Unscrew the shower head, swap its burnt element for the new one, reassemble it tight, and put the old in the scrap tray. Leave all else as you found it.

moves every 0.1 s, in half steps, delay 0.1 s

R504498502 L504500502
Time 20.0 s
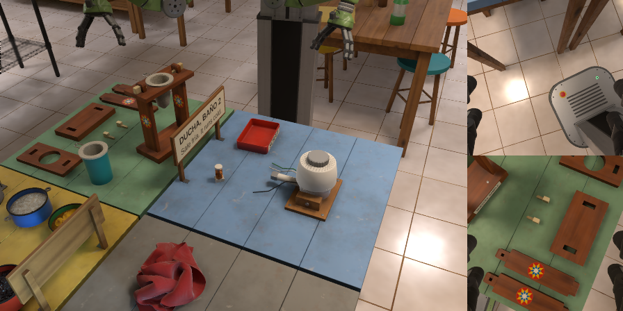C538 R377649605500589455400501500126t518426647i518574647m482574647r482426647e434635663 L585678635470590467428502570126t518574647i518426647m482426647r482574647e537639688

R504498501499492506500t500506500i500494500m500494500r500506500
R506498501498480514500t500512500i500489500m500489500r500511500
R508500501498460528500t500511500i500489500m500489500r500511500
R508500501501438540500t500509499i500489499m500489499r500511499
R510500501502422549500t500506500i500489500m500489500r500511500
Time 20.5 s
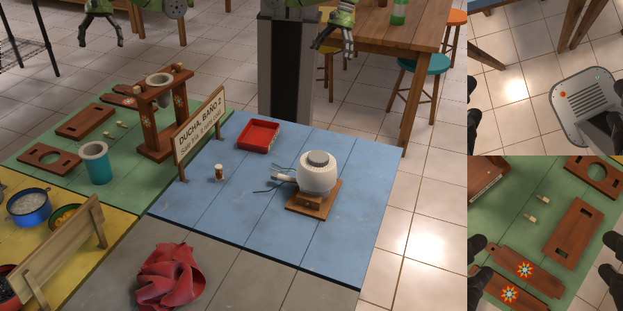C538 R377649605497589454403487481109t518438647i518562647m482562647r482438647e435637663 L585678635470590467428502570126t518574647i518426647m482426647r482574647e537639688

R510500501503412553500t500505500i500489500m500489500r500511500
R510502501505408557500t500506500i500488500m500488500r500512500
R510502499506408561500t500507500i500489500m500489500r500511500
R512502500508410564500t500508500i500490500m500490500r500510500
R512502500510410564500t500508500i500495500m500495500r500505500
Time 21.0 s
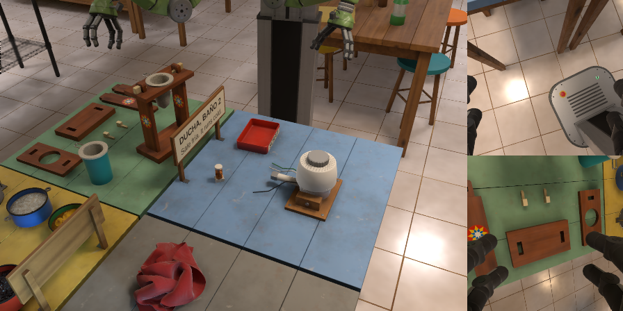C538 R379650604489588453460453421082t518448647i518546647m482546647r482454647e439640664 L585678635470590467428502570126t518574647i518426647m482426647r482574647e537639688

R514502500512410562500t500508500i500496500m500496500r500504500
R514502502516412565500t500498500
R512502502518412565500t500505500i500485498m500485498r500515498
R512504500520414565500t500501500i500499500m500499500r500501500
R514504500522414565500t500505500i500502500m500502500r500498500
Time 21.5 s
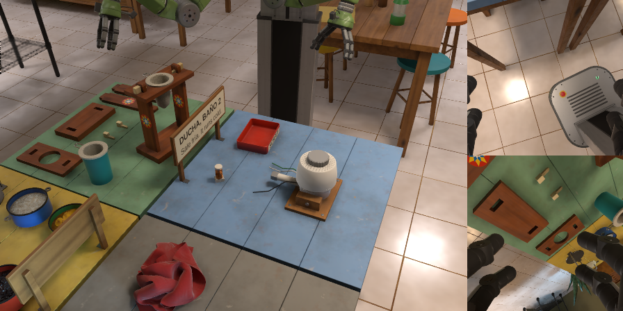C538 R381651604479585452543464418070t518453647i518539647m482539647r482461647e445646665 L585678635470590467428502570126t518574647i518426647m482426647r482574647e537639688

R514504500526414566500t500504499i500501500m500501500r500499500
R514502500528416566500t500503500i500504500m500504500r500496500
R514504500530418566500
R514504500532418567500
R512502500536418567500
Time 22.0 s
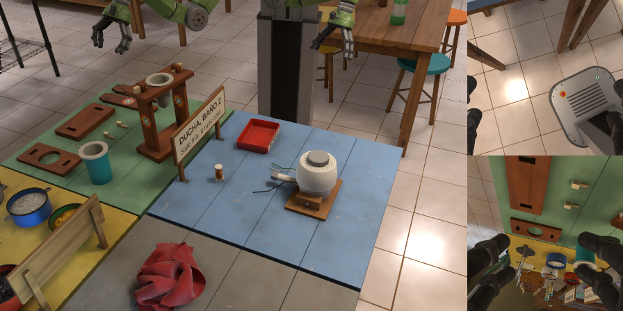C538 R384652603467580451594527479065t518459647i518540646m482540646r482460646e453651667 L585678635470590467428502570126t518574647i518426647m482426647r482574647e537639688

R512502500538420567500
R514504500540422568500
R514504500542422566500
R512502500544424566500
R512504500546424564500
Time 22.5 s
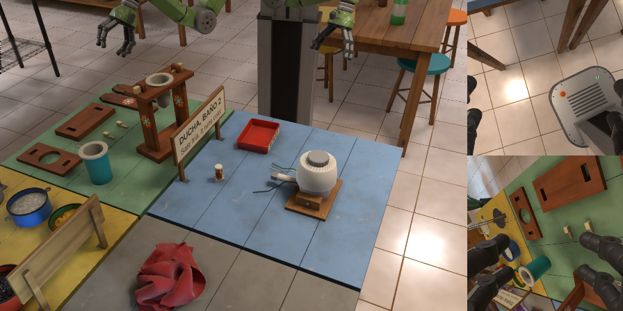C538 R386653603456575450552567553066t518459647i518541646m482541646r482459646e461656669 L585678635470590467428502570126t518574647i518426647m482426647r482574647e537639688

R512504502550426565500
R510502501552426565500
R510500501552426563500
R508500501553430559500e515510506
R508500501551434555500e512510503
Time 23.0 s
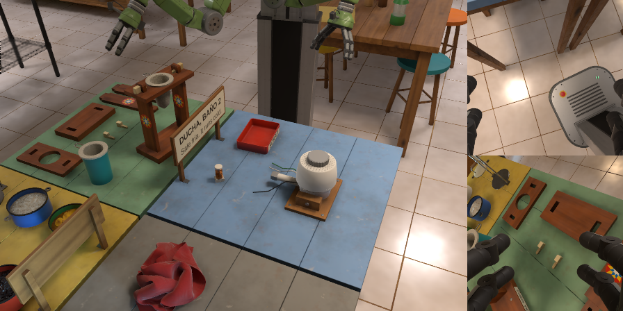C538 R388654603448569451470539587066t518459647i518541646m482541646r482459646e467658672 L585678635470590467428502570126t518574647i518426647m482426647r482574647e537639689

R508500501543446544500e510508503
R506500501530462532500e511504505
R506502501518478520500
R504500501
hold
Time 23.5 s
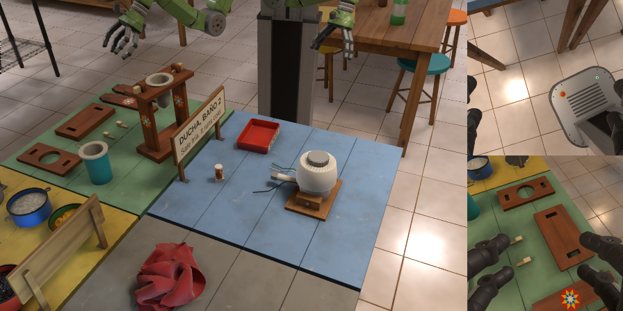C538 R389655603444567451434500575066t518459647i518541646m482541646r482459646e469660673 L585678635470590467428502570126t518574647i518426647m482426647r482574647e537640689

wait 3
R504496502
hold
R504496502
R504496502
hold
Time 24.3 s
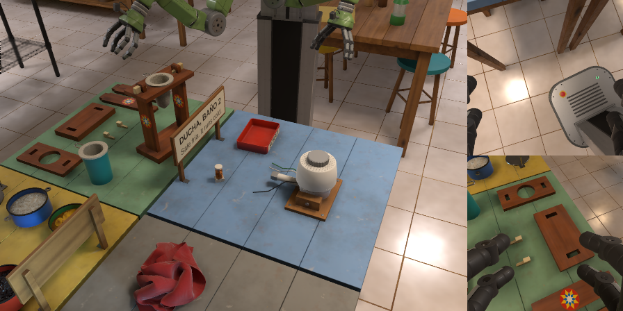C538 R389655603444567451434500575066t518459647i518541646m482541646r482459646e470660673 L585678635470590467428502570126t518574647i518426647m482426647r482574647e537640688

hold
L517498490494510497500t500497500i500504500m500504500r500496500
L537496477489524491500t500491500i500509500m500509500r500491500
L562496459480542483500t500488500i500512500m500512500r500488500
L577496449473556476500t500489500i500511500m500511500r500489500
L590494443468566470500t500492500i500511500m500511500r500489500
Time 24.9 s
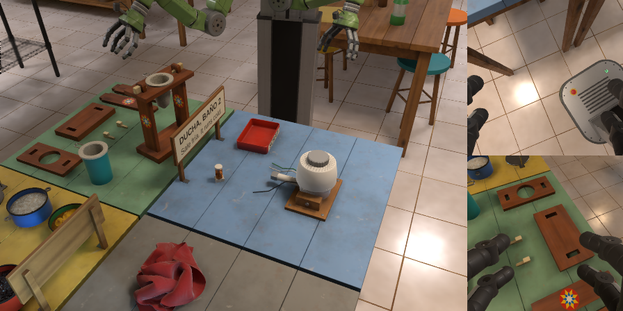C538 R389654603444567451434500575066t518459647i518541646m482541646r482459646e470660673 L591678630470589465440511580115t518566647i518435647m482435647r482565647e545643686

L591492437466572465500t500494500i500511500m500511500r500489500
L584488428464574463500t500495500i500511500m500511500r500489500
L569486420462572463500t500495500i500511500m500511500r500489500
Re500498500 L531484411461570461500t500493500i500511500m500511500r500489500e567530482
L492482404461570457500t500492500i500504500m500504500r500495500
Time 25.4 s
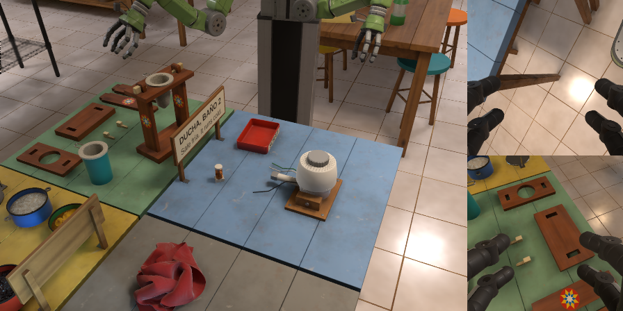C538 R389654603444567451434500575066t518459647i518541646m482541646r482459646e470660673 L612676613471586458504545589088t518555647i518451647m482451647r482549647e568650675

L453482409461570455500t500491500i500505500m500505500r500495500
L429480420463570455500t500491500
Re500498500 L417482427465570455500t500499500i500507500m500507500r500493500e526532517
L414482429466568453500t500490499i500522496m500522496r500478496
L417482427466568453500t500499500i500500499m500500499r500500499
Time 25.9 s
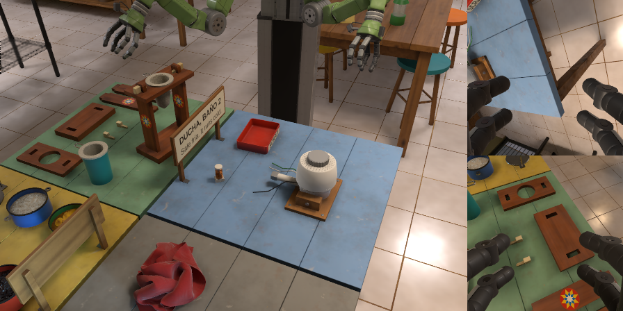C538 R389654603444567451434500575066t518459647i518541646m482541646r482459646e470660673 L603672592474582450564554555069t518543647i518458647m482458647r482542647e578657677

L416482429466568453500t500498500i500495500m500495500r500505500
L416482429466568451500
L416482429466566449500
L414482429466566447500
L414482431469564446500
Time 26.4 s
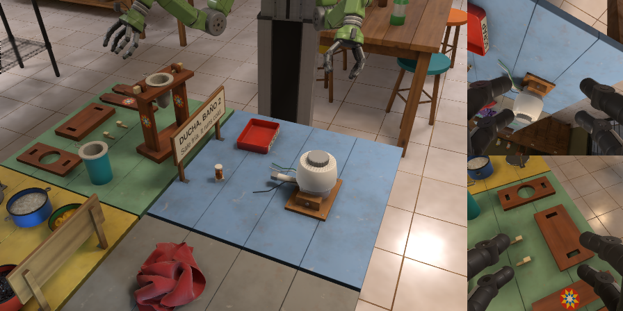C538 R389654603444567451434500575066t518459647i518541646m482541646r482459646e470660673 L582668573476578442597524492064t518541647i518460646m482460646r482540646e586660672

L416482431469564446500
L418482429469562446500
L422484434471558446500
L429486441472552450500
L445488455479540461500
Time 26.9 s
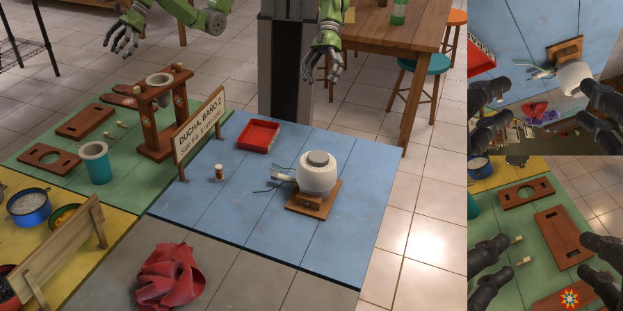C538 R389654603444567451434500575066t518459647i518541646m482541646r482459646e470660674 L559663552478572434571466439065t518541647i518459646m482459646r482540646e586660656

L464490469485528474500
L482494486492514487500
L494498497
hold
hold
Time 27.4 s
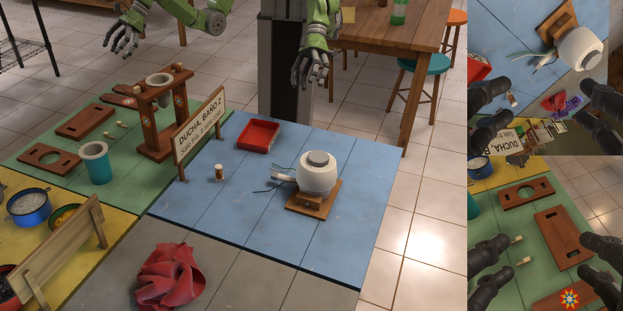C538 R389654603444567451434500575066t518459647i518541646m482541646r482459646e470660674 L550661545479570431547446431065t518541647i518459646m482459646r482540646e583659650

hold
hold
hold
L504498502
hold
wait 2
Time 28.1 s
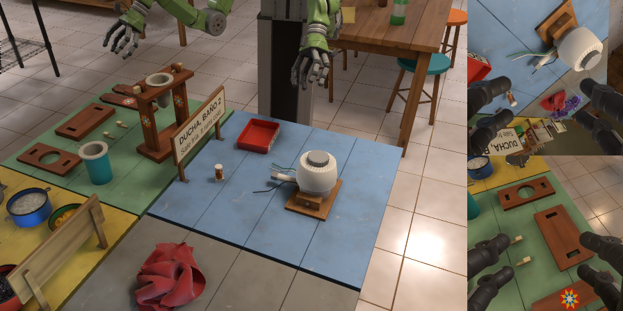C538 R389654603444567451434500575066t518459647i518541646m482541646r482459646e470660674 L550661545479569431547446431065t518541647i518459646m482459646r482540646e583659650

B500501500
B500504498
B499508496
B499512493
B499517491
B499521489
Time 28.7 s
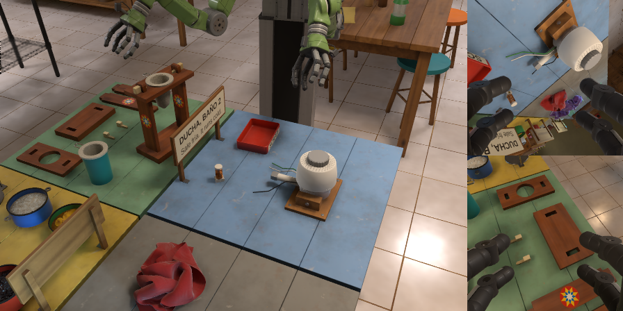C538 R390655604444567451435500576066t518459647i518541646m482541646r482459646e472660674 L551661544478569431547446430065t518541647i518459646m482459646r482540646e585659649

B499525487
B498529484
B498534482
B498538480
B498541478
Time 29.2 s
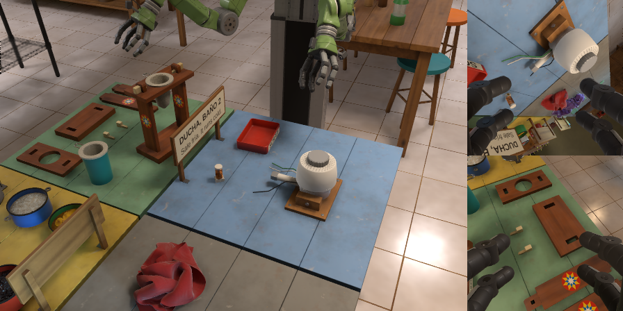C538 R399655608442567454439500579066t518459647i518541646m482541646r482459646e484660674 L556661541475569433543446428065t518541647i518459646m482459646r482540646e596659644

B498544476
B498548475
B498552473
B498555471
B498558469
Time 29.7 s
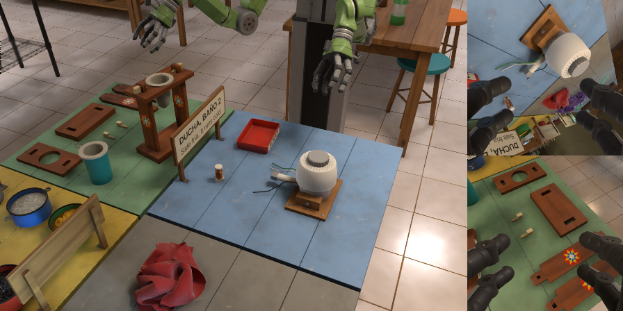C538 R414654615438567459446500584066t518459647i518541646m482541646r482459646e505660673 L565661534469569435537446425065t518541647i518459646m482459646r482540646e613659633

B497560468
B497563467
B497565465
B498568464
B498570463
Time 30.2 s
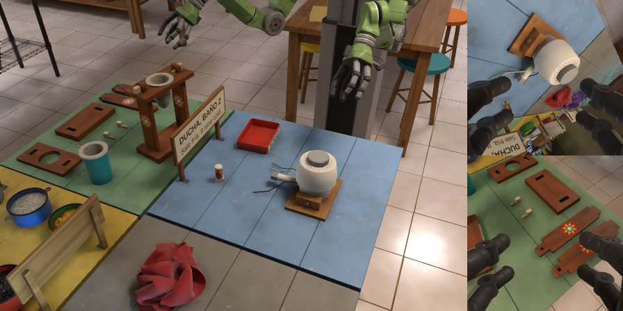C538 R436654622434567467456500590066t518459647i518541646m482541646r482459646e532660669 L576661524462569439528446421065t518541647i518459646m482459646r482540646e635659617

B498572462
B497573461
B497574460
B497575460
B498576460
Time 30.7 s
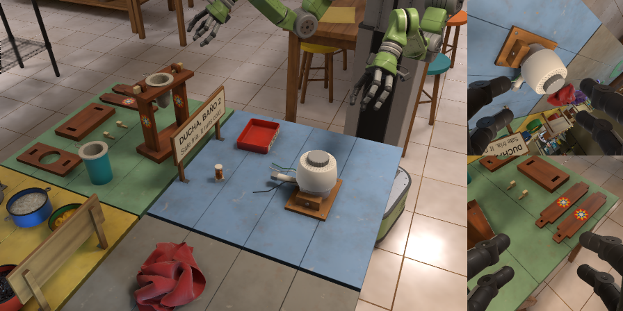C538 R461654626430567476468500595066t518459647i518541646m482541646r482459646e563660660 L587661510454569445517446418065t518541647i518459646m482459646r482540646e658659595

B498577460
B498576459
B497576459
B497577459
B497577460
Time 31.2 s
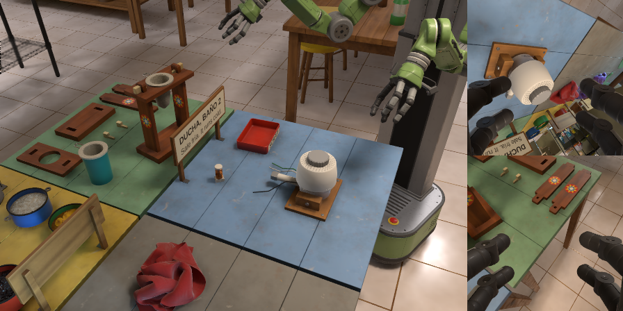C538 R489654628427567487482500598066t518459647i518541646m482541646r482459646e595660647 L597661495446569452505446416065t518541647i518459646m482459646r482540646e679659568

B498575460
B498574461
B498573461
B497572462
B497570462
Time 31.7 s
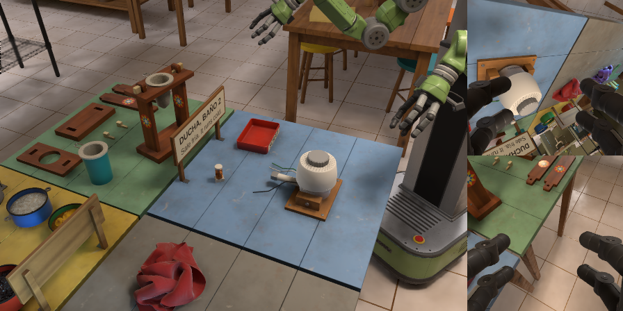C538 R517654625426567497496500600066t518459647i518541646m482541646r482459646e624660629 L605661478440569460493446416065t518541647i518459646m482459646r482540646e696659539

B498568464
B498566465
B498564467
B497561468
B497558469
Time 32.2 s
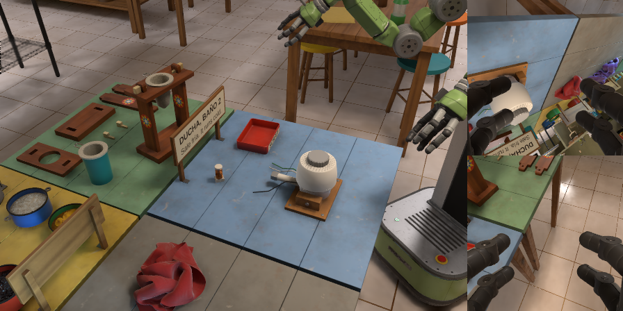C538 R541654619426567507509500600066t518459647i518541646m482541646r482459646e647660609 L609661462435569468482446418065t518541647i518459646m482459646r482540646e708659511

B497555470
L503498503 B498552472
B498549474
B498545476
B498542478
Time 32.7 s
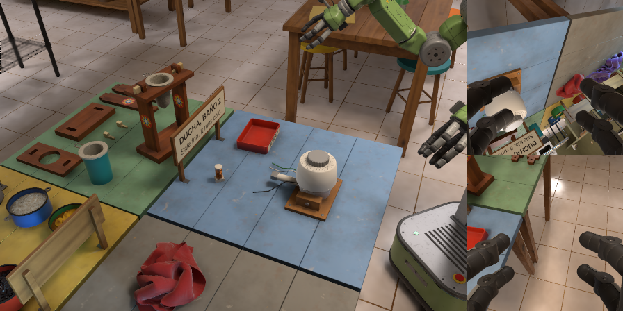C538 R559654612427567514519500598066t518459647i518541646m482541646r482459646e664660591 L611661449432569475474446420065t518541647i518459646m482459646r482540646e714659488

B498538480
B498534482
B499529484
B499526486
B499522488
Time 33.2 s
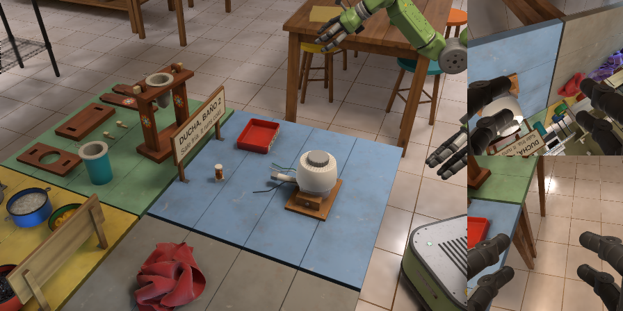C538 R571654606428567519526500596066t518459647i518541646m482541646r482459646e675660578 L612661440431569480468446422065t518541647i518459646m482459646r482540646e718659471

B499517491
B499513493
B499509496
hold
B502504498
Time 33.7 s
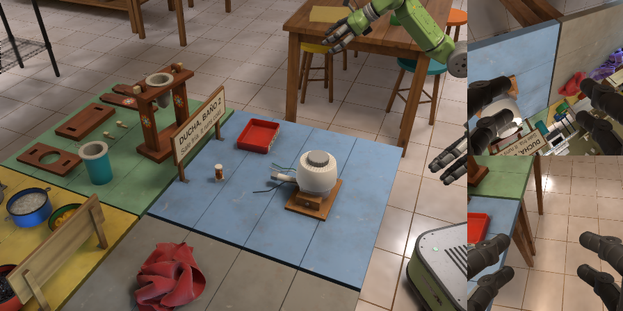C538 R577654604429567522529500596066t518459647i518541646m482541646r482459646e679660572 L612661436430569482466446423065t518541647i518459646m482459646r482540646e719659464

B508509494
B515519488
B522528483
B529537479
B535544475
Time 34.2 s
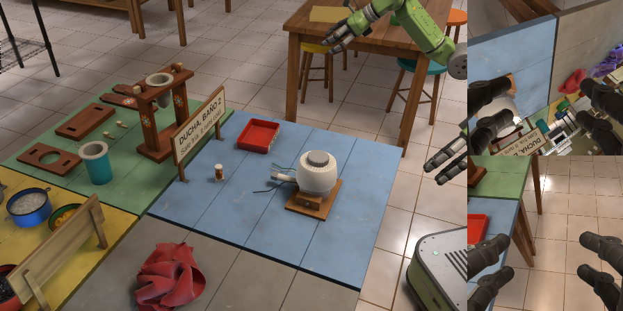C538 R576655602429567523532501595066t518459647i518541646m482541646r482459646e677660566 L607661434430569483464445425065t518541647i518459646m482459646r482540646e714659457

B539549471
B542553469
B544555467
B544555467
B543553468
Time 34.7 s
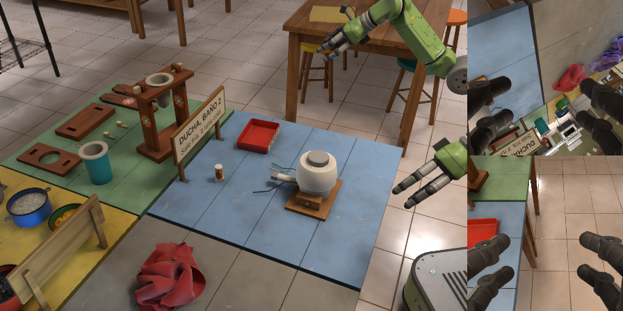C538 R571654589432567530540500591066t518459647i518541646m482541646r482459646e668660544 L587661419429569490457446428065t518541647i518459646m482459646r482540646e693659431

B541551470
B538547472
B533541475
B527534480
B520526484
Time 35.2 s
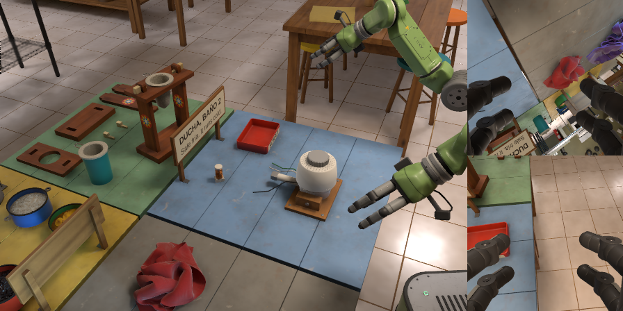C538 R565654576436567538551500586066t518459647i518541646m482541646r482459646e657660522 L560662405428569499449446433065t518541647i518459646m482459646r482540646e670659407

B513517490
B506508495
hold
hold
hold
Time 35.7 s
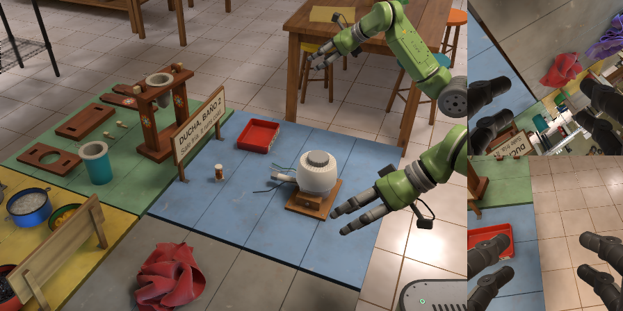C538 R563654573437567540554500584066t518459647i518541646m482541646r482459646e654660515 L552661402428569501447446435065t518541647i518459646m482459646r482540646e663659400

hold
hold
hold
hold
hold
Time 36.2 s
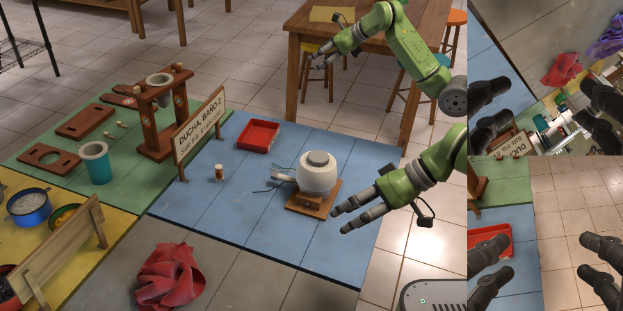C538 R563654573437567540554500584066t518459647i518541646m482541646r482459646e654660516 L552661402428569501447446435065t518541647i518459646m482459646r482540646e663659401

hold
hold
R501502498 L501504498
R501516498e498516499 L501516498e498516499
R501532498e500534500 L501532498e498534499
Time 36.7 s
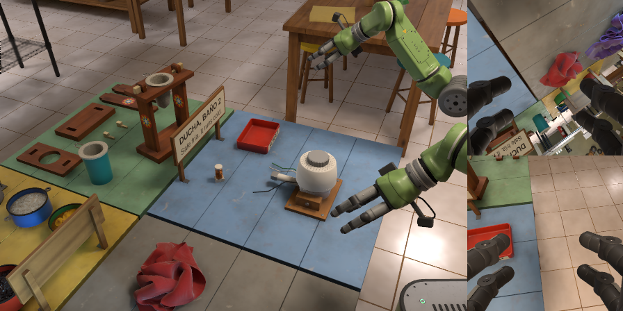C538 R563654573437567540554500584066t518459647i518541646m482541646r482459646e654660515 L553661402428569501447446435065t518541647i518459646m482459646r482540646e663659400

R503542499e500544500 L503544499e498546499
R503540499e497544501 L503540499e498544499
R503530499e497536501 L503530499e497534501
R503512499 L503514499
hold
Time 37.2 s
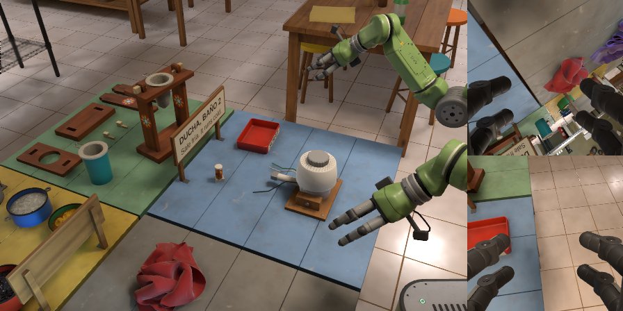C538 R563663573437567540554500584066t518459647i518541646m482541646r482459646e654669515 L552670402428569501447446435065t518541647i518459646m482459646r482540646e663669400

R503498499
L503500499
hold
E497501
E479505
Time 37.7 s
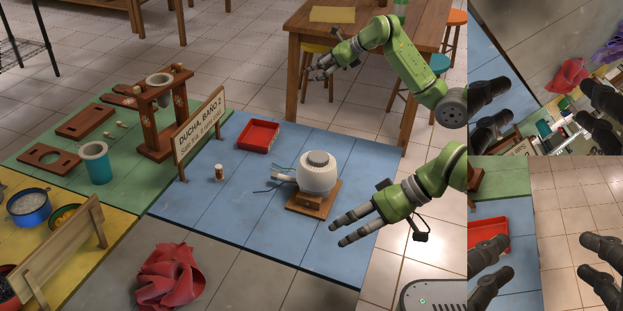C538 R563664573437567540554500584066t518459647i518541646m482541646r482459646e654670515 L553671402428569501447446435065t518541647i518459646m482459646r482540646e663669400

E449512
E415520
E390526
E384527
E398524
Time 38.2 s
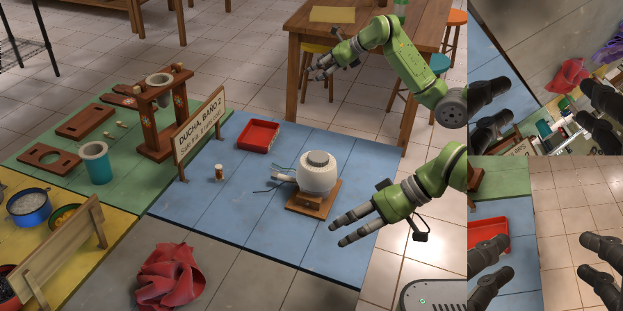C538 R563664573437567540554500584066t518459647i518541646m482541646r482459646e654670515 L553671402428569501447446435065t518541647i518459646m482459646r482540646e663669400

E431516
hold
hold
hold
hold
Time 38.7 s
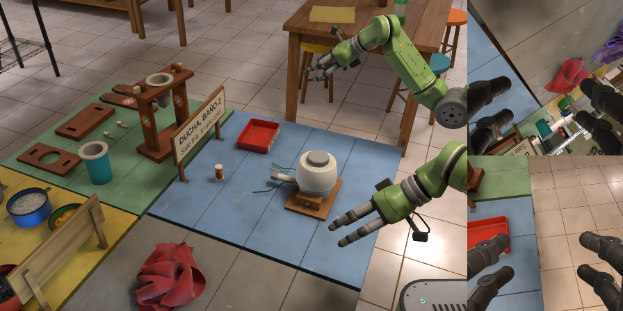C538 R563664573437567540554500584066t518459647i518541646m482541646r482459646e654670515 L552671402428569501447446435065t518541647i518459646m482459646r482540646e663669400

hold
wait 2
B505495505
B514487513
B522479520
B522479519
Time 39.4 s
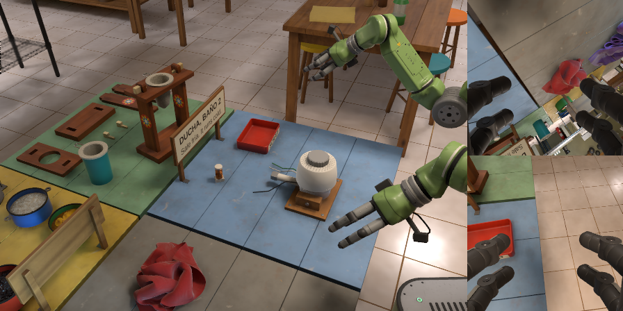C538 R558663572436566539552500586066t518459647i518541646m482541646r482459646e650670517 L552671401428569500449446433065t518541647i518459646m482459646r482540646e661669402

B514487511
hold
hold
hold
hold
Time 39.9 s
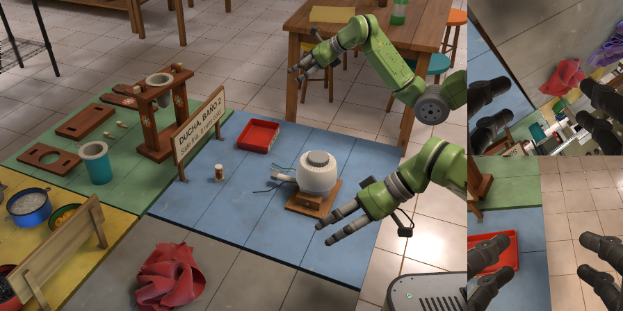C538 R549664574435567536549500587066t518459647i518541646m482541646r482459646e642670521 L547671403428569497450446432065t518541647i518459646m482459646r482540646e657669407

hold
hold
hold
hold
hold
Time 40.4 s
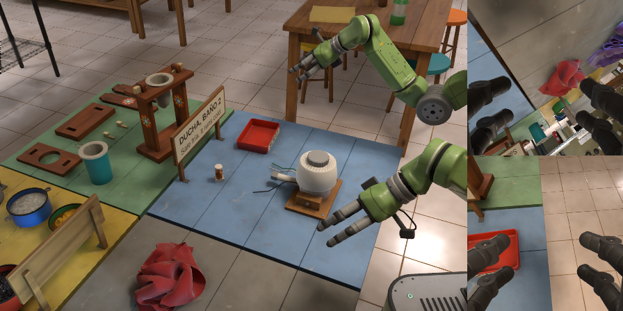C538 R548665574436567536549500587066t518459647i518541646m482541646r482459646e642670521 L546672403428570497450446432065t518541647i518459646m482459646r482540646e657669406

hold
L505498515491510496500
L501498538479522487500
L499496563464540480500
L502494579453556474500
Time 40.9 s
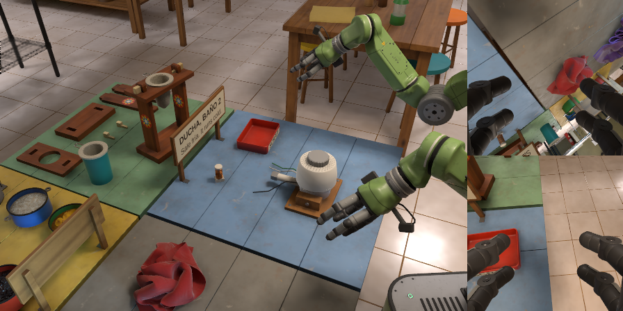C538 R549664573435567537549500587066t518459647i518541646m482541646r482459646e642670521 L547671407432573498441443443065t518541647i518459646m482459646r482540646e655668407

L504494591446568471500
L507492596446578469500
L508494598450584469500
L506492601454586470500
L504492601458588469500
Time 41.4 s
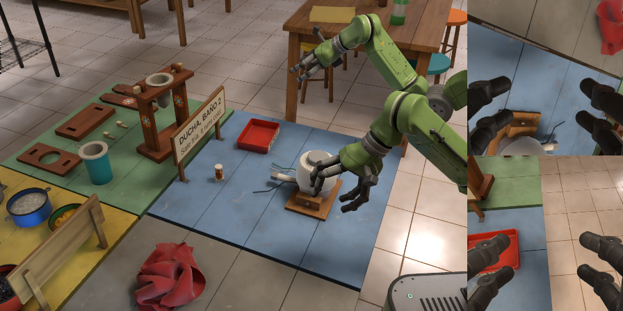C538 R549664574435567537549500587066t518459647i518541646m482541646r482459646e642670521 L549670432452588499414453519065t518541647i518459646m482459646r482541646e643658414

L504492601462592468500
L504494601468594469500
L506496599472596470500
L507496596479598471500
L507494594482598471500
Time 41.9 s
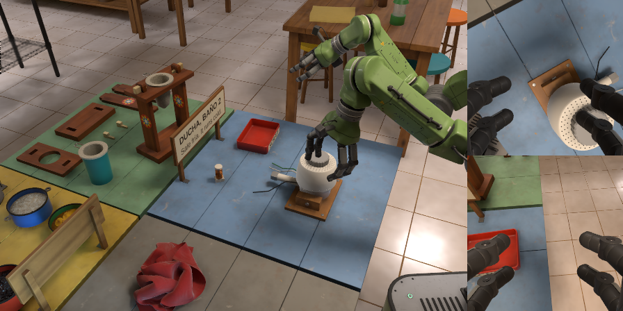C538 R549664574435567537549500587066t518459647i518541646m482541646r482459646e642670521 L550669458477597499452490587065t518541647i518459646m482459646r482541646e629641427

R502498498 L506494588489594474500
L504496579494584477500
L503498560499566482500
L504498542500544488500
L504500520501522494500
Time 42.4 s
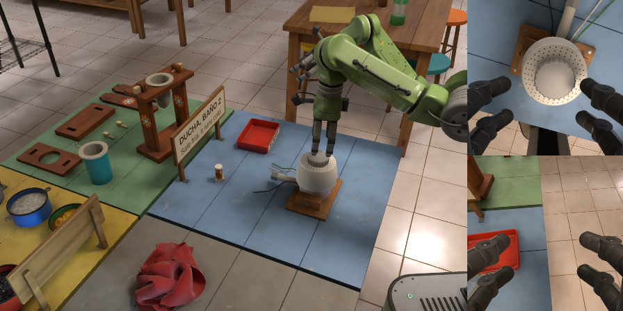C538 R549665574435567536549500587066t518459647i518541646m482541646r482459646e642670521 L551668478498600500521501598065t518541647i518459646m482459646r482541646e618624439

L503500504502508498500
hold
hold
L500516498t500497500i500503500m500503500r500497500
L498534500t500496500i500506500m500506500r500494500
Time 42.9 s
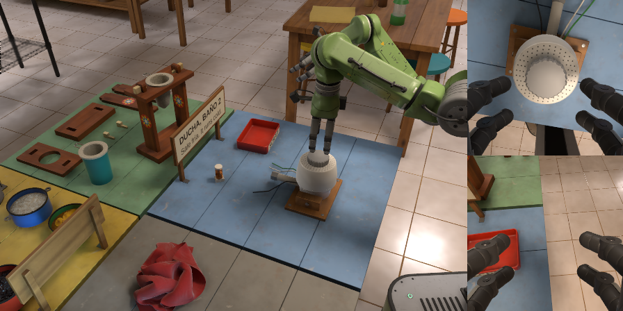C538 R549664574435567536549500587066t518459647i518541646m482541646r482459646e642670521 L551669480500600500527500596065t518541647i518459646m482459646r482540646e616621441

L498544498t500487498i500519497m500519497r500481497
L500540498t500498500i500503500m500503500r500497500
L502536498i500497501m500497501r500503501
L502532498
L502528498
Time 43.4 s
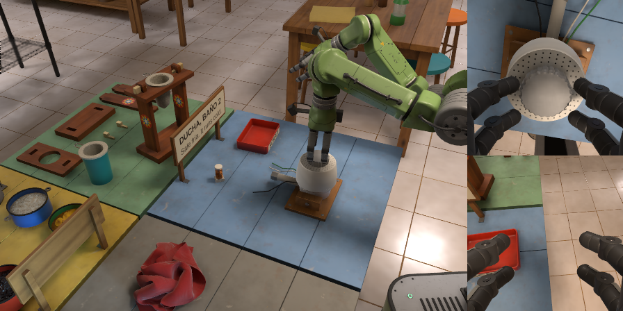C538 R549664574435567536549500587066t518459647i518541646m482541646r482459646e642670521 L550679480500600500527500596054t518536647i518466647m482466647r482534647e616627441

L502524498
L502514498
L502504498
hold
Lt500497500i500503500m500503500r500497500
Lt500491500i500509500m500509500r500491500
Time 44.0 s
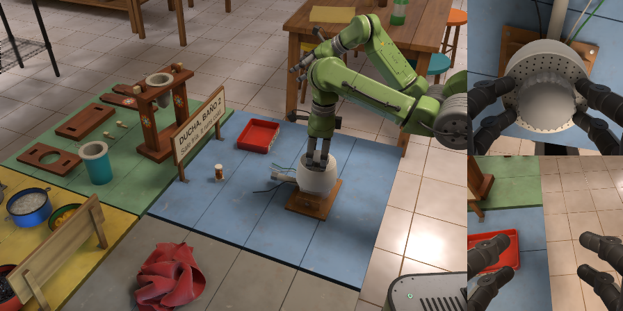C538 R549664574435567536549500587066t518459647i518541646m482541646r482459646e642670521 L550683480500600500527500596057t518536647i518463647m482463647r482537647e616630440

Lt500488500i500512500m500512500r500488500
Lt500492500i500508500m500509500r500492500
Lt500490497i500514496m500513496r500484496
Lt500479492i500529488m500529489r500469488
Lt500471487i500540480m500540481r500459480
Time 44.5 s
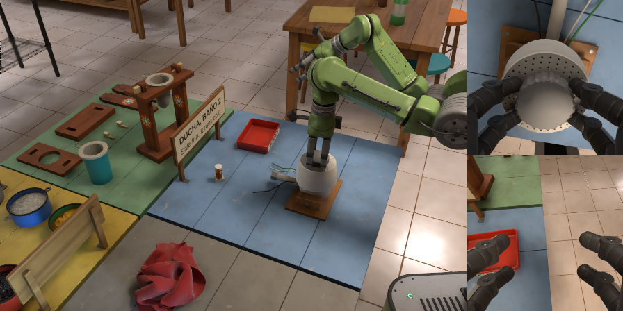C538 R549664574435567536549500587066t518459647i518541646m482541646r482459646e642670521 L550683480500600500527500596042t519529647i518471647m482471647r482530647e616630440

Li500539482m500538482
hold
Lr500460482
Lt499474489
L503496495500496502500
L503496495500476502500
L502496498500450500500
L502496498500418500500
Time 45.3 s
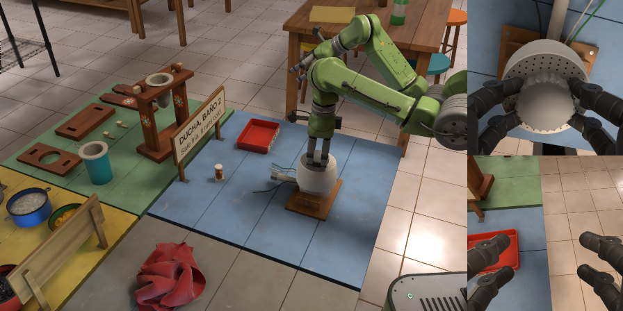C538 R549665574435567536549500587066t518459647i518541646m482541646r482459646e642670521 L550684480500600500522500598039t519528646i518473646m482471646r482529646e617630440

L502496498500394500500
L504496497500380502500
L504496497500380500500
L502496498500380500500
L502496498500380500500
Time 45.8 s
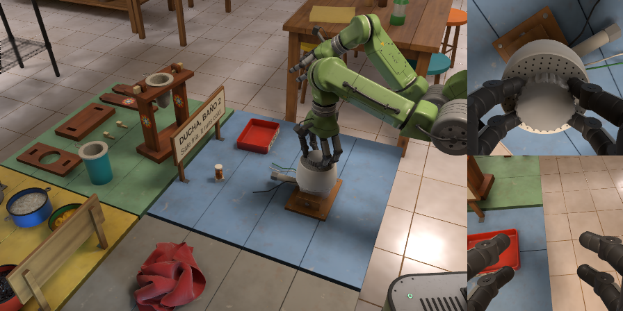C538 R549664574435567536549500587066t518459647i518541646m482541646r482459646e642670521 L550684480500600500448500585039t519527646i518472646m482471646r482529646e616634441

L502496498500380500500
L502496498500382500500
L502496498500382500500
L502496498500382500500
L500496498500382500500
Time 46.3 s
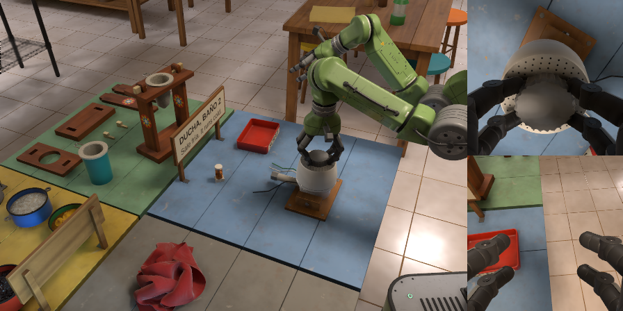C538 R549664574435567536549500587066t518459647i518541646m482541646r482459646e642670521 L550683480500600500401500487038t519527645i518472646m482471646r482529646e615638441

L500496498500380500500
L500496498500380500500
L500496498500382500500
L500496498500382500500
L500496498502382500500
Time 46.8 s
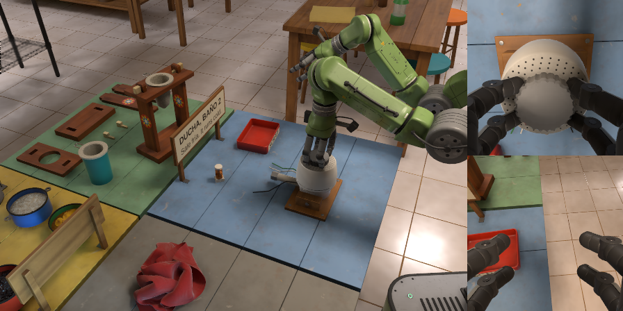C538 R549664574435567536549500587066t518459647i518541646m482541646r482459646e642670521 L551683480500600500461500408038t519527645i518472646m482471646r482529646e615640442

L500496498502382500500
L499496496500382500500
L499496496500380500500i501538483m501539483r501461482
L499496496502380502500
L499496496502380502500i501538483m501538483r501461482
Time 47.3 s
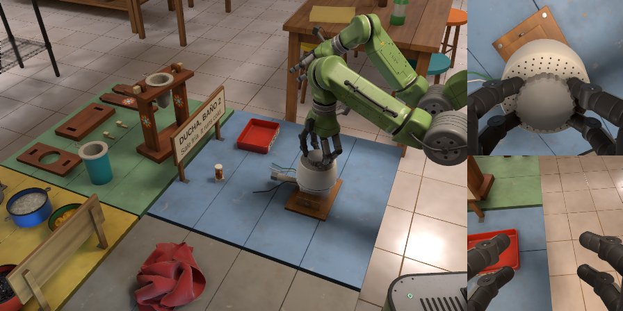C538 R549664574435567536549500587066t518459647i518541646m482541646r482459646e642670521 L551683481500600500551500414038t519527645i518472646m482471646r482529646e614642442

L499496496502386500500i501538483m501538483r501461482
L499496496502406500500i501538483m501539483r501461482
L499496496500430500500t499481493i501530488m501530488r501469488
L501496496500462502500t500493498i500511497m500511497r500489497
Lt500501500i500499500m500499500r500500501
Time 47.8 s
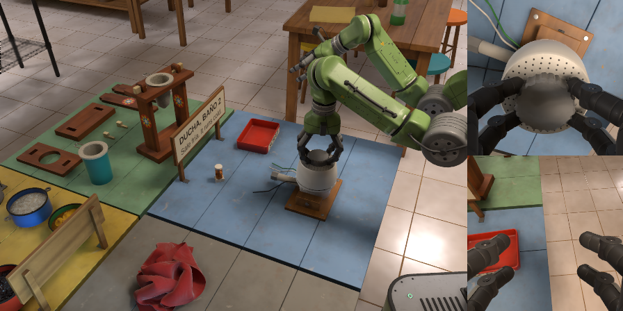C538 R549664574435567536549500587066t518459647i518541646m482541646r482459646e642670521 L550683481500600500600500495039t520527645i518472646m482471646r482529646e614643442

Lt500501500i500499500r500501500
L501498496500508500500t500501500i500498500m500498500r500501500
L501498496500526500500t500501500i500498500m500498500r500501500
L501498496500548500500t499504500i500495500m500495500r500503500
L503498495500578500500t499505500i500495500r500504500
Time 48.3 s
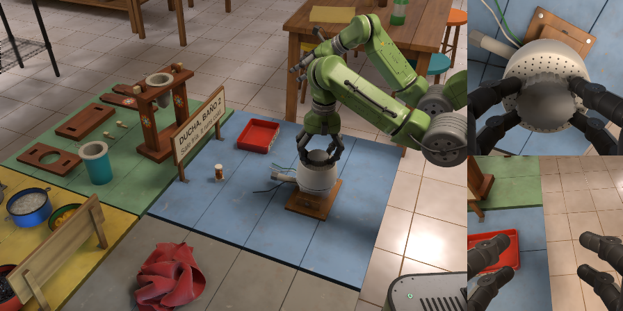C538 R549664574435567536549500587066t518459647i518541646m482541646r482459646e642670521 L550683481500600500600500494046t520531646i518469646m482469646r482533647e614643442

L504500497500600500500t498505500r500503500
L504498499500612500500t499503501
L504498499500614500500t499501501
L504498497500614500500
L504498497500614500500t500499500
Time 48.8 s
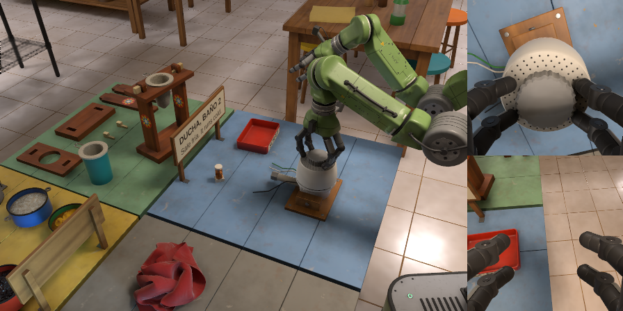C538 R549664574435567536549500587066t518459647i518541646m482541646r482459646e642670521 L550683480500600500562500422056t518537647i518465646m482465646r482536647e614642442

L502498498500614500500
L502500498500614502500
L502498498500614502500
L504498497500614500500
L504498497498614500500
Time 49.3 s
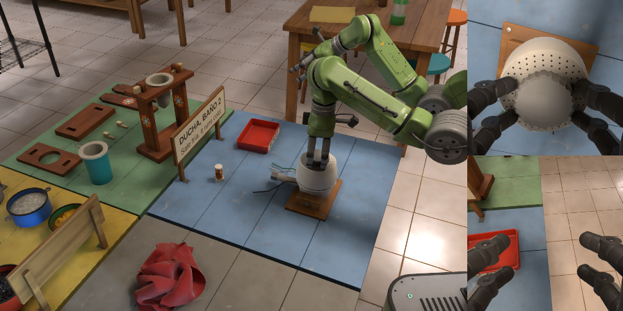C538 R549664574435567536549500587066t518459647i518541646m482541646r482459646e642670521 L550683480500600500467500406055t518536647i518465646m482465646r482536647e614640442

L504498497498614502500
L504498499500614502500
L504498499500614500500
L502498498500614500500
L502498498500614500500
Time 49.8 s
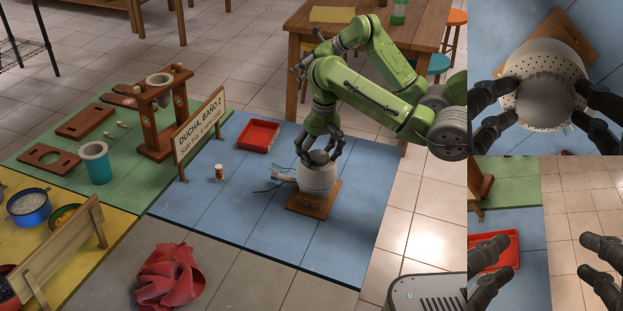C538 R549664574435567536549500587066t518459647i518541646m482541646r482459646e642670521 L550683480499600500403500477055t518536647i518464646m482465646r482536647e615638441

L501498496500614502500
L504498497500614502500
L504498497498614500500
L502498498498614500500
L502498498500614502500
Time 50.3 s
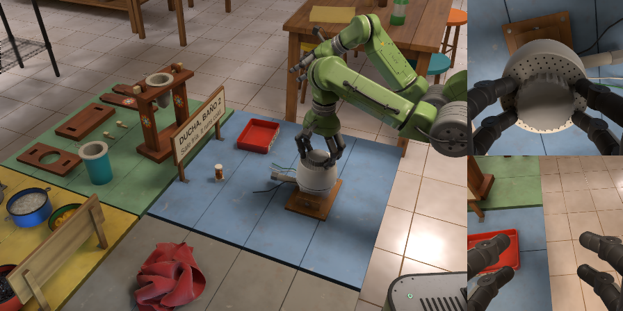C538 R549664574435567536549500587066t518459647i518541646m482541646r482459646e642670521 L550683480500600500429500570055t518536647i518464646m482465646r482536647e616634441

L502498498500610502500t500497500i500502500m500502500r500497500
L504498497500592500500t500492500i500508500m500508500r500492500
L504498497500568500500t500488500i500512500m500512500r500488500
L504498497500538500500t500497500i500504500m500504500r500495500
Lt500489497i500515496m500516496r500482495
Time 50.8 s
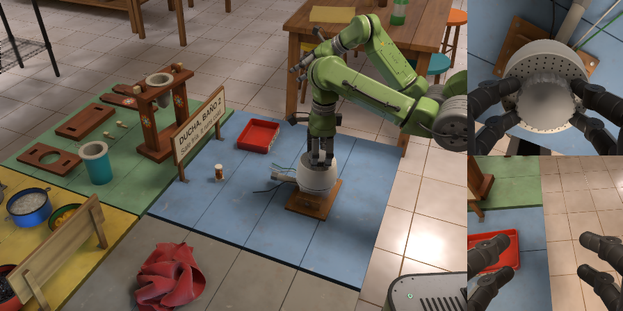C538 R549664574435567536549500587066t518459647i518541646m482541646r482459646e642670521 L550683480500600500506500600044t518530647i518470646m482470646r482532647e616631441

Lt500478492i500530488m500531488r500466487
Lt500471488i500539482m500540481r500458480
L502498498500496500500r500459481
L502496498500478500500t499473489m500539483
L502496498500452500500t499474489i500537484
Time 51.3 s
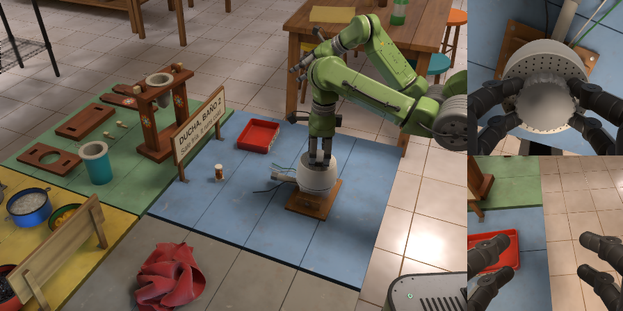C538 R549664574435567536549500587066t518459647i518541646m482541646r482459646e642670521 L550683481500600500512500599039t519527646i518472645m482472646r482529646e616631441

L502496498500422500500
L502496498500398500500
L502496498500388502500
L502496498502386502500
L502496498502384500500
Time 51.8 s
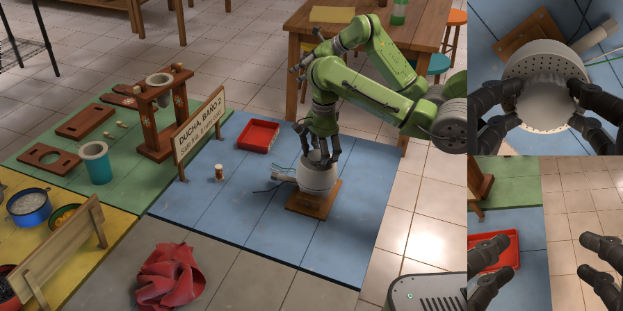C538 R549664574435567536549500587066t518459647i518541646m482541646r482459646e642670521 L550683480500600500454500589039t519527646i518472645m482471646r482529646e616634441

L502496498502384500500
L502496498500384500500
L502496498500386500500
L502496498500386500500
L502496498500384502500
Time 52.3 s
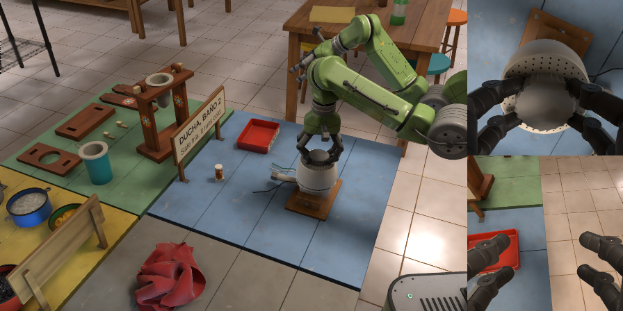C538 R549664574435567536549500587066t518459647i518541646m482541646r482459646e642670521 L550683480500600500400500498039t519527646i518472645m482471646r482528646e615637441

L502496498500384502500
L502496498500386500500
L500496498502386500500
L500496498500384500500
L500496498500384500500
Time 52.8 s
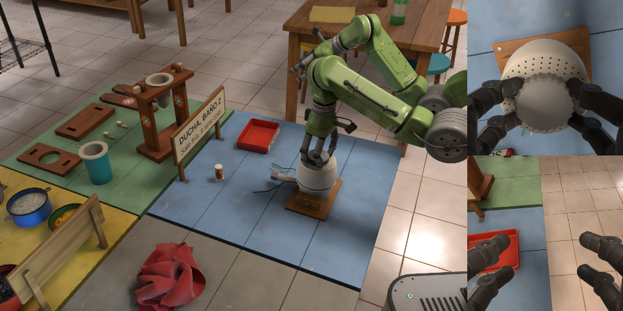C538 R549664574435567536549500587066t518459647i518541646m482541646r482459646e642670521 L551683480500600500440500420039t519527646i518472645m482471646r482528646e614640442

L500496498500386500500i501538483m501539482r501461482
L500496498500386502500
L500496498500386502500
L499496496500384500500
L499496496502384500500
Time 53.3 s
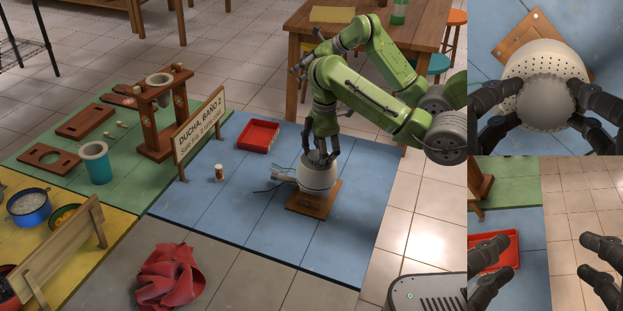C538 R549664574435567536549500587066t518459647i518541646m482541646r482459646e642670521 L551683481500600500545500411039t519527646i518472645m482471646r482528646e614642442

L499496496500384500500
L499496496500388500500t499474490i501537484m501539482r501461482
L499496496500408502500
L501496496500432502500t499480493i501529489m501530488r501469488
L501496496500464500500t500493499i500510498m500511498r500489498
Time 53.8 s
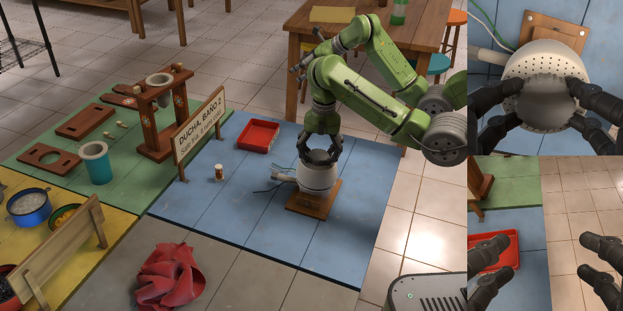C538 R549664574435567536549500587066t518459647i518541646m482541646r482459646e642670521 L550683481500600500599500485039t519527646i518472645m482472646r482529646e614643442

Lt500501500i500500501m500500501r500501500
Lt500501500i500499500m500499500r500501500
L501498496500508502500t500501500i500498500m500498500r500501500
L501498496500526502500t500501499i500498499m500498499
L503498495500548500500t500504500i500495500m500495500r500503500
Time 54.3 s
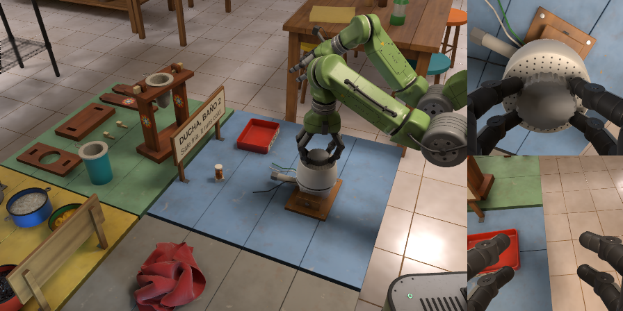C538 R549664574435567536549500587066t518459647i518541646m482541646r482459646e642670521 L550682481500600500600500501044t519530646i518471646m482470646r482532646e614643442

L503498495500578500500t499505500i500495500r500503500
L502498498500600500500
L504500497498612500500
L504498499498614500500
L504498499500614500500
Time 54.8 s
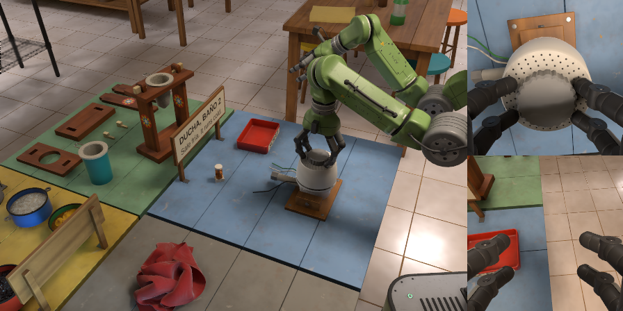C538 R549664574435567536549500587066t518459647i518541646m482541646r482459646e642670521 L550682480500600500583501444054t519535646i518465646m482465646r482535647e614642442

L504498499500614500500
L502498498500614500500
L504498497500614500500
L504498497500614500500
L504498497500614502500
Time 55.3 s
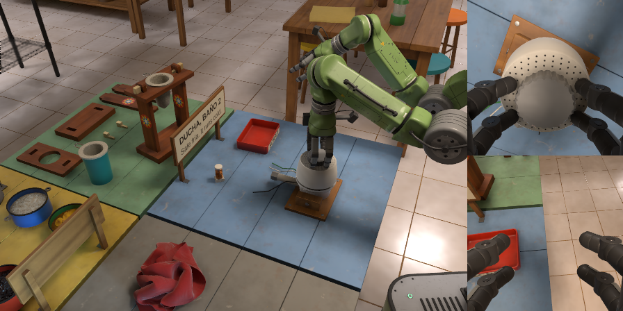C538 R549664574435567536549500587066t518459647i518541646m482541646r482459646e642670521 L550682481500600500487500401055t519536646i518465646m482465646r482535647e614641442

L502498498500614502500
L502498498500614500500
L502498498498614500500
L504498497498614502500
L504498497500614502500
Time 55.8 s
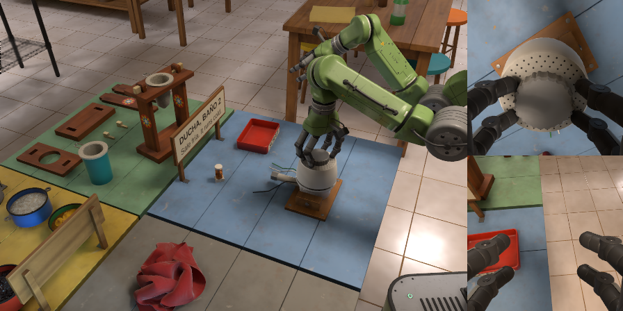C538 R549664574435567536549500587066t518459647i518541646m482541646r482459646e642670521 L550682480500600500409500458055t519536646i518465646m482465646r482535647e615638442

L504498497500614500500
L504498497500614500500
L502498498500614500500
L502498498500614500500
L502498498500614502500
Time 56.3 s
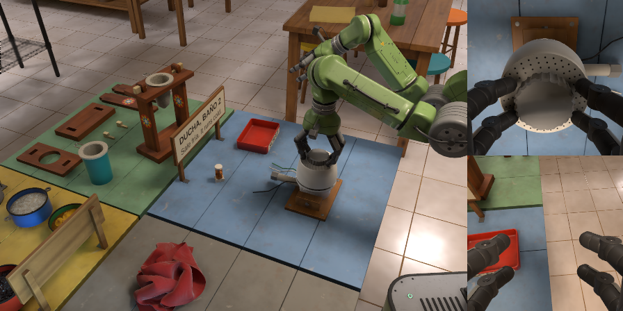C538 R549664574435567536549500587066t518459647i518541646m482541646r482459646e642670521 L550682480500600500416500554055t519536646i518465646m482465646r482535647e615635441

Re498502500 L504498497500614502500e504478497
L504498497500610502500t500498500i500502500m500502500r500497500
L504498497500592500500t500492500i500508500m500508500r500492500
L504500497500568500500t500488500i500511500m500511500r500489500
L502498498500538500500t500498500i500504500m500504500r500495499
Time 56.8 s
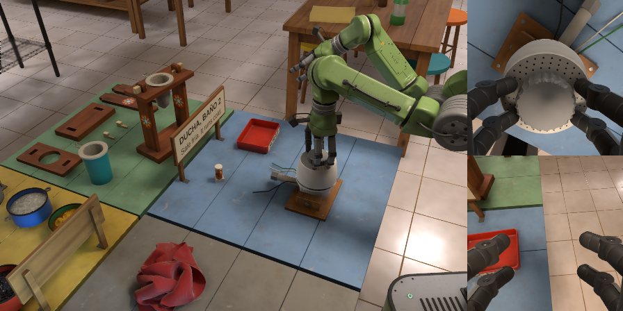C538 R549664574435567536549500587066t518459647i518541646m482541646r482459646e642670521 L550682480500600500495500600050t519533646i518467646m482467646r482533647e616630441

L502498498t500491497i500515496m500515496r500483495
Lt500480493i500530489m500531488r500468488
Lt500473489i500539482m500540481r500459481
Li500537483m500538482r500460482
Lm500538483
L502494498
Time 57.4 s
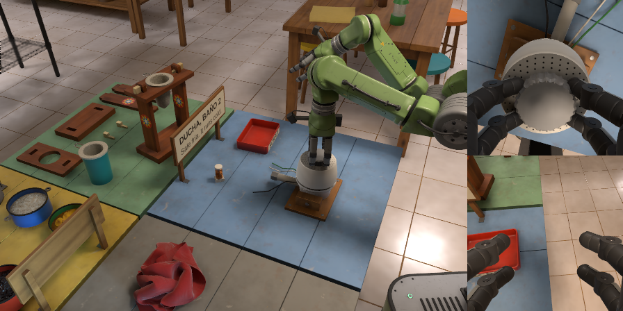C538 R549664574435567536549500587066t518459647i518541646m482541646r482459646e642670521 L550683480500600500512500599039t519528645i518473645m482472646r482529646e616630441

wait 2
L502492498500478502500
L502492498500452502500
L500492498500420500500
L500492498500398500500
L500492498500388502500
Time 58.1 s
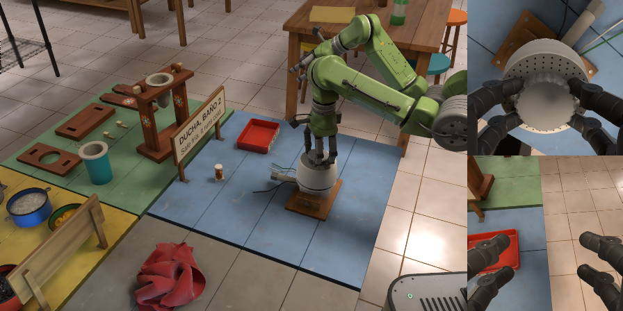C538 R549664574435567536549500587066t518459647i518541646m482541646r482459646e642670521 L550682480500600500473500596039t519527645i518473645m482472646r482528646e616631441

L500492498500384502500
L500492498500384500500
L500492498502384500500
L500492498500384502500
L500492498500384502500
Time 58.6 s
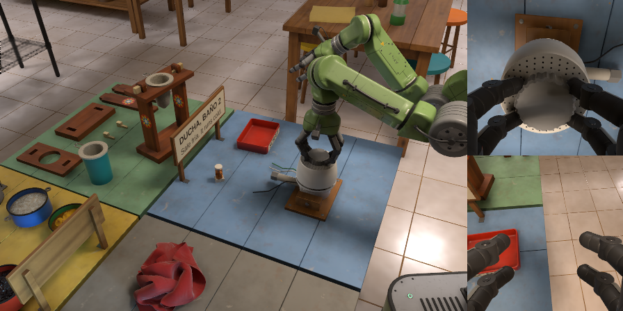C538 R549664574435567536549500587066t518459647i518541646m482541646r482459646e642670521 L550682480500600500404500529039t519527645i518472645m482472646r482528646e615635441

L500492498500384500500
L500492498502384500500
L500492498500384500500
L500492498500384500500
L500492498500386500500
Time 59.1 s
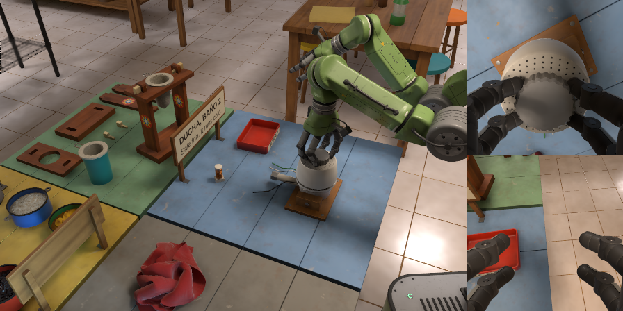C538 R549664574435567536549500587066t518459647i518541646m482541646r482459646e642670521 L550682480500600500419500442039t519527645i518472645m482472646r482528646e615638441

L499492496500386502500
L499492496500384502500
L499492496502384500500
L499492496502384500500
L499492496500384500500
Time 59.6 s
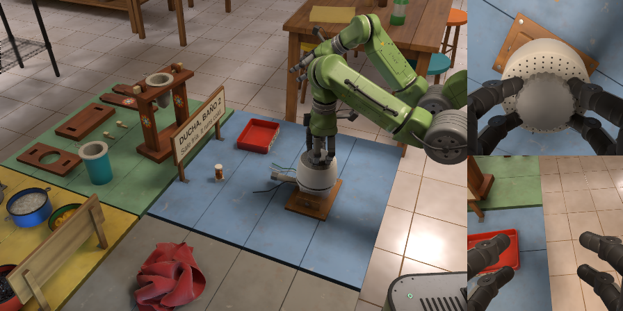C538 R549664574435567536549500587066t518459647i518541646m482541646r482459646e642670521 L550682481500600500516500401039t520527645i518472645m482472646r482528646e614641442

L499492496500384500500
L499492496500384500500
L499492496502384502500t498476491i501537483m501538483r501461482
L499492496500388502500i501537483m501538483r501461482
L499492496500406502500i501537483m501538483r501461482
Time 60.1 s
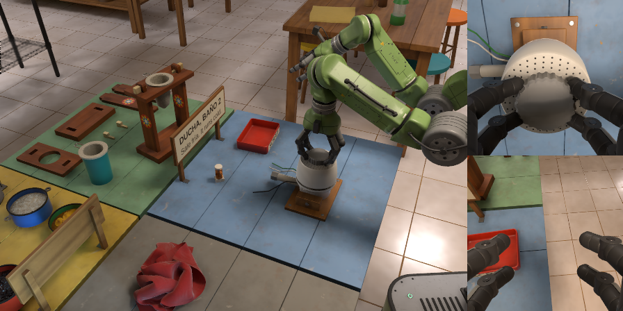C538 R549664574435567536549500587066t518459647i518541646m482541646r482459646e642670521 L550682481500600500592500461039t519528645i518473645m482472646r482528646e614642442

L499492496500432500500t499481494i501529489m501530489r501470489
L501492496502462500500t500493499i500510498m500511498r500489498
Lt501500500i500499500m500499500r500500501
L501494496500500502500t500501500i500499500m500499500r500501500
L501494496500508502500t500501499i500498499m500498499r500501499
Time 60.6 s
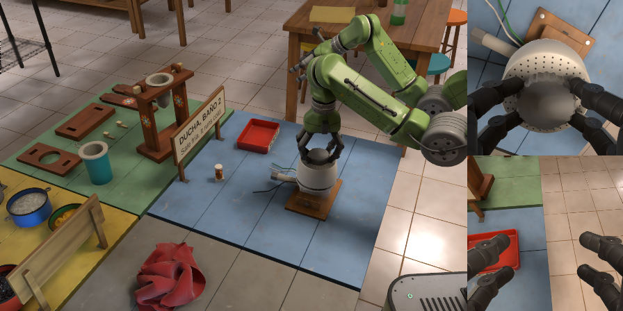C538 R549665574435567536549500587066t518459647i518541646m482541646r482459646e642670521 L550682481500600500600500501041t519529646i518472646m482471646r482530647e613643442

L502496498500526502500t499501499i500498500m500498500r500501499
L502498498500548500500t500503499i500496500m500496500r500502499
L504500497500576500500i500497500
L503500495500600500500t500502500r500501500
L504498497498612500500i500499500r500501500
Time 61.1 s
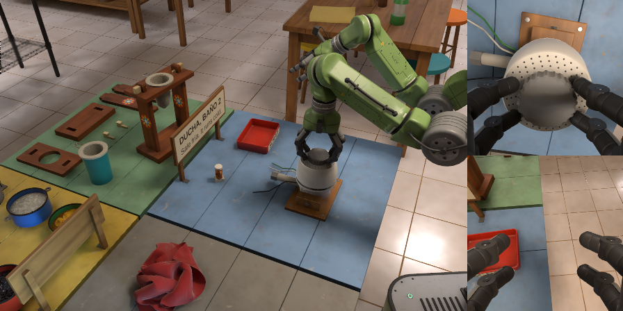C538 R549664574435567536549500587066t518459647i518541646m482541646r482459646e642670521 L550681480499600501592501461050t519534645i518467646m482467646r482534646e613642442

L504498497498614500500i500498500m500498500
L504498499500614500500t499501501i500498501
L504500497500614500500
L504498497500614500500m500499501r500501501
L504498497500614500500
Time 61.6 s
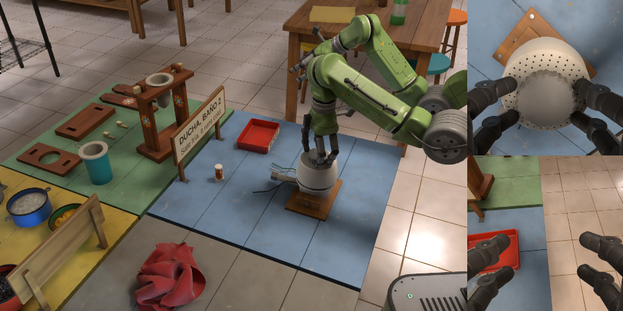C538 R549664574435567536549500587066t518459647i518541646m482541646r482459646e642670521 L550681480500600500517500401054t518535646i518465646m482465646r482534646e614641442

L504498497500614500500
L502498498500614502500
L502498498498614502500
L504498497498614500500
L504498497500616500500
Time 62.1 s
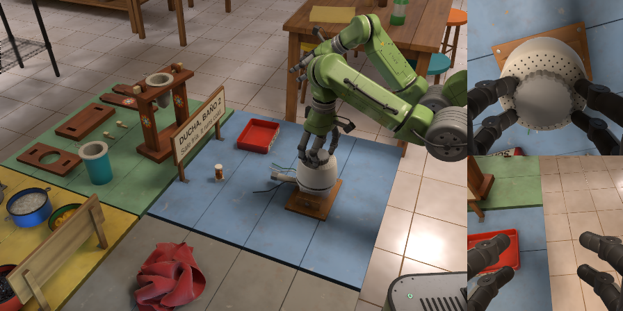C538 R549664574435567536549500587066t518459647i518541646m482541646r482459646e642670521 L550681480499600500426500433054t518535646i518465647m482465647r482536647e614639442

L504498497500614500500
L502498498500614502500
L504498497500614502500
L504498497500614500500
L502496498498614500500
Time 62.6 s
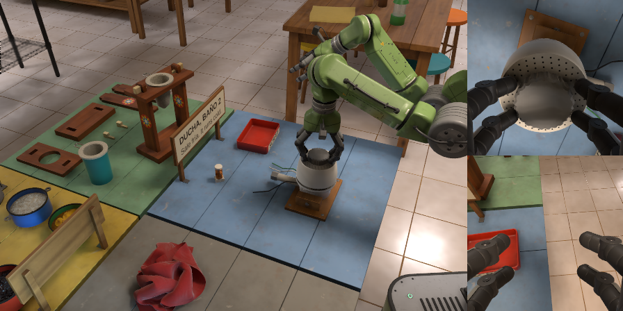C538 R549664574435567536549500587066t518459647i518541646m482541646r482459646e642670521 L550681480500600500404500527054t518535646i518465647m482465647r482536647e615636441

L502498498500614500500
L504500497500614502500
L504500497500614502500
L504498499500610500500t500498501i500503500m500503500r500497500
L502498498500592500500t500492501i500508500m500509500r500491500
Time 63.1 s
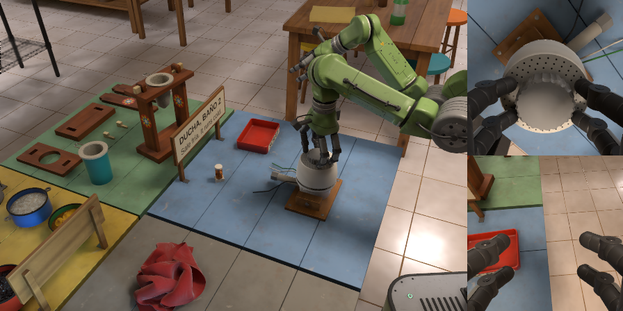C538 R549664574435567536549500587066t518459647i518541646m482541646r482459646e642670521 L550681480499600500471500596054t518535646i518465647m482465647r482535647e616632441

L502498498500568500500t500494500i500504500m500505500r500495500
L502498498500538502500t500491498i500513497m500513497r500487497
Lt500484494i500525492m500526491r500473491
Lt500474489i500538483m500540482r500460482
L502496498500500500500t500473489i500539482m500541481r500459481
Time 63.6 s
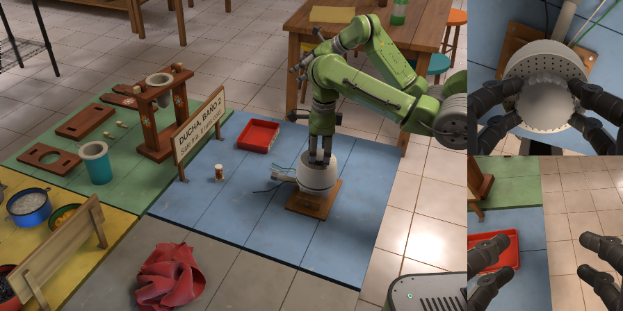C538 R549665574435567536549500587066t518459647i518541646m482541646r482459646e642670521 L550682480500600500512500599039t519528646i518473646m482471646r482529646e616630441

Li500538483
Li500537483
L502494498500496500500
L502494498500478500500
L502494498500452500500
L502494498500422502500
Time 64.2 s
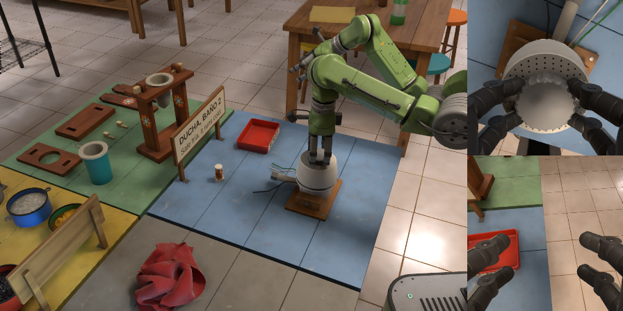C538 R549664574435567536549500587066t518459647i518541646m482541646r482459646e642670521 L550682480500600500507500600038t519527645i518473645m482472646r482529646e616630441

L502494498502398502500
L502494498502388500500
L502494498502384500500
L502494498500384500500
L502494498500384500500
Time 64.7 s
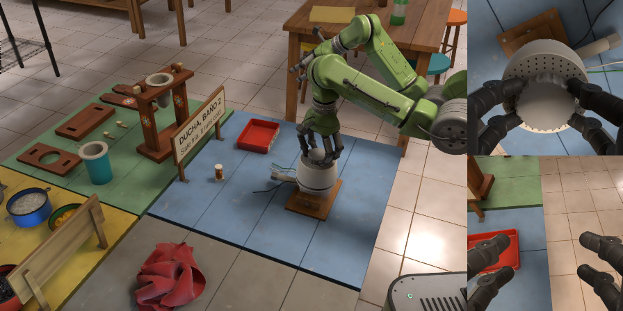C538 R549664574435567536549500587066t518459647i518541646m482541646r482459646e642670521 L550682480500600500430500571038t519527645i518473645m482472646r482529646e616634441

L500494498500384500500
L500494498502386500500
L500494498500386502500
L500494498500384502500
L500494498500384500500
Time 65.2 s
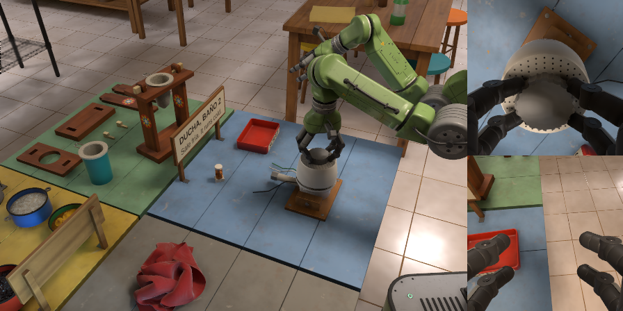C538 R549664574435567536549500587066t518459647i518541646m482541646r482459646e642670521 L550682480500600500402500479038t519527645i518473645m482472646r482529646e615637441

L500494498502384500500
L500494498500386502500
L500494498500386502500
L498494498500384500500
L497494496502384500500
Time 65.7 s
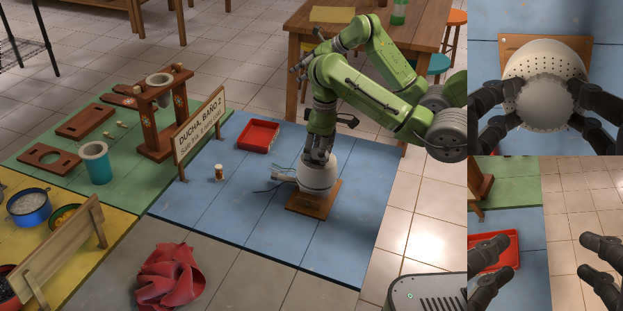C538 R549664574435567536549500587066t518459647i518541646m482541646r482459646e642670521 L551681480500600500466500406038t519527645i518473645m482472646r482529646e614640442

L497494496502384502500
L499492496500384502500
L499492496500384500500
L499492496500384500500
L499490496500386500500
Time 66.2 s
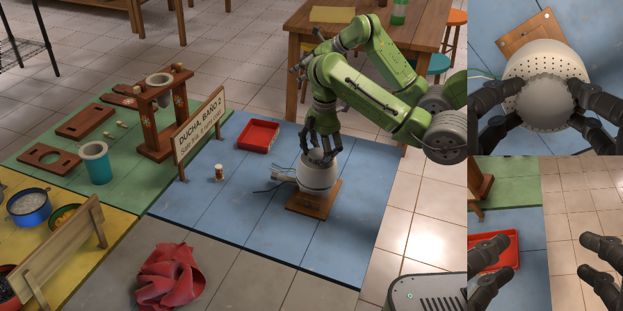C538 R549665574435567536549500587066t518459647i518541646m482541646r482459646e642670521 L551681481500600500554500416038t519527645i518473645m482472646r482529646e614642442

L499490496500388502500i501538483m501540482r501460482
L499490496500406502500i501537483m501540482r501460482
L503496495502432500500i501538483m501540482r501460482
L504498497502464500500t499475491i501538483m501540482r501460482
L504498497500486500500i501538483m501540482r501460482
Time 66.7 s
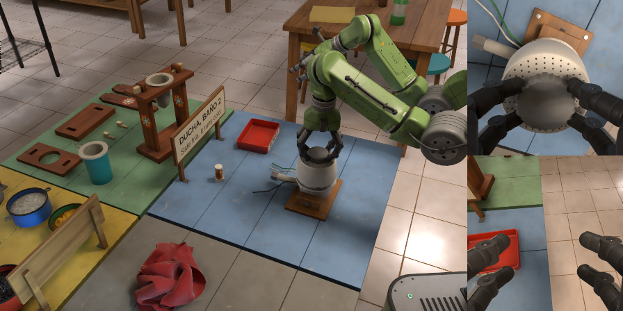C538 R549664574435567536549500587066t518459647i518541646m482541646r482459646e642670521 L550680480500600500600500495038t519527645i518473645m482472646r482529646e613642442

Li501538483m501540482r501460482
Li502537483m502540482r502460482
Li502537483m502540482r502460482
Li502537483m502540482r502460482
L506498497i502537483m502540482r502460482
Li502537483m502540482r502460482
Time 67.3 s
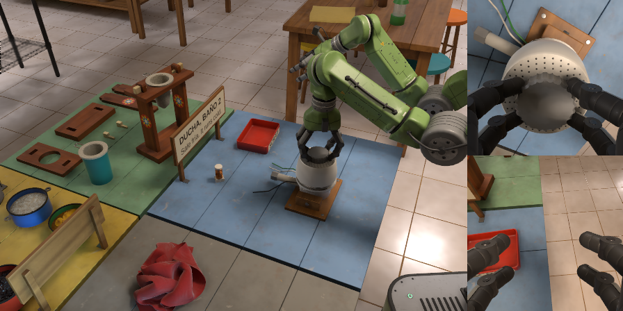C538 R549664574435567536549500587066t518459647i518541646m482541646r482459646e642670521 L550680480500600500600500502038t519527645i518473645m482472646r482529646e613642442

Li502537483m502540482r502460482
L504498497i502538483m502540482r502460482
Li502538483m502540482r502460482
Li502537483m502540482r502460482
R504498487500498500500 L504486497i502537483m502540482r502460482
R505502471500494498500 L504468497i502537483m502540482r502460482
R506506446499488496500 L504448497i502538483m502540482r502460482
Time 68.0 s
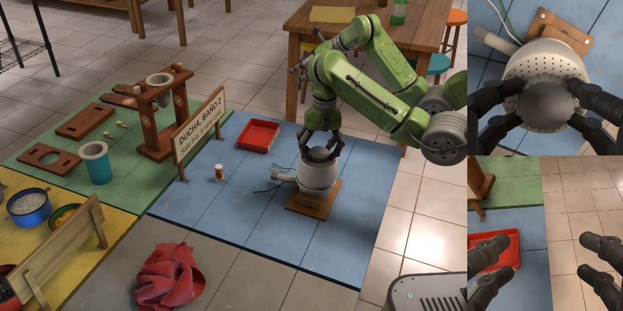C538 R549665573435567536549500587066t518459647i518541646m482541646r482459646e642670521 L550679480500600500600500502038t519527645i518473645m482472646r482529646e613642442

R508510423499482496500 L503436495i502538483m502540482r502460482
R509512407499478494500 L503432483499500504500i502537483m502540482r502460482
R512514398499476494500 L501438463499500508500t498475491i502537483m502540482r502460482
R511514394499476494500 L497452438498500513500i502537483m502540482r502460482
R511514392499476492500e514506485 L492468412495498519500i502537483m502540482r502460482e530494454
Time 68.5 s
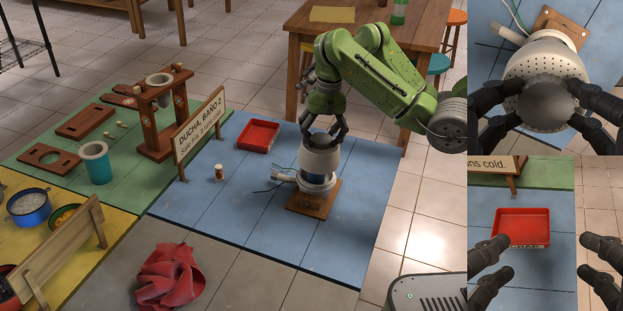C538 R550668554433570526535499594066t518459647i518541646m482541646r482459646e648672514 L550666477497600500600503501038t519527645i518473645m482472646r482529646e614633441

R509516393499476492500e516506479 L491478396494498523500i502537483m502540481r502460482e539506446
R509516393499474494500e520502478 L490480390494498525500i502537483m502540481r502460482
R511516392499474494500e516502487 L488480388494498525500i502537483m502540481r502460482e537522447
R511514394499476492500 L488482388492498524500i502537483m502540481r502460482
R509516395499476492500 L488482390492498524500i502537483m502540481r502460482
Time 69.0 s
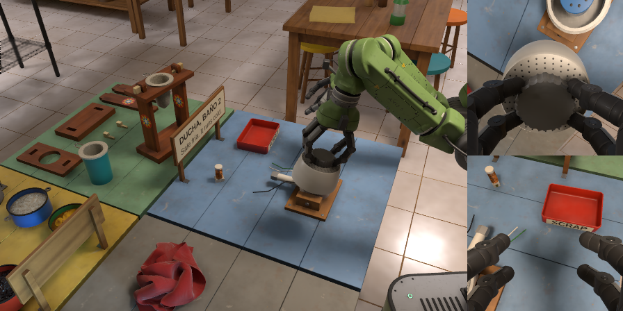C538 R553672524434574510512498599066t518459647i518541646m482541646r482459646e653674508 L546659449476597495597524502038t519527646i518473645m482472646r482529646e623636428

R507516395499476492500 L488482390492498526500i502537483m502540481r502460482
R509516395497474492500 L490484390492498526500i502537483m502540481r502460482
R509514395497474494500 L490484390492498526500i502537483m502540481r502460482
R510514399499476494500 L490484390494498523500i502537483m502540481r502460482
R509514407499478494500 L490484390494498523500i502537483m502540482r502460482
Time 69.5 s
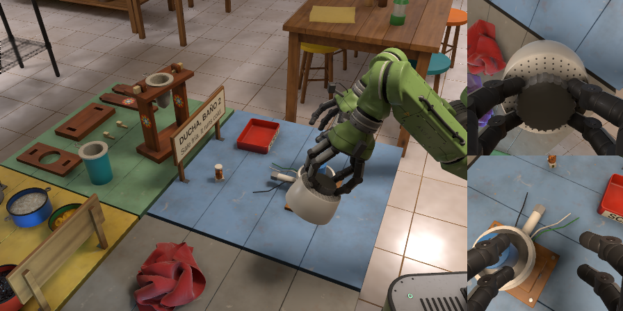C538 R554676499438578497493498600066t518459647i518541646m482541646r482459646e655674505 L543656424457590490590543502038t519527646i518473645m482472646r482529646e630645416

R508510423497482494500 L488482390492498524500i502537483m502540482r502460482
R506508442497486496500 L489484392492498526500i502537483m502540481r502460482
R504504465498492498500 L491484392492498526500i502537483m502540481r502460482
L491484392494498525500i502537483m502540481r502460482
R502498498500498500500 L491484396494498523500i502537483m502540482r502460482
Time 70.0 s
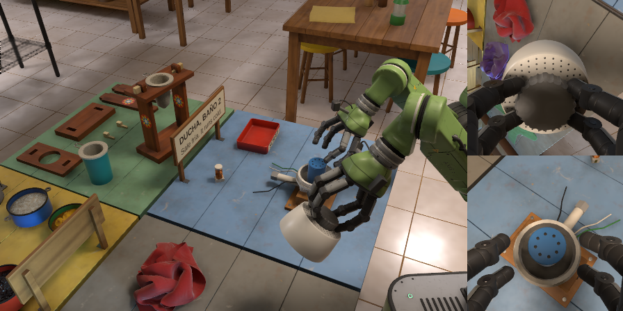C538 R556679481442581488479500598066t518459647i518541646m482541646r482459646e653674502 L539652396439578485579561500038t519527646i518473645m482472646r482529646e635653406

L491486404494498523500i502537483m502540481r502460482
L494488420493498519500i502537483m502540481r502460482
L496490442497498515500i503537483m502540481r502460482
L498492466497500509500i503537483m502540481r503460482
L499494486i503537483m502540481r503460482
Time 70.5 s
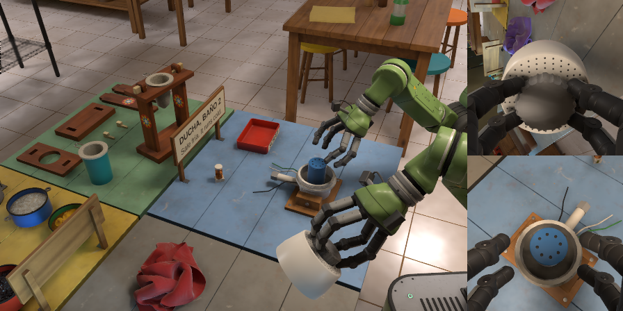C538 R556679481442581488478500598066t518459647i518541646m482541646r482459646e653674502 L536648372426565482566575498038t519527646i518473645m482472646r482529646e638658399

Li503537483m503540481r503460482
Li503537483m503540481r503460482
Li503537483m503540481r503460482
Li503537483m503540481r503460482
Li503537483m503540481r503460482
R503500504 L503498504i503537483m503540481r503460482
L501498506i503537483m503540481r503460482
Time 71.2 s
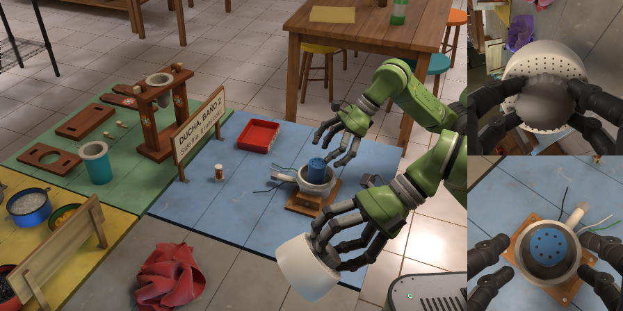C538 R556679481442581488478500598066t518459647i518541646m482541646r482459646e653674502 L536648371426564481566575498038t519527646i518473645m482472646r482529646e638658398

Li503537483m503540481r503460482
Li503537483m503540481r503460482
Li503537483m503540481r503460482
Rt500501500i500499500m500499500r500501500 Li503537483m503540481r503460482
R498510502t500504500i500495500m500495500r500505500 Li503537483m503540481r503460482
R496524503t500501500i500499500m500499500r500501500 Li503537483m503540481r503460482
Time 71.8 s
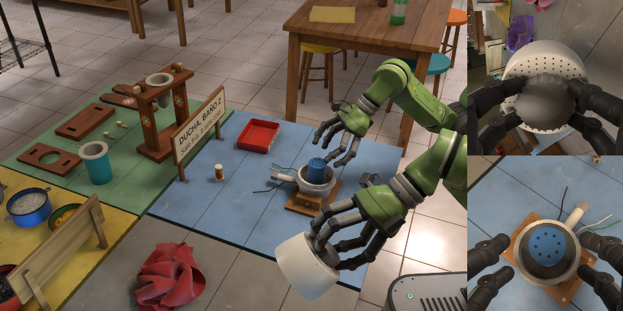C538 R556680481442581488478499598065t518460647i518541646m482541646r482459646e653674502 L536648372426564481566575498038t519527646i518473645m482472646r482529646e638658398

R499532504 Li503537483m503540481r503460482
R501532504i500501500m500501500r500499500 Li503537483m503540481r503460482
R502530502 Li503537483m503540481r503460482
R502530500 Li503537483m503540481r503460482
R502528500 Li503537483m503540481r503460482
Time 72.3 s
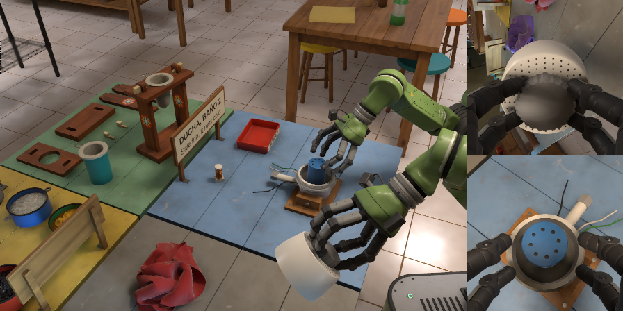C538 R555688482443581488478499598063t518460647i518539646m482539646r482461646e656675503 L536648372426564481566575498038t519527646i518473645m482472646r482529646e638658398

R502526502 Li503537483m503540481r503460482
R502518502 Li503537483m503540481r503460482
Li503537483m503540481r503460482
Li503537483m503540481r503460482
Rt500502500i500498500m500498500r500502500 Li503537483m503540481r503460482
Rt500507500i500493500m500493500r500507500 Li503537483m503540481r503460482
Rt500512500i500488500m500488500r500512500 Li503537483m503540481r503460482
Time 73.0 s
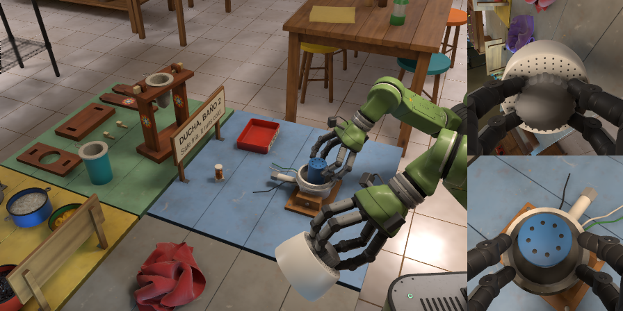C538 R555692482442581488478500598062t518461647i518539646m482539646r482461646e659676504 L536648372426564481566575498038t519527646i518473645m482472646r482529646e638658398

Rt500512500i500488500m500488500r500512500 Li503537483m503540481r503460482
Rt500512500i500488500m500488500r500512500 Li503537483m503540481r503460482
Rt500503499i500496499m500498499r500502499 Li503537483m503540481r503460482
Rt500506498i500489497m500494498r500506498 Li503537483m503540481r503460482
Rt500511496i500482494m500490496r500510496 Li503537483m503540481r503460482
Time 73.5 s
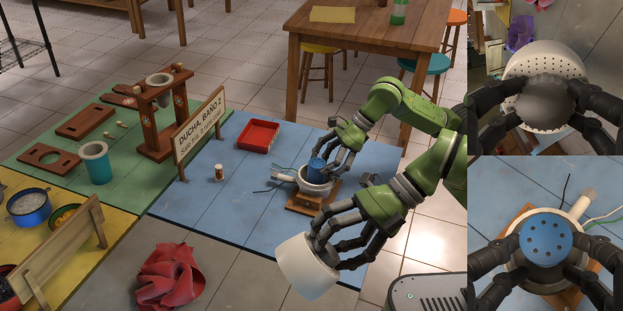C538 R555692482442581488478500598045t518471648i518532648m482525646r482475646e659676504 L536648372426564481566575498038t519527646i518473645m482472646r482529646e638658398

Ri500482495m500489496r500511496 Lt499475491i503537483m503540481r503460482
Rt500515496i500480495m500489497r500511497 Li503537483m503540481r503460482
Rm500494499r500506499 Li503537483m503540481r503460482
Li503537483m503540481r503460482
Rm500499500r500501500 Li503537483m503540481r503460482
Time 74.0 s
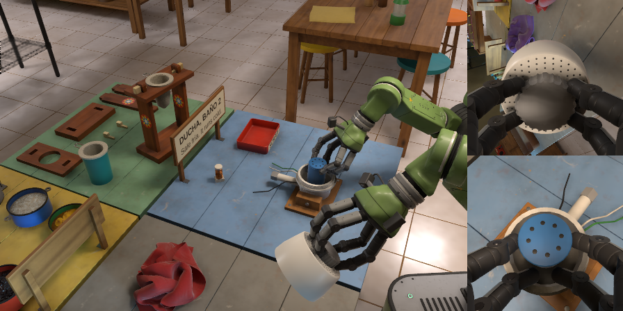C538 R555692482442581488478500598044t518471647i518530646m482514642r482486642e659676504 L536648372426564481566575498038t519527646i518473645m482472646r482529646e638658398

Li503537483m503540481r503460482
R502482502 Li503537483m503540481r503460482
R502462502 Li503537483m503540481r503460482
R502440502 Li503537483m503540481r503460482
R502430500 Li503537483m503540481r503460482
R502428487500498500500 Li503537483m503540481r503460482
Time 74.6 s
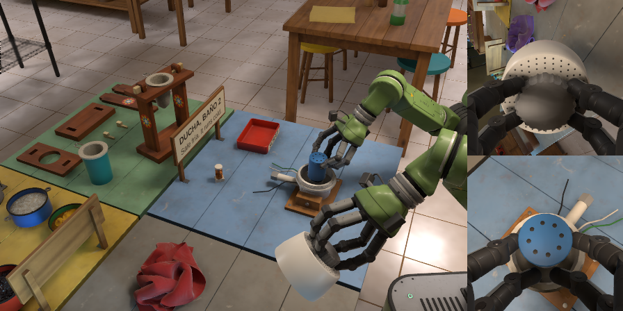C538 R555686482442581488478499598044t518471647i518530646m482512642r482488642e656675503 L536648372426564481566575498038t519527646i518473645m482472646r482529646e638658398

R503434471500494500500 Li503537483m503540481r503460482
R503458440500486500500 Li503537483m503540481r503460482
R502484412500480500500 Li503537483m503540481r503460482
R503502394500478500500 Li503537483m503540481r503460482
R504506389498476500500 Li503537483m503540481r503460482
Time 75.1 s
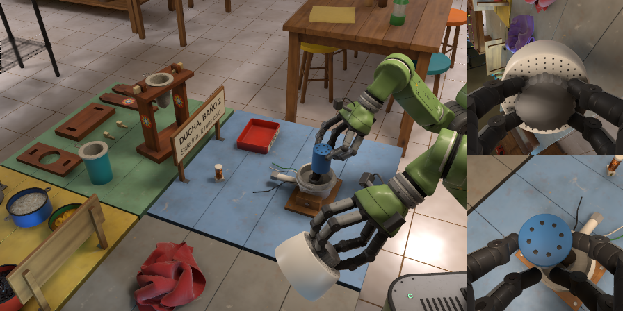C538 R555673470443581483470499595044t518471647i518530646m482512642r482488642e648671499 L536648372426564481566575498038t519527646i518473645m482472646r482529646e638658398

R504514389498476498500 Li503537483m503540481r503460482
R503526394498476500500 Li503537483m503540481r503460482
R504554412498480500500 Li503537483m503540481r503460482
R504580434498484500500 Li503537483m503540481r503460482
R503594463498490500500 Li503537483m503540481r503460482
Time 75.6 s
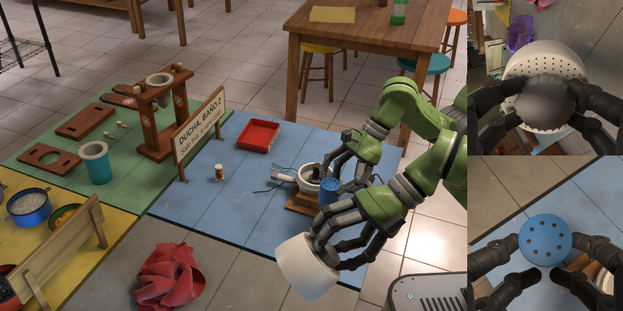C538 R556679443448581472452499588044t518471647i518530646m482512642r482488642e645671492 L536648372426564481566575498038t519527646i518473645m482472646r482529646e638658398

R503594485 Li503537483m503540481r503460482
R504580497 Li503537483m503540481r503460482
R502560502 Li503537483m503540481r503460482
R503532504 Li503537483m503540481r503460482
R503514504 Li503537483m503540481r503460482
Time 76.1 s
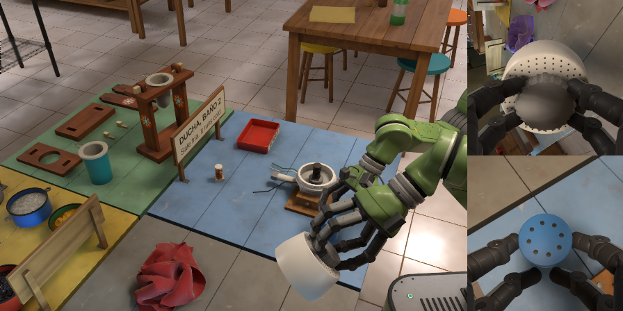C538 R556700437450581470448500586044t518471647i518530646m482512642r482488642e650674494 L536648372426564481566575498038t519527646i518473645m482472646r482529646e638658398

Li503537483m503540481r503460482
Li503537483m503540481r503460482
Li503537483m503540481r503460482
Li503537483m503540481r503460482
R502502502 Li503537483m503540481r503460482
R502512502 Li503537483m503540481r503460482
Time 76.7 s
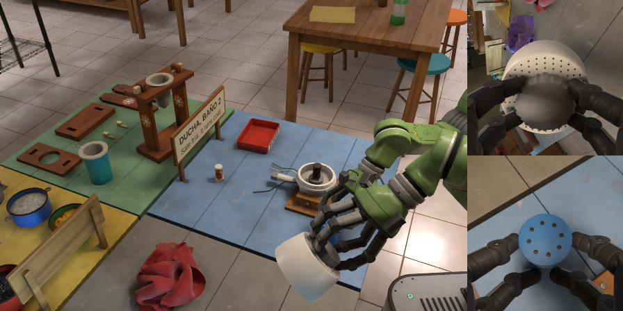C538 R556702438450581470448500586044t518471647i518530646m482512642r482488642e651674495 L536648372426564481566575498038t519527646i518473645m482472646r482529646e638658398

R502520502 Li503537483m503540481r503460482
R502524502 Li503537483m503540481r503460482
R502520502t500509498i500488498 Li503537483m503540481r503460482
R502512502t500501500i500498500 Li503537483m503540481r503460482
Rt500499500i500501500m500501500r500499500 Li503537483m503540481r503460482
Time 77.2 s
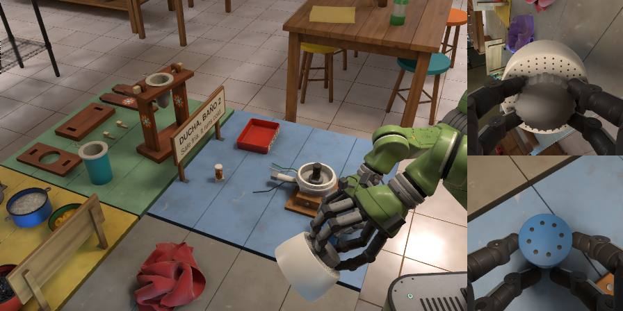C538 R556707438450581470448500586044t518471647i518531647m482512642r482488642e652675495 L536648372426564481566575498038t519527646i518473645m482472646r482529646e638658398

Rt500498500i500501500m500502500r500498500 Li503537483m503540481r503460482
Ri500502499m500503500r500497500 Li503537483m503540481r503460482
Rt500498500i500502500m500503501r500497501 Li503537483m503540481r503460482
Rt500493500i500507500m500513502r500487502 Li503537483m503540481r503460482
Rt500490499i500509500m500521503r500479503 Li503537483m503540481r503460482
Rt500493500i500507500m500521503r500479503 Li503537483m503540481r503460482
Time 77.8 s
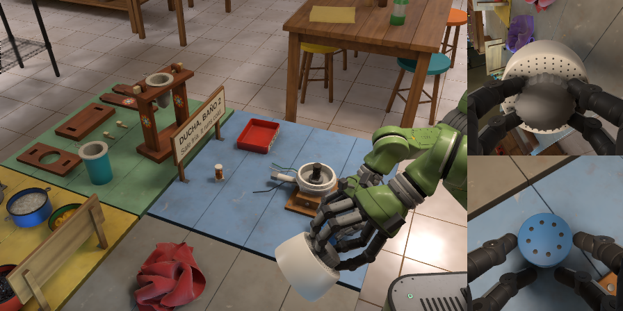C538 R556707438450581470449500586055t518465647i518536647m482519643r482481643e652675496 L536648372426564481566575498038t519527646i518473645m482472646r482529646e638658398

Rt500498500i500502500m500515502r500485502 Li503537483m503540481r503460482
Ri500499500 Li503537483m503540481r503460482
Rm500504501r500496501 Li503537483m503540481r503460482
Li503537483m503540481r503460482
Li503537483m503540481r503460482
Li503537483m503540481r503460482
Li503537483m503540481r503460482
Li503537483m503540481r503460482
R502490502 Li503537483m503540481r503460482
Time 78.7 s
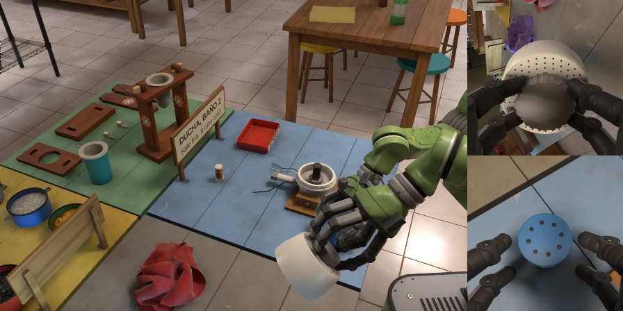C538 R556707438450581470449500586063t518461647i518540647m482539647r482461647e652675496 L536648372426564481566575498038t519527646i518473645m482472646r482529646e638658398

R502474502 Li503537483m503540481r503460482
R501452504t500505500i500496500m500495500r500505500 Li503537483m503540481r503460482
R502430510500502500500t500510500i500490500m500490500r500510500 Li503537483m503540481r503460482
R500414524500506498500t500512500i500488500m500488500r500512500 Li503537482m503540480r503460481
R501412549502514498500t500507500i500492500m500493500r500507500 Li503537482m503540480r503460481
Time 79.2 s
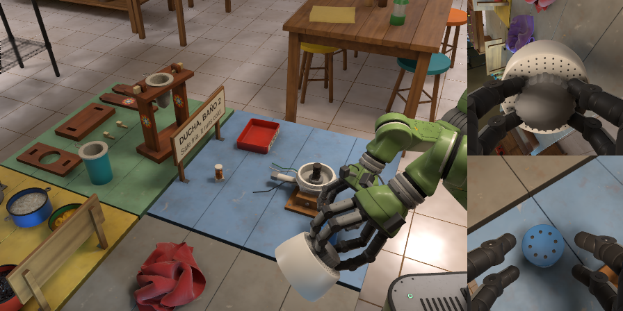C538 R556696439449581470449500586051t518467647i518534647m482533647r482467647e650674495 L536648372426564481566575498038t519527646i518473645m482472646r482529646e638658398

R498422569502520498500t500505499i500494499m500493499r500507499 Li503537483m503540481r503460482
R498440588501522496500t500502500i500499500m500498500r500502500 Li503537483m503540481r503460482
R499458598501522496500t500502500i500498500m500498500r500502500 Li503537483m503540481r503460482
R499478606503522495500t500506498i500492498m500493498r500508498 Li503537483m503540481r503460482
R499492606503522495500t500501500i500497500m500499500r500501500 Li503537483m503540481r503460482
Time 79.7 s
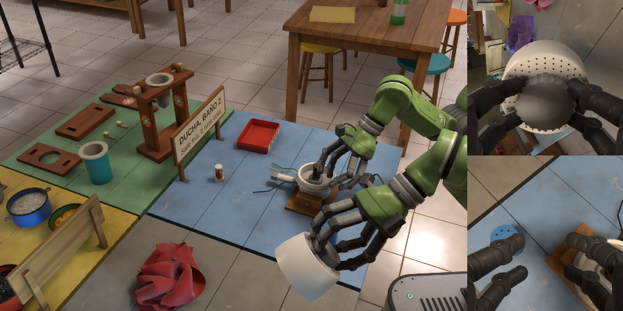C538 R555681459447582479464501593037t518474647i518527646m482526647r482474647e648672496 L536648372426564481566575498038t519527646i518473645m482472646r482529646e638658398

R498498602504520497500 Li503537483m503540481r503460482
R499500586502516498500t500498501 Li504537483m503540481r503460482
R500500565502512498500 Li504537483m503540481r504460482
R500500543502508498500 Li504537483m503540481r504460482
Li504537483m503540481r504460482
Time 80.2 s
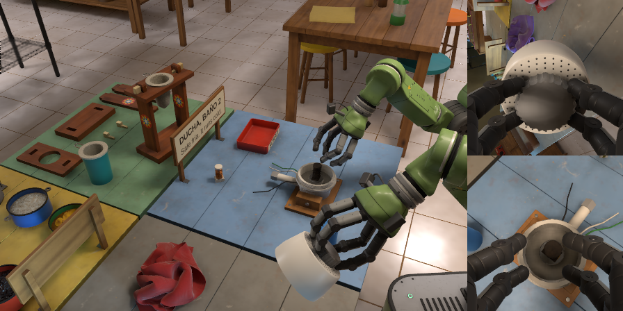C538 R555680480447584487478500597033t518475647i518525646m482525647r482475647e650672501 L536648372426564481566575498038t519527646i518473645m482472646r482529646e638658398

Li504537483m503540481r504460482
Li504537483m504540481r504460482
R502498502 Li504537483m504540481r504460482
R502504502m500499500r500501500 Li504537483m504540481r504460482
R502520502 Li504537483m504540481r504460482
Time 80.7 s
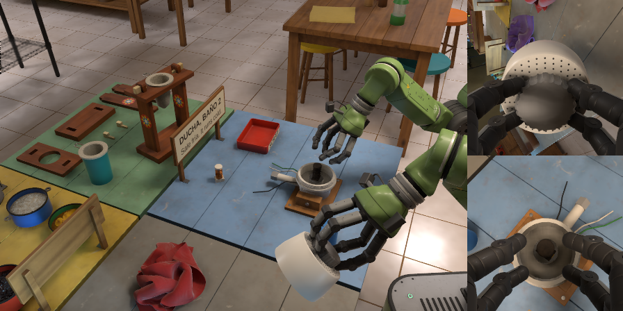C538 R554681482447584488479500598034t518475647i518525646m482525647r482475647e650672502 L536648372426564481566575498038t519527646i518473645m482472646r482529646e638658398

R502534502 Li504537483m504540481r504460482
R502538502 Li504537483m504540481r504460482
R502536502 Li504537483m504540481r504460482
R502532500 Li504537483m504540481r504460482
R502528500 Li504537483m504540481r504460482
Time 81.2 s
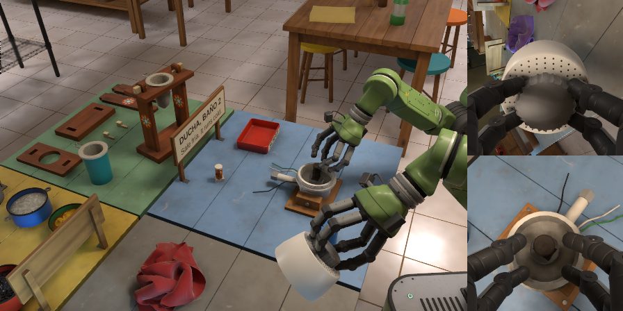C538 R554689482447584488479500598034t518475647i518525646m482524646r482476646e653673502 L536648372426564481566575498038t519527646i518473645m482472646r482529646e638658398

R502528502 Li504537483m504540481r504460481
R502524502 Li504537483m504540481r504460481
Li504537483m504540481r504460482
Li504537483m504540481r504460482
Li504537483m504540481r504460482
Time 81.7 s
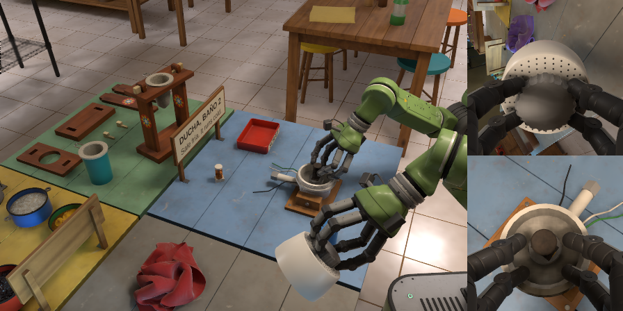C538 R554694482447584488479500598034t518475647i518525646m482524646r482476646e656674503 L536648372426564481566575498038t519527646i518473645m482472646r482529646e638658398

Rt500504500i500496500m500496500r500504500 Li504537483m504540481r504460481
Rt500510500i500490500m500490500r500510500 Li504537483m504540481r504460481
Rt500512500i500488500m500488500r500512500 Li504537483m504540481r504460481
Rt500506500i500495500m500495500r500505500 Li504537483m504540481r504460482
Rt500504498i500492497m500493497r500507497 Li504537483m504540481r504460482
Rt500510495i500483492m500486493r500514493 Li504537483m504540481r504460481
Rt500516492i500475488m500479489r500521489 Li504537483m504540481r504460481
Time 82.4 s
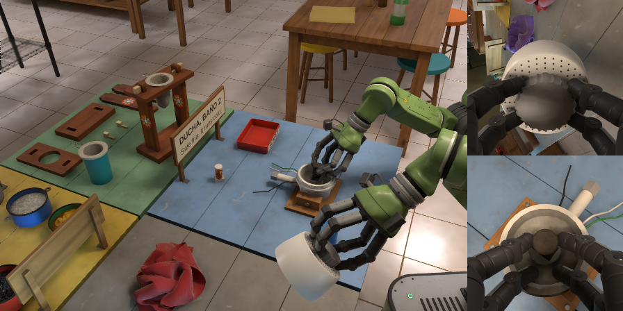C538 R554694482447584488479500598019t518483647i518518647m482514646r482486646e656674503 L536648372426564481566575498038t519527646i518473645m482472646r482529646e638658398

Ri500477490m500484492r500516492 Li504537483m504540481r504460481
Rt500517493i500476490m500487494r500513494 Li504537483m504540481r504460481
Li504537483m504540481r504460481
Li504537483m504540481r504460481
Li504537483m504540481r504460481
Li504537483m504540481r504460481
R502492502 Li504537483m504540481r504460481
R502476502 Li504537483m504540481r504460481
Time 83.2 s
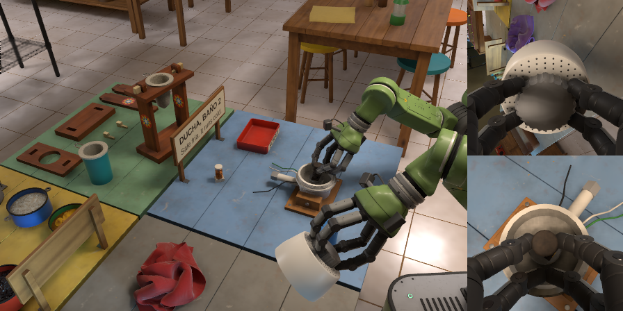C538 R554694482447584488479500598016t518484646i518516646m482505642r482495642e656674503 L536648372426564481566575498038t519527646i518473645m482472646r482529646e638658398

R503458504500502500500 Li504537483m504540481r504460481
R500442510500504500500 Li504537483m504540481r504460481
R495444527500506500500 Li504537483m504540481r504460481
R490466557500514500500 Li504537483m504540481r504460481
R485490584500520500500 Li504537483m504540481r504460481
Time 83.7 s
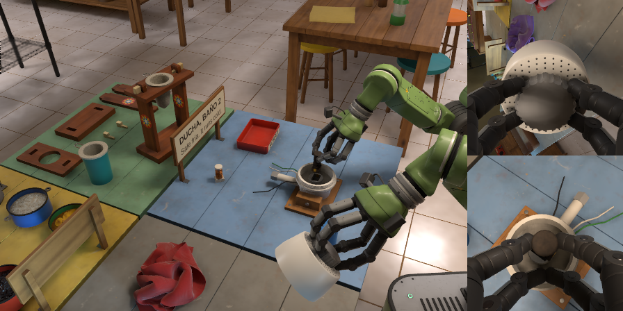C538 R554685483447584489480500598016t518484646i518516646m482505642r482495642e652673502 L536648372426564481566575498038t519527646i518473645m482472646r482529646e638658398

R481502599500524500500 Li504537483m504540481r504460481
R480506603500524502500e486504515 Li504537483m504540481r504460481
R480508603500526502500e485506517 Li504537483m504540481r504460481e502498502
R482510601502526500500 Li504537483m504540481r504460481
R482508601502526500500 Li504537483m504540481r504460481
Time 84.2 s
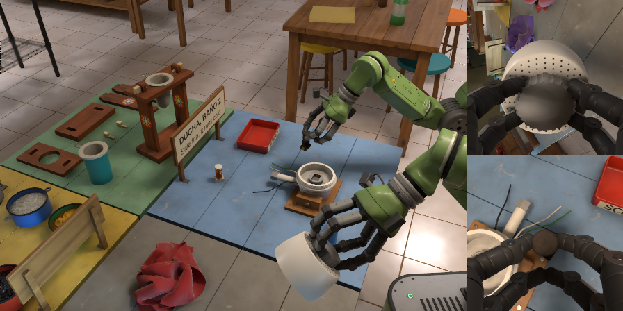C538 R549684505445584499498501600016t518484646i518516646m482505642r482495642e648673506 L536648372426564481566575498038t519527646i518473645m482472646r482529646e638658398

R483518599502524500500 Li504537483m504540481r504460481
R484536590500522502500 Li504537483m504540481r504460481
R487556574500518502500 Li504537483m504540481r504460481
R492570548502512502500 Li504537483m504540481r504460481
R496570523502506500500 Li504537483m504540481r504460481
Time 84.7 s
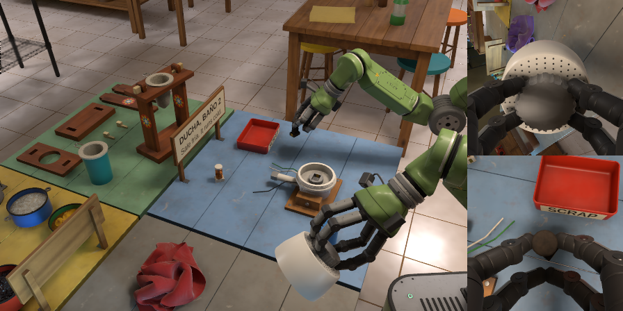C538 R544692532447584510520501598016t518484646i518516646m482505642r482495642e646673511 L536648372426564481566575498038t519527646i518473645m482472646r482529646e639658398

R501558506 Li504537483m504540481r504460481
R502536500 Li504537483m504540481r504460481
R504518497500500502500 Li504537483m504540481r504460481
R502504500 Li504537483m504540481r504460481
Li504537483m504540481r504460481
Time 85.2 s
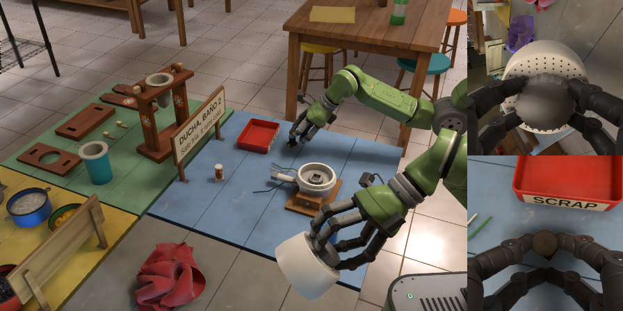C538 R543704535447584512523500597016t518484646i518516646m482505642r482495642e648674510 L536648372426564481566575498038t519527646i518473645m482472646r482529646e639658398

Li504537483m504540481r504460481
R502502500 Li504537483m504540481r504460481
R502512500 Li504537483m504540481r504460481
R502520500 Li504537483m504540481r504460481
R502524500 Li504537483m504540481r504460481
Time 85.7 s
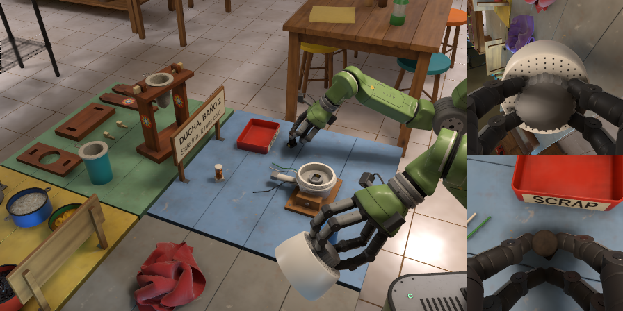C538 R543706535447584513523500597016t518484646i518516646m482505642r482495642e649675510 L536648372426564481566575498038t519527646i518473645m482472646r482529646e639658398

R502520500t500510496i500485494m500492496r500508496 Li504537483m504540481r504460481
Rt500502499i500497499m500499499r500501499 Li504537483m504540481r504460481
R502502500t500499500i500501500m500501500r500499500 Li504537483m504540481r504460481
Rt500499500i500501500m500501500r500499500 Li504537483m504540481r504460481
Rt500498500i500502500m500502500r500498500 Li504537483m504540481r504460481
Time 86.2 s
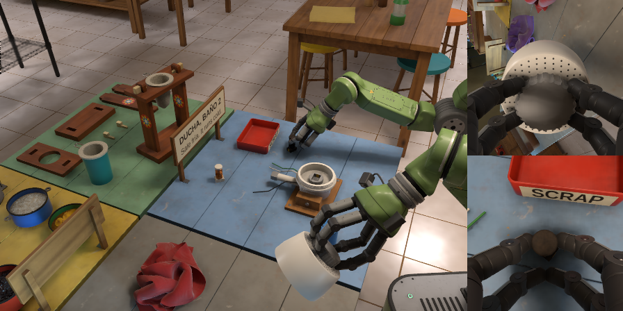C538 R543710535447584513523500597019t518483646i518517646m482507643r482493643e650675510 L536648372426564481566575498038t519527646i518473645m482472646r482529646e639658398

Rt500498500i500502500m500502500r500498500 Li504537483m504540481r504460481
Rt500492500i500507500m500511502r500489502 Li504537483m504540481r504460481
Rt500494500i500506500m500513503r500487503 Li504537483m504540481r504460481
Rm500513503r500487503 Li504537483m504540481r504460481
Rm500509502r500491502 Li504537483m504540481r504460481
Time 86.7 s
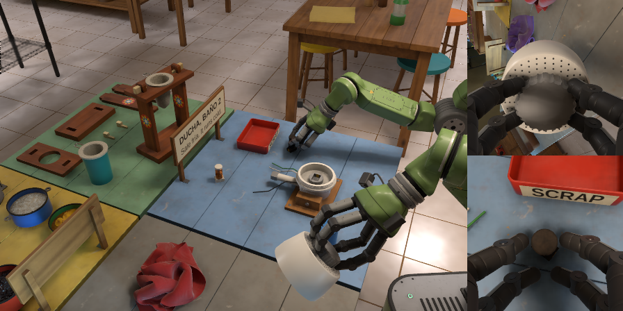C538 R543710535447584513523500597028t518477646i518522646m482513644r482487644e650675510 L536648372426564481566575498038t519527646i518473645m482472646r482529646e639658398

Li504537483m504540481r504460481
Rm500503501r500497501 Li504537483m504540481r504460481
Li504537483m504540481r504460481
Li504537483m504540481r504460481
Rm500501500r500499500 Li504537483m504540481r504460481
R502492500 Li504537483m504540481r504460481
R502474500 Li504537483m504540481r504460481
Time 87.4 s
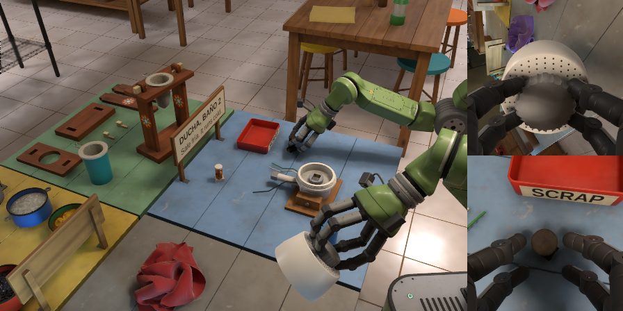C538 R543710535447584513523500597034t518475646i518525646m482525647r482475647e650675510 L536648372426564481566575498038t519527646i518473645m482472646r482529646e639658398

R497454496t500499500i500501500m500501500r500499500 Li504537483m504540481r504460481
R484436491500500502500 Li504537483m504540481r504460481
R464432478501500506500 Li504537483m504540481r504460481
R438448462502498510500 Li504537483m504540481r504460481
R420470452502498510500 Lt499476491i504537483m504540481r504460481
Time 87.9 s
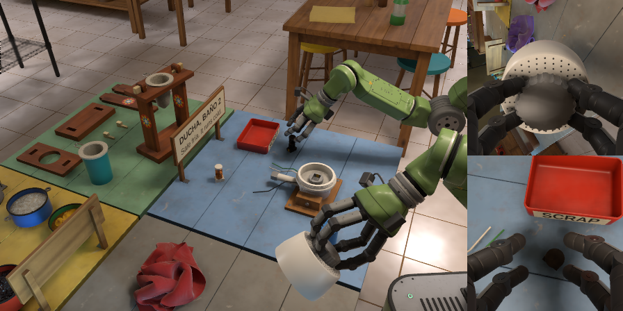C538 R538697532444582513523500597035t518474646i518526647m482526647r482474647e645673510 L536648372426564481566575498038t519527646i518473645m482472646r482529646e639658398

R411486447502496512500 Li504537483m504540481r504460481
R411492445502496512500 Li504537483m504540481r504460481
R413496445502496512500 Li504537483m504540481r504460481
R411496445503498514500 Li504537483m504540481r504460481
R411500445503498514500 Li504537483m504540481r504460481
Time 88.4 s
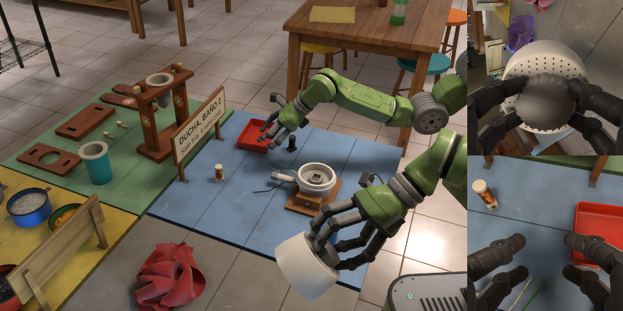C538 R515694518437577513520500598036t518474646i518526647m482526647r482474647e630668508 L535648372426564481566575498038t519527646i518473645m482472646r482529646e639658398

R413500445502496512500 Li504537483m504540481r504460481
R411500447502496512500 Li504537483m504540481r504460481
R413502449500496512500 Li504537483m504540481r504460481
R422508451500498512500 Li505537483m504540481r504460481
R434512459500498510500 Li505537483m504540481r504460481
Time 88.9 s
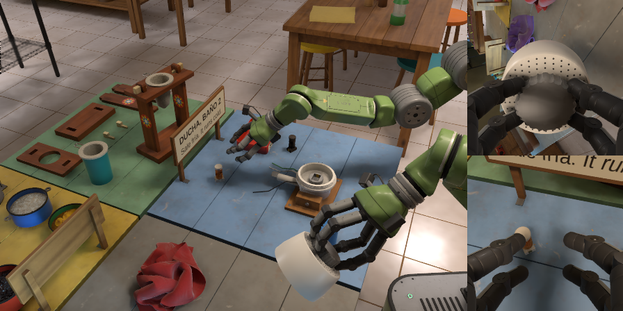C538 R492695505430570513518500598036t518474646i518526647m482526647r482474647e614658502 L536648372426564481566575498038t519527646i518473645m482472646r482529646e639658398

R452514470501498506500 Li505537483m504540481r504460481
R472510481501498504500 Li505537483m504540481r504460481
R490504492 Li505537483m504540481r504460481
Li505537483m504540481r505460481
Li505537483m504540481r505460481
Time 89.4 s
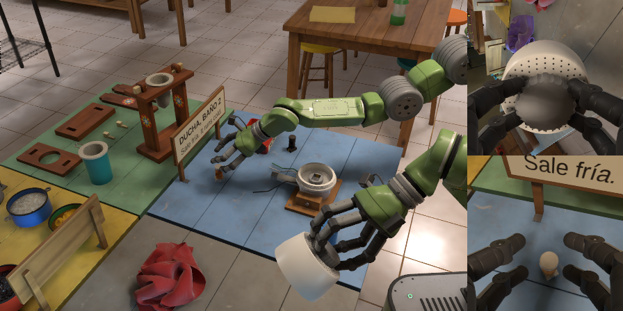C538 R482697499427567513517500599036t518474646i518526647m482526647r482474647e605650499 L536648372426564481566575498038t519527646i518473645m482472646r482529646e639658398

Li505537483m504540481r505460481
Li505537483m504540481r505460481
Li505537483m505540481r505460481
Li505537483m505540481r505460481
Re496506501 L504496499i505537483m505540481r505460481e494506499
R502496502e496518501 Li505537483m505540481r505460481e487512498
Re496528501 L502496502i505537483m505540481r505460481e483516497
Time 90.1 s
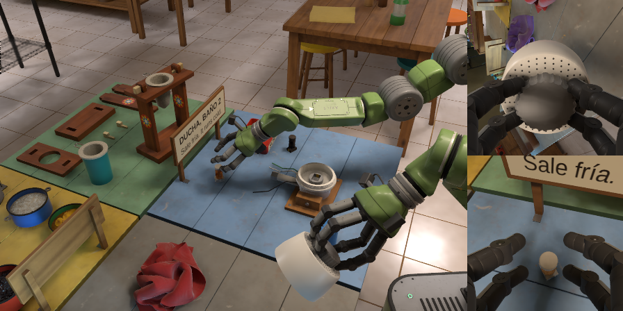C538 R482697499427567513517500599036t518474646i518526647m482526647r482474647e605650499 L536648372426564481566575498038t519527646i518473645m482472646r482529646e639658398

Re496532499 Li505537483m505540481r505460481e481516495
Re496532499 Li505537483m505540481r505460481e479518496
Re496532499 Li505537483m505540481r505460481e479518496
R502498500e494530499 Li505537483m505540481r505460481e481516495
Re494526499 L504498499i505537483m505540481r505460481e483514497
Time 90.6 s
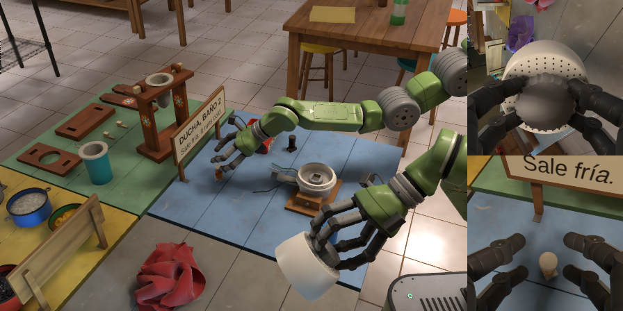C538 R482697499427567513517500599036t518474646i518526647m482526647r482474647e605659499 L536648372426564481566575498038t519527646i518473645m482472646r482529646e634663397

R502498502 Li505537483m505540481r505460481e487512498
L502500502i505537483m505540481r505460481
L502498502i505537483m505540481r505460481
Li505537483m505540481r505460481
Li505537483m505540480r505460481
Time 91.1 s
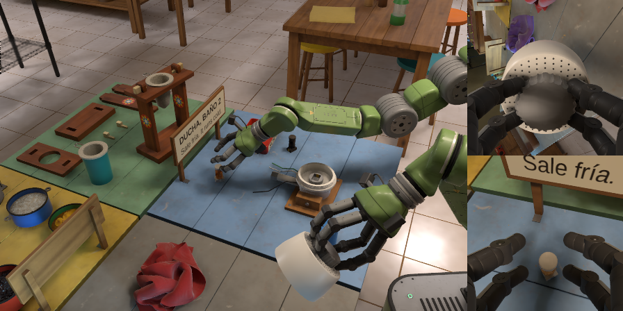C538 R482697499427567513517500599036t518474646i518526647m482526647r482474647e605663499 L536648372426564481566575498038t519527646i518473645m482472646r482529646e632665397

Li505537483m505540480r505460481
Li505537483m505540481r505460481
R502500500i500499500m500498500r500502500 Li505537483m505540481r505460481
R504502499499502494500t500504499i500493498m500493498r500507498 Li505537483m505540481r505460481
R506506499498506488500t500501500i500499500m500501500r500499500 Li505537483m505540481r505460481
R506508501494508481500m500501500r500499500 Li505537483m505540481r505460481
R506512501494510477500i500503501 Li505537483m505540481r505460481
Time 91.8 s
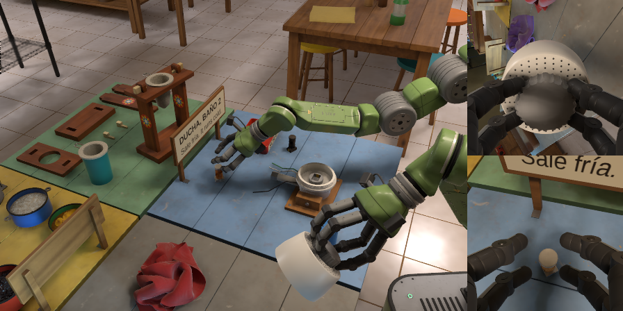C538 R482698499431571514519500598030t518476646i518523646m482523646r482477646e603661499 L536648372426564481566575498038t519527646i518473645m482472646r482529646e632665397

R505512503493510475500 Li505537483m505540481r505460481
R506518501495508474500 Li505537483m505540481r505460481
R506520501497506482500 Li505537483m505540481r505460481
R508524501498504490500 Li505537483m505540481r505460481
R506526501 Li505537483m505540481r505460481
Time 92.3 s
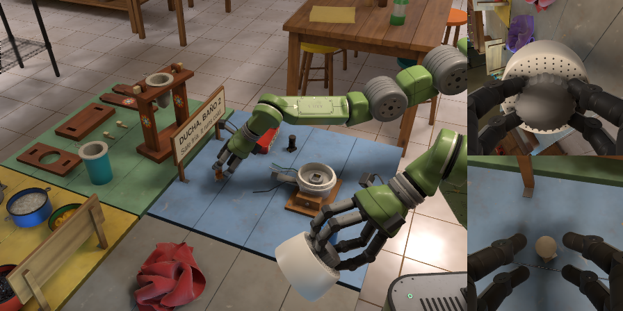C538 R484704499446583515526500597033t518475646i518525646m482524646r482476646e595649498 L536648372426564481566575498038t519527646i518473645m482472646r482529646e632665397

R504526501 Li505537483m505540481r505460481
R504524501 Li505537483m505540481r505460481
R504520501 Li505537483m505540481r505460481
R504512501 Li505537483m505540481r505460481
R504500501498500500500 Li505537483m505540481r505460481
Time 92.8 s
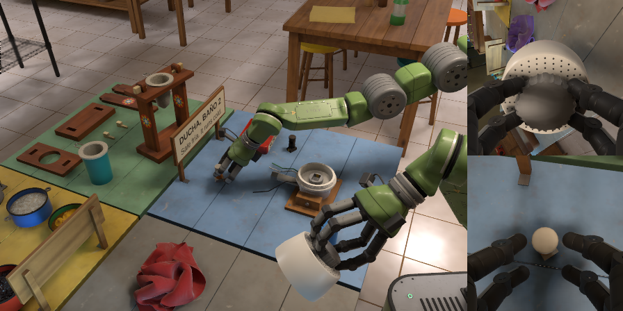C538 R484710499447584515527500596033t518475646i518525646m482524646r482476646e593647498 L536648372426564481566575498038t519527646i518473645m482472646r482529646e632665397

R506498501 Li505537483m505540481r505460481
Rt500503500i500496500m500497500r500503500 Li505537483m505540481r505460481
Rt500509500i500491500m500491500r500509500 Li505537483m505540481r505460481
Rt500511500i500488500m500489500r500511500 Li505537483m505540481r505460481
Rt500511500i500489500m500489500r500511500 Li505537483m505540481r505460481
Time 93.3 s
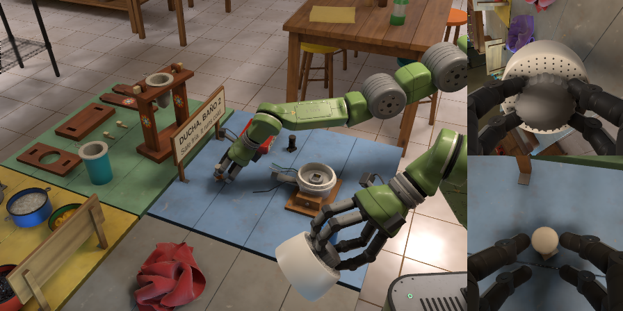C538 R484710499447584514527500596023t518481646i518520647m482520646r482480646e593647498 L536648372426564481566575498038t519527646i518473645m482472646r482529646e632665397

Rt500502499i500495498m500496499r500504499 Li505537483m505540481r505460481
Rt500508496i500485493m500490495r500510495 Li505537483m505540481r505460481
Rt500514493i500476488m500483491r500517491 Li505537484m505540481r505460481
Rt500516492i500477489m500483491r500517491 Li505537484m505540481r505460481
Rt500518492i500476489m500486493r500514493 Li505537483m505540480r505460481
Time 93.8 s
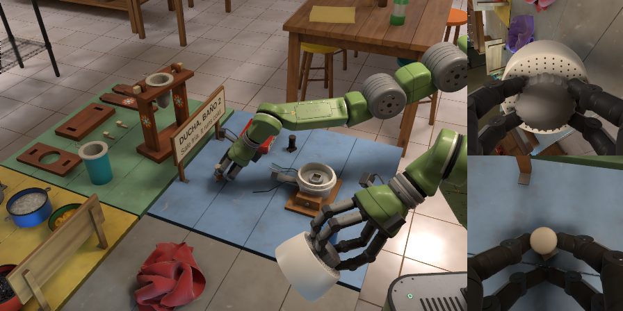C538 R484711499447584514527500596016t518483646i518516646m482506642r482494642e593647498 L536648372426564481566575498038t519527646i518473645m482472646r482529646e632665397

Rm500487494r500513494 Li505537483m505540480r505460481
Li505537483m505540481r505460481
Li505537483m505540481r505460481
Li505537484m505540481r505460481
Li505537484m505540481r505460481
Li505537484m505540481r505460481
R504496501 Lt498476491i505537483m505540480r505460481
Li505537483m505540480r505460481
Li505537484m505540481r505460481
Li505537484m505540481r505460481
Li505537484m505540481r505460481
Li505537484m505540481r505460481
R506490501 L502492502i505537484m505540481r505460481
R506476501e498478498 L502478502i505537484m505540481r505460481e496482501
R504458501e496456499 L502458502i505537484m505540481r505460481e498462500
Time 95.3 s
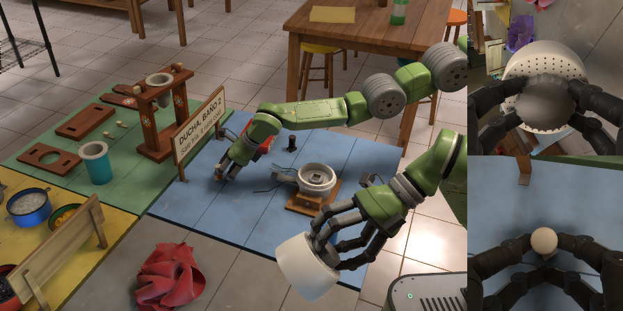C538 R484710499447584514527500596016t518484646i518516646m482505642r482495642e594647498 L536648372426564481566575498038t518528646i518473645m482472646r482529646e632665397

R504444501e496444499 L504444501i505537484m505540481r505460481e498450500
R506444501e498450500 L504446501i505537484m505540481r505460481e496450501
R506446501e498450498 L504448501i505537484m505540481r505460481e496452499
R504460501e494446499 L502460500i505537484m505540481r505460481e500458502
R504478501e494458499 L502476500i505537484m505540481r505460481e502474502
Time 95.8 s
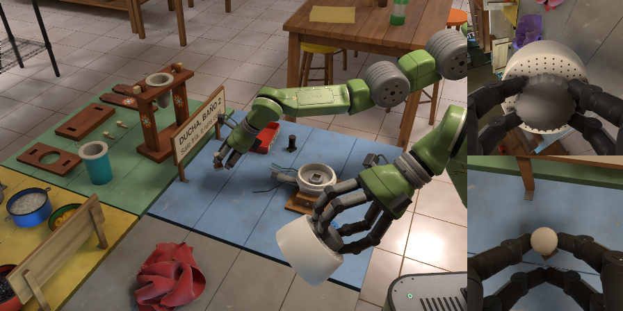C538 R484698499447584514527500596016t518484646i518516646m482505642r482495642e594637498 L536636372426564481566575498038t518528646i518473645m482472646r482529646e632653396

Re496478499 Li505537484m505540481r505460481
L502498502i505537484m505540481r505460481
Li505537484m505540481r505460481
Li505537484m505540481r505460481
Li505537484m505540481r505460481
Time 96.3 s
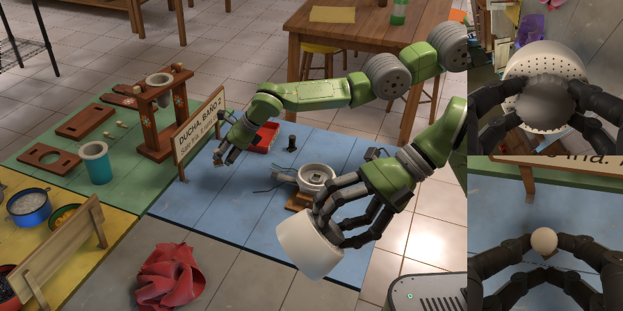C538 R484695499447584514527500596016t518484646i518516646m482505642r482495642e594632498 L536633372426564481566575498038t518528646i518473645m482472646r482529646e632650397

R508482501 Li505537484m505540481r505460481
R512462500 Li505537484m505540481r505460481
R531446494500494500500 Li505537484m505540481r505460481
R557438490502484500500 Li505537484m505540481r505460481
R587452484500474500500 Li505537484m505540481r505460481
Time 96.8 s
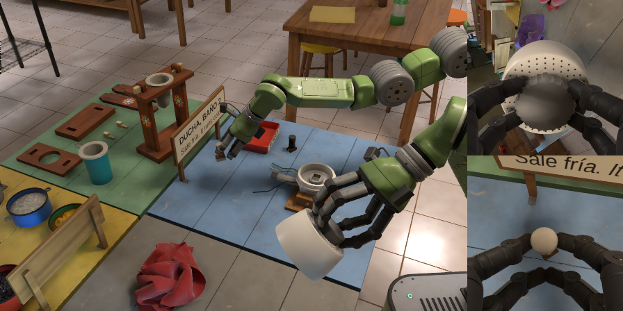C538 R487688498447584513524500597016t518484646i518516646m482505642r482495642e597637498 L535633372426564481566575498038t518528646i518473645m482472646r482529646e632650397

R604472479500466500500 Li505537484m505540481r505460481
R614494477500462498500 Li505537484m505540481r505460481
R616500477500462498500 Li505537484m505540481r505460481
R614502477500460498500e577562512 Li505537484m505540481r505460481
R614502477502460498500 Li505537484m505540481r505460481
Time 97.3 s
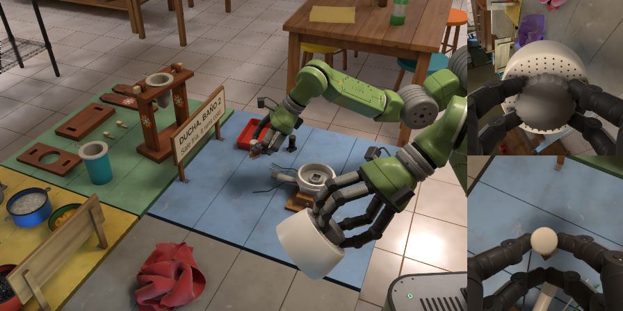C538 R514683492445584497494500600016t518484646i518516646m482505642r482495642e617658501 L536633372426564481566575498038t518528646i518473645m482472646r482529646e632650396

R614500477502460498500 Li505537484m505540481r505460481
R613498475500460498500 Li505537484m505540481r505460481
R611500476499460496500 Li505537484m505540481r505460481
R606502479499462496500 Li505537484m505540481r505460481
R588510482500468498500 Li505537484m505540481r505460481
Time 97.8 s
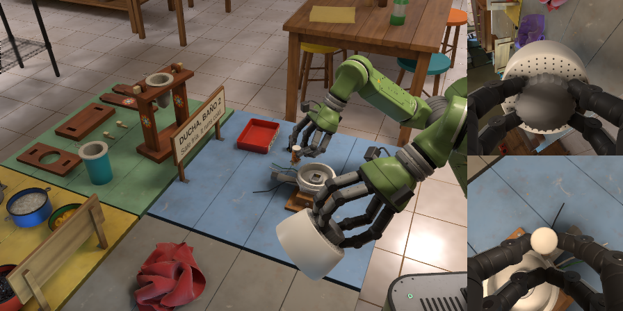C538 R542683486450584479461500592016t518484646i518516646m482505642r482495642e638669503 L536633372426564481566575498038t518528646i518473645m482472646r482529646e632650396

R565520486500478498500 Li505537484m505540481r505460481
R539530491500486498500 Li505537484m504540481r505460481
R520534496 Li505537484m504540481r505460481
R508528499 Li505537484m504540481r504460481
Li505537484m504540481r504460481
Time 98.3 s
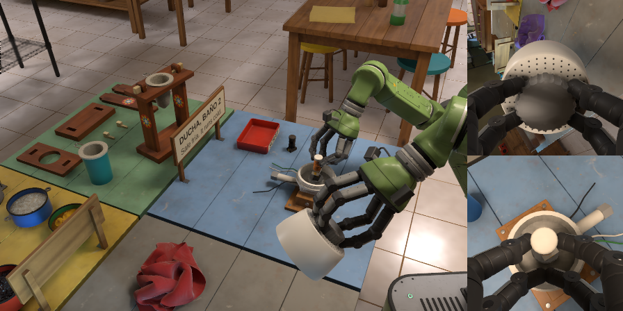C538 R554689483454584472448500585016t518484646i518516646m482505642r482495642e650673504 L536633372426564481566575498038t518528646i518473645m482472646r482529646e631650396

Lt499476492i505537484m504540481r504460481
Li505537484m504540481r504460481
Li505537484m504540481r504460481
Li504537484m504540481r504459481
R500498502 Lt499475491i504537483m504540481r504459481
R500500500 Li504537483m504540481r504459481
R500500500 Li504537483m504540480r504459480
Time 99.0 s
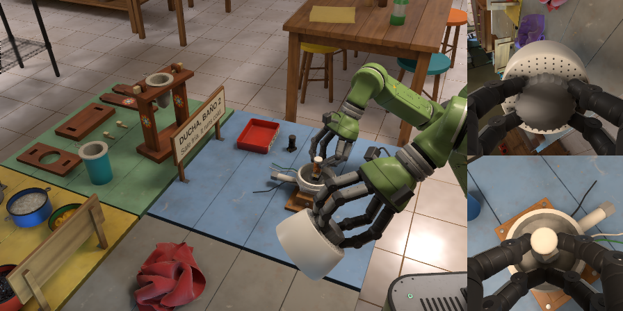C538 R554690483455585472448500585016t518484646i518516646m482505642r482495642e651673505 L536633372426564481566575498038t518528646i518474645m482472646r482529646e631650396

Li504537484m504540481r504459481
Li504537484m504540481r504460481
Li504537483m504540481r504460481
Li504537483m504540481r504459481
R502502502 Li504537483m504540481r504459481
R502506502 Li504537484m504540481r504459481
R502510502500498500500 Li504537484m504540481r504459481
R502512502 Li504537484m504540481r504459481
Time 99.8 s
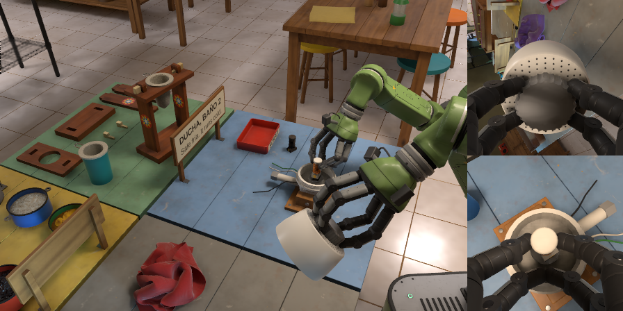C538 R554691483454585472448500585016t518484646i518516646m482505642r482495642e651673505 L536633372426564481566575498038t518528646i518474645m482472646r482529646e631650396

R502512502 Li504537483m504540481r504459481
R502510502 Li504537483m504540481r504460481
R502510502 Li504537483m504540480r504459480
R502510502 Li504537484m504540481r504459481
R502510500 Li504537483m504540481r504459481
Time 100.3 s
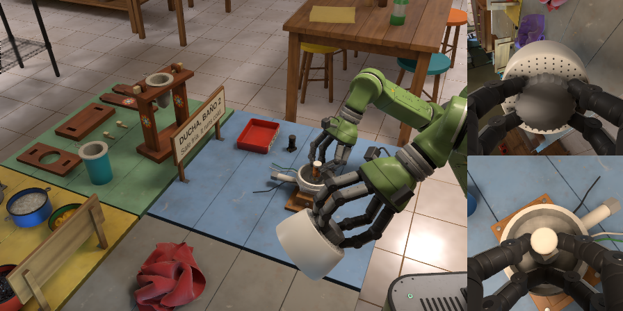C538 R554694483455585472447500585016t518484646i518516646m482505642r482495642e652674505 L536633372426564481566575498038t518528646i518474645m482472646r482529646e631650396

R502508500 Li504537483m504540481r504460481
Li504537483m504540481r504459481
Li504537484m504540481r504459481
Li504537484m504540481r504459481
Li504537483m504540481r504459481
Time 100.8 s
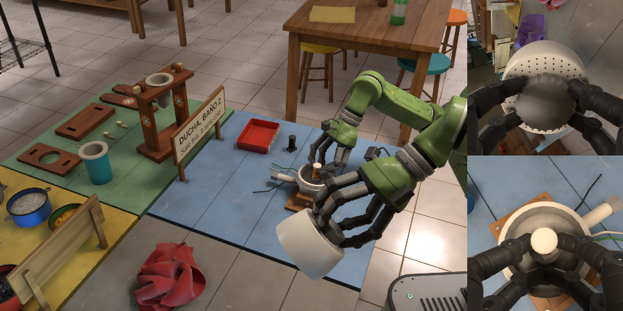C538 R554696483455585472447500585016t518484646i518516646m482505642r482495642e653674505 L536633372426564481566575498038t518528646i518474645m482472646r482529646e631650396

Rt500512495i500484494m500492496r500508496 Li504537483m504540481r504459481
Rt500503499i500496499m500498499r500502499 Li504537483m504540481r504459481
Rt500499500i500501500m500501500r500499500 Li504537484m504540481r504459481
Rt500498500i500501500m500501500r500499500 Li504537484m504540481r504459481
Rt500498500i500501500m500502500r500498500 Li504537483m504540481r504459481
Rt500498500i500502500m500502500r500498500 Li504537483m504540481r504459481
Rt500494500i500505500m500509502r500491502 Li504537483m504540481r504459481
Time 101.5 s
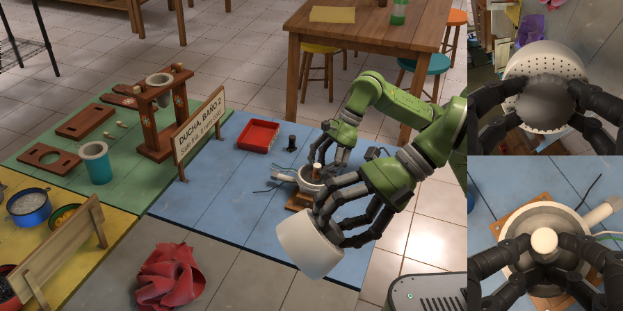C538 R554696483455585472447500585021t518481646i518519647m482508643r482492643e653674505 L536633372426564481566575498038t518528646i518474645m482472646r482529646e631650396

R502500502t500495500i500505500m500512503r500488503 Li504537484m504540481r504459481
Rt500497500m500512503r500488503 Li504537484m504540481r504459481
Rm500508502r500492502 Li504537483m504540481r504459481
R502494502t500497500i500503500m500512502r500489502 Li504537483m504540481r504459481
R502480502t500492501i500509500m500519502r500482502 Li504537483m504540481r504459481
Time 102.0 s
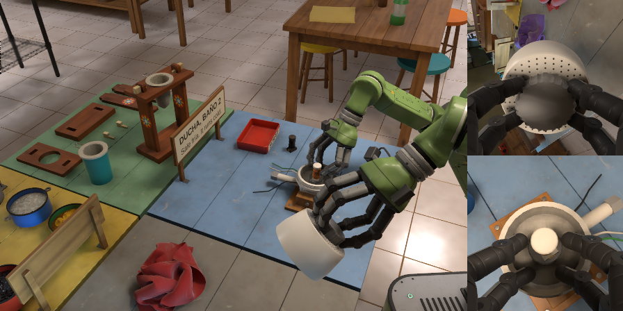C538 R554696483455585472447500585031t518476646i518524647m482518645r482482645e653674505 L536633372426564481566575498038t518528646i518474645m482472646r482529646e631650396

R501462496t500486500i500514500m500526501r500475501 Li504537484m504540481r504459481
R502444479498500502500t500487500i500513500r500480500 Li504537484m504540481r504459481
R504444455i500509500m500508500r500492500 Li504537483m504540481r504459481
R507464426498502502500m500499500 Li504537483m504540481r504459481
R507486405498502502500r500503500 Li504537483m504540481r504459481
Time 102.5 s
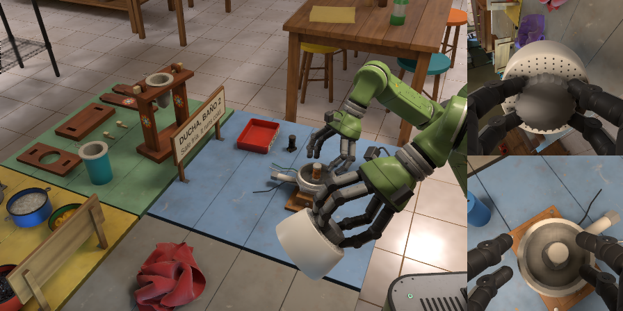C538 R554685477454584471447500585061t518461646i518538647m482543647r482458647e649672504 L536633372426564481566575498038t518528646i518474645m482472646r482529646e631650396

R507498395499500504500 Li504537484m504540481r504459481
R509504391497498505500 Li504537484m504540481r504459481
R505504393497500505500 Li504537483m504540481r504459481
R506512401496500503500 Li504537483m504540481r504459481
R507530417496500503500 Li504537483m504540481r504459481
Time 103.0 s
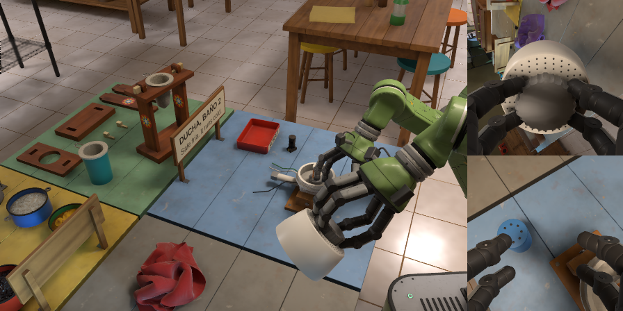C538 R555685450451582471448499586062t518461646i518539647m482540647r482460647e648672497 L536633372426564481566575498038t518528646i518474645m482472646r482529646e631650396

R507542440 Li504537483m504540481r504459481
R505544462496500503500 Li504537483m504540481r504459481
R503534481 Li504537483m504540481r504459481
R503518493 Li504537484m504540481r504459481
Li504537484m504540481r504459481
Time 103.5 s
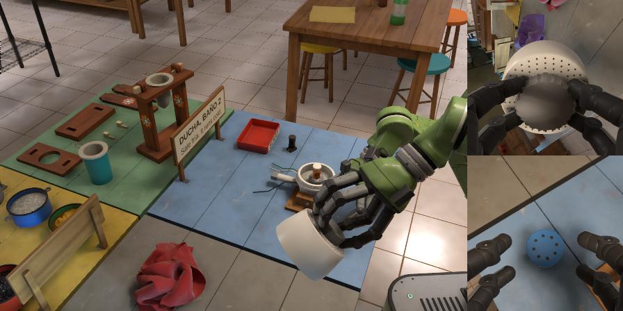C538 R556695438450581470448500586062t518461646i518539647m482540647r482460647e649673494 L536633372426564481566575498038t518528646i518474645m482472646r482529646e631650396

Li504537483m504540481r504459481
Li504537483m504540481r504459481
Li504537483m504540481r504459481
Rt500501500i500499500m500499500r500501500 Li504537484m504540481r504459481
R501488508500504500500t500507500i500493500m500493500r500507500 Li504537484m504540481r504459481
R501476518500512500500t500512500i500488500m500488500r500512500 Li504537483m504540481r504459481
R501458530500520500500t500512500i500488500m500488500r500512500 Li504537483m504540481r504459481
R501446540502528498500t500503500i500495499m500494499r500505499 Li504537483m504540481r504459481
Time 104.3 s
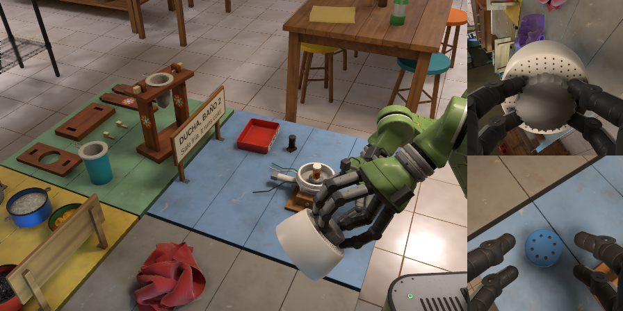C538 R556693438449581470450500586056t518464646i518536647m482537647r482463647e649673494 L536633372426564481566575498038t518528646i518474645m482472646r482529646e631650396

R501442551502534498500t500501500i500499500m500499500r500501500 Li504537484m504540481r504459481
R501450561502536498500t500502499i500497499m500497499r500503499 Li504537484m504540481r504459481
R501468571502538498500t500510498i500487497m500487497r500513497 Li504537484m504540481r504459481
R498482578501538496500t500502500i500498500m500498500r500503500 Li504537483m504540481r504459481
R499494584501540496500t500504500i500493499m500493499r500507499 Li504537483m504540481r504459481
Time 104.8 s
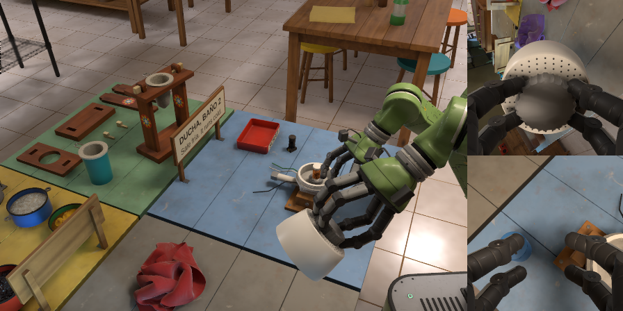C538 R556681453444582487477500597034t518475646i518525646m482525646r482475646e647671494 L536633372426564481566575498038t518528646i518474645m482472646r482529646e631650396

R497498586502540498500t500496502i500505502m500505502r500495502 Li504537484m504540481r504459481
R499502582502536498500t500498501 Li504537484m504540481r504459481
R499500573502534498500 Li504537484m504540481r504459481
R501500559502528498500t500499500m500502500 Li504537483m504540481r504459481
R500500543502520500500 Li504537483m504540481r504459481
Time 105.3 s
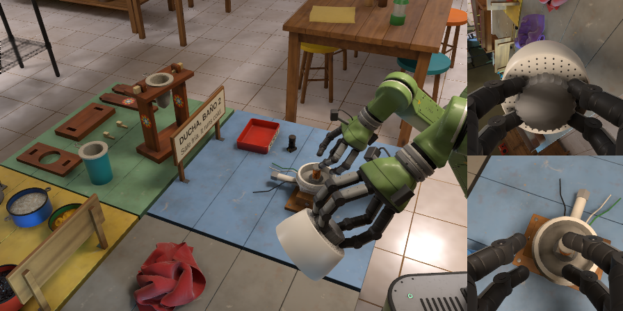C538 R555680474445583505510500600034t518475647i518525647m482525647r482475647e648671497 L536633372426564481566575498038t518528646i518474645m482472646r482529646e631650396

R500500524500510500500 Li504537484m504540481r504459481
R502500512500504500500 Li504537484m504540481r504459481
Li504537484m504540481r504459481
Li504537484m504540481r504459481
Li504537484m504540481r504459481
R500508500 Li504537484m504540481r504459481
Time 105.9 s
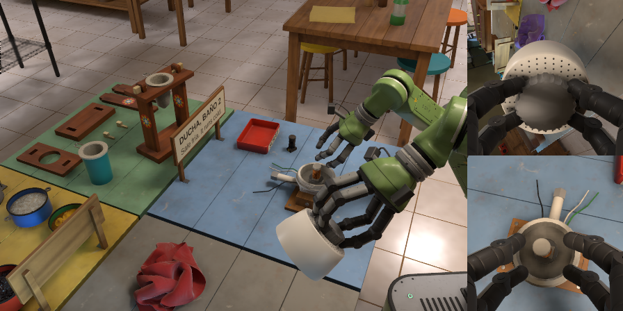C538 R555681480446584510519500598035t518474647i518525647m482526647r482474647e648670497 L536633372426564481566575498038t518528646i518474645m482472646r482529646e631650396

R500524498 Li504537483m504540481r504459481
R501534496 Li504537483m504540481r504459481
R501536496 Li504537484m504540481r504459481
R502534498 Li504537484m504540481r504459481
R502530500 Li504537484m504540481r504459481
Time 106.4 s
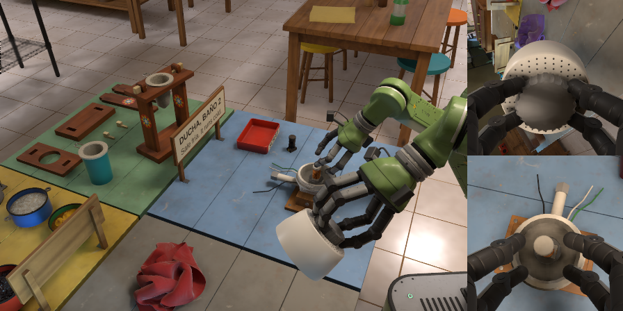C538 R554687479446584511519500598035t518474647i518525647m482526647r482474647e650672498 L536633372426564481566575498038t518528646i518474645m482472646r482529646e631650396

R502526502 Li504537484m504540481r504459481
R502526502 Li504537484m504540481r504459481
R503522504 Li504537484m504540481r504459481
R503516506 Li504537483m504540481r504459480
R505510507 Li504537483m504540481r504459480
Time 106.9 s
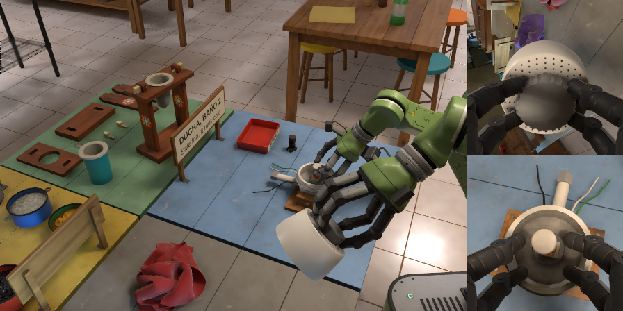C538 R554694479446584511519500598035t518474647i518525647m482526647r482475647e653674499 L536633372426564481566575498038t518528646i518474645m482472646r482529646e631650396

Li504537484m504540481r504459481
R504504501 Li504537484m504540481r504459481
Rt500502500i500498500m500500501r500501500 Li504537484m504540481r504459481
Rt500507500i500493500m500494500r500506500 Li504537483m504540481r504459480
Rt500513500i500488500m500489500r500512500 Li504537483m504540481r504459480
Rt500513500i500487500m500488500r500511500 Li504537484m504540481r504459481
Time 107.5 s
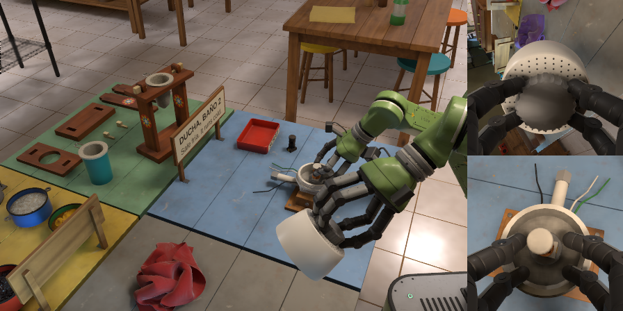C538 R554695480446584510519500598031t518476647i518524647m482524647r482477646e654674500 L536633372426564481566575498038t518528646i518474645m482472646r482529646e631650396

Rt500502499i500496499m500497499r500502499 Li504537484m504540481r504459481
Rt500505497i500490496m500493497r500507497 Li504537484m504540481r504459481
Rt500512494i500481491m500486493r500514493 Li504537483m504540481r504459480
Rt500517492i500476488m500480490r500520490 Li504537483m503540481r503459480
Rt500517492m500484492r500516492 Li504537484m503540481r503459481
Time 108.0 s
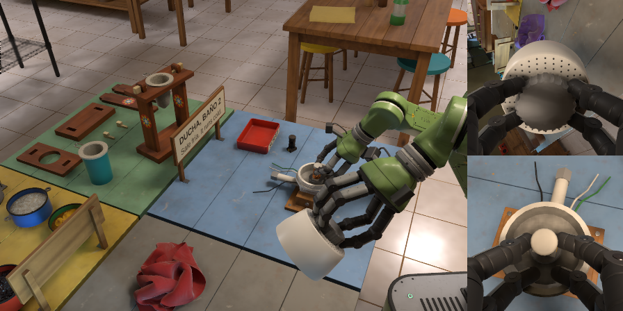C538 R555695480446584511519500598018t518483647i518517647m482513645r482487645e654674500 L536633372426564481566575498038t518528646i518474645m482472646r482529646e631650396

Rt500518492i500476489m500488494 Li504537484m503540481r503459481
Rm500488495r500512495 Li504537484m503540481r503459481
Li504537483m503540481r503459480
Li504537483m503540481r503459480
Li504537484m503540481r503459481
R502500502 Li504537484m503540481r503459481
R500500502 Li504537484m503540481r503459481
R500502502 Li503537483m503540481r503459480
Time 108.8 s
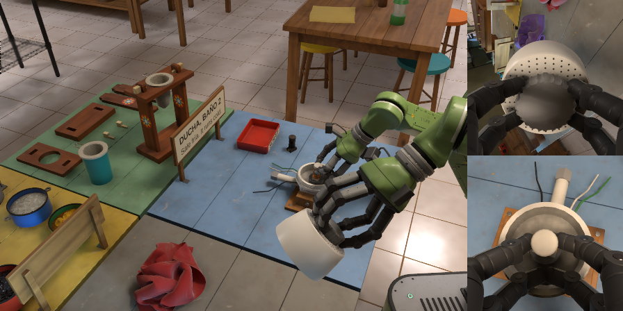C538 R555695480446584510519500598016t518484646i518516646m482506642r482495642e654674500 L536633372426564481566575498038t518528646i518474645m482472646r482529646e631650396

R500502502 Li503537483m503540481r503459480
R500502502 Li503537484m503540481r503459481
Li503537484m503540481r503459481
Li503537484m503540481r503459481
Li503537483m503540481r503459480
Rt500516494i500478491m500489495r500511495 Li503537483m503540481r503459480
Rt500507498i500490497m500495498r500505498 Li503537484m503540481r503459481
Rt500499500i500500501m500501500r500499500 Li503537484m503540481r503459481
Ri500501500 Li503537484m503540481r503459481
Rt500498500i500501500m500502500r500498500 Li503537483m503540481r503459480
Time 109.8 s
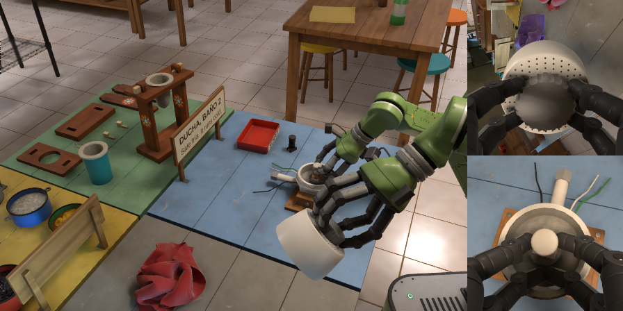C538 R554696480446584510519500598017t519484646i518517647m482506643r482494643e654674500 L536633372426564481566575498038t518528646i518474645m482472646r482529646e631650396

Rt500498500i500502499m500502500r500498500 Li503537483m503540481r503459480
Rt500496499i500504499m500503500r500497500 Li503537484m503540481r503459481
Rt500491500i500509500m500514502r500486502 Li503537484m503540481r503459481
Rt500493500i500507500m500515503r500485503 Li503537484m503540481r503459481
Rm500514503r500486503 Li503537483m503540481r503459480
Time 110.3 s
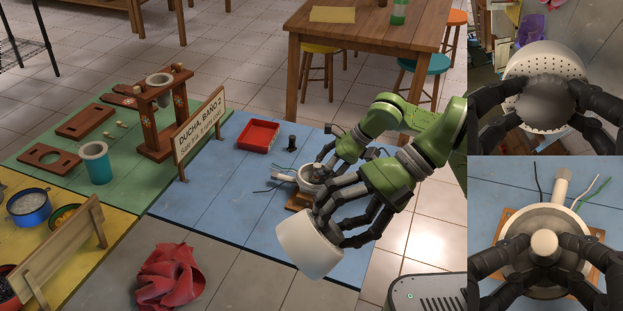C538 R554696480446584511519500598025t519480646i518520646m482509643r482491643e654674500 L536633372426564481566575498038t518528646i518474645m482472646r482529646e631650396

Rt500500501i500501500m500509502 Li503537483m503540481r503459480
R502490502t500495500i500505500m500515502r500486502 Li503537483m503540481r503459480
R502472502t500489500i500511500m500522501r500479501 Li503537484m503540481r503459481
R502450500t500489500i500512501m500524501r500477501 Li503537484m503540481r503459481
R502436500i500508500m500511500r500490500 Li503537484m503540481r503459481
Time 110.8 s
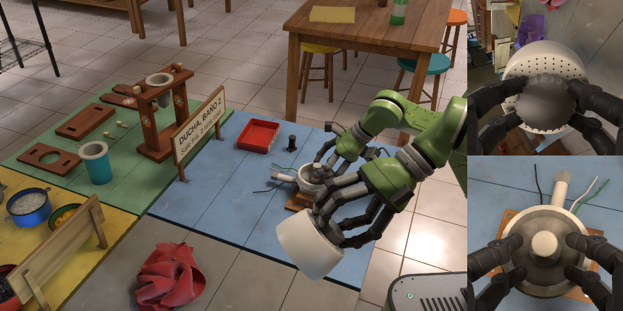C538 R554693480446584510519500598044t519469647i518530646m482531647r482470647e653674499 L536633372426564481566575498038t518528646i518474645m482472646r482529646e631650396

R502440500t500497500i500504500m500501500r500499500 Li503537483m503540481r503459480
R502452502m500495500r500504500 Li503537483m503540481r503459480
R502470502 Li503537483m503540481r503459480
Li503537484m503540481r503459481
Li503537484m503540481r503459481
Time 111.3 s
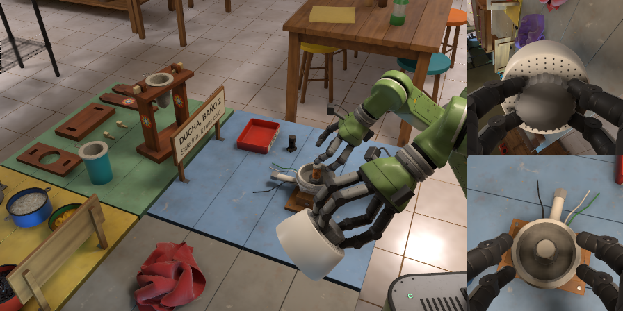C538 R554681480446584510519500598060t519462647i518538647m482540647r482461647e648670497 L536633372426564481566575498038t518528646i518474645m482472646r482529646e631650396

Li503537483m503540481r503459480
Rt500499500i500501500m500501500r500499500 Li503537483m503540481r503459480
R503498491500496500500i500502500 Li503537483m503540481r503459480
R502498477500488500500 Li503537484m503540481r503459481
R503498459500478502500t500499500i500501500 Li503537484m503540481r503459481
R504500444498470502500 Li503537483m503540481r503459480
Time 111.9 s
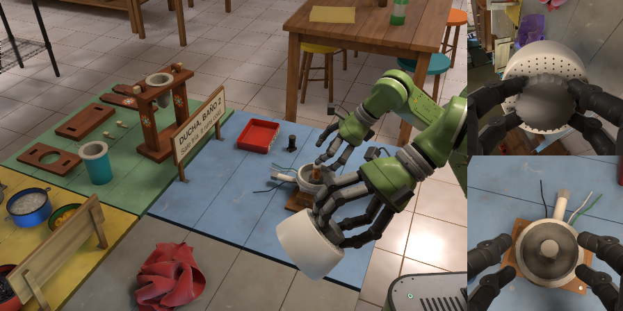C538 R554680478446584509516500599062t519461647i518539647m482539647r482461647e648670497 L536633372426564481566575498038t518528646i518474645m482472646r482529646e631650396

R506500434498466502500 Li503537483m503540481r503459480
R506500430498462502500 Li503537483m503540481r503459480
R507500428499460504500 Li503537484m503540481r503459481
R505500428499460504500 Li503537484m503540481r503459481
R505506426498462502500 Li503537483m503540481r503459480
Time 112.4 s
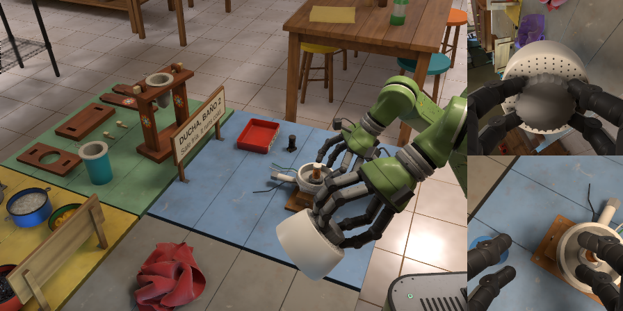C538 R555681460444583492486500599063t519461647i518539647m482539647r482461647e648670495 L536633372426564481566575498038t518528646i518474645m482472646r482529646e631650396

R503518426498462502500 Li503537483m503540481r503459480
R506538432498464502500 Li503537483m503540481r503459480
R503556440498466502500 Li503537484m503540481r503459481
R504558457498474502500 Li503537484m503540481r503459481
R503548473498484502500 Li503537483m503540481r503459480
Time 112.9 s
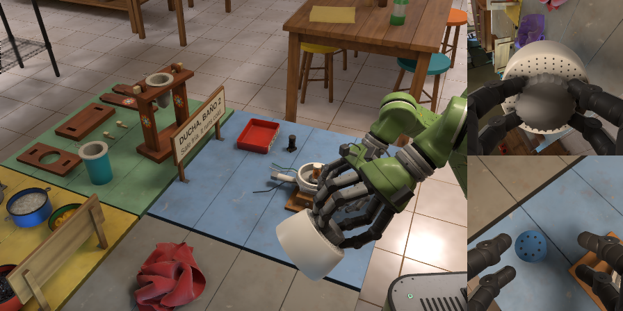C538 R555688442448582474455500589063t519461647i518539647m482539647r482461647e647671493 L536633372426564481566575498038t518528646i518474645m482472646r482529646e631650396

R504528489 Li503537483m503540481r503459480
R504512497498498500500 Li503537483m503540481r503459480
R502502502 Li503537484m503540481r503459481
Li503537484m503540481r503459481
Li503537483m503540481r503459480
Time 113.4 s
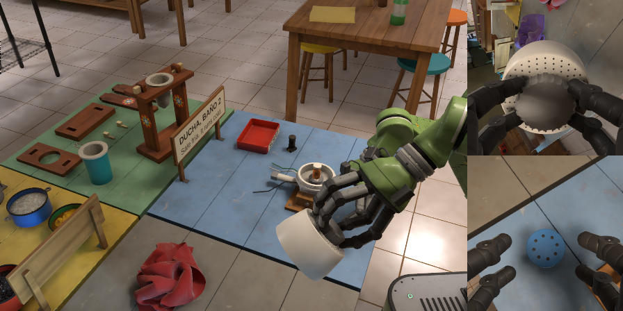C538 R556695438450581470449500586063t519461647i518539647m482539647r482461647e649673494 L536633372426564481566575498038t518528646i518474645m482472646r482529646e631650396

Li503537483m503540481r503459480
R502502502 Li503537483m503540481r503459480
R502514502 Li503537484m503540481r503459481
R503526504 Li503537484m503540481r503459481
R503530504 Li503537483m503540481r503459480
R502530502 Li503537483m503540481r503459480
R502530502 Li503537483m503540481r503459480
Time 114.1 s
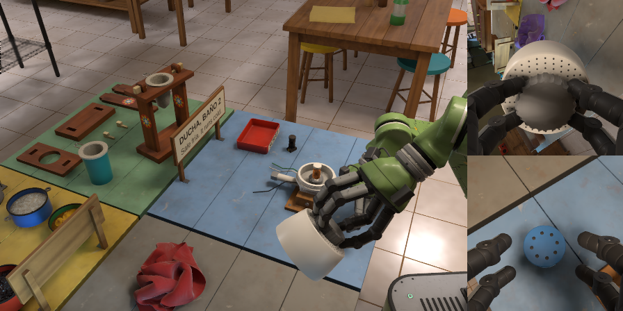C538 R556698438450581470449500586063t519461647i518539647m482539647r482461647e650673494 L536633372426564481566575498038t518528646i518474645m482472646r482529646e631650396

R502528502 Li503537484m503540481r503459481
R502526502 Li503537484m503540481r503459481
R502522502 Li503537483m503540481r503459480
R502512502 Li503537483m503540481r503459480
Li503537483m503540481r503459480
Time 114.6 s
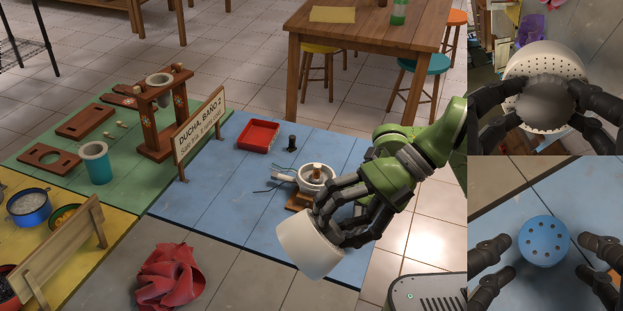C538 R556707438450581470449500586063t519461647i518539647m482539647r482461647e652674495 L536633372426564481566575498038t518528646i518474645m482472646r482529646e631650396

Li503537484m503540481r503459481
Rt500504500i500496500m500496500r500504500 Li503537484m503540481r503459481
Rt500509500i500491500m500490500r500510500 Li503537483m503540481r503459480
Rt500512500i500488500m500488500r500512500 Li503537483m503540481r503459480
Rt500512500i500488500m500488500r500512500 Li503537483m503540481r503459480
Li503537484m503540481r503459481
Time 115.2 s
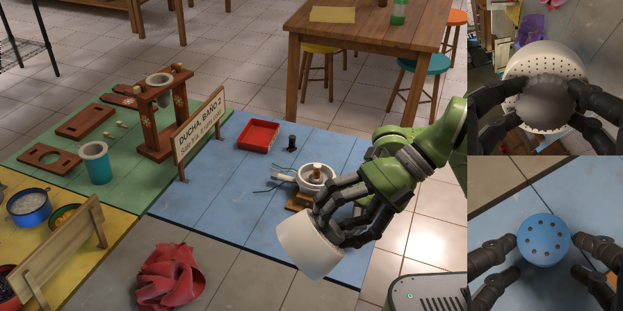C538 R556707438450581470449500586048t519468647i518532647m482532647r482468647e652675496 L536633372426564481566575498038t518528646i518474645m482472646r482529646e631650396

Rt500504498i500493498m500496498r500505498 Li503537484m503540481r503459481
Rt500507497i500486496m500492497r500508497 Li503537483m503540481r503459480
Rt500510496i500481494m500489495r500511495 Li503537483m503540481r503459480
Rt500511497i500483495m500490497r500509497 Li503537483m503540481r503459480
Rt500515497i500481496m500492498r500508498 Li503537484m503540481r503459481
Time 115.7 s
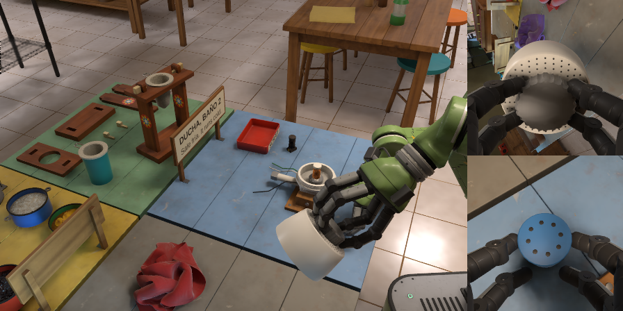C538 R556707438450581470449500586044t519470646i518530646m482519644r482481644e652675496 L536633372426564481566575498038t518528646i518474645m482472646r482529646e631650396

Li503537484m503540481r503459481
Li503537483m503540481r503459480
Li503537483m503540481r503459480
R502492502 Li503537483m503540481r503459480
R502474502 Li503537484m503540481r503459481
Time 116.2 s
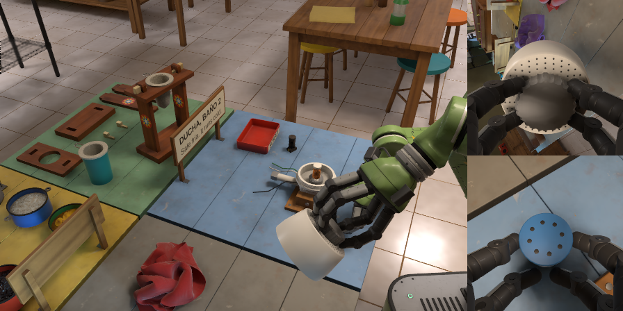C538 R556707438450581470449500586044t519471647i518531647m482512642r482488642e652675496 L536633372426564481566575498038t518528646i518474645m482472646r482529646e631650396

R503450504 Li503537484m503540481r503459481
R501424504 Li503537483m503540481r503459480
R501404508 Li503537483m503540481r503459480
R502390510 Lt500475491i503537483m503540481r503459480
R501390518500502500500 Li503537484m503540482r503459481
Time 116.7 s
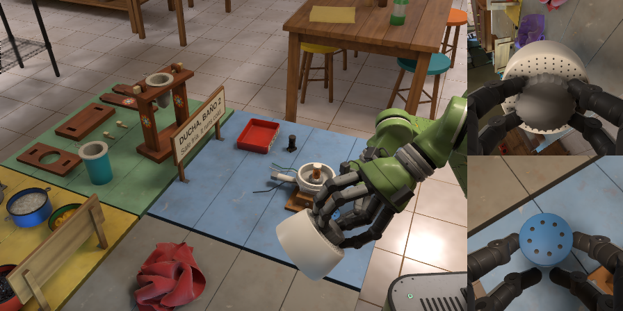C538 R556693439450581470449500586044t519471647i518531647m482511642r482489642e649672494 L536633372426564481566575498038t518528646i518474645m482472646r482529646e631650396

R502400542500508500500 Li503537484m503540482r503459481
R500420569500514500500 Lt499475491i503537483m503539481r503459480
R501452593500520500500 Li503537483m503539481r503459480
R499478608500524500500 Li503537483m503540481r503459480
R500494614502528500500e515508528 Li503537484m503540482r503459481
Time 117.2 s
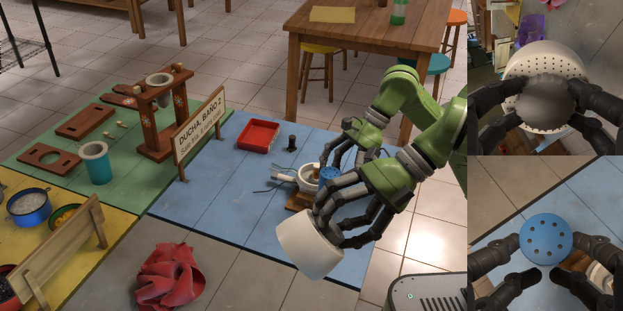C538 R556671451447581474456500590044t519471647i518531647m482511642r482489642e644668494 L536633372426564481566575498038t519527646i518473645m482472646r482529646e631650396

R500498612502526500500e515508526 Li503537484m503540482r503459481
R501504604500524500500e514508524 Li503537483m503540481r503459480
R500512587500520500500e516508519 Li503537483m503540481r503459480
R500528557502514500500 Li503537483m503539481r503459480
R501544530502508500500 Li503537484m503539482r503459481
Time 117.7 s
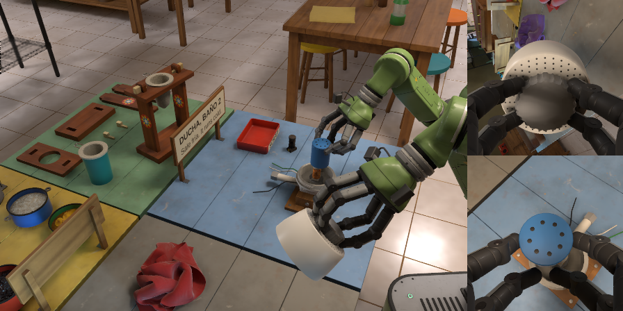C538 R555672478443581485476501597044t519471647i518531647m482511642r482489642e649670501 L536633372426564481566575498038t519527646i518473645m482472646r482529646e631651396

R502554512 Li503537484m503539482r503459481
R503554504 Li503537483m503540481r503459480
R502546500 Li503537483m503540481r503459480
R502536500 Li503537483m503540481r503459480
R502520502 Li503537484m503539482r503459481
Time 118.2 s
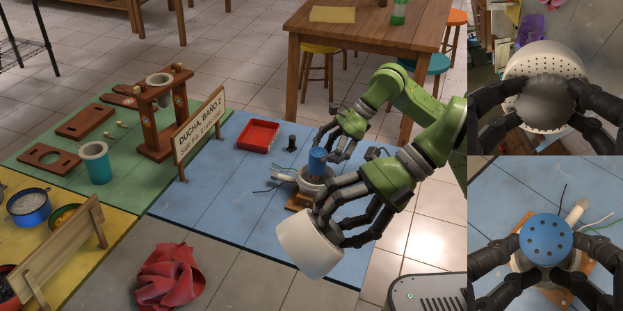C538 R555684482443581488479500598044t519471647i518531647m482511642r482489642e655674503 L536633372426564481566575498038t519527646i518473645m482472646r482529646e631651396

Li503537484m503539482r503459481
Li503537483m503540481r503459480
Li503537483m503540481r503459480
R502498500 Li503537483m503540481r503459480
R504502497 Li503537484m503539482r503459481
R504506497 Li503537484m503539482r503459481
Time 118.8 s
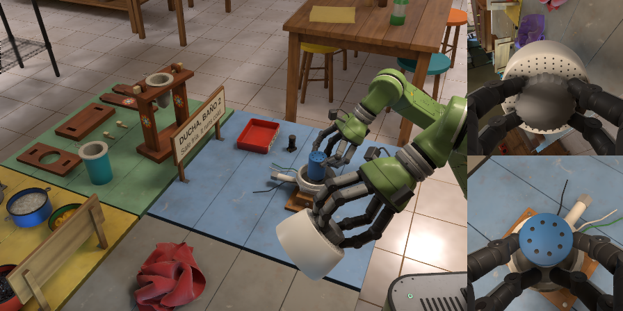C538 R555687482442581488479500598044t519471647i518531647m482511642r482489642e657674503 L536633372426564481566575498038t519527646i518473645m482472646r482529646e631651396

R504510499 Li503537483m503539481r503459480
R502510500 Li503537483m503540481r503459480
R502510500 Li503537483m503540481r503459480
R502510500 Li503537484m503539482r503459481
R502510502 Li503537484m503539482r503459481
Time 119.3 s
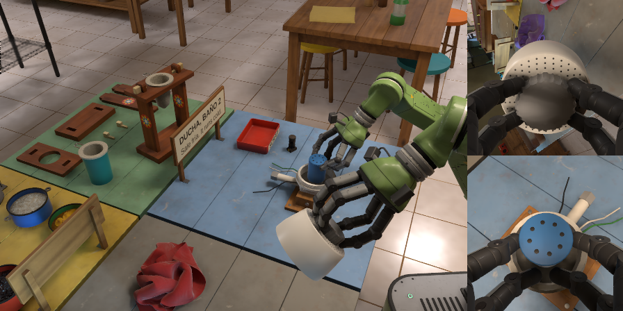C538 R555689481442581488479500598044t519471647i518531647m482511642r482489642e658675503 L536633372426564481566575498038t519527646i518473645m482472646r482529646e631651396

R502510502t500512497i500480494 Li503537484m503539482r503459481
R502508502 Li503537483m503540481r503459480
R502508502 Li503537483m503540481r503459480
Li503537483m503539481r503459480
Li503537484m503539482r503459481
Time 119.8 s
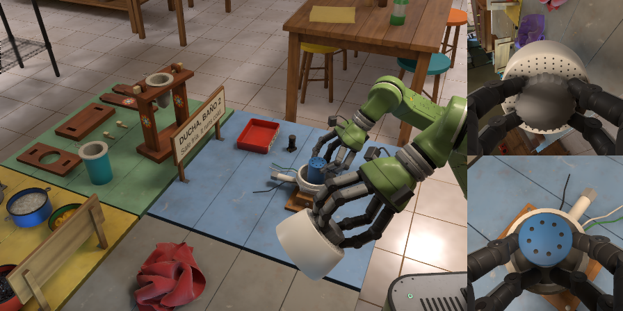C538 R555692481442581488479500598043t519471647i518530647m482511642r482489642e659675504 L536633372426564481566575498038t519527646i518473645m482472646r482529646e631651396

Li503537484m503539482r503459481
Li504537483m503540481r503459480
R502500500t500509498i500487497e502488500 L503500508i504537483m503540481r503459480e505494505
Rt500502500i500497500 L506504523501500496500i504537483m504539481r503459480
Rt500499500i500501500m500501500r500499500 L508510545503500491500i504537484m504539482r504459481
Rt500499500i500501500m500502500r500498500 L511518571503500485500i504537484m504539482r504459481
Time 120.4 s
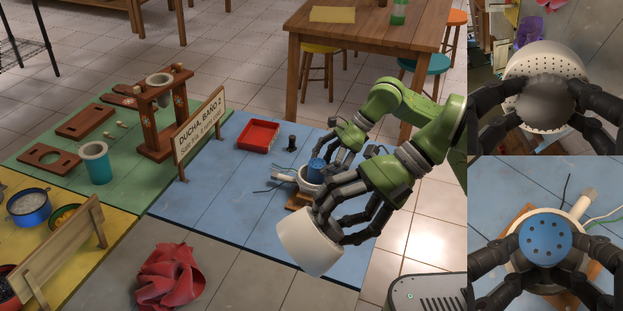C538 R555692481442581488479500598045t519470647i518532647m482511642r482489642e660674504 L536634375427566482567574498038t519527646i518473645m482472646r482529646e632650397

Rt500498499i500501499m500503500r500497500 L512522589504500479500i504537483m504539481r504459480
Rt500497500i500502500m500503501r500497501 L512524601504502477500i504537483m504540481r504459480
R502492502t500493500i500506500m500512502r500488502 L513526605506502477500i504537483m504539481r504459480
R502476502t500493500i500508500m500519503r500481503 L513526607506502477500i504537484m504539482r504459481
R501458504t500505500i500495500m500510504r500490504 L515524607506502477500i504537484m504539482r504459481
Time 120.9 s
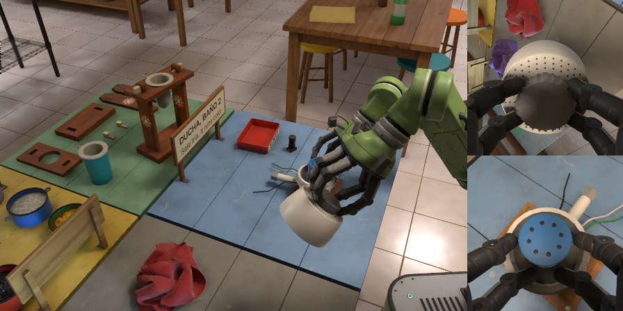C538 R555691481442581488479500598055t519465647i518536647m482519643r482481643e660674504 L539641398440579485580561500038t519527646i518473645m482472646r482529646e631647406

R497442517500504502500t500506500i500491500 L515526607506502477500i504537483m504539481r504459480
R493440538501510504500t500510500i500488500 L515528607506502475500i504537483m504540481r504459480
R488462567499516506500t500503499i500496499m500494499r500506499 L513528607508502474500i504537483m504539481r504459480
R482488589499522508500t500501500i500499500m500499500r500501500 L513526605508502476500i504537484m504539482r504459481
R479506599499524508500t500502500i500497500m500498500r500502500 L513528605506502477500i504537484m504539482r504459481
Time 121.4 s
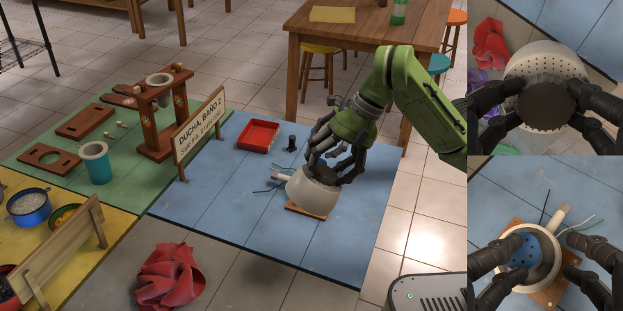C538 R553680491439579492487500599040t519472647i518528646m482524646r482476646e656672504 L543648426459590490591542502038t519527646i518473645m482472646r482529646e628640417

R479514599502524510500t500507498i500491498m500493498r500507498 L515528605506502477500i504537483m504539481r504459480e479468542
R481526597502524510500t500502500i500498500m500502500r500498500 L515526605506500477500i504537483m504539481r504459480e481464542
R481534595502524510500 L515526605508502476500i504537483m504539481r504459480e479460542
R482540591502524510500t500498501i500503501 L515528605508502476500i504537484m504539482r504459481e475464543
R483544586502522510500 L513528605508502476500i504537484m504539482r504459481
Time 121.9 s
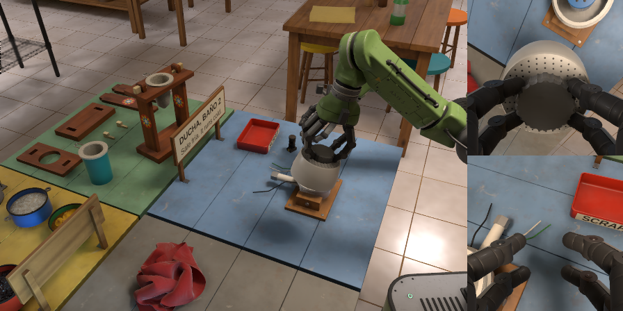C538 R547686517433574506508499600035t519474646i518525646m482525646r482475646e658673506 L546656453479598494598521502038t519527646i518473645m482472646r482529646e623632428

R484546578499520508500 L513528603506502479500t498475491i504537483m504539481r504459480
R486538568499516508500 L512528597506502479500i504537483m504539481r504459480
R491528548501512506500 L511536581507500482500i504537483m504540481r504459480
R496518531503508504500 L509542559506500487500i504537484m504540482r504459481
R498506513 L506552531i504537484m504539482r504459481
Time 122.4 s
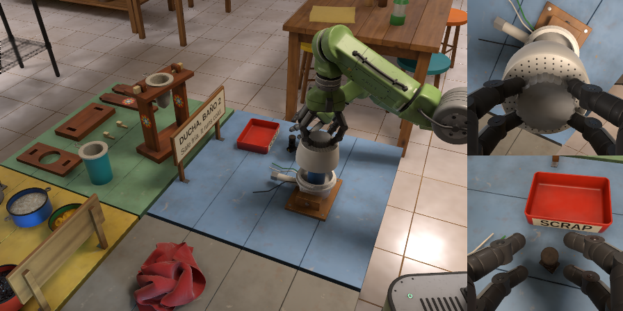C538 R543696535430570515522500598036t519474647i518526647m482526646r482474646e659676508 L549665478498600498600502502038t518528646i518473645m482472646r482529646e615626440

L503554508i504537483m504539481r504459480
L502550498i504537483m504540481r504459480
L502538498i504537483m504540481r504459480
L502520498502500500500i504537484m504539482r504459481
R502500500 Lt499475491i504537484m504539482r504459481
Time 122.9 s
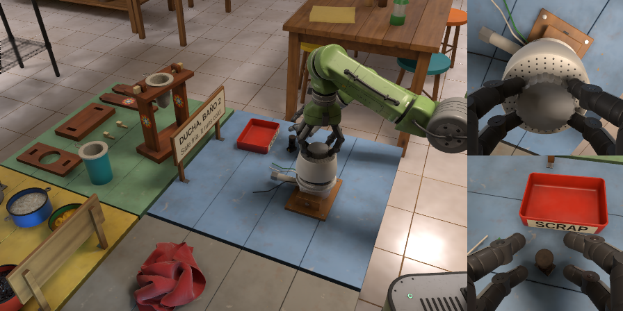C538 R543696535430570516523500597036t519474647i518526647m482526646r482474646e658676508 L550676481499600499600501502038t518528646i518473645m482472646r482529646e614633442

Li504537484m504539482r504459481
Li504537483m504540481r504459480
Li504537483m504540481r504459480
Li504537483m504540481r504459480
R503496495 L503498495i504537484m504539482r504459481
L503498493i504537484m504539482r504459481
Li504537484m504540482r504459481
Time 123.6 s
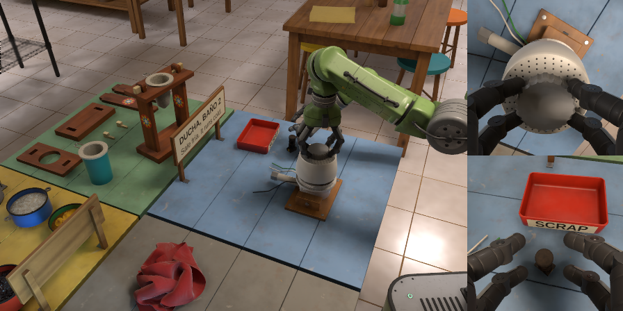C538 R543697535430570516523500597036t519474647i518526647m482526646r482474646e659676508 L550677481500600500600500502038t518528646i518473645m482472646r482529646e614634442

Li504537483m504540481r504459480
Li504537483m504540481r504459480
Li504537484m504539482r504459481
L504502499i504537484m504539482r504459481
L504508499i504537484m504540482r504459481
L504512501i504537483m504540481r504459480
L504512499i504537483m504540481r504459480
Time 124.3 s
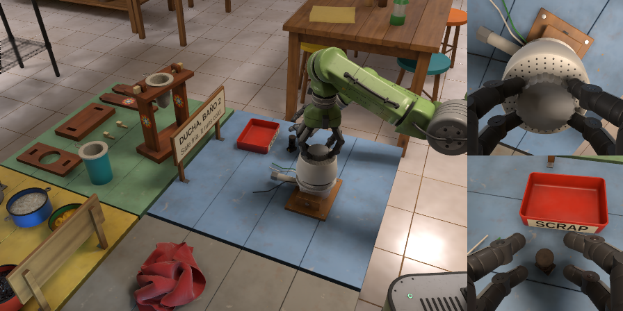C538 R543697535430570516523500597036t519474647i518526647m482526646r482474646e659676508 L550678480500600500600500502038t518528646i518473645m482472646r482529646e614634442

R502498498 L502510500i504537484m504539482r504459481
L502510498i504537484m504539482r504459481
L504508497500512500500i504537484m504539482r504459481
L504506497500534500500i504537483m504539482r504460481
L502502498500562502500i504537483m504539482r504459481
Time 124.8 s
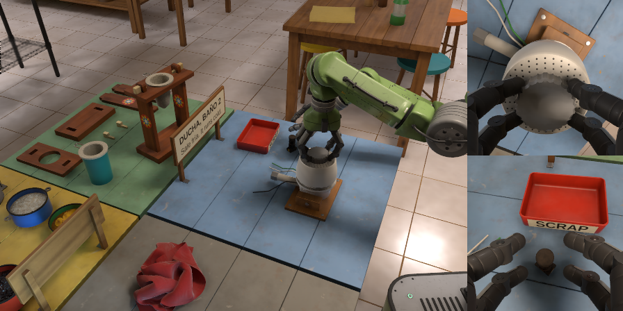C538 R543696535430570516523500597036t519474647i518526647m482526646r482474646e659676508 L550681481500600500600500499038t518528646i518473645m482472646r482529646e614636442

Re498498500 L502502498500590502500i504537484m504539482r504459481e504486497
L502502498498608502500i504537483m504540481r504459480
L504502497498614502500i504537483m504539482r504459481
L503502495498614500500i504537483m504539482r504459481
L501502496500614500500i504537483m504539482r504459481
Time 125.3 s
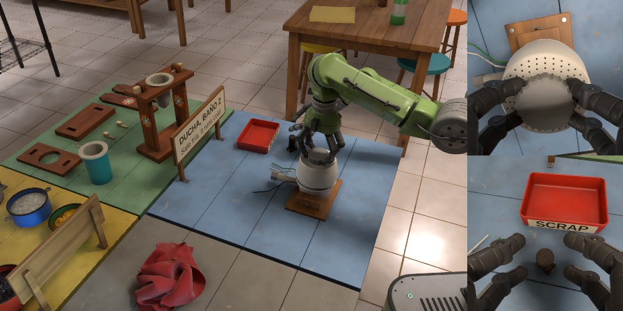C538 R543696535430570516523500597036t519474647i518526647m482526646r482474646e659675508 L551681481500600500572500431038t518527646i518473645m482472646r482529646e616633441

L501502496500616500500i504537483m504539482r504460481
L501502496500616502500i504537484m504539482r504459481
Re498500502 L501502496500614502500i504537483m504540481r504460480e504480497
L501502494500614502500i504537483m504540482r504459481
L501502494500614502500i504537483m504539482r504460481
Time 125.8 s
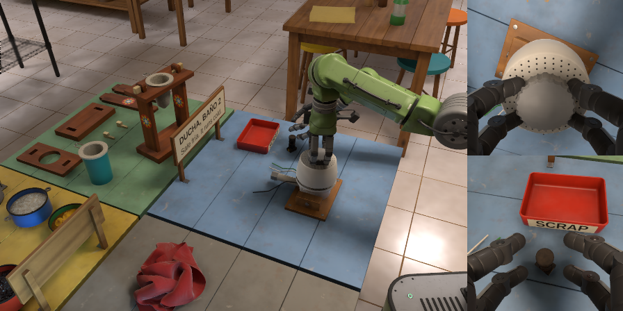C538 R543696535430570516523500597036t519474647i518526647m482526646r482474646e659676508 L551681481500600500481500402038t518527646i518473645m482472646r482529646e616629441

L499502494500614500500i504537483m504540482r504460481
L499502494500614500500i504537483m504540481r504460480
L499502494500614502500i504537483m504540482r504460481e500494500
L499502496500614502500i504537483m504540482r504460481
Re500500500 L499502496500614500500i504537483m504540482r504460481e498502500
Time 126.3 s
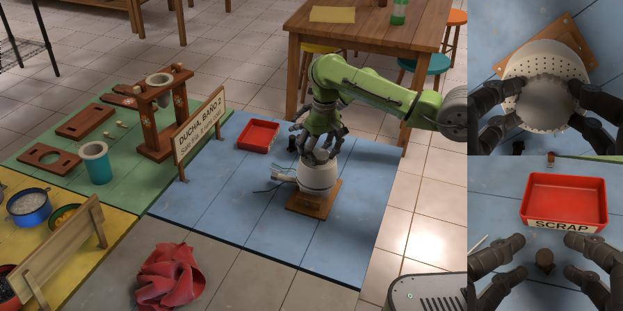C538 R543697535430570516523500597036t519474647i518526647m482526646r482474646e659676508 L551682480500600500407500463038t518527646i518473645m482472646r482529646e617625440

L497502496500616500500i504537483m504540482r504460481
L497502496500616500500i504537483m504540482r504460481e500502500
L497502496500614502500i504537483m504540481r504460481e500502500
L497502496500614500500i504537483m504540481r504460481e500504500
Re498498500 L497502496500614500500i504537483m504540481r504460481e496506501
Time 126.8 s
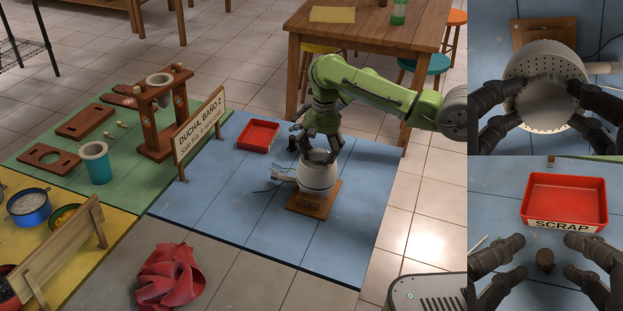C538 R543697535430570516523500597036t519474647i518526647m482526646r482474646e658676508 L550682480500600500419500558038t518527646i518473645m482472646r482529646e616624440

L498502498500614500500i504537483m504540482r504460481
Re500496500 L498502498500614500500i504537483m504540481r504460481e498502500
R502500498 L500502498500614500500i504537483m504540481r504460481
Re500496500 L500502498500614500500i504537483m504540481r504460481e498504500
L500502498500614500500i504537483m504540481r504460481
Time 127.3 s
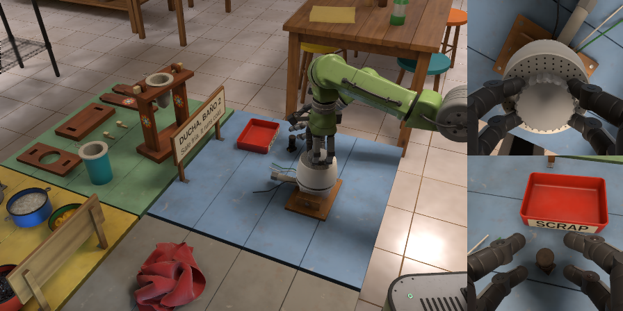C538 R543696535430569516523500597036t519474647i518526647m482526646r482474646e659675508 L550682480500600500504500600038t518527646i518473645m482472646r482529646e616625441

L500502498500602500500i504537483m504540481r504460481
Re500500500 L500502498500582500500i504537483m504540481r504460481e496500503
L500502498498552500500t499487496i502520494m502522493r502478493
L501500496t500499500i500501500m500501500r500499500
Lt500501500i500499500m500499500r500501500
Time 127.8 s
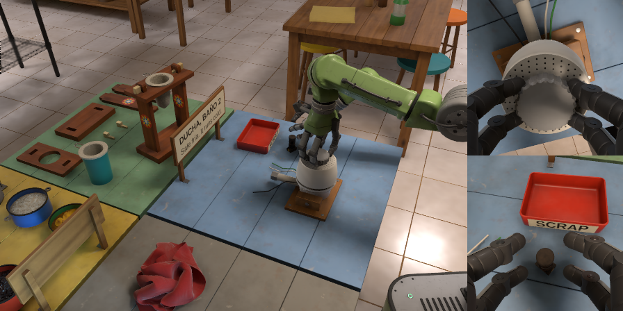C538 R543696535430569516523500597036t519474647i518526647m482526646r482474646e659675508 L550682481500600500573500568038t518528646i518473645m482472646r482529646e616624441

L503500495500498500500t500501500i500498500m500498500
L503500495500486500500t500501500i500498500m500498500r500501500
L504500497500466500500t500502500i500498500m500498500r500501500
L502498498500438500500t500505500i500494500m500495500r500504500
L502498498500412500500t500505500i500493500m500496500r500505500
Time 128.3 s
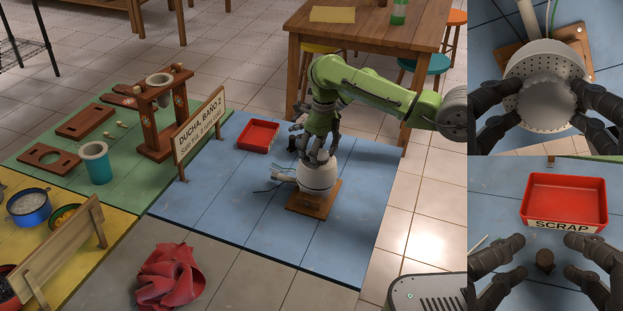C538 R543697535430570516523500597036t519474647i518526647m482526646r482474646e659675508 L550682480500600500567500574045t519531646i518470646m482469646r482532646e616625441

L502498498500396502500t500503500r500505500
L504500497500390502500i500498501r500501501
L504498499502388500500
L502498498502388500500
L502498498500388500500
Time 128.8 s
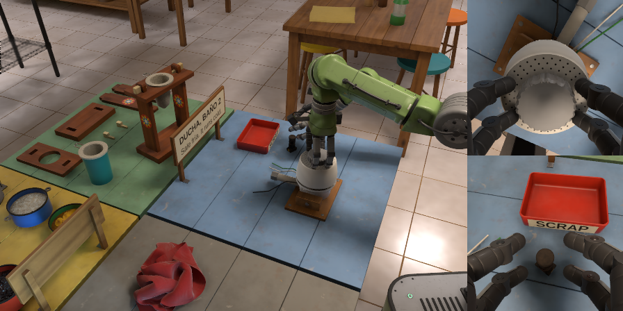C538 R543696535430570516523500597036t519474647i518526647m482526646r482474646e659675508 L550682480500600500486500599056t519536646i518464646m482465646r482536647e616630441

L502500498500388500500
L502500500500388500500
L504500497500388500500
L504500497500388500500
L502500498500388500500
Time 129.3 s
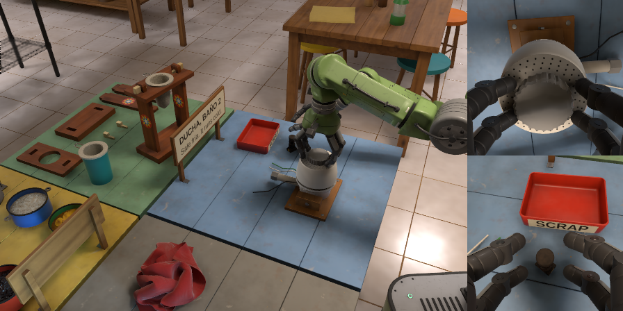C538 R543697535430570516523500597036t519474647i518526647m482526646r482474646e659675508 L550682480500600500410500543055t519536646i518465647m482465646r482535647e615634441

L502500498500388500500
L502500498500388500500
L502500498500390500500r500500499
L504500499502388500500
L504498497502388500500i500499500
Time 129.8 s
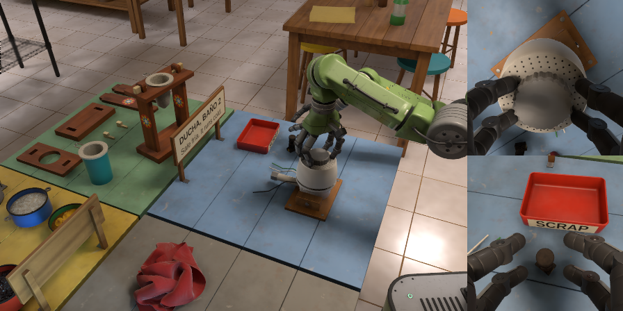C538 R543697535430570516523500597036t519474647i518526647m482526646r482474646e659675508 L550682480500600500414500449055t519536646i518465647m482465646r482535647e615637442

L502498498500388500500
L502498498500388500500
L502498500500388500500r500500501
L504500497500390502500
L504498497500390502500
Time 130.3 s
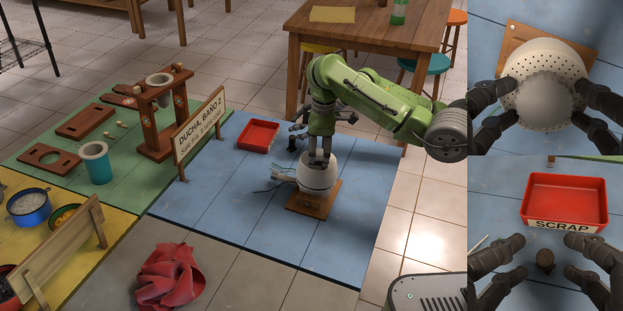C538 R543697535430570516523500597036t519474647i518526647m482526646r482474646e659675508 L550682480500600500486500401055t519536646i518464647m482465646r482535646e614640442

L502498498500400500500t500495500i500505500m500505500r500495500
L502500498502420500500t500489501i500511500m500511501r500490500
L502500498500450500500t500489501i500512500r500489500
L504498497500476500500t500493499i500511498m500510498r500489498
Lt500482493i500525491m500524491r500475491
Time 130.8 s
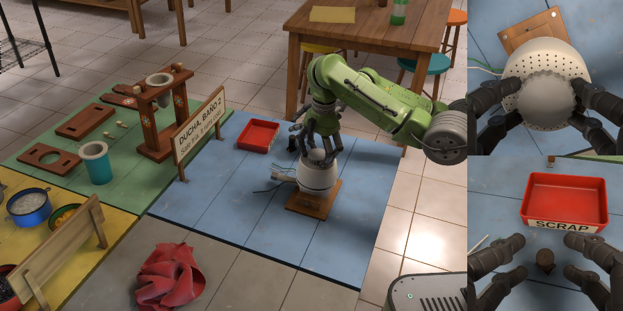C538 R543697535430570516523500597036t519474647i518526647m482526646r482474646e659675508 L550682480500600500564500423046t519532647i518470647m482471647r482530647e614641442

Lt500472488i500539482m500538482r500462482
Lt500472488i500540481m500538482r500462482
L502498498500512500500i500539482m500536483
L502498500500534500500
L502498498500562500500i500538483
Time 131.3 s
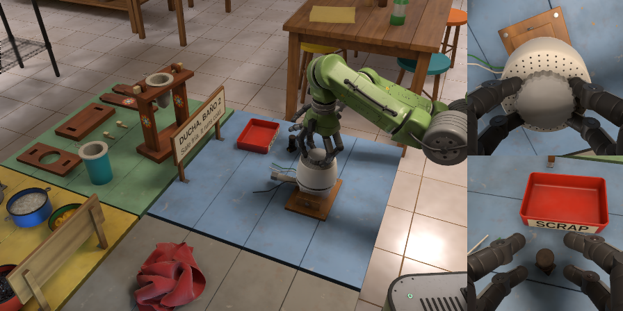C538 R543697535430570516523500597036t519474647i518526647m482526646r482474646e659675508 L550682480500600500566500425041t520529646i518471646m482474646r482527646e614641442

L502498498500588500500
L502498498500604500500
L504498497500612500500
L504498497500614500500
L504498497498612500500
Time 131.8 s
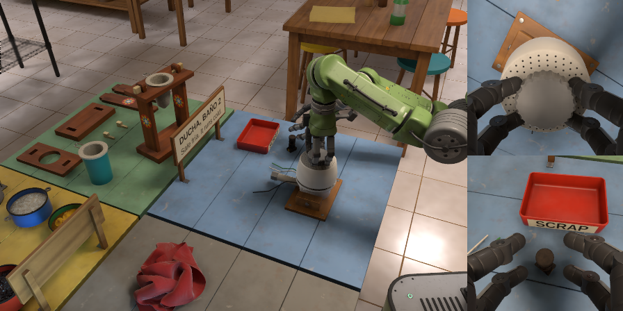C538 R543697535430570516523500597036t519474647i518526647m482526646r482474646e659675508 L550682480500600500497500400041t520528646i518471646m482473646r482527646e614640442

L503498495498612500500
L503498495500612500500
L501498496500612502500
L501498494500612502500
L501498494498612502500
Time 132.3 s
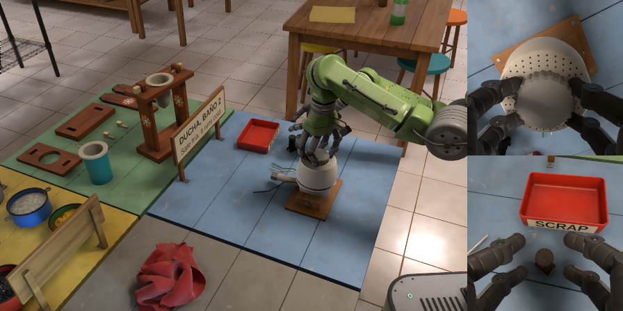C538 R543697535430570516523500597036t519474647i518526647m482526646r482474646e659675508 L550682481500600500415500448041t520528646i518471646m482473646r482527646e615638442

L501498494498612502500
L501498494498612502500
L499498494500612502500
L499498494500612502500
L499498494500612502500
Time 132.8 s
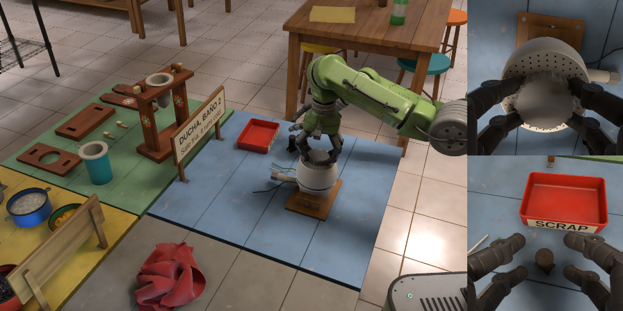C538 R543697535430570516523500597036t519474647i518526647m482526646r482474646e659675508 L551682481500600500409500542041t520528646i518471646m482473646r482527646e615634441

L497498494500612502500
L497498494500614502500
L497498494500612502500
L497498494500612502500
L497498494500612502500
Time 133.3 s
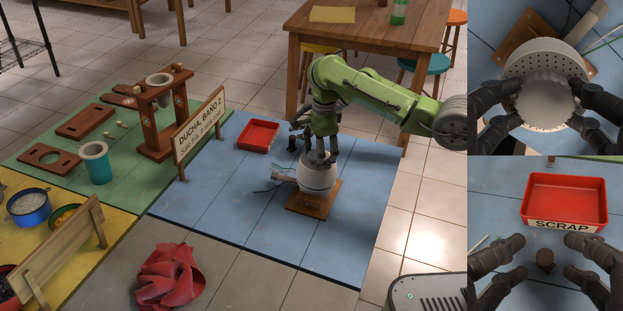C538 R543696535430570516523500597036t519474647i518526647m482526646r482474646e659675508 L551683481500600500486500599041t520528646i518471646m482473646r482527646e616630441

L497498496500614502500
L495498497500600502500
L497498496500580500500t498474490i501538482m501536483r501463483
L498498498500550500500t499486496i501521494m501520494r501480494
Lt500499500i500500501m500500501r500499500
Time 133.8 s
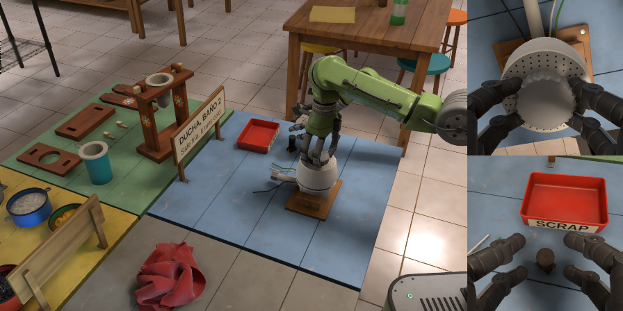C538 R543696535430569516523500597036t519474647i518526647m482526646r482474646e659675508 L551683480500600499568500573041t520529646i518471646m482474646r482527646e616627441

L498498498t501501500i500499500m500499500r500501500
Lt500501500i500498500m500498500
L498498498500486502500t500501500i500498500r500501500
L500498498500464502500t500501500i500497500m500498500r500501500
L500498498502436500500t499504500i500496500m500494500r500505500
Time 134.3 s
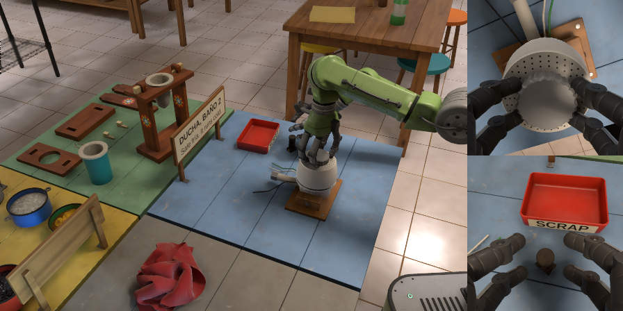C538 R543696535430570516523500597036t519474647i518526647m482526646r482474646e659675508 L550683480500600499575500567046t520532646i518469646m482471646r482530646e616626441

L502498500502410500500t499504500i500496500m500494500r500505500
L502498498500394500500t499502500r500505500
L504500497500388500500r500502500
L502498498500388500500r500500501
L504498499500390500500r500499500
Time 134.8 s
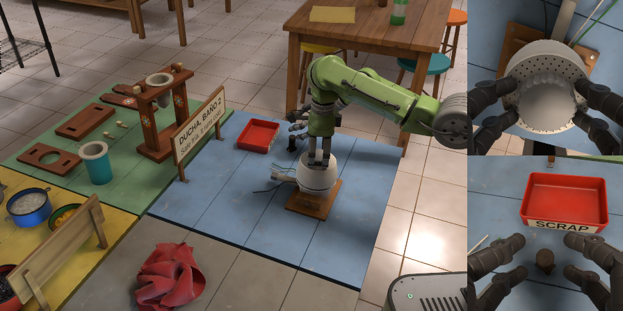C538 R543697535430570516523500597036t519474647i518526647m482526646r482474646e659675508 L550683480500600500506500600054t519535646i518465646m482465646r482537646e616630441

L504498497500390500500
L502500498500388502500
L502500498500388502500
L502498500500388500500
L502498500500390500500
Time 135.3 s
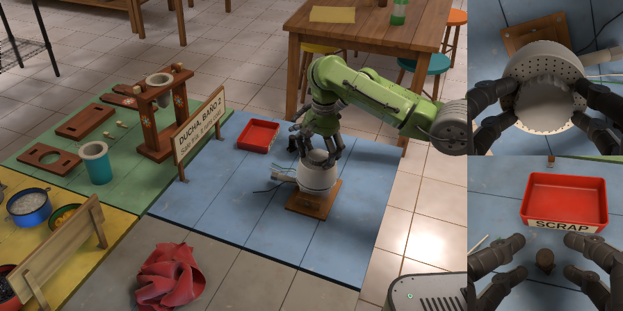C538 R543697535430570516523500597036t519474647i518526647m482526646r482474646e659675508 L550683480499600500420500560054t519535646i518465646m482464646r482535646e616634441

L502498498500390500500
L504498497502388500500
L504500497502388500500
L504500497500388500500
L502498498500390500500
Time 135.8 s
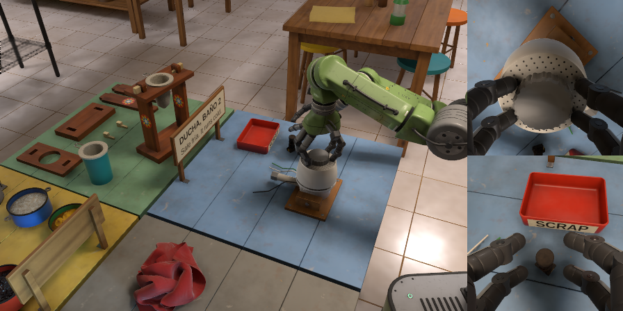C538 R543697535430570516523500597036t519474647i518526647m482526646r482474646e659675508 L550683480500600500406500467054t519535646i518465646m482464646r482535646e615638441

L502498498500388500500
L502500498500388500500
L502498498500388500500
L504498497500390500500
L504498497500388500500
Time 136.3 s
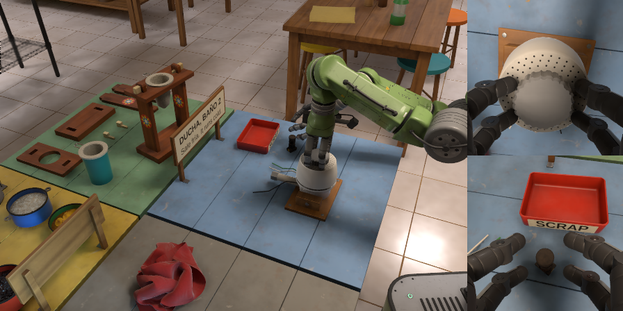C538 R543697535430570516523500597036t519474647i518526647m482526646r482474646e659675508 L550683480500600500475500403054t519535646i518465646m482464646r482535646e614640442

L502498498500388502500
L502500498502400502500t500495500i500505500m500505500r500495500
L504498499502422500500t500489500i500511500m500511500r500489500
L504498497500450500500t500489500m500511500r500489500
L502498498500476500500t500493499i500510498m500510498r500490498
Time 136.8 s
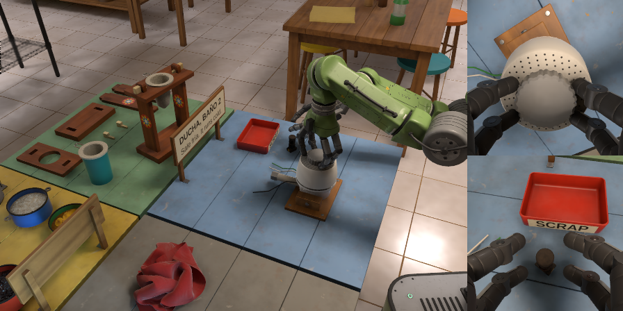C538 R543697535430570516523500597036t519474647i518526647m482526646r482474646e659675508 L550683480500600500559500419047t519532646i518469646m482468646r482531646e614642442

Lt500482494i500526491m500523492r500476492
Lt500472488i500540482m500537483r500462483
Lt500471488i500540482m500537483r500462483
L502498498500512502500m500536484
L502498498500534502500t499473489
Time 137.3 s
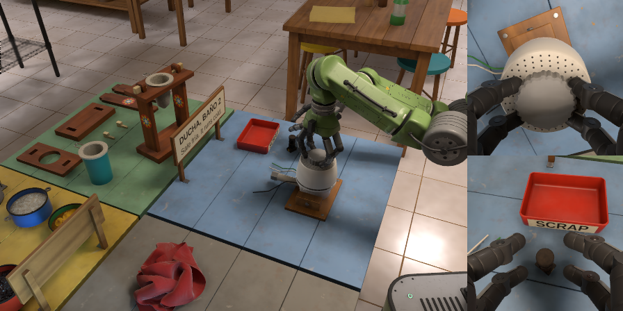C538 R543697535430570516523500597036t519474647i518526647m482526646r482474646e659675508 L550683480500600500567500426041t520529646i518471646m482473645r482528646e614642442

L502498498500562500500
L502498498500588500500
L502498498500606500500
L502498498500612500500
L502498498498612500500
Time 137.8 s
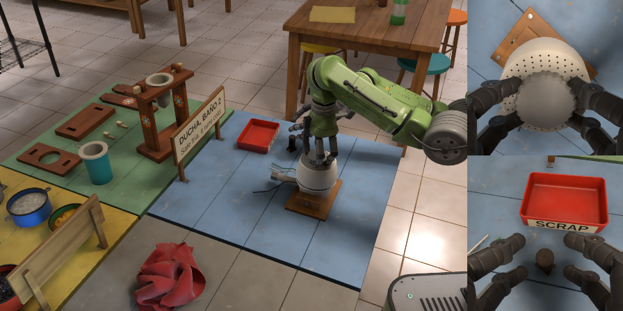C538 R543697535430570516523500597036t519474647i518526647m482526646r482474646e659675508 L550683480500600500515500401041t520528646i518471646m482473645r482527646e614641442

L501498496500612502500
L501498496500612502500
L501498496498612500500
L501498496498612500500
L501498496500612502500
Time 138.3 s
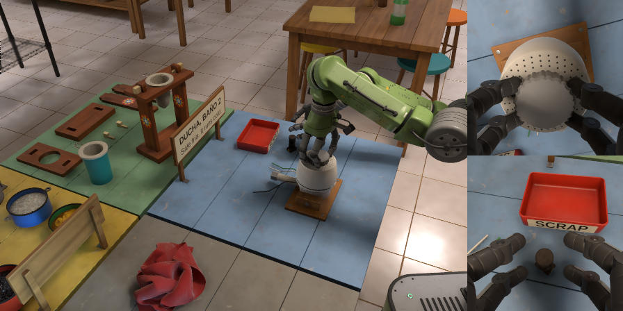C538 R543697535430570516523500597036t519474647i518526647m482526646r482474646e659675508 L550683481500600500426500433041t520528646i518471646m482473645r482527646e614639442

L501498494500612502500
L501498494498612502500
L499498494498612502500
L499498494500612502500
L499498494500612502500
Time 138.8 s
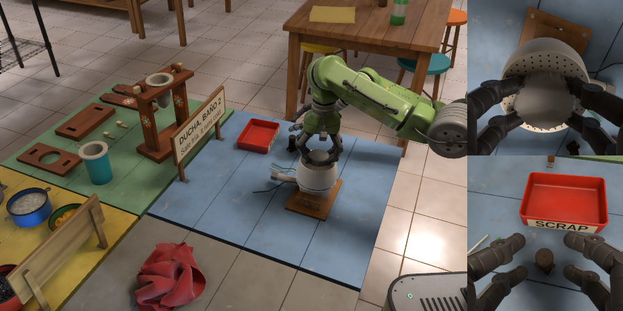C538 R543697535430570516523500597036t519474647i518526647m482526646r482474646e659675508 L550683481500600500403500525041t519528646i518471646m482473645r482527646e615636441

L499498494500612502500
L497498494500612502500
L497498494500612502500
L497498494500612502500
L497498494500612502500
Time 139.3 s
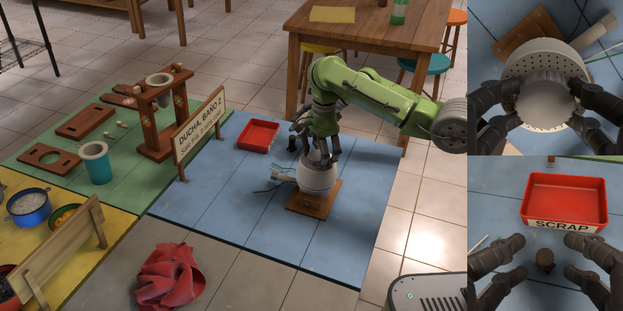C538 R543696535430570516523500597036t519474647i518526647m482526646r482474646e659675508 L551683481500600500467500594041t519528646i518471646m482473645r482527646e616633441

Re498502500 L497498494500612502500e500474498
L495498495500612500500
L495498497500600500500
L497498496500580502500
L497498496500552502500t499486496i501521494m501519494r501480494
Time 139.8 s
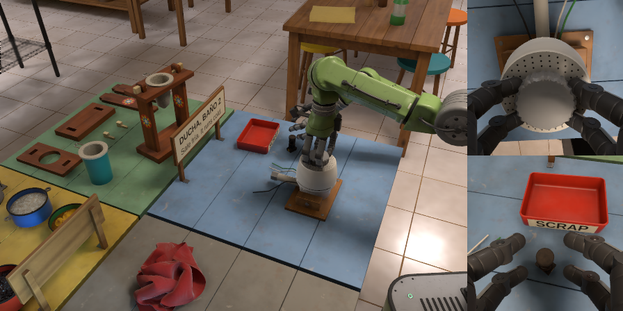C538 R543696535430569516523500597036t519474647i518526647m482526646r482474646e659675508 L551683480501600500552500586041t519529646i518471646m482473645r482527646e616627441

Lt500499500i500501500m500501500r500499500
Lt500501500i500499500m500499500r500501500
L498498498500496500500t500501500i500498500m500498500r500501500
L498498498500484500500i500498500m500498500
L500498498500464502500t500501500i500497500m500497500r500501500
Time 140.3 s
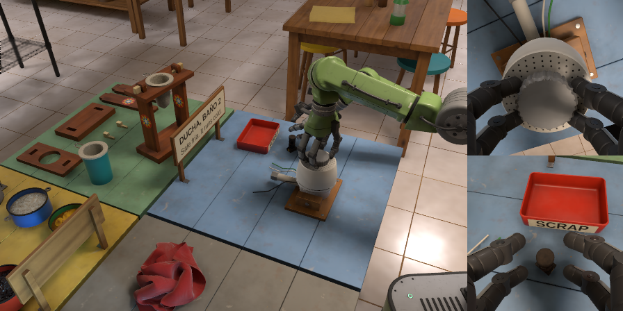C538 R543696535430570516523500597036t519474647i518526647m482526646r482474646e659675508 L550683480500600500575500566046t520532646i518470646m482471646r482531646e616626441

L500498498500438502500t500502500i500496500m500496500r500502500
L502498498500412500500t500503500i500497500m500497500
L502498498500394500500t500502500
L502500500500388502500t500500499
L502500500500388502500t500499500
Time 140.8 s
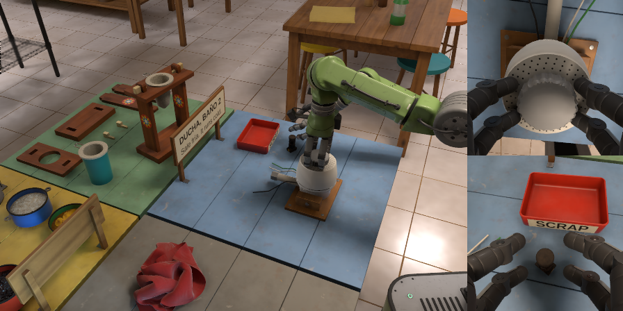C538 R543697535430570516523500597036t519474647i518526647m482526646r482474646e659675508 L550683480500600500526500597053t519535646i518466646m482468646r482534646e616629441

L504498497502388500500
L504498497502388500500
L504498497500388500500
L502500500500388500500r500499500
L502498498500390500500m500499500r500501500
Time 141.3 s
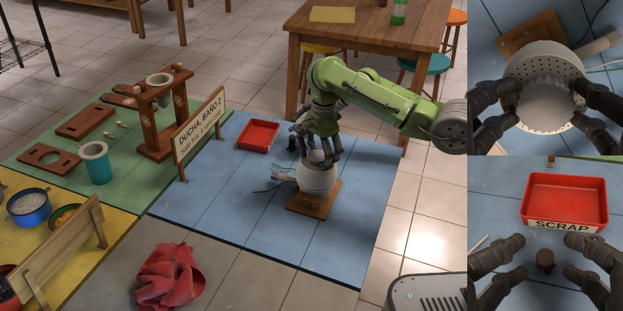C538 R543697535430570516523500597036t519474647i518526647m482526646r482474646e659675508 L550683480500600500434500575052t519534646i518466646m482467646r482534646e616633441

L502498498500390500500
L502498498500388500500
L502500500500388500500
L502498498500390500500
L504498497500390500500
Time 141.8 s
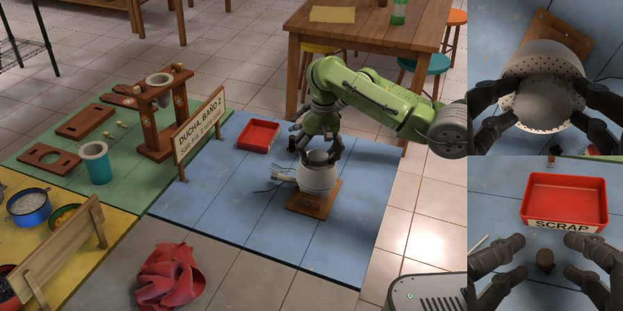C538 R543697535430570516523500597036t519474647i518526647m482526646r482474646e659675508 L550683480500600500401500487052t519534646i518466646m482466646r482534646e615637441

L504498497500388502500
L504500497500388502500
L502500498502388500500
L502498498502390500500
L502498498500390500500
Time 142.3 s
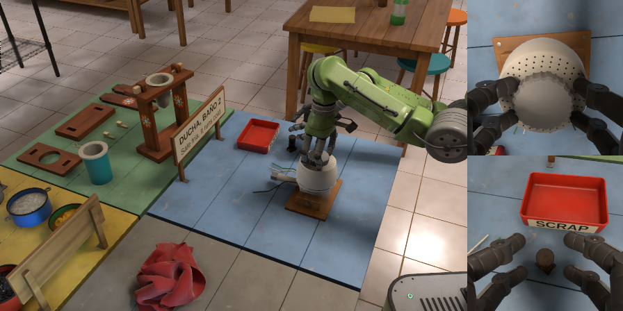C538 R543696535430570516523500597036t519474647i518526647m482526646r482474646e659675508 L550683480500600500456500410052t519534646i518466646m482466646r482534646e614640442

L504500497500390500500
L502498498502388500500
L502498498502400500500t499495501i500505501m500505501r500495501
L502498498500422500500t499490501i500510501m500510501r500489501
L504498497500450500500t499496500i500506500m500505500r500494500
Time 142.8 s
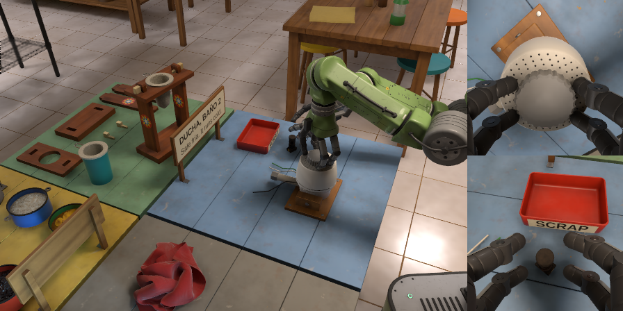C538 R543697535430570516523500597036t519474647i518526647m482526646r482474646e659675508 L550683480500600500547500412050t519533646i518466646m482466646r482534646e614642442

L504500499500476500500t500486495i500520494m500519494r500482494
Lt500475490i500535486m500532487r500469487
Lt500470488i500541481m500538483r500463483
Li500539483m500535485r500464484
L504498497500512500500m500534485
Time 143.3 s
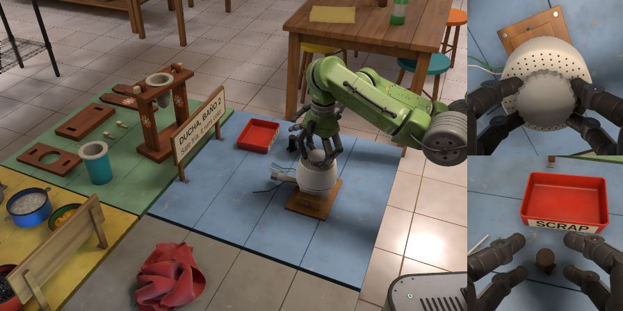C538 R543697535430570516523500597036t519474647i518526647m482526646r482474646e659675508 L550683480500600500566500425043t519530646i518471646m482474645r482527646e614642442

L504498499500534500500i500539483
L504498499500562500500
L504498497500588500500
L504498497498606502500
L504498497498614502500
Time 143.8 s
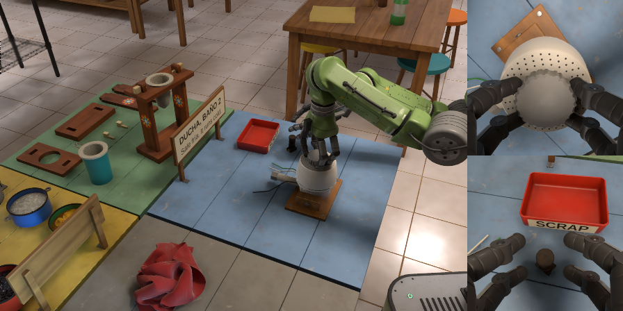C538 R543697535430570516523500597036t519474647i518526647m482526646r482474646e659675508 L550683480500600500533500406043t519530646i518471646m482474645r482526645e614641442

L504498497498614500500
L503498495500614500500
L503498493500614500500
L503498493498614502500
L503498493498614502500
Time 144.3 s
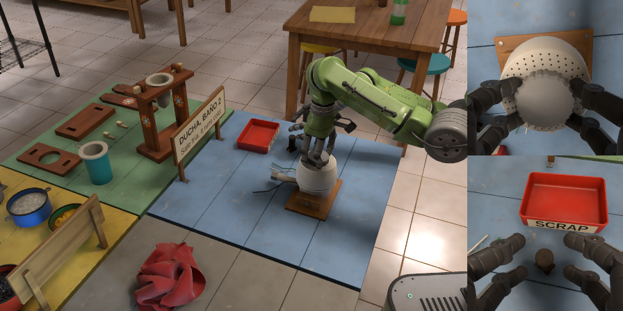C538 R543697535430570516523500597036t519474647i518526647m482526646r482474646e659675508 L550683481500600501438501421043t519529646i518470646m482474645r482526645e614639442

L501498492498614502500
L501498492500612500500
L500498490500614502500
L498498490500614502500
L498498490498614502500
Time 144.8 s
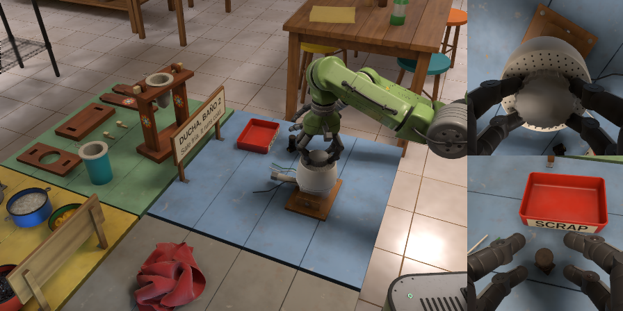C538 R543697535430570516523500597036t519474647i518526647m482526646r482474646e659675508 L550684481501600500400501498043t519529646i518470646m482474645r482526645e615637441

L496498491498614502500
L496498491500614502500
L494498491500602502500
L495498493500580502500
L493498493500562502500
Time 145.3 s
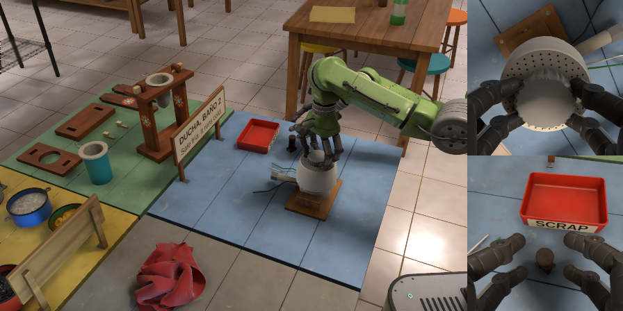C538 R543696535430569516523500597036t519474647i518526647m482526646r482474646e659675508 L551684481501600500444501583043t519529646i518471646m482474645r482526645e616633441

L493498493500554502500
L493498493500550502500
L493498493500550502500
L493498495500550502500
L493498495500552502500
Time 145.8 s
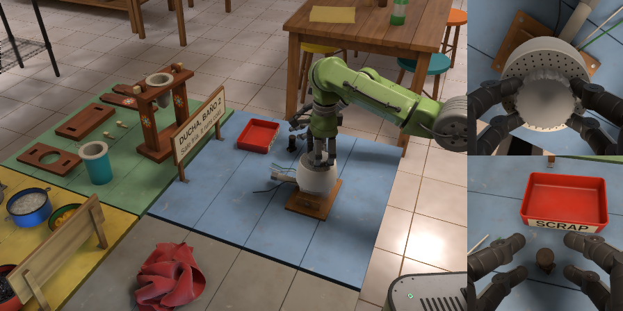C538 R543696535430569516523500597036t519474647i518526647m482526646r482474646e659675508 L551684480500600499497501600043t519529646i518471646m482474645r482526645e616631441

L493498495500552502500
L491498496500552500500
L491498497500554500500
L491498497500556502500t498472490m500532486
L494498499500550502500
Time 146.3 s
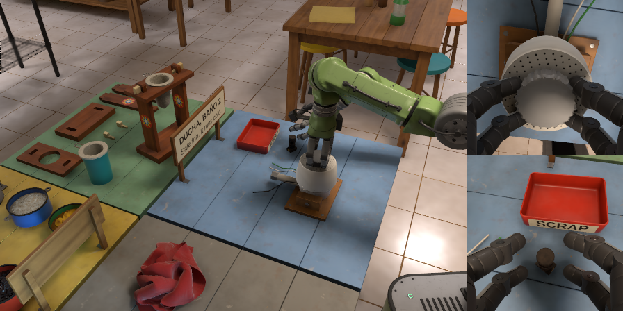C538 R543696535430569516523500597036t519474647i518526647m482526646r482474646e658675508 L551684480500600499538500593041t521528646i518471646m482475645r482527645e616629441

L498498498500538502500t496475490r500461483
L502498498500500500500
hold
Li501537483m501533485r501461482
Li501537483m501534485r501462483
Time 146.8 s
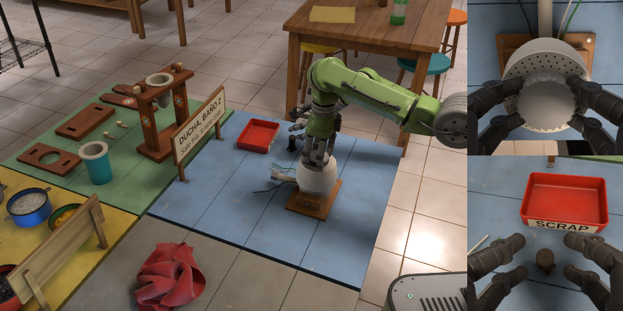C538 R543697535430570516523500597036t519474647i518526647m482526646r482474646e659675508 L550684480501600499547500588038t522527646i518473645m482474645r482528646e616629441

hold
Lt497476490i501535484m501533486r501463484
R502508498t500502500i500497500m500498500r500502500 Lt498488497i501518495m501517495r501481495
R504524497t500506498i500492498m500492498r500508498 Lt500501500i500500501m500500501r500500501
R504536497t500502500i500498500m500498500r500502500 Li500499500m500499500r500501500
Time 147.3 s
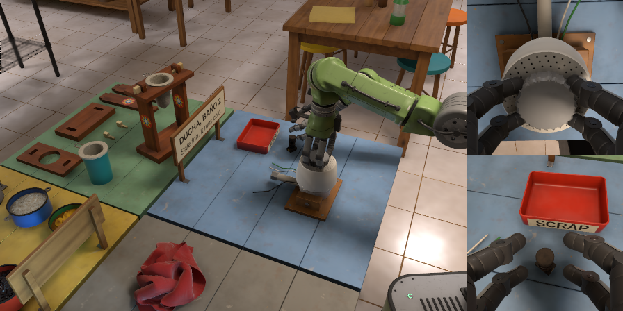C538 R543698535430570516523500597034t519475647i518525647m482525646r482475646e659675508 L550684480500600499549500587039t522527646i518472646m482474646r482529646e616629441

R504538497t500499501i500501501m500500501r500500501 Lt499502500i500499500m500498500r500501500
R502532498t500498501i500504501r500497501 Li500499499m500498499r500501499
R504530497t500499500 Lm500500499r500499500
R502528498i500501500 L504488497t499506500i500494500m500493500r500505500
R502526498t500501500i500499500m500499500 L504470497t498514500i500488500m500486500r500513500
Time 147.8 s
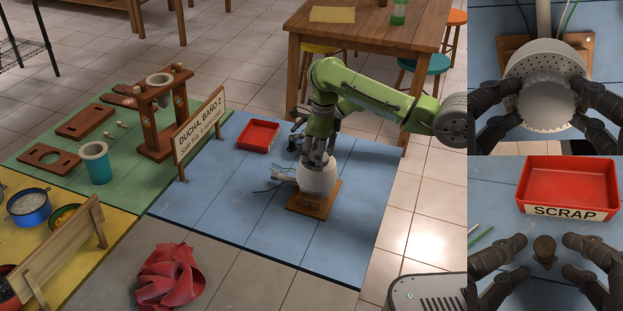C538 R543707535430570516523500597033t519476647i518525647m482524647r482476646e661676507 L550684480500600499550500587044t522530646i518470646m482471646r482532646e616629441

R502518498t500506500i500493500m500493500r500506500 L500448490503500506500t497521500i500483501m500479501r500519500
Rt500512500i500488500m500488500r500511500 L495434474504498513500t498514500m500486500r500513500
Rt500512500i500488500m500488500r500512500 L489440459508496523500t499506500m500493500r500506500
Rt500502500i500496499m500496499r500503500 L484458448512494530500t499499500
Rt500504497i500490495m500494496r500505497 L483476442512494532500
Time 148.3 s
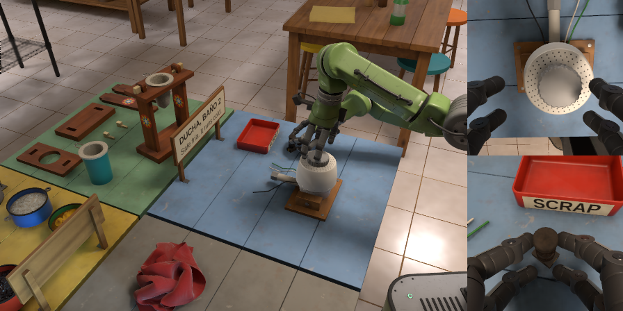C538 R543710535430570516523500597018t519484648i518518648m482514647r482485647e662677507 L548671475489599504549502587080t519549646i518453647m482452646r482548646e619628437

Rt500508495i500484492m500489494r500510495 L483484440512494532500
Rt500511495i500484493m500488494r500512494 L483488442510494535500
Rt500513495i500484494m500490496r500510496 L481490442510494535500
Rm500494498r500506498 L481490442512494534500
L481488442512494534500
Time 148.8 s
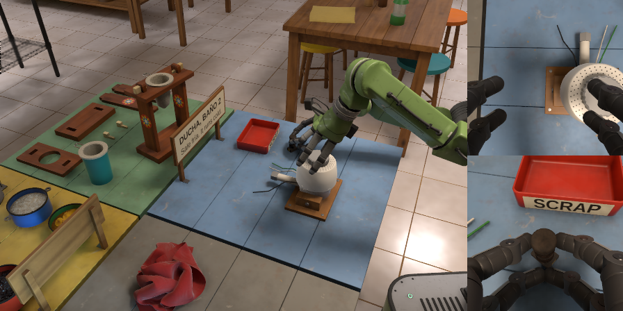C538 R543710535430570516523500597016t519483646i518516646m482505642r482493642e662677507 L542667461460591513543506590079t518548646i518452647m482452646r482548646e631641426

L483490440512494534500
L483490440512494534500
L484492444512494532500
L485490450510494531500
L487492460509496525500
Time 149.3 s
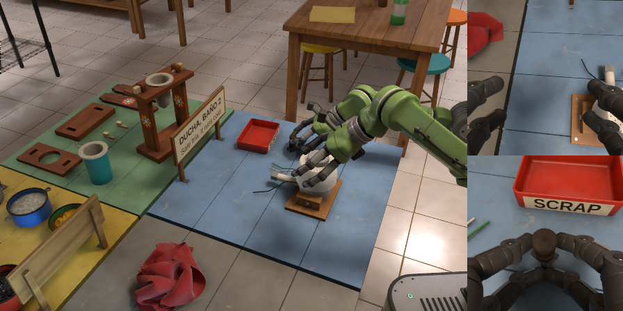C538 R543710535430570516523500597016t519484646i518516646m482505643r482493643e662677507 L537664446435573519536508593079t518548646i518452647m482452646r482548646e642653416

L491494471506498519500
L495496483504498511500
hold
hold
hold
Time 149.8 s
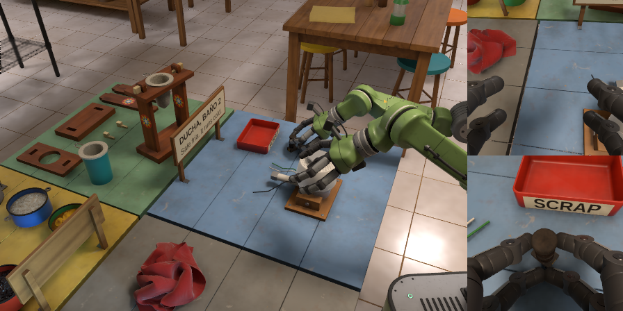C538 R543710535430570516523500597016t519484646i518516646m482505643r482493643e662677507 L534663441426564521533508594079t518548646i518452647m482452646r482548646e647658413

hold
R502496500
R500482500
R494464503
R483444509
R470436516500502500500
R448446526500508500500
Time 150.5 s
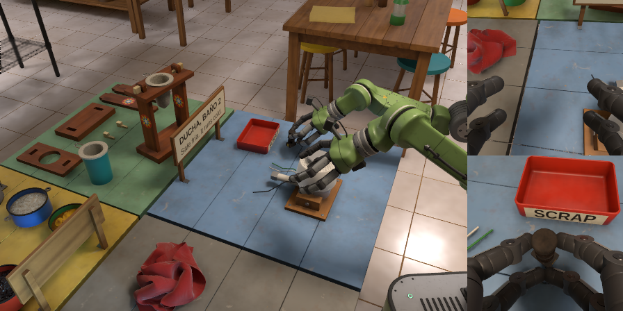C538 R542704536430569516523500597016t519484646i518516646m482505643r482493643e659676508 L534663441426564520533508594079t518548646i518452647m482452646r482548646e647658413

R427468536500510500500
R416486540500512500500
R414498542500512500500
R422502539500512500500
R431502535500512502500
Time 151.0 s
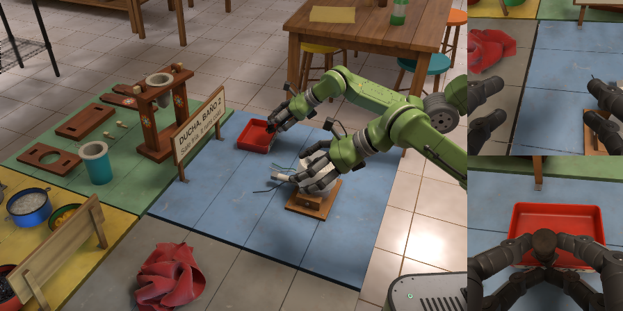C538 R526697543432570521530500596016t519484646i518516646m482505643r482493643e639671513 L534663441426564520533508594079t518548646i518452647m482452646r482548646e647658413

R449502523500508502500
R466502514500506500500
R485500507
hold
R502498500
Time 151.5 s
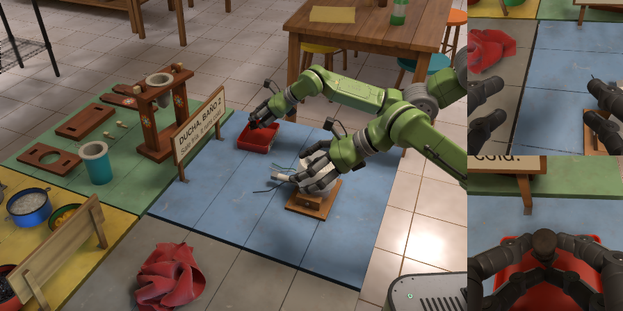C538 R511698551434570526537500593016t519484646i518516646m482505643r482493643e627665516 L534663441426564520533508594079t518548646i518452647m482452646r482548646e648658413

hold
R502500500
R503512504
R501524506
R501528506500500502500
R503528504
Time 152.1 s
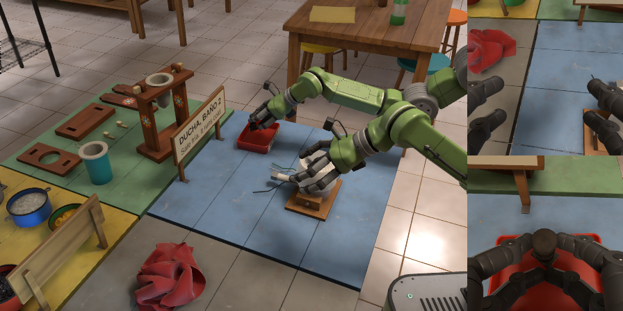C538 R511701552433570526537500593016t519484646i518516646m482505643r482493643e627665516 L534663441426564520533508594079t518548646i518452647m482452646r482548646e647658413

R504526501
R502524500
R502524500
R502522500t500509497i500488496m500496498r500504498
R502512500t500503499i500496499m500499499r500501499
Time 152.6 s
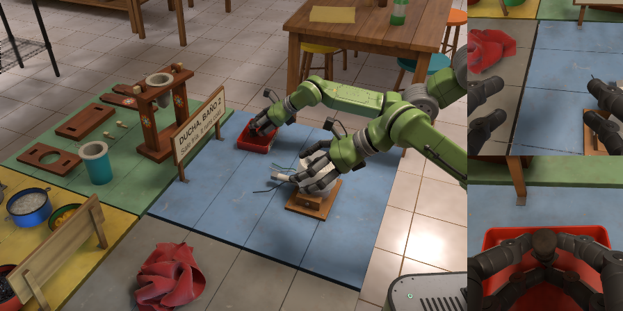C538 R511708552433569526537500593016t519484646i518516646m482505643r482493643e628666516 L534663441426564520533508594079t518548646i518452647m482452646r482548646e647658413

Rt500499500i500501500m500501500r500499500
Rt500499500i500501500m500501500r500499500
Rt500498500i500502500m500502500r500498500
Rt500498500i500502500m500503500r500498500
Rt500494500i500506500m500509501r500492501
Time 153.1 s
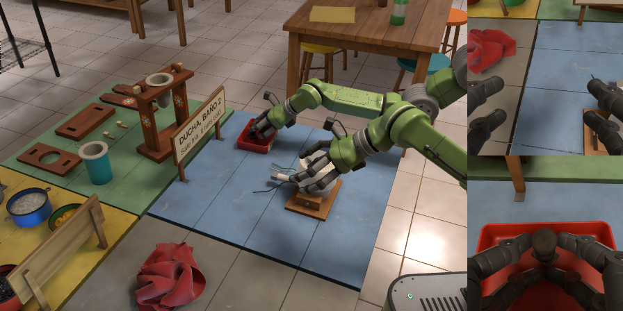C538 R511710553433569526537500593021t519482646i518518646m482507643r482491643e628666516 L534663441426564520533508594079t518548646i518452647m482452646r482548646e647658413

Rt500493500i500506500m500514503r500488502
Rt500496500m500514503r500488503
Rr500491502
Rm500506501
Rm500503501r500497501
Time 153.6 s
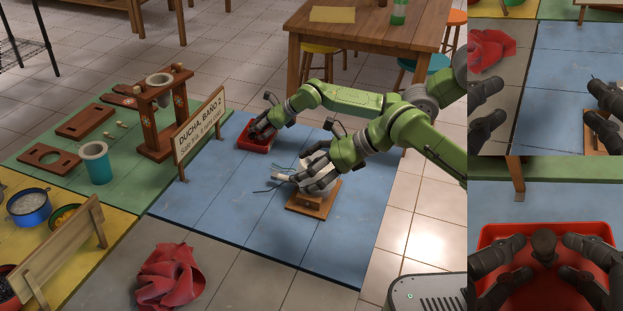C538 R511710553433569526537500593033t519475647i518524647m482521646r482478646e628666516 L534663441426564520533508594079t518548646i518452647m482452646r482548646e647658413

Rm500502501
hold
Rr500499500
R502494498t500497500i500503500m500503500r500497500
R502478498t500492500i500508500m500508500r500492500
R504460497t500492500i500508500m500508500r500492500
R515438495
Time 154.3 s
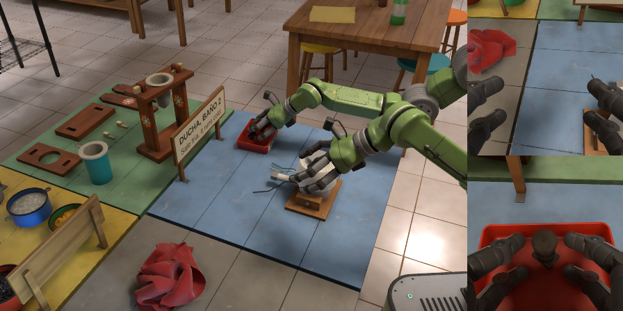C538 R511708552433569527537500593039t519472647i518527647m482527647r482473647e628666516 L534663441426564520533508594079t518548646i518452647m482452646r482548646e647658413

R531424490
R554420484
R571430477
R577440476
R571446479
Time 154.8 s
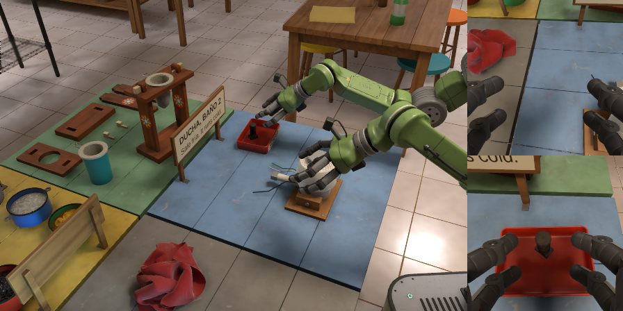C538 R520691550433569526537500593050t519467647i518533647m482533647r482467647e635668514 L534663441426564520533508594079t518548646i518452647m482452646r482548646e647658413

R556460484
R539474489
R519486492
R508494497502500500500
hold
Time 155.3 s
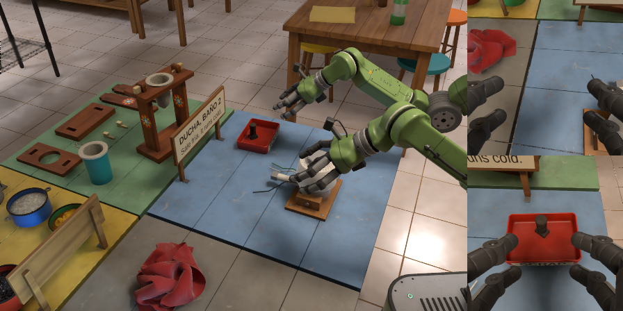C538 R532682546433569526537500593050t519467647i518533647m482533647r482467647e643670512 L534663441426564520533508594079t518548646i518452647m482452646r482548646e647658413

hold
hold
hold
hold
hold
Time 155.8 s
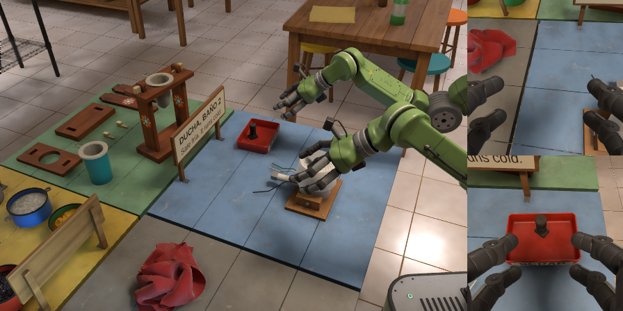C538 R532682546433569527537500593050t519467647i518533647m482533647r482467647e643670512 L534663441426564520533508594079t518548646i518452647m482452646r482548646e647658413

hold
hold
hold
hold
hold
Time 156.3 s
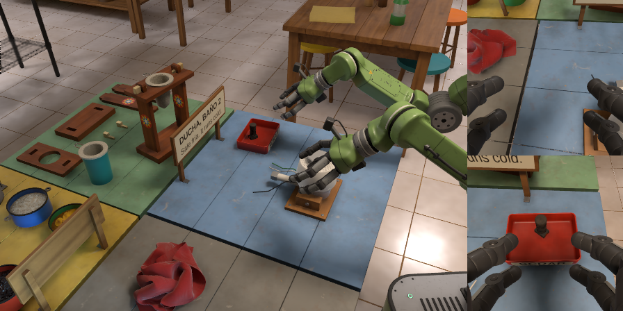C538 R532682546433569527537500593050t519467647i518533647m482533647r482467647e643670512 L534663441426564520533508594079t518548646i518452647m482452646r482548646e647658413

done
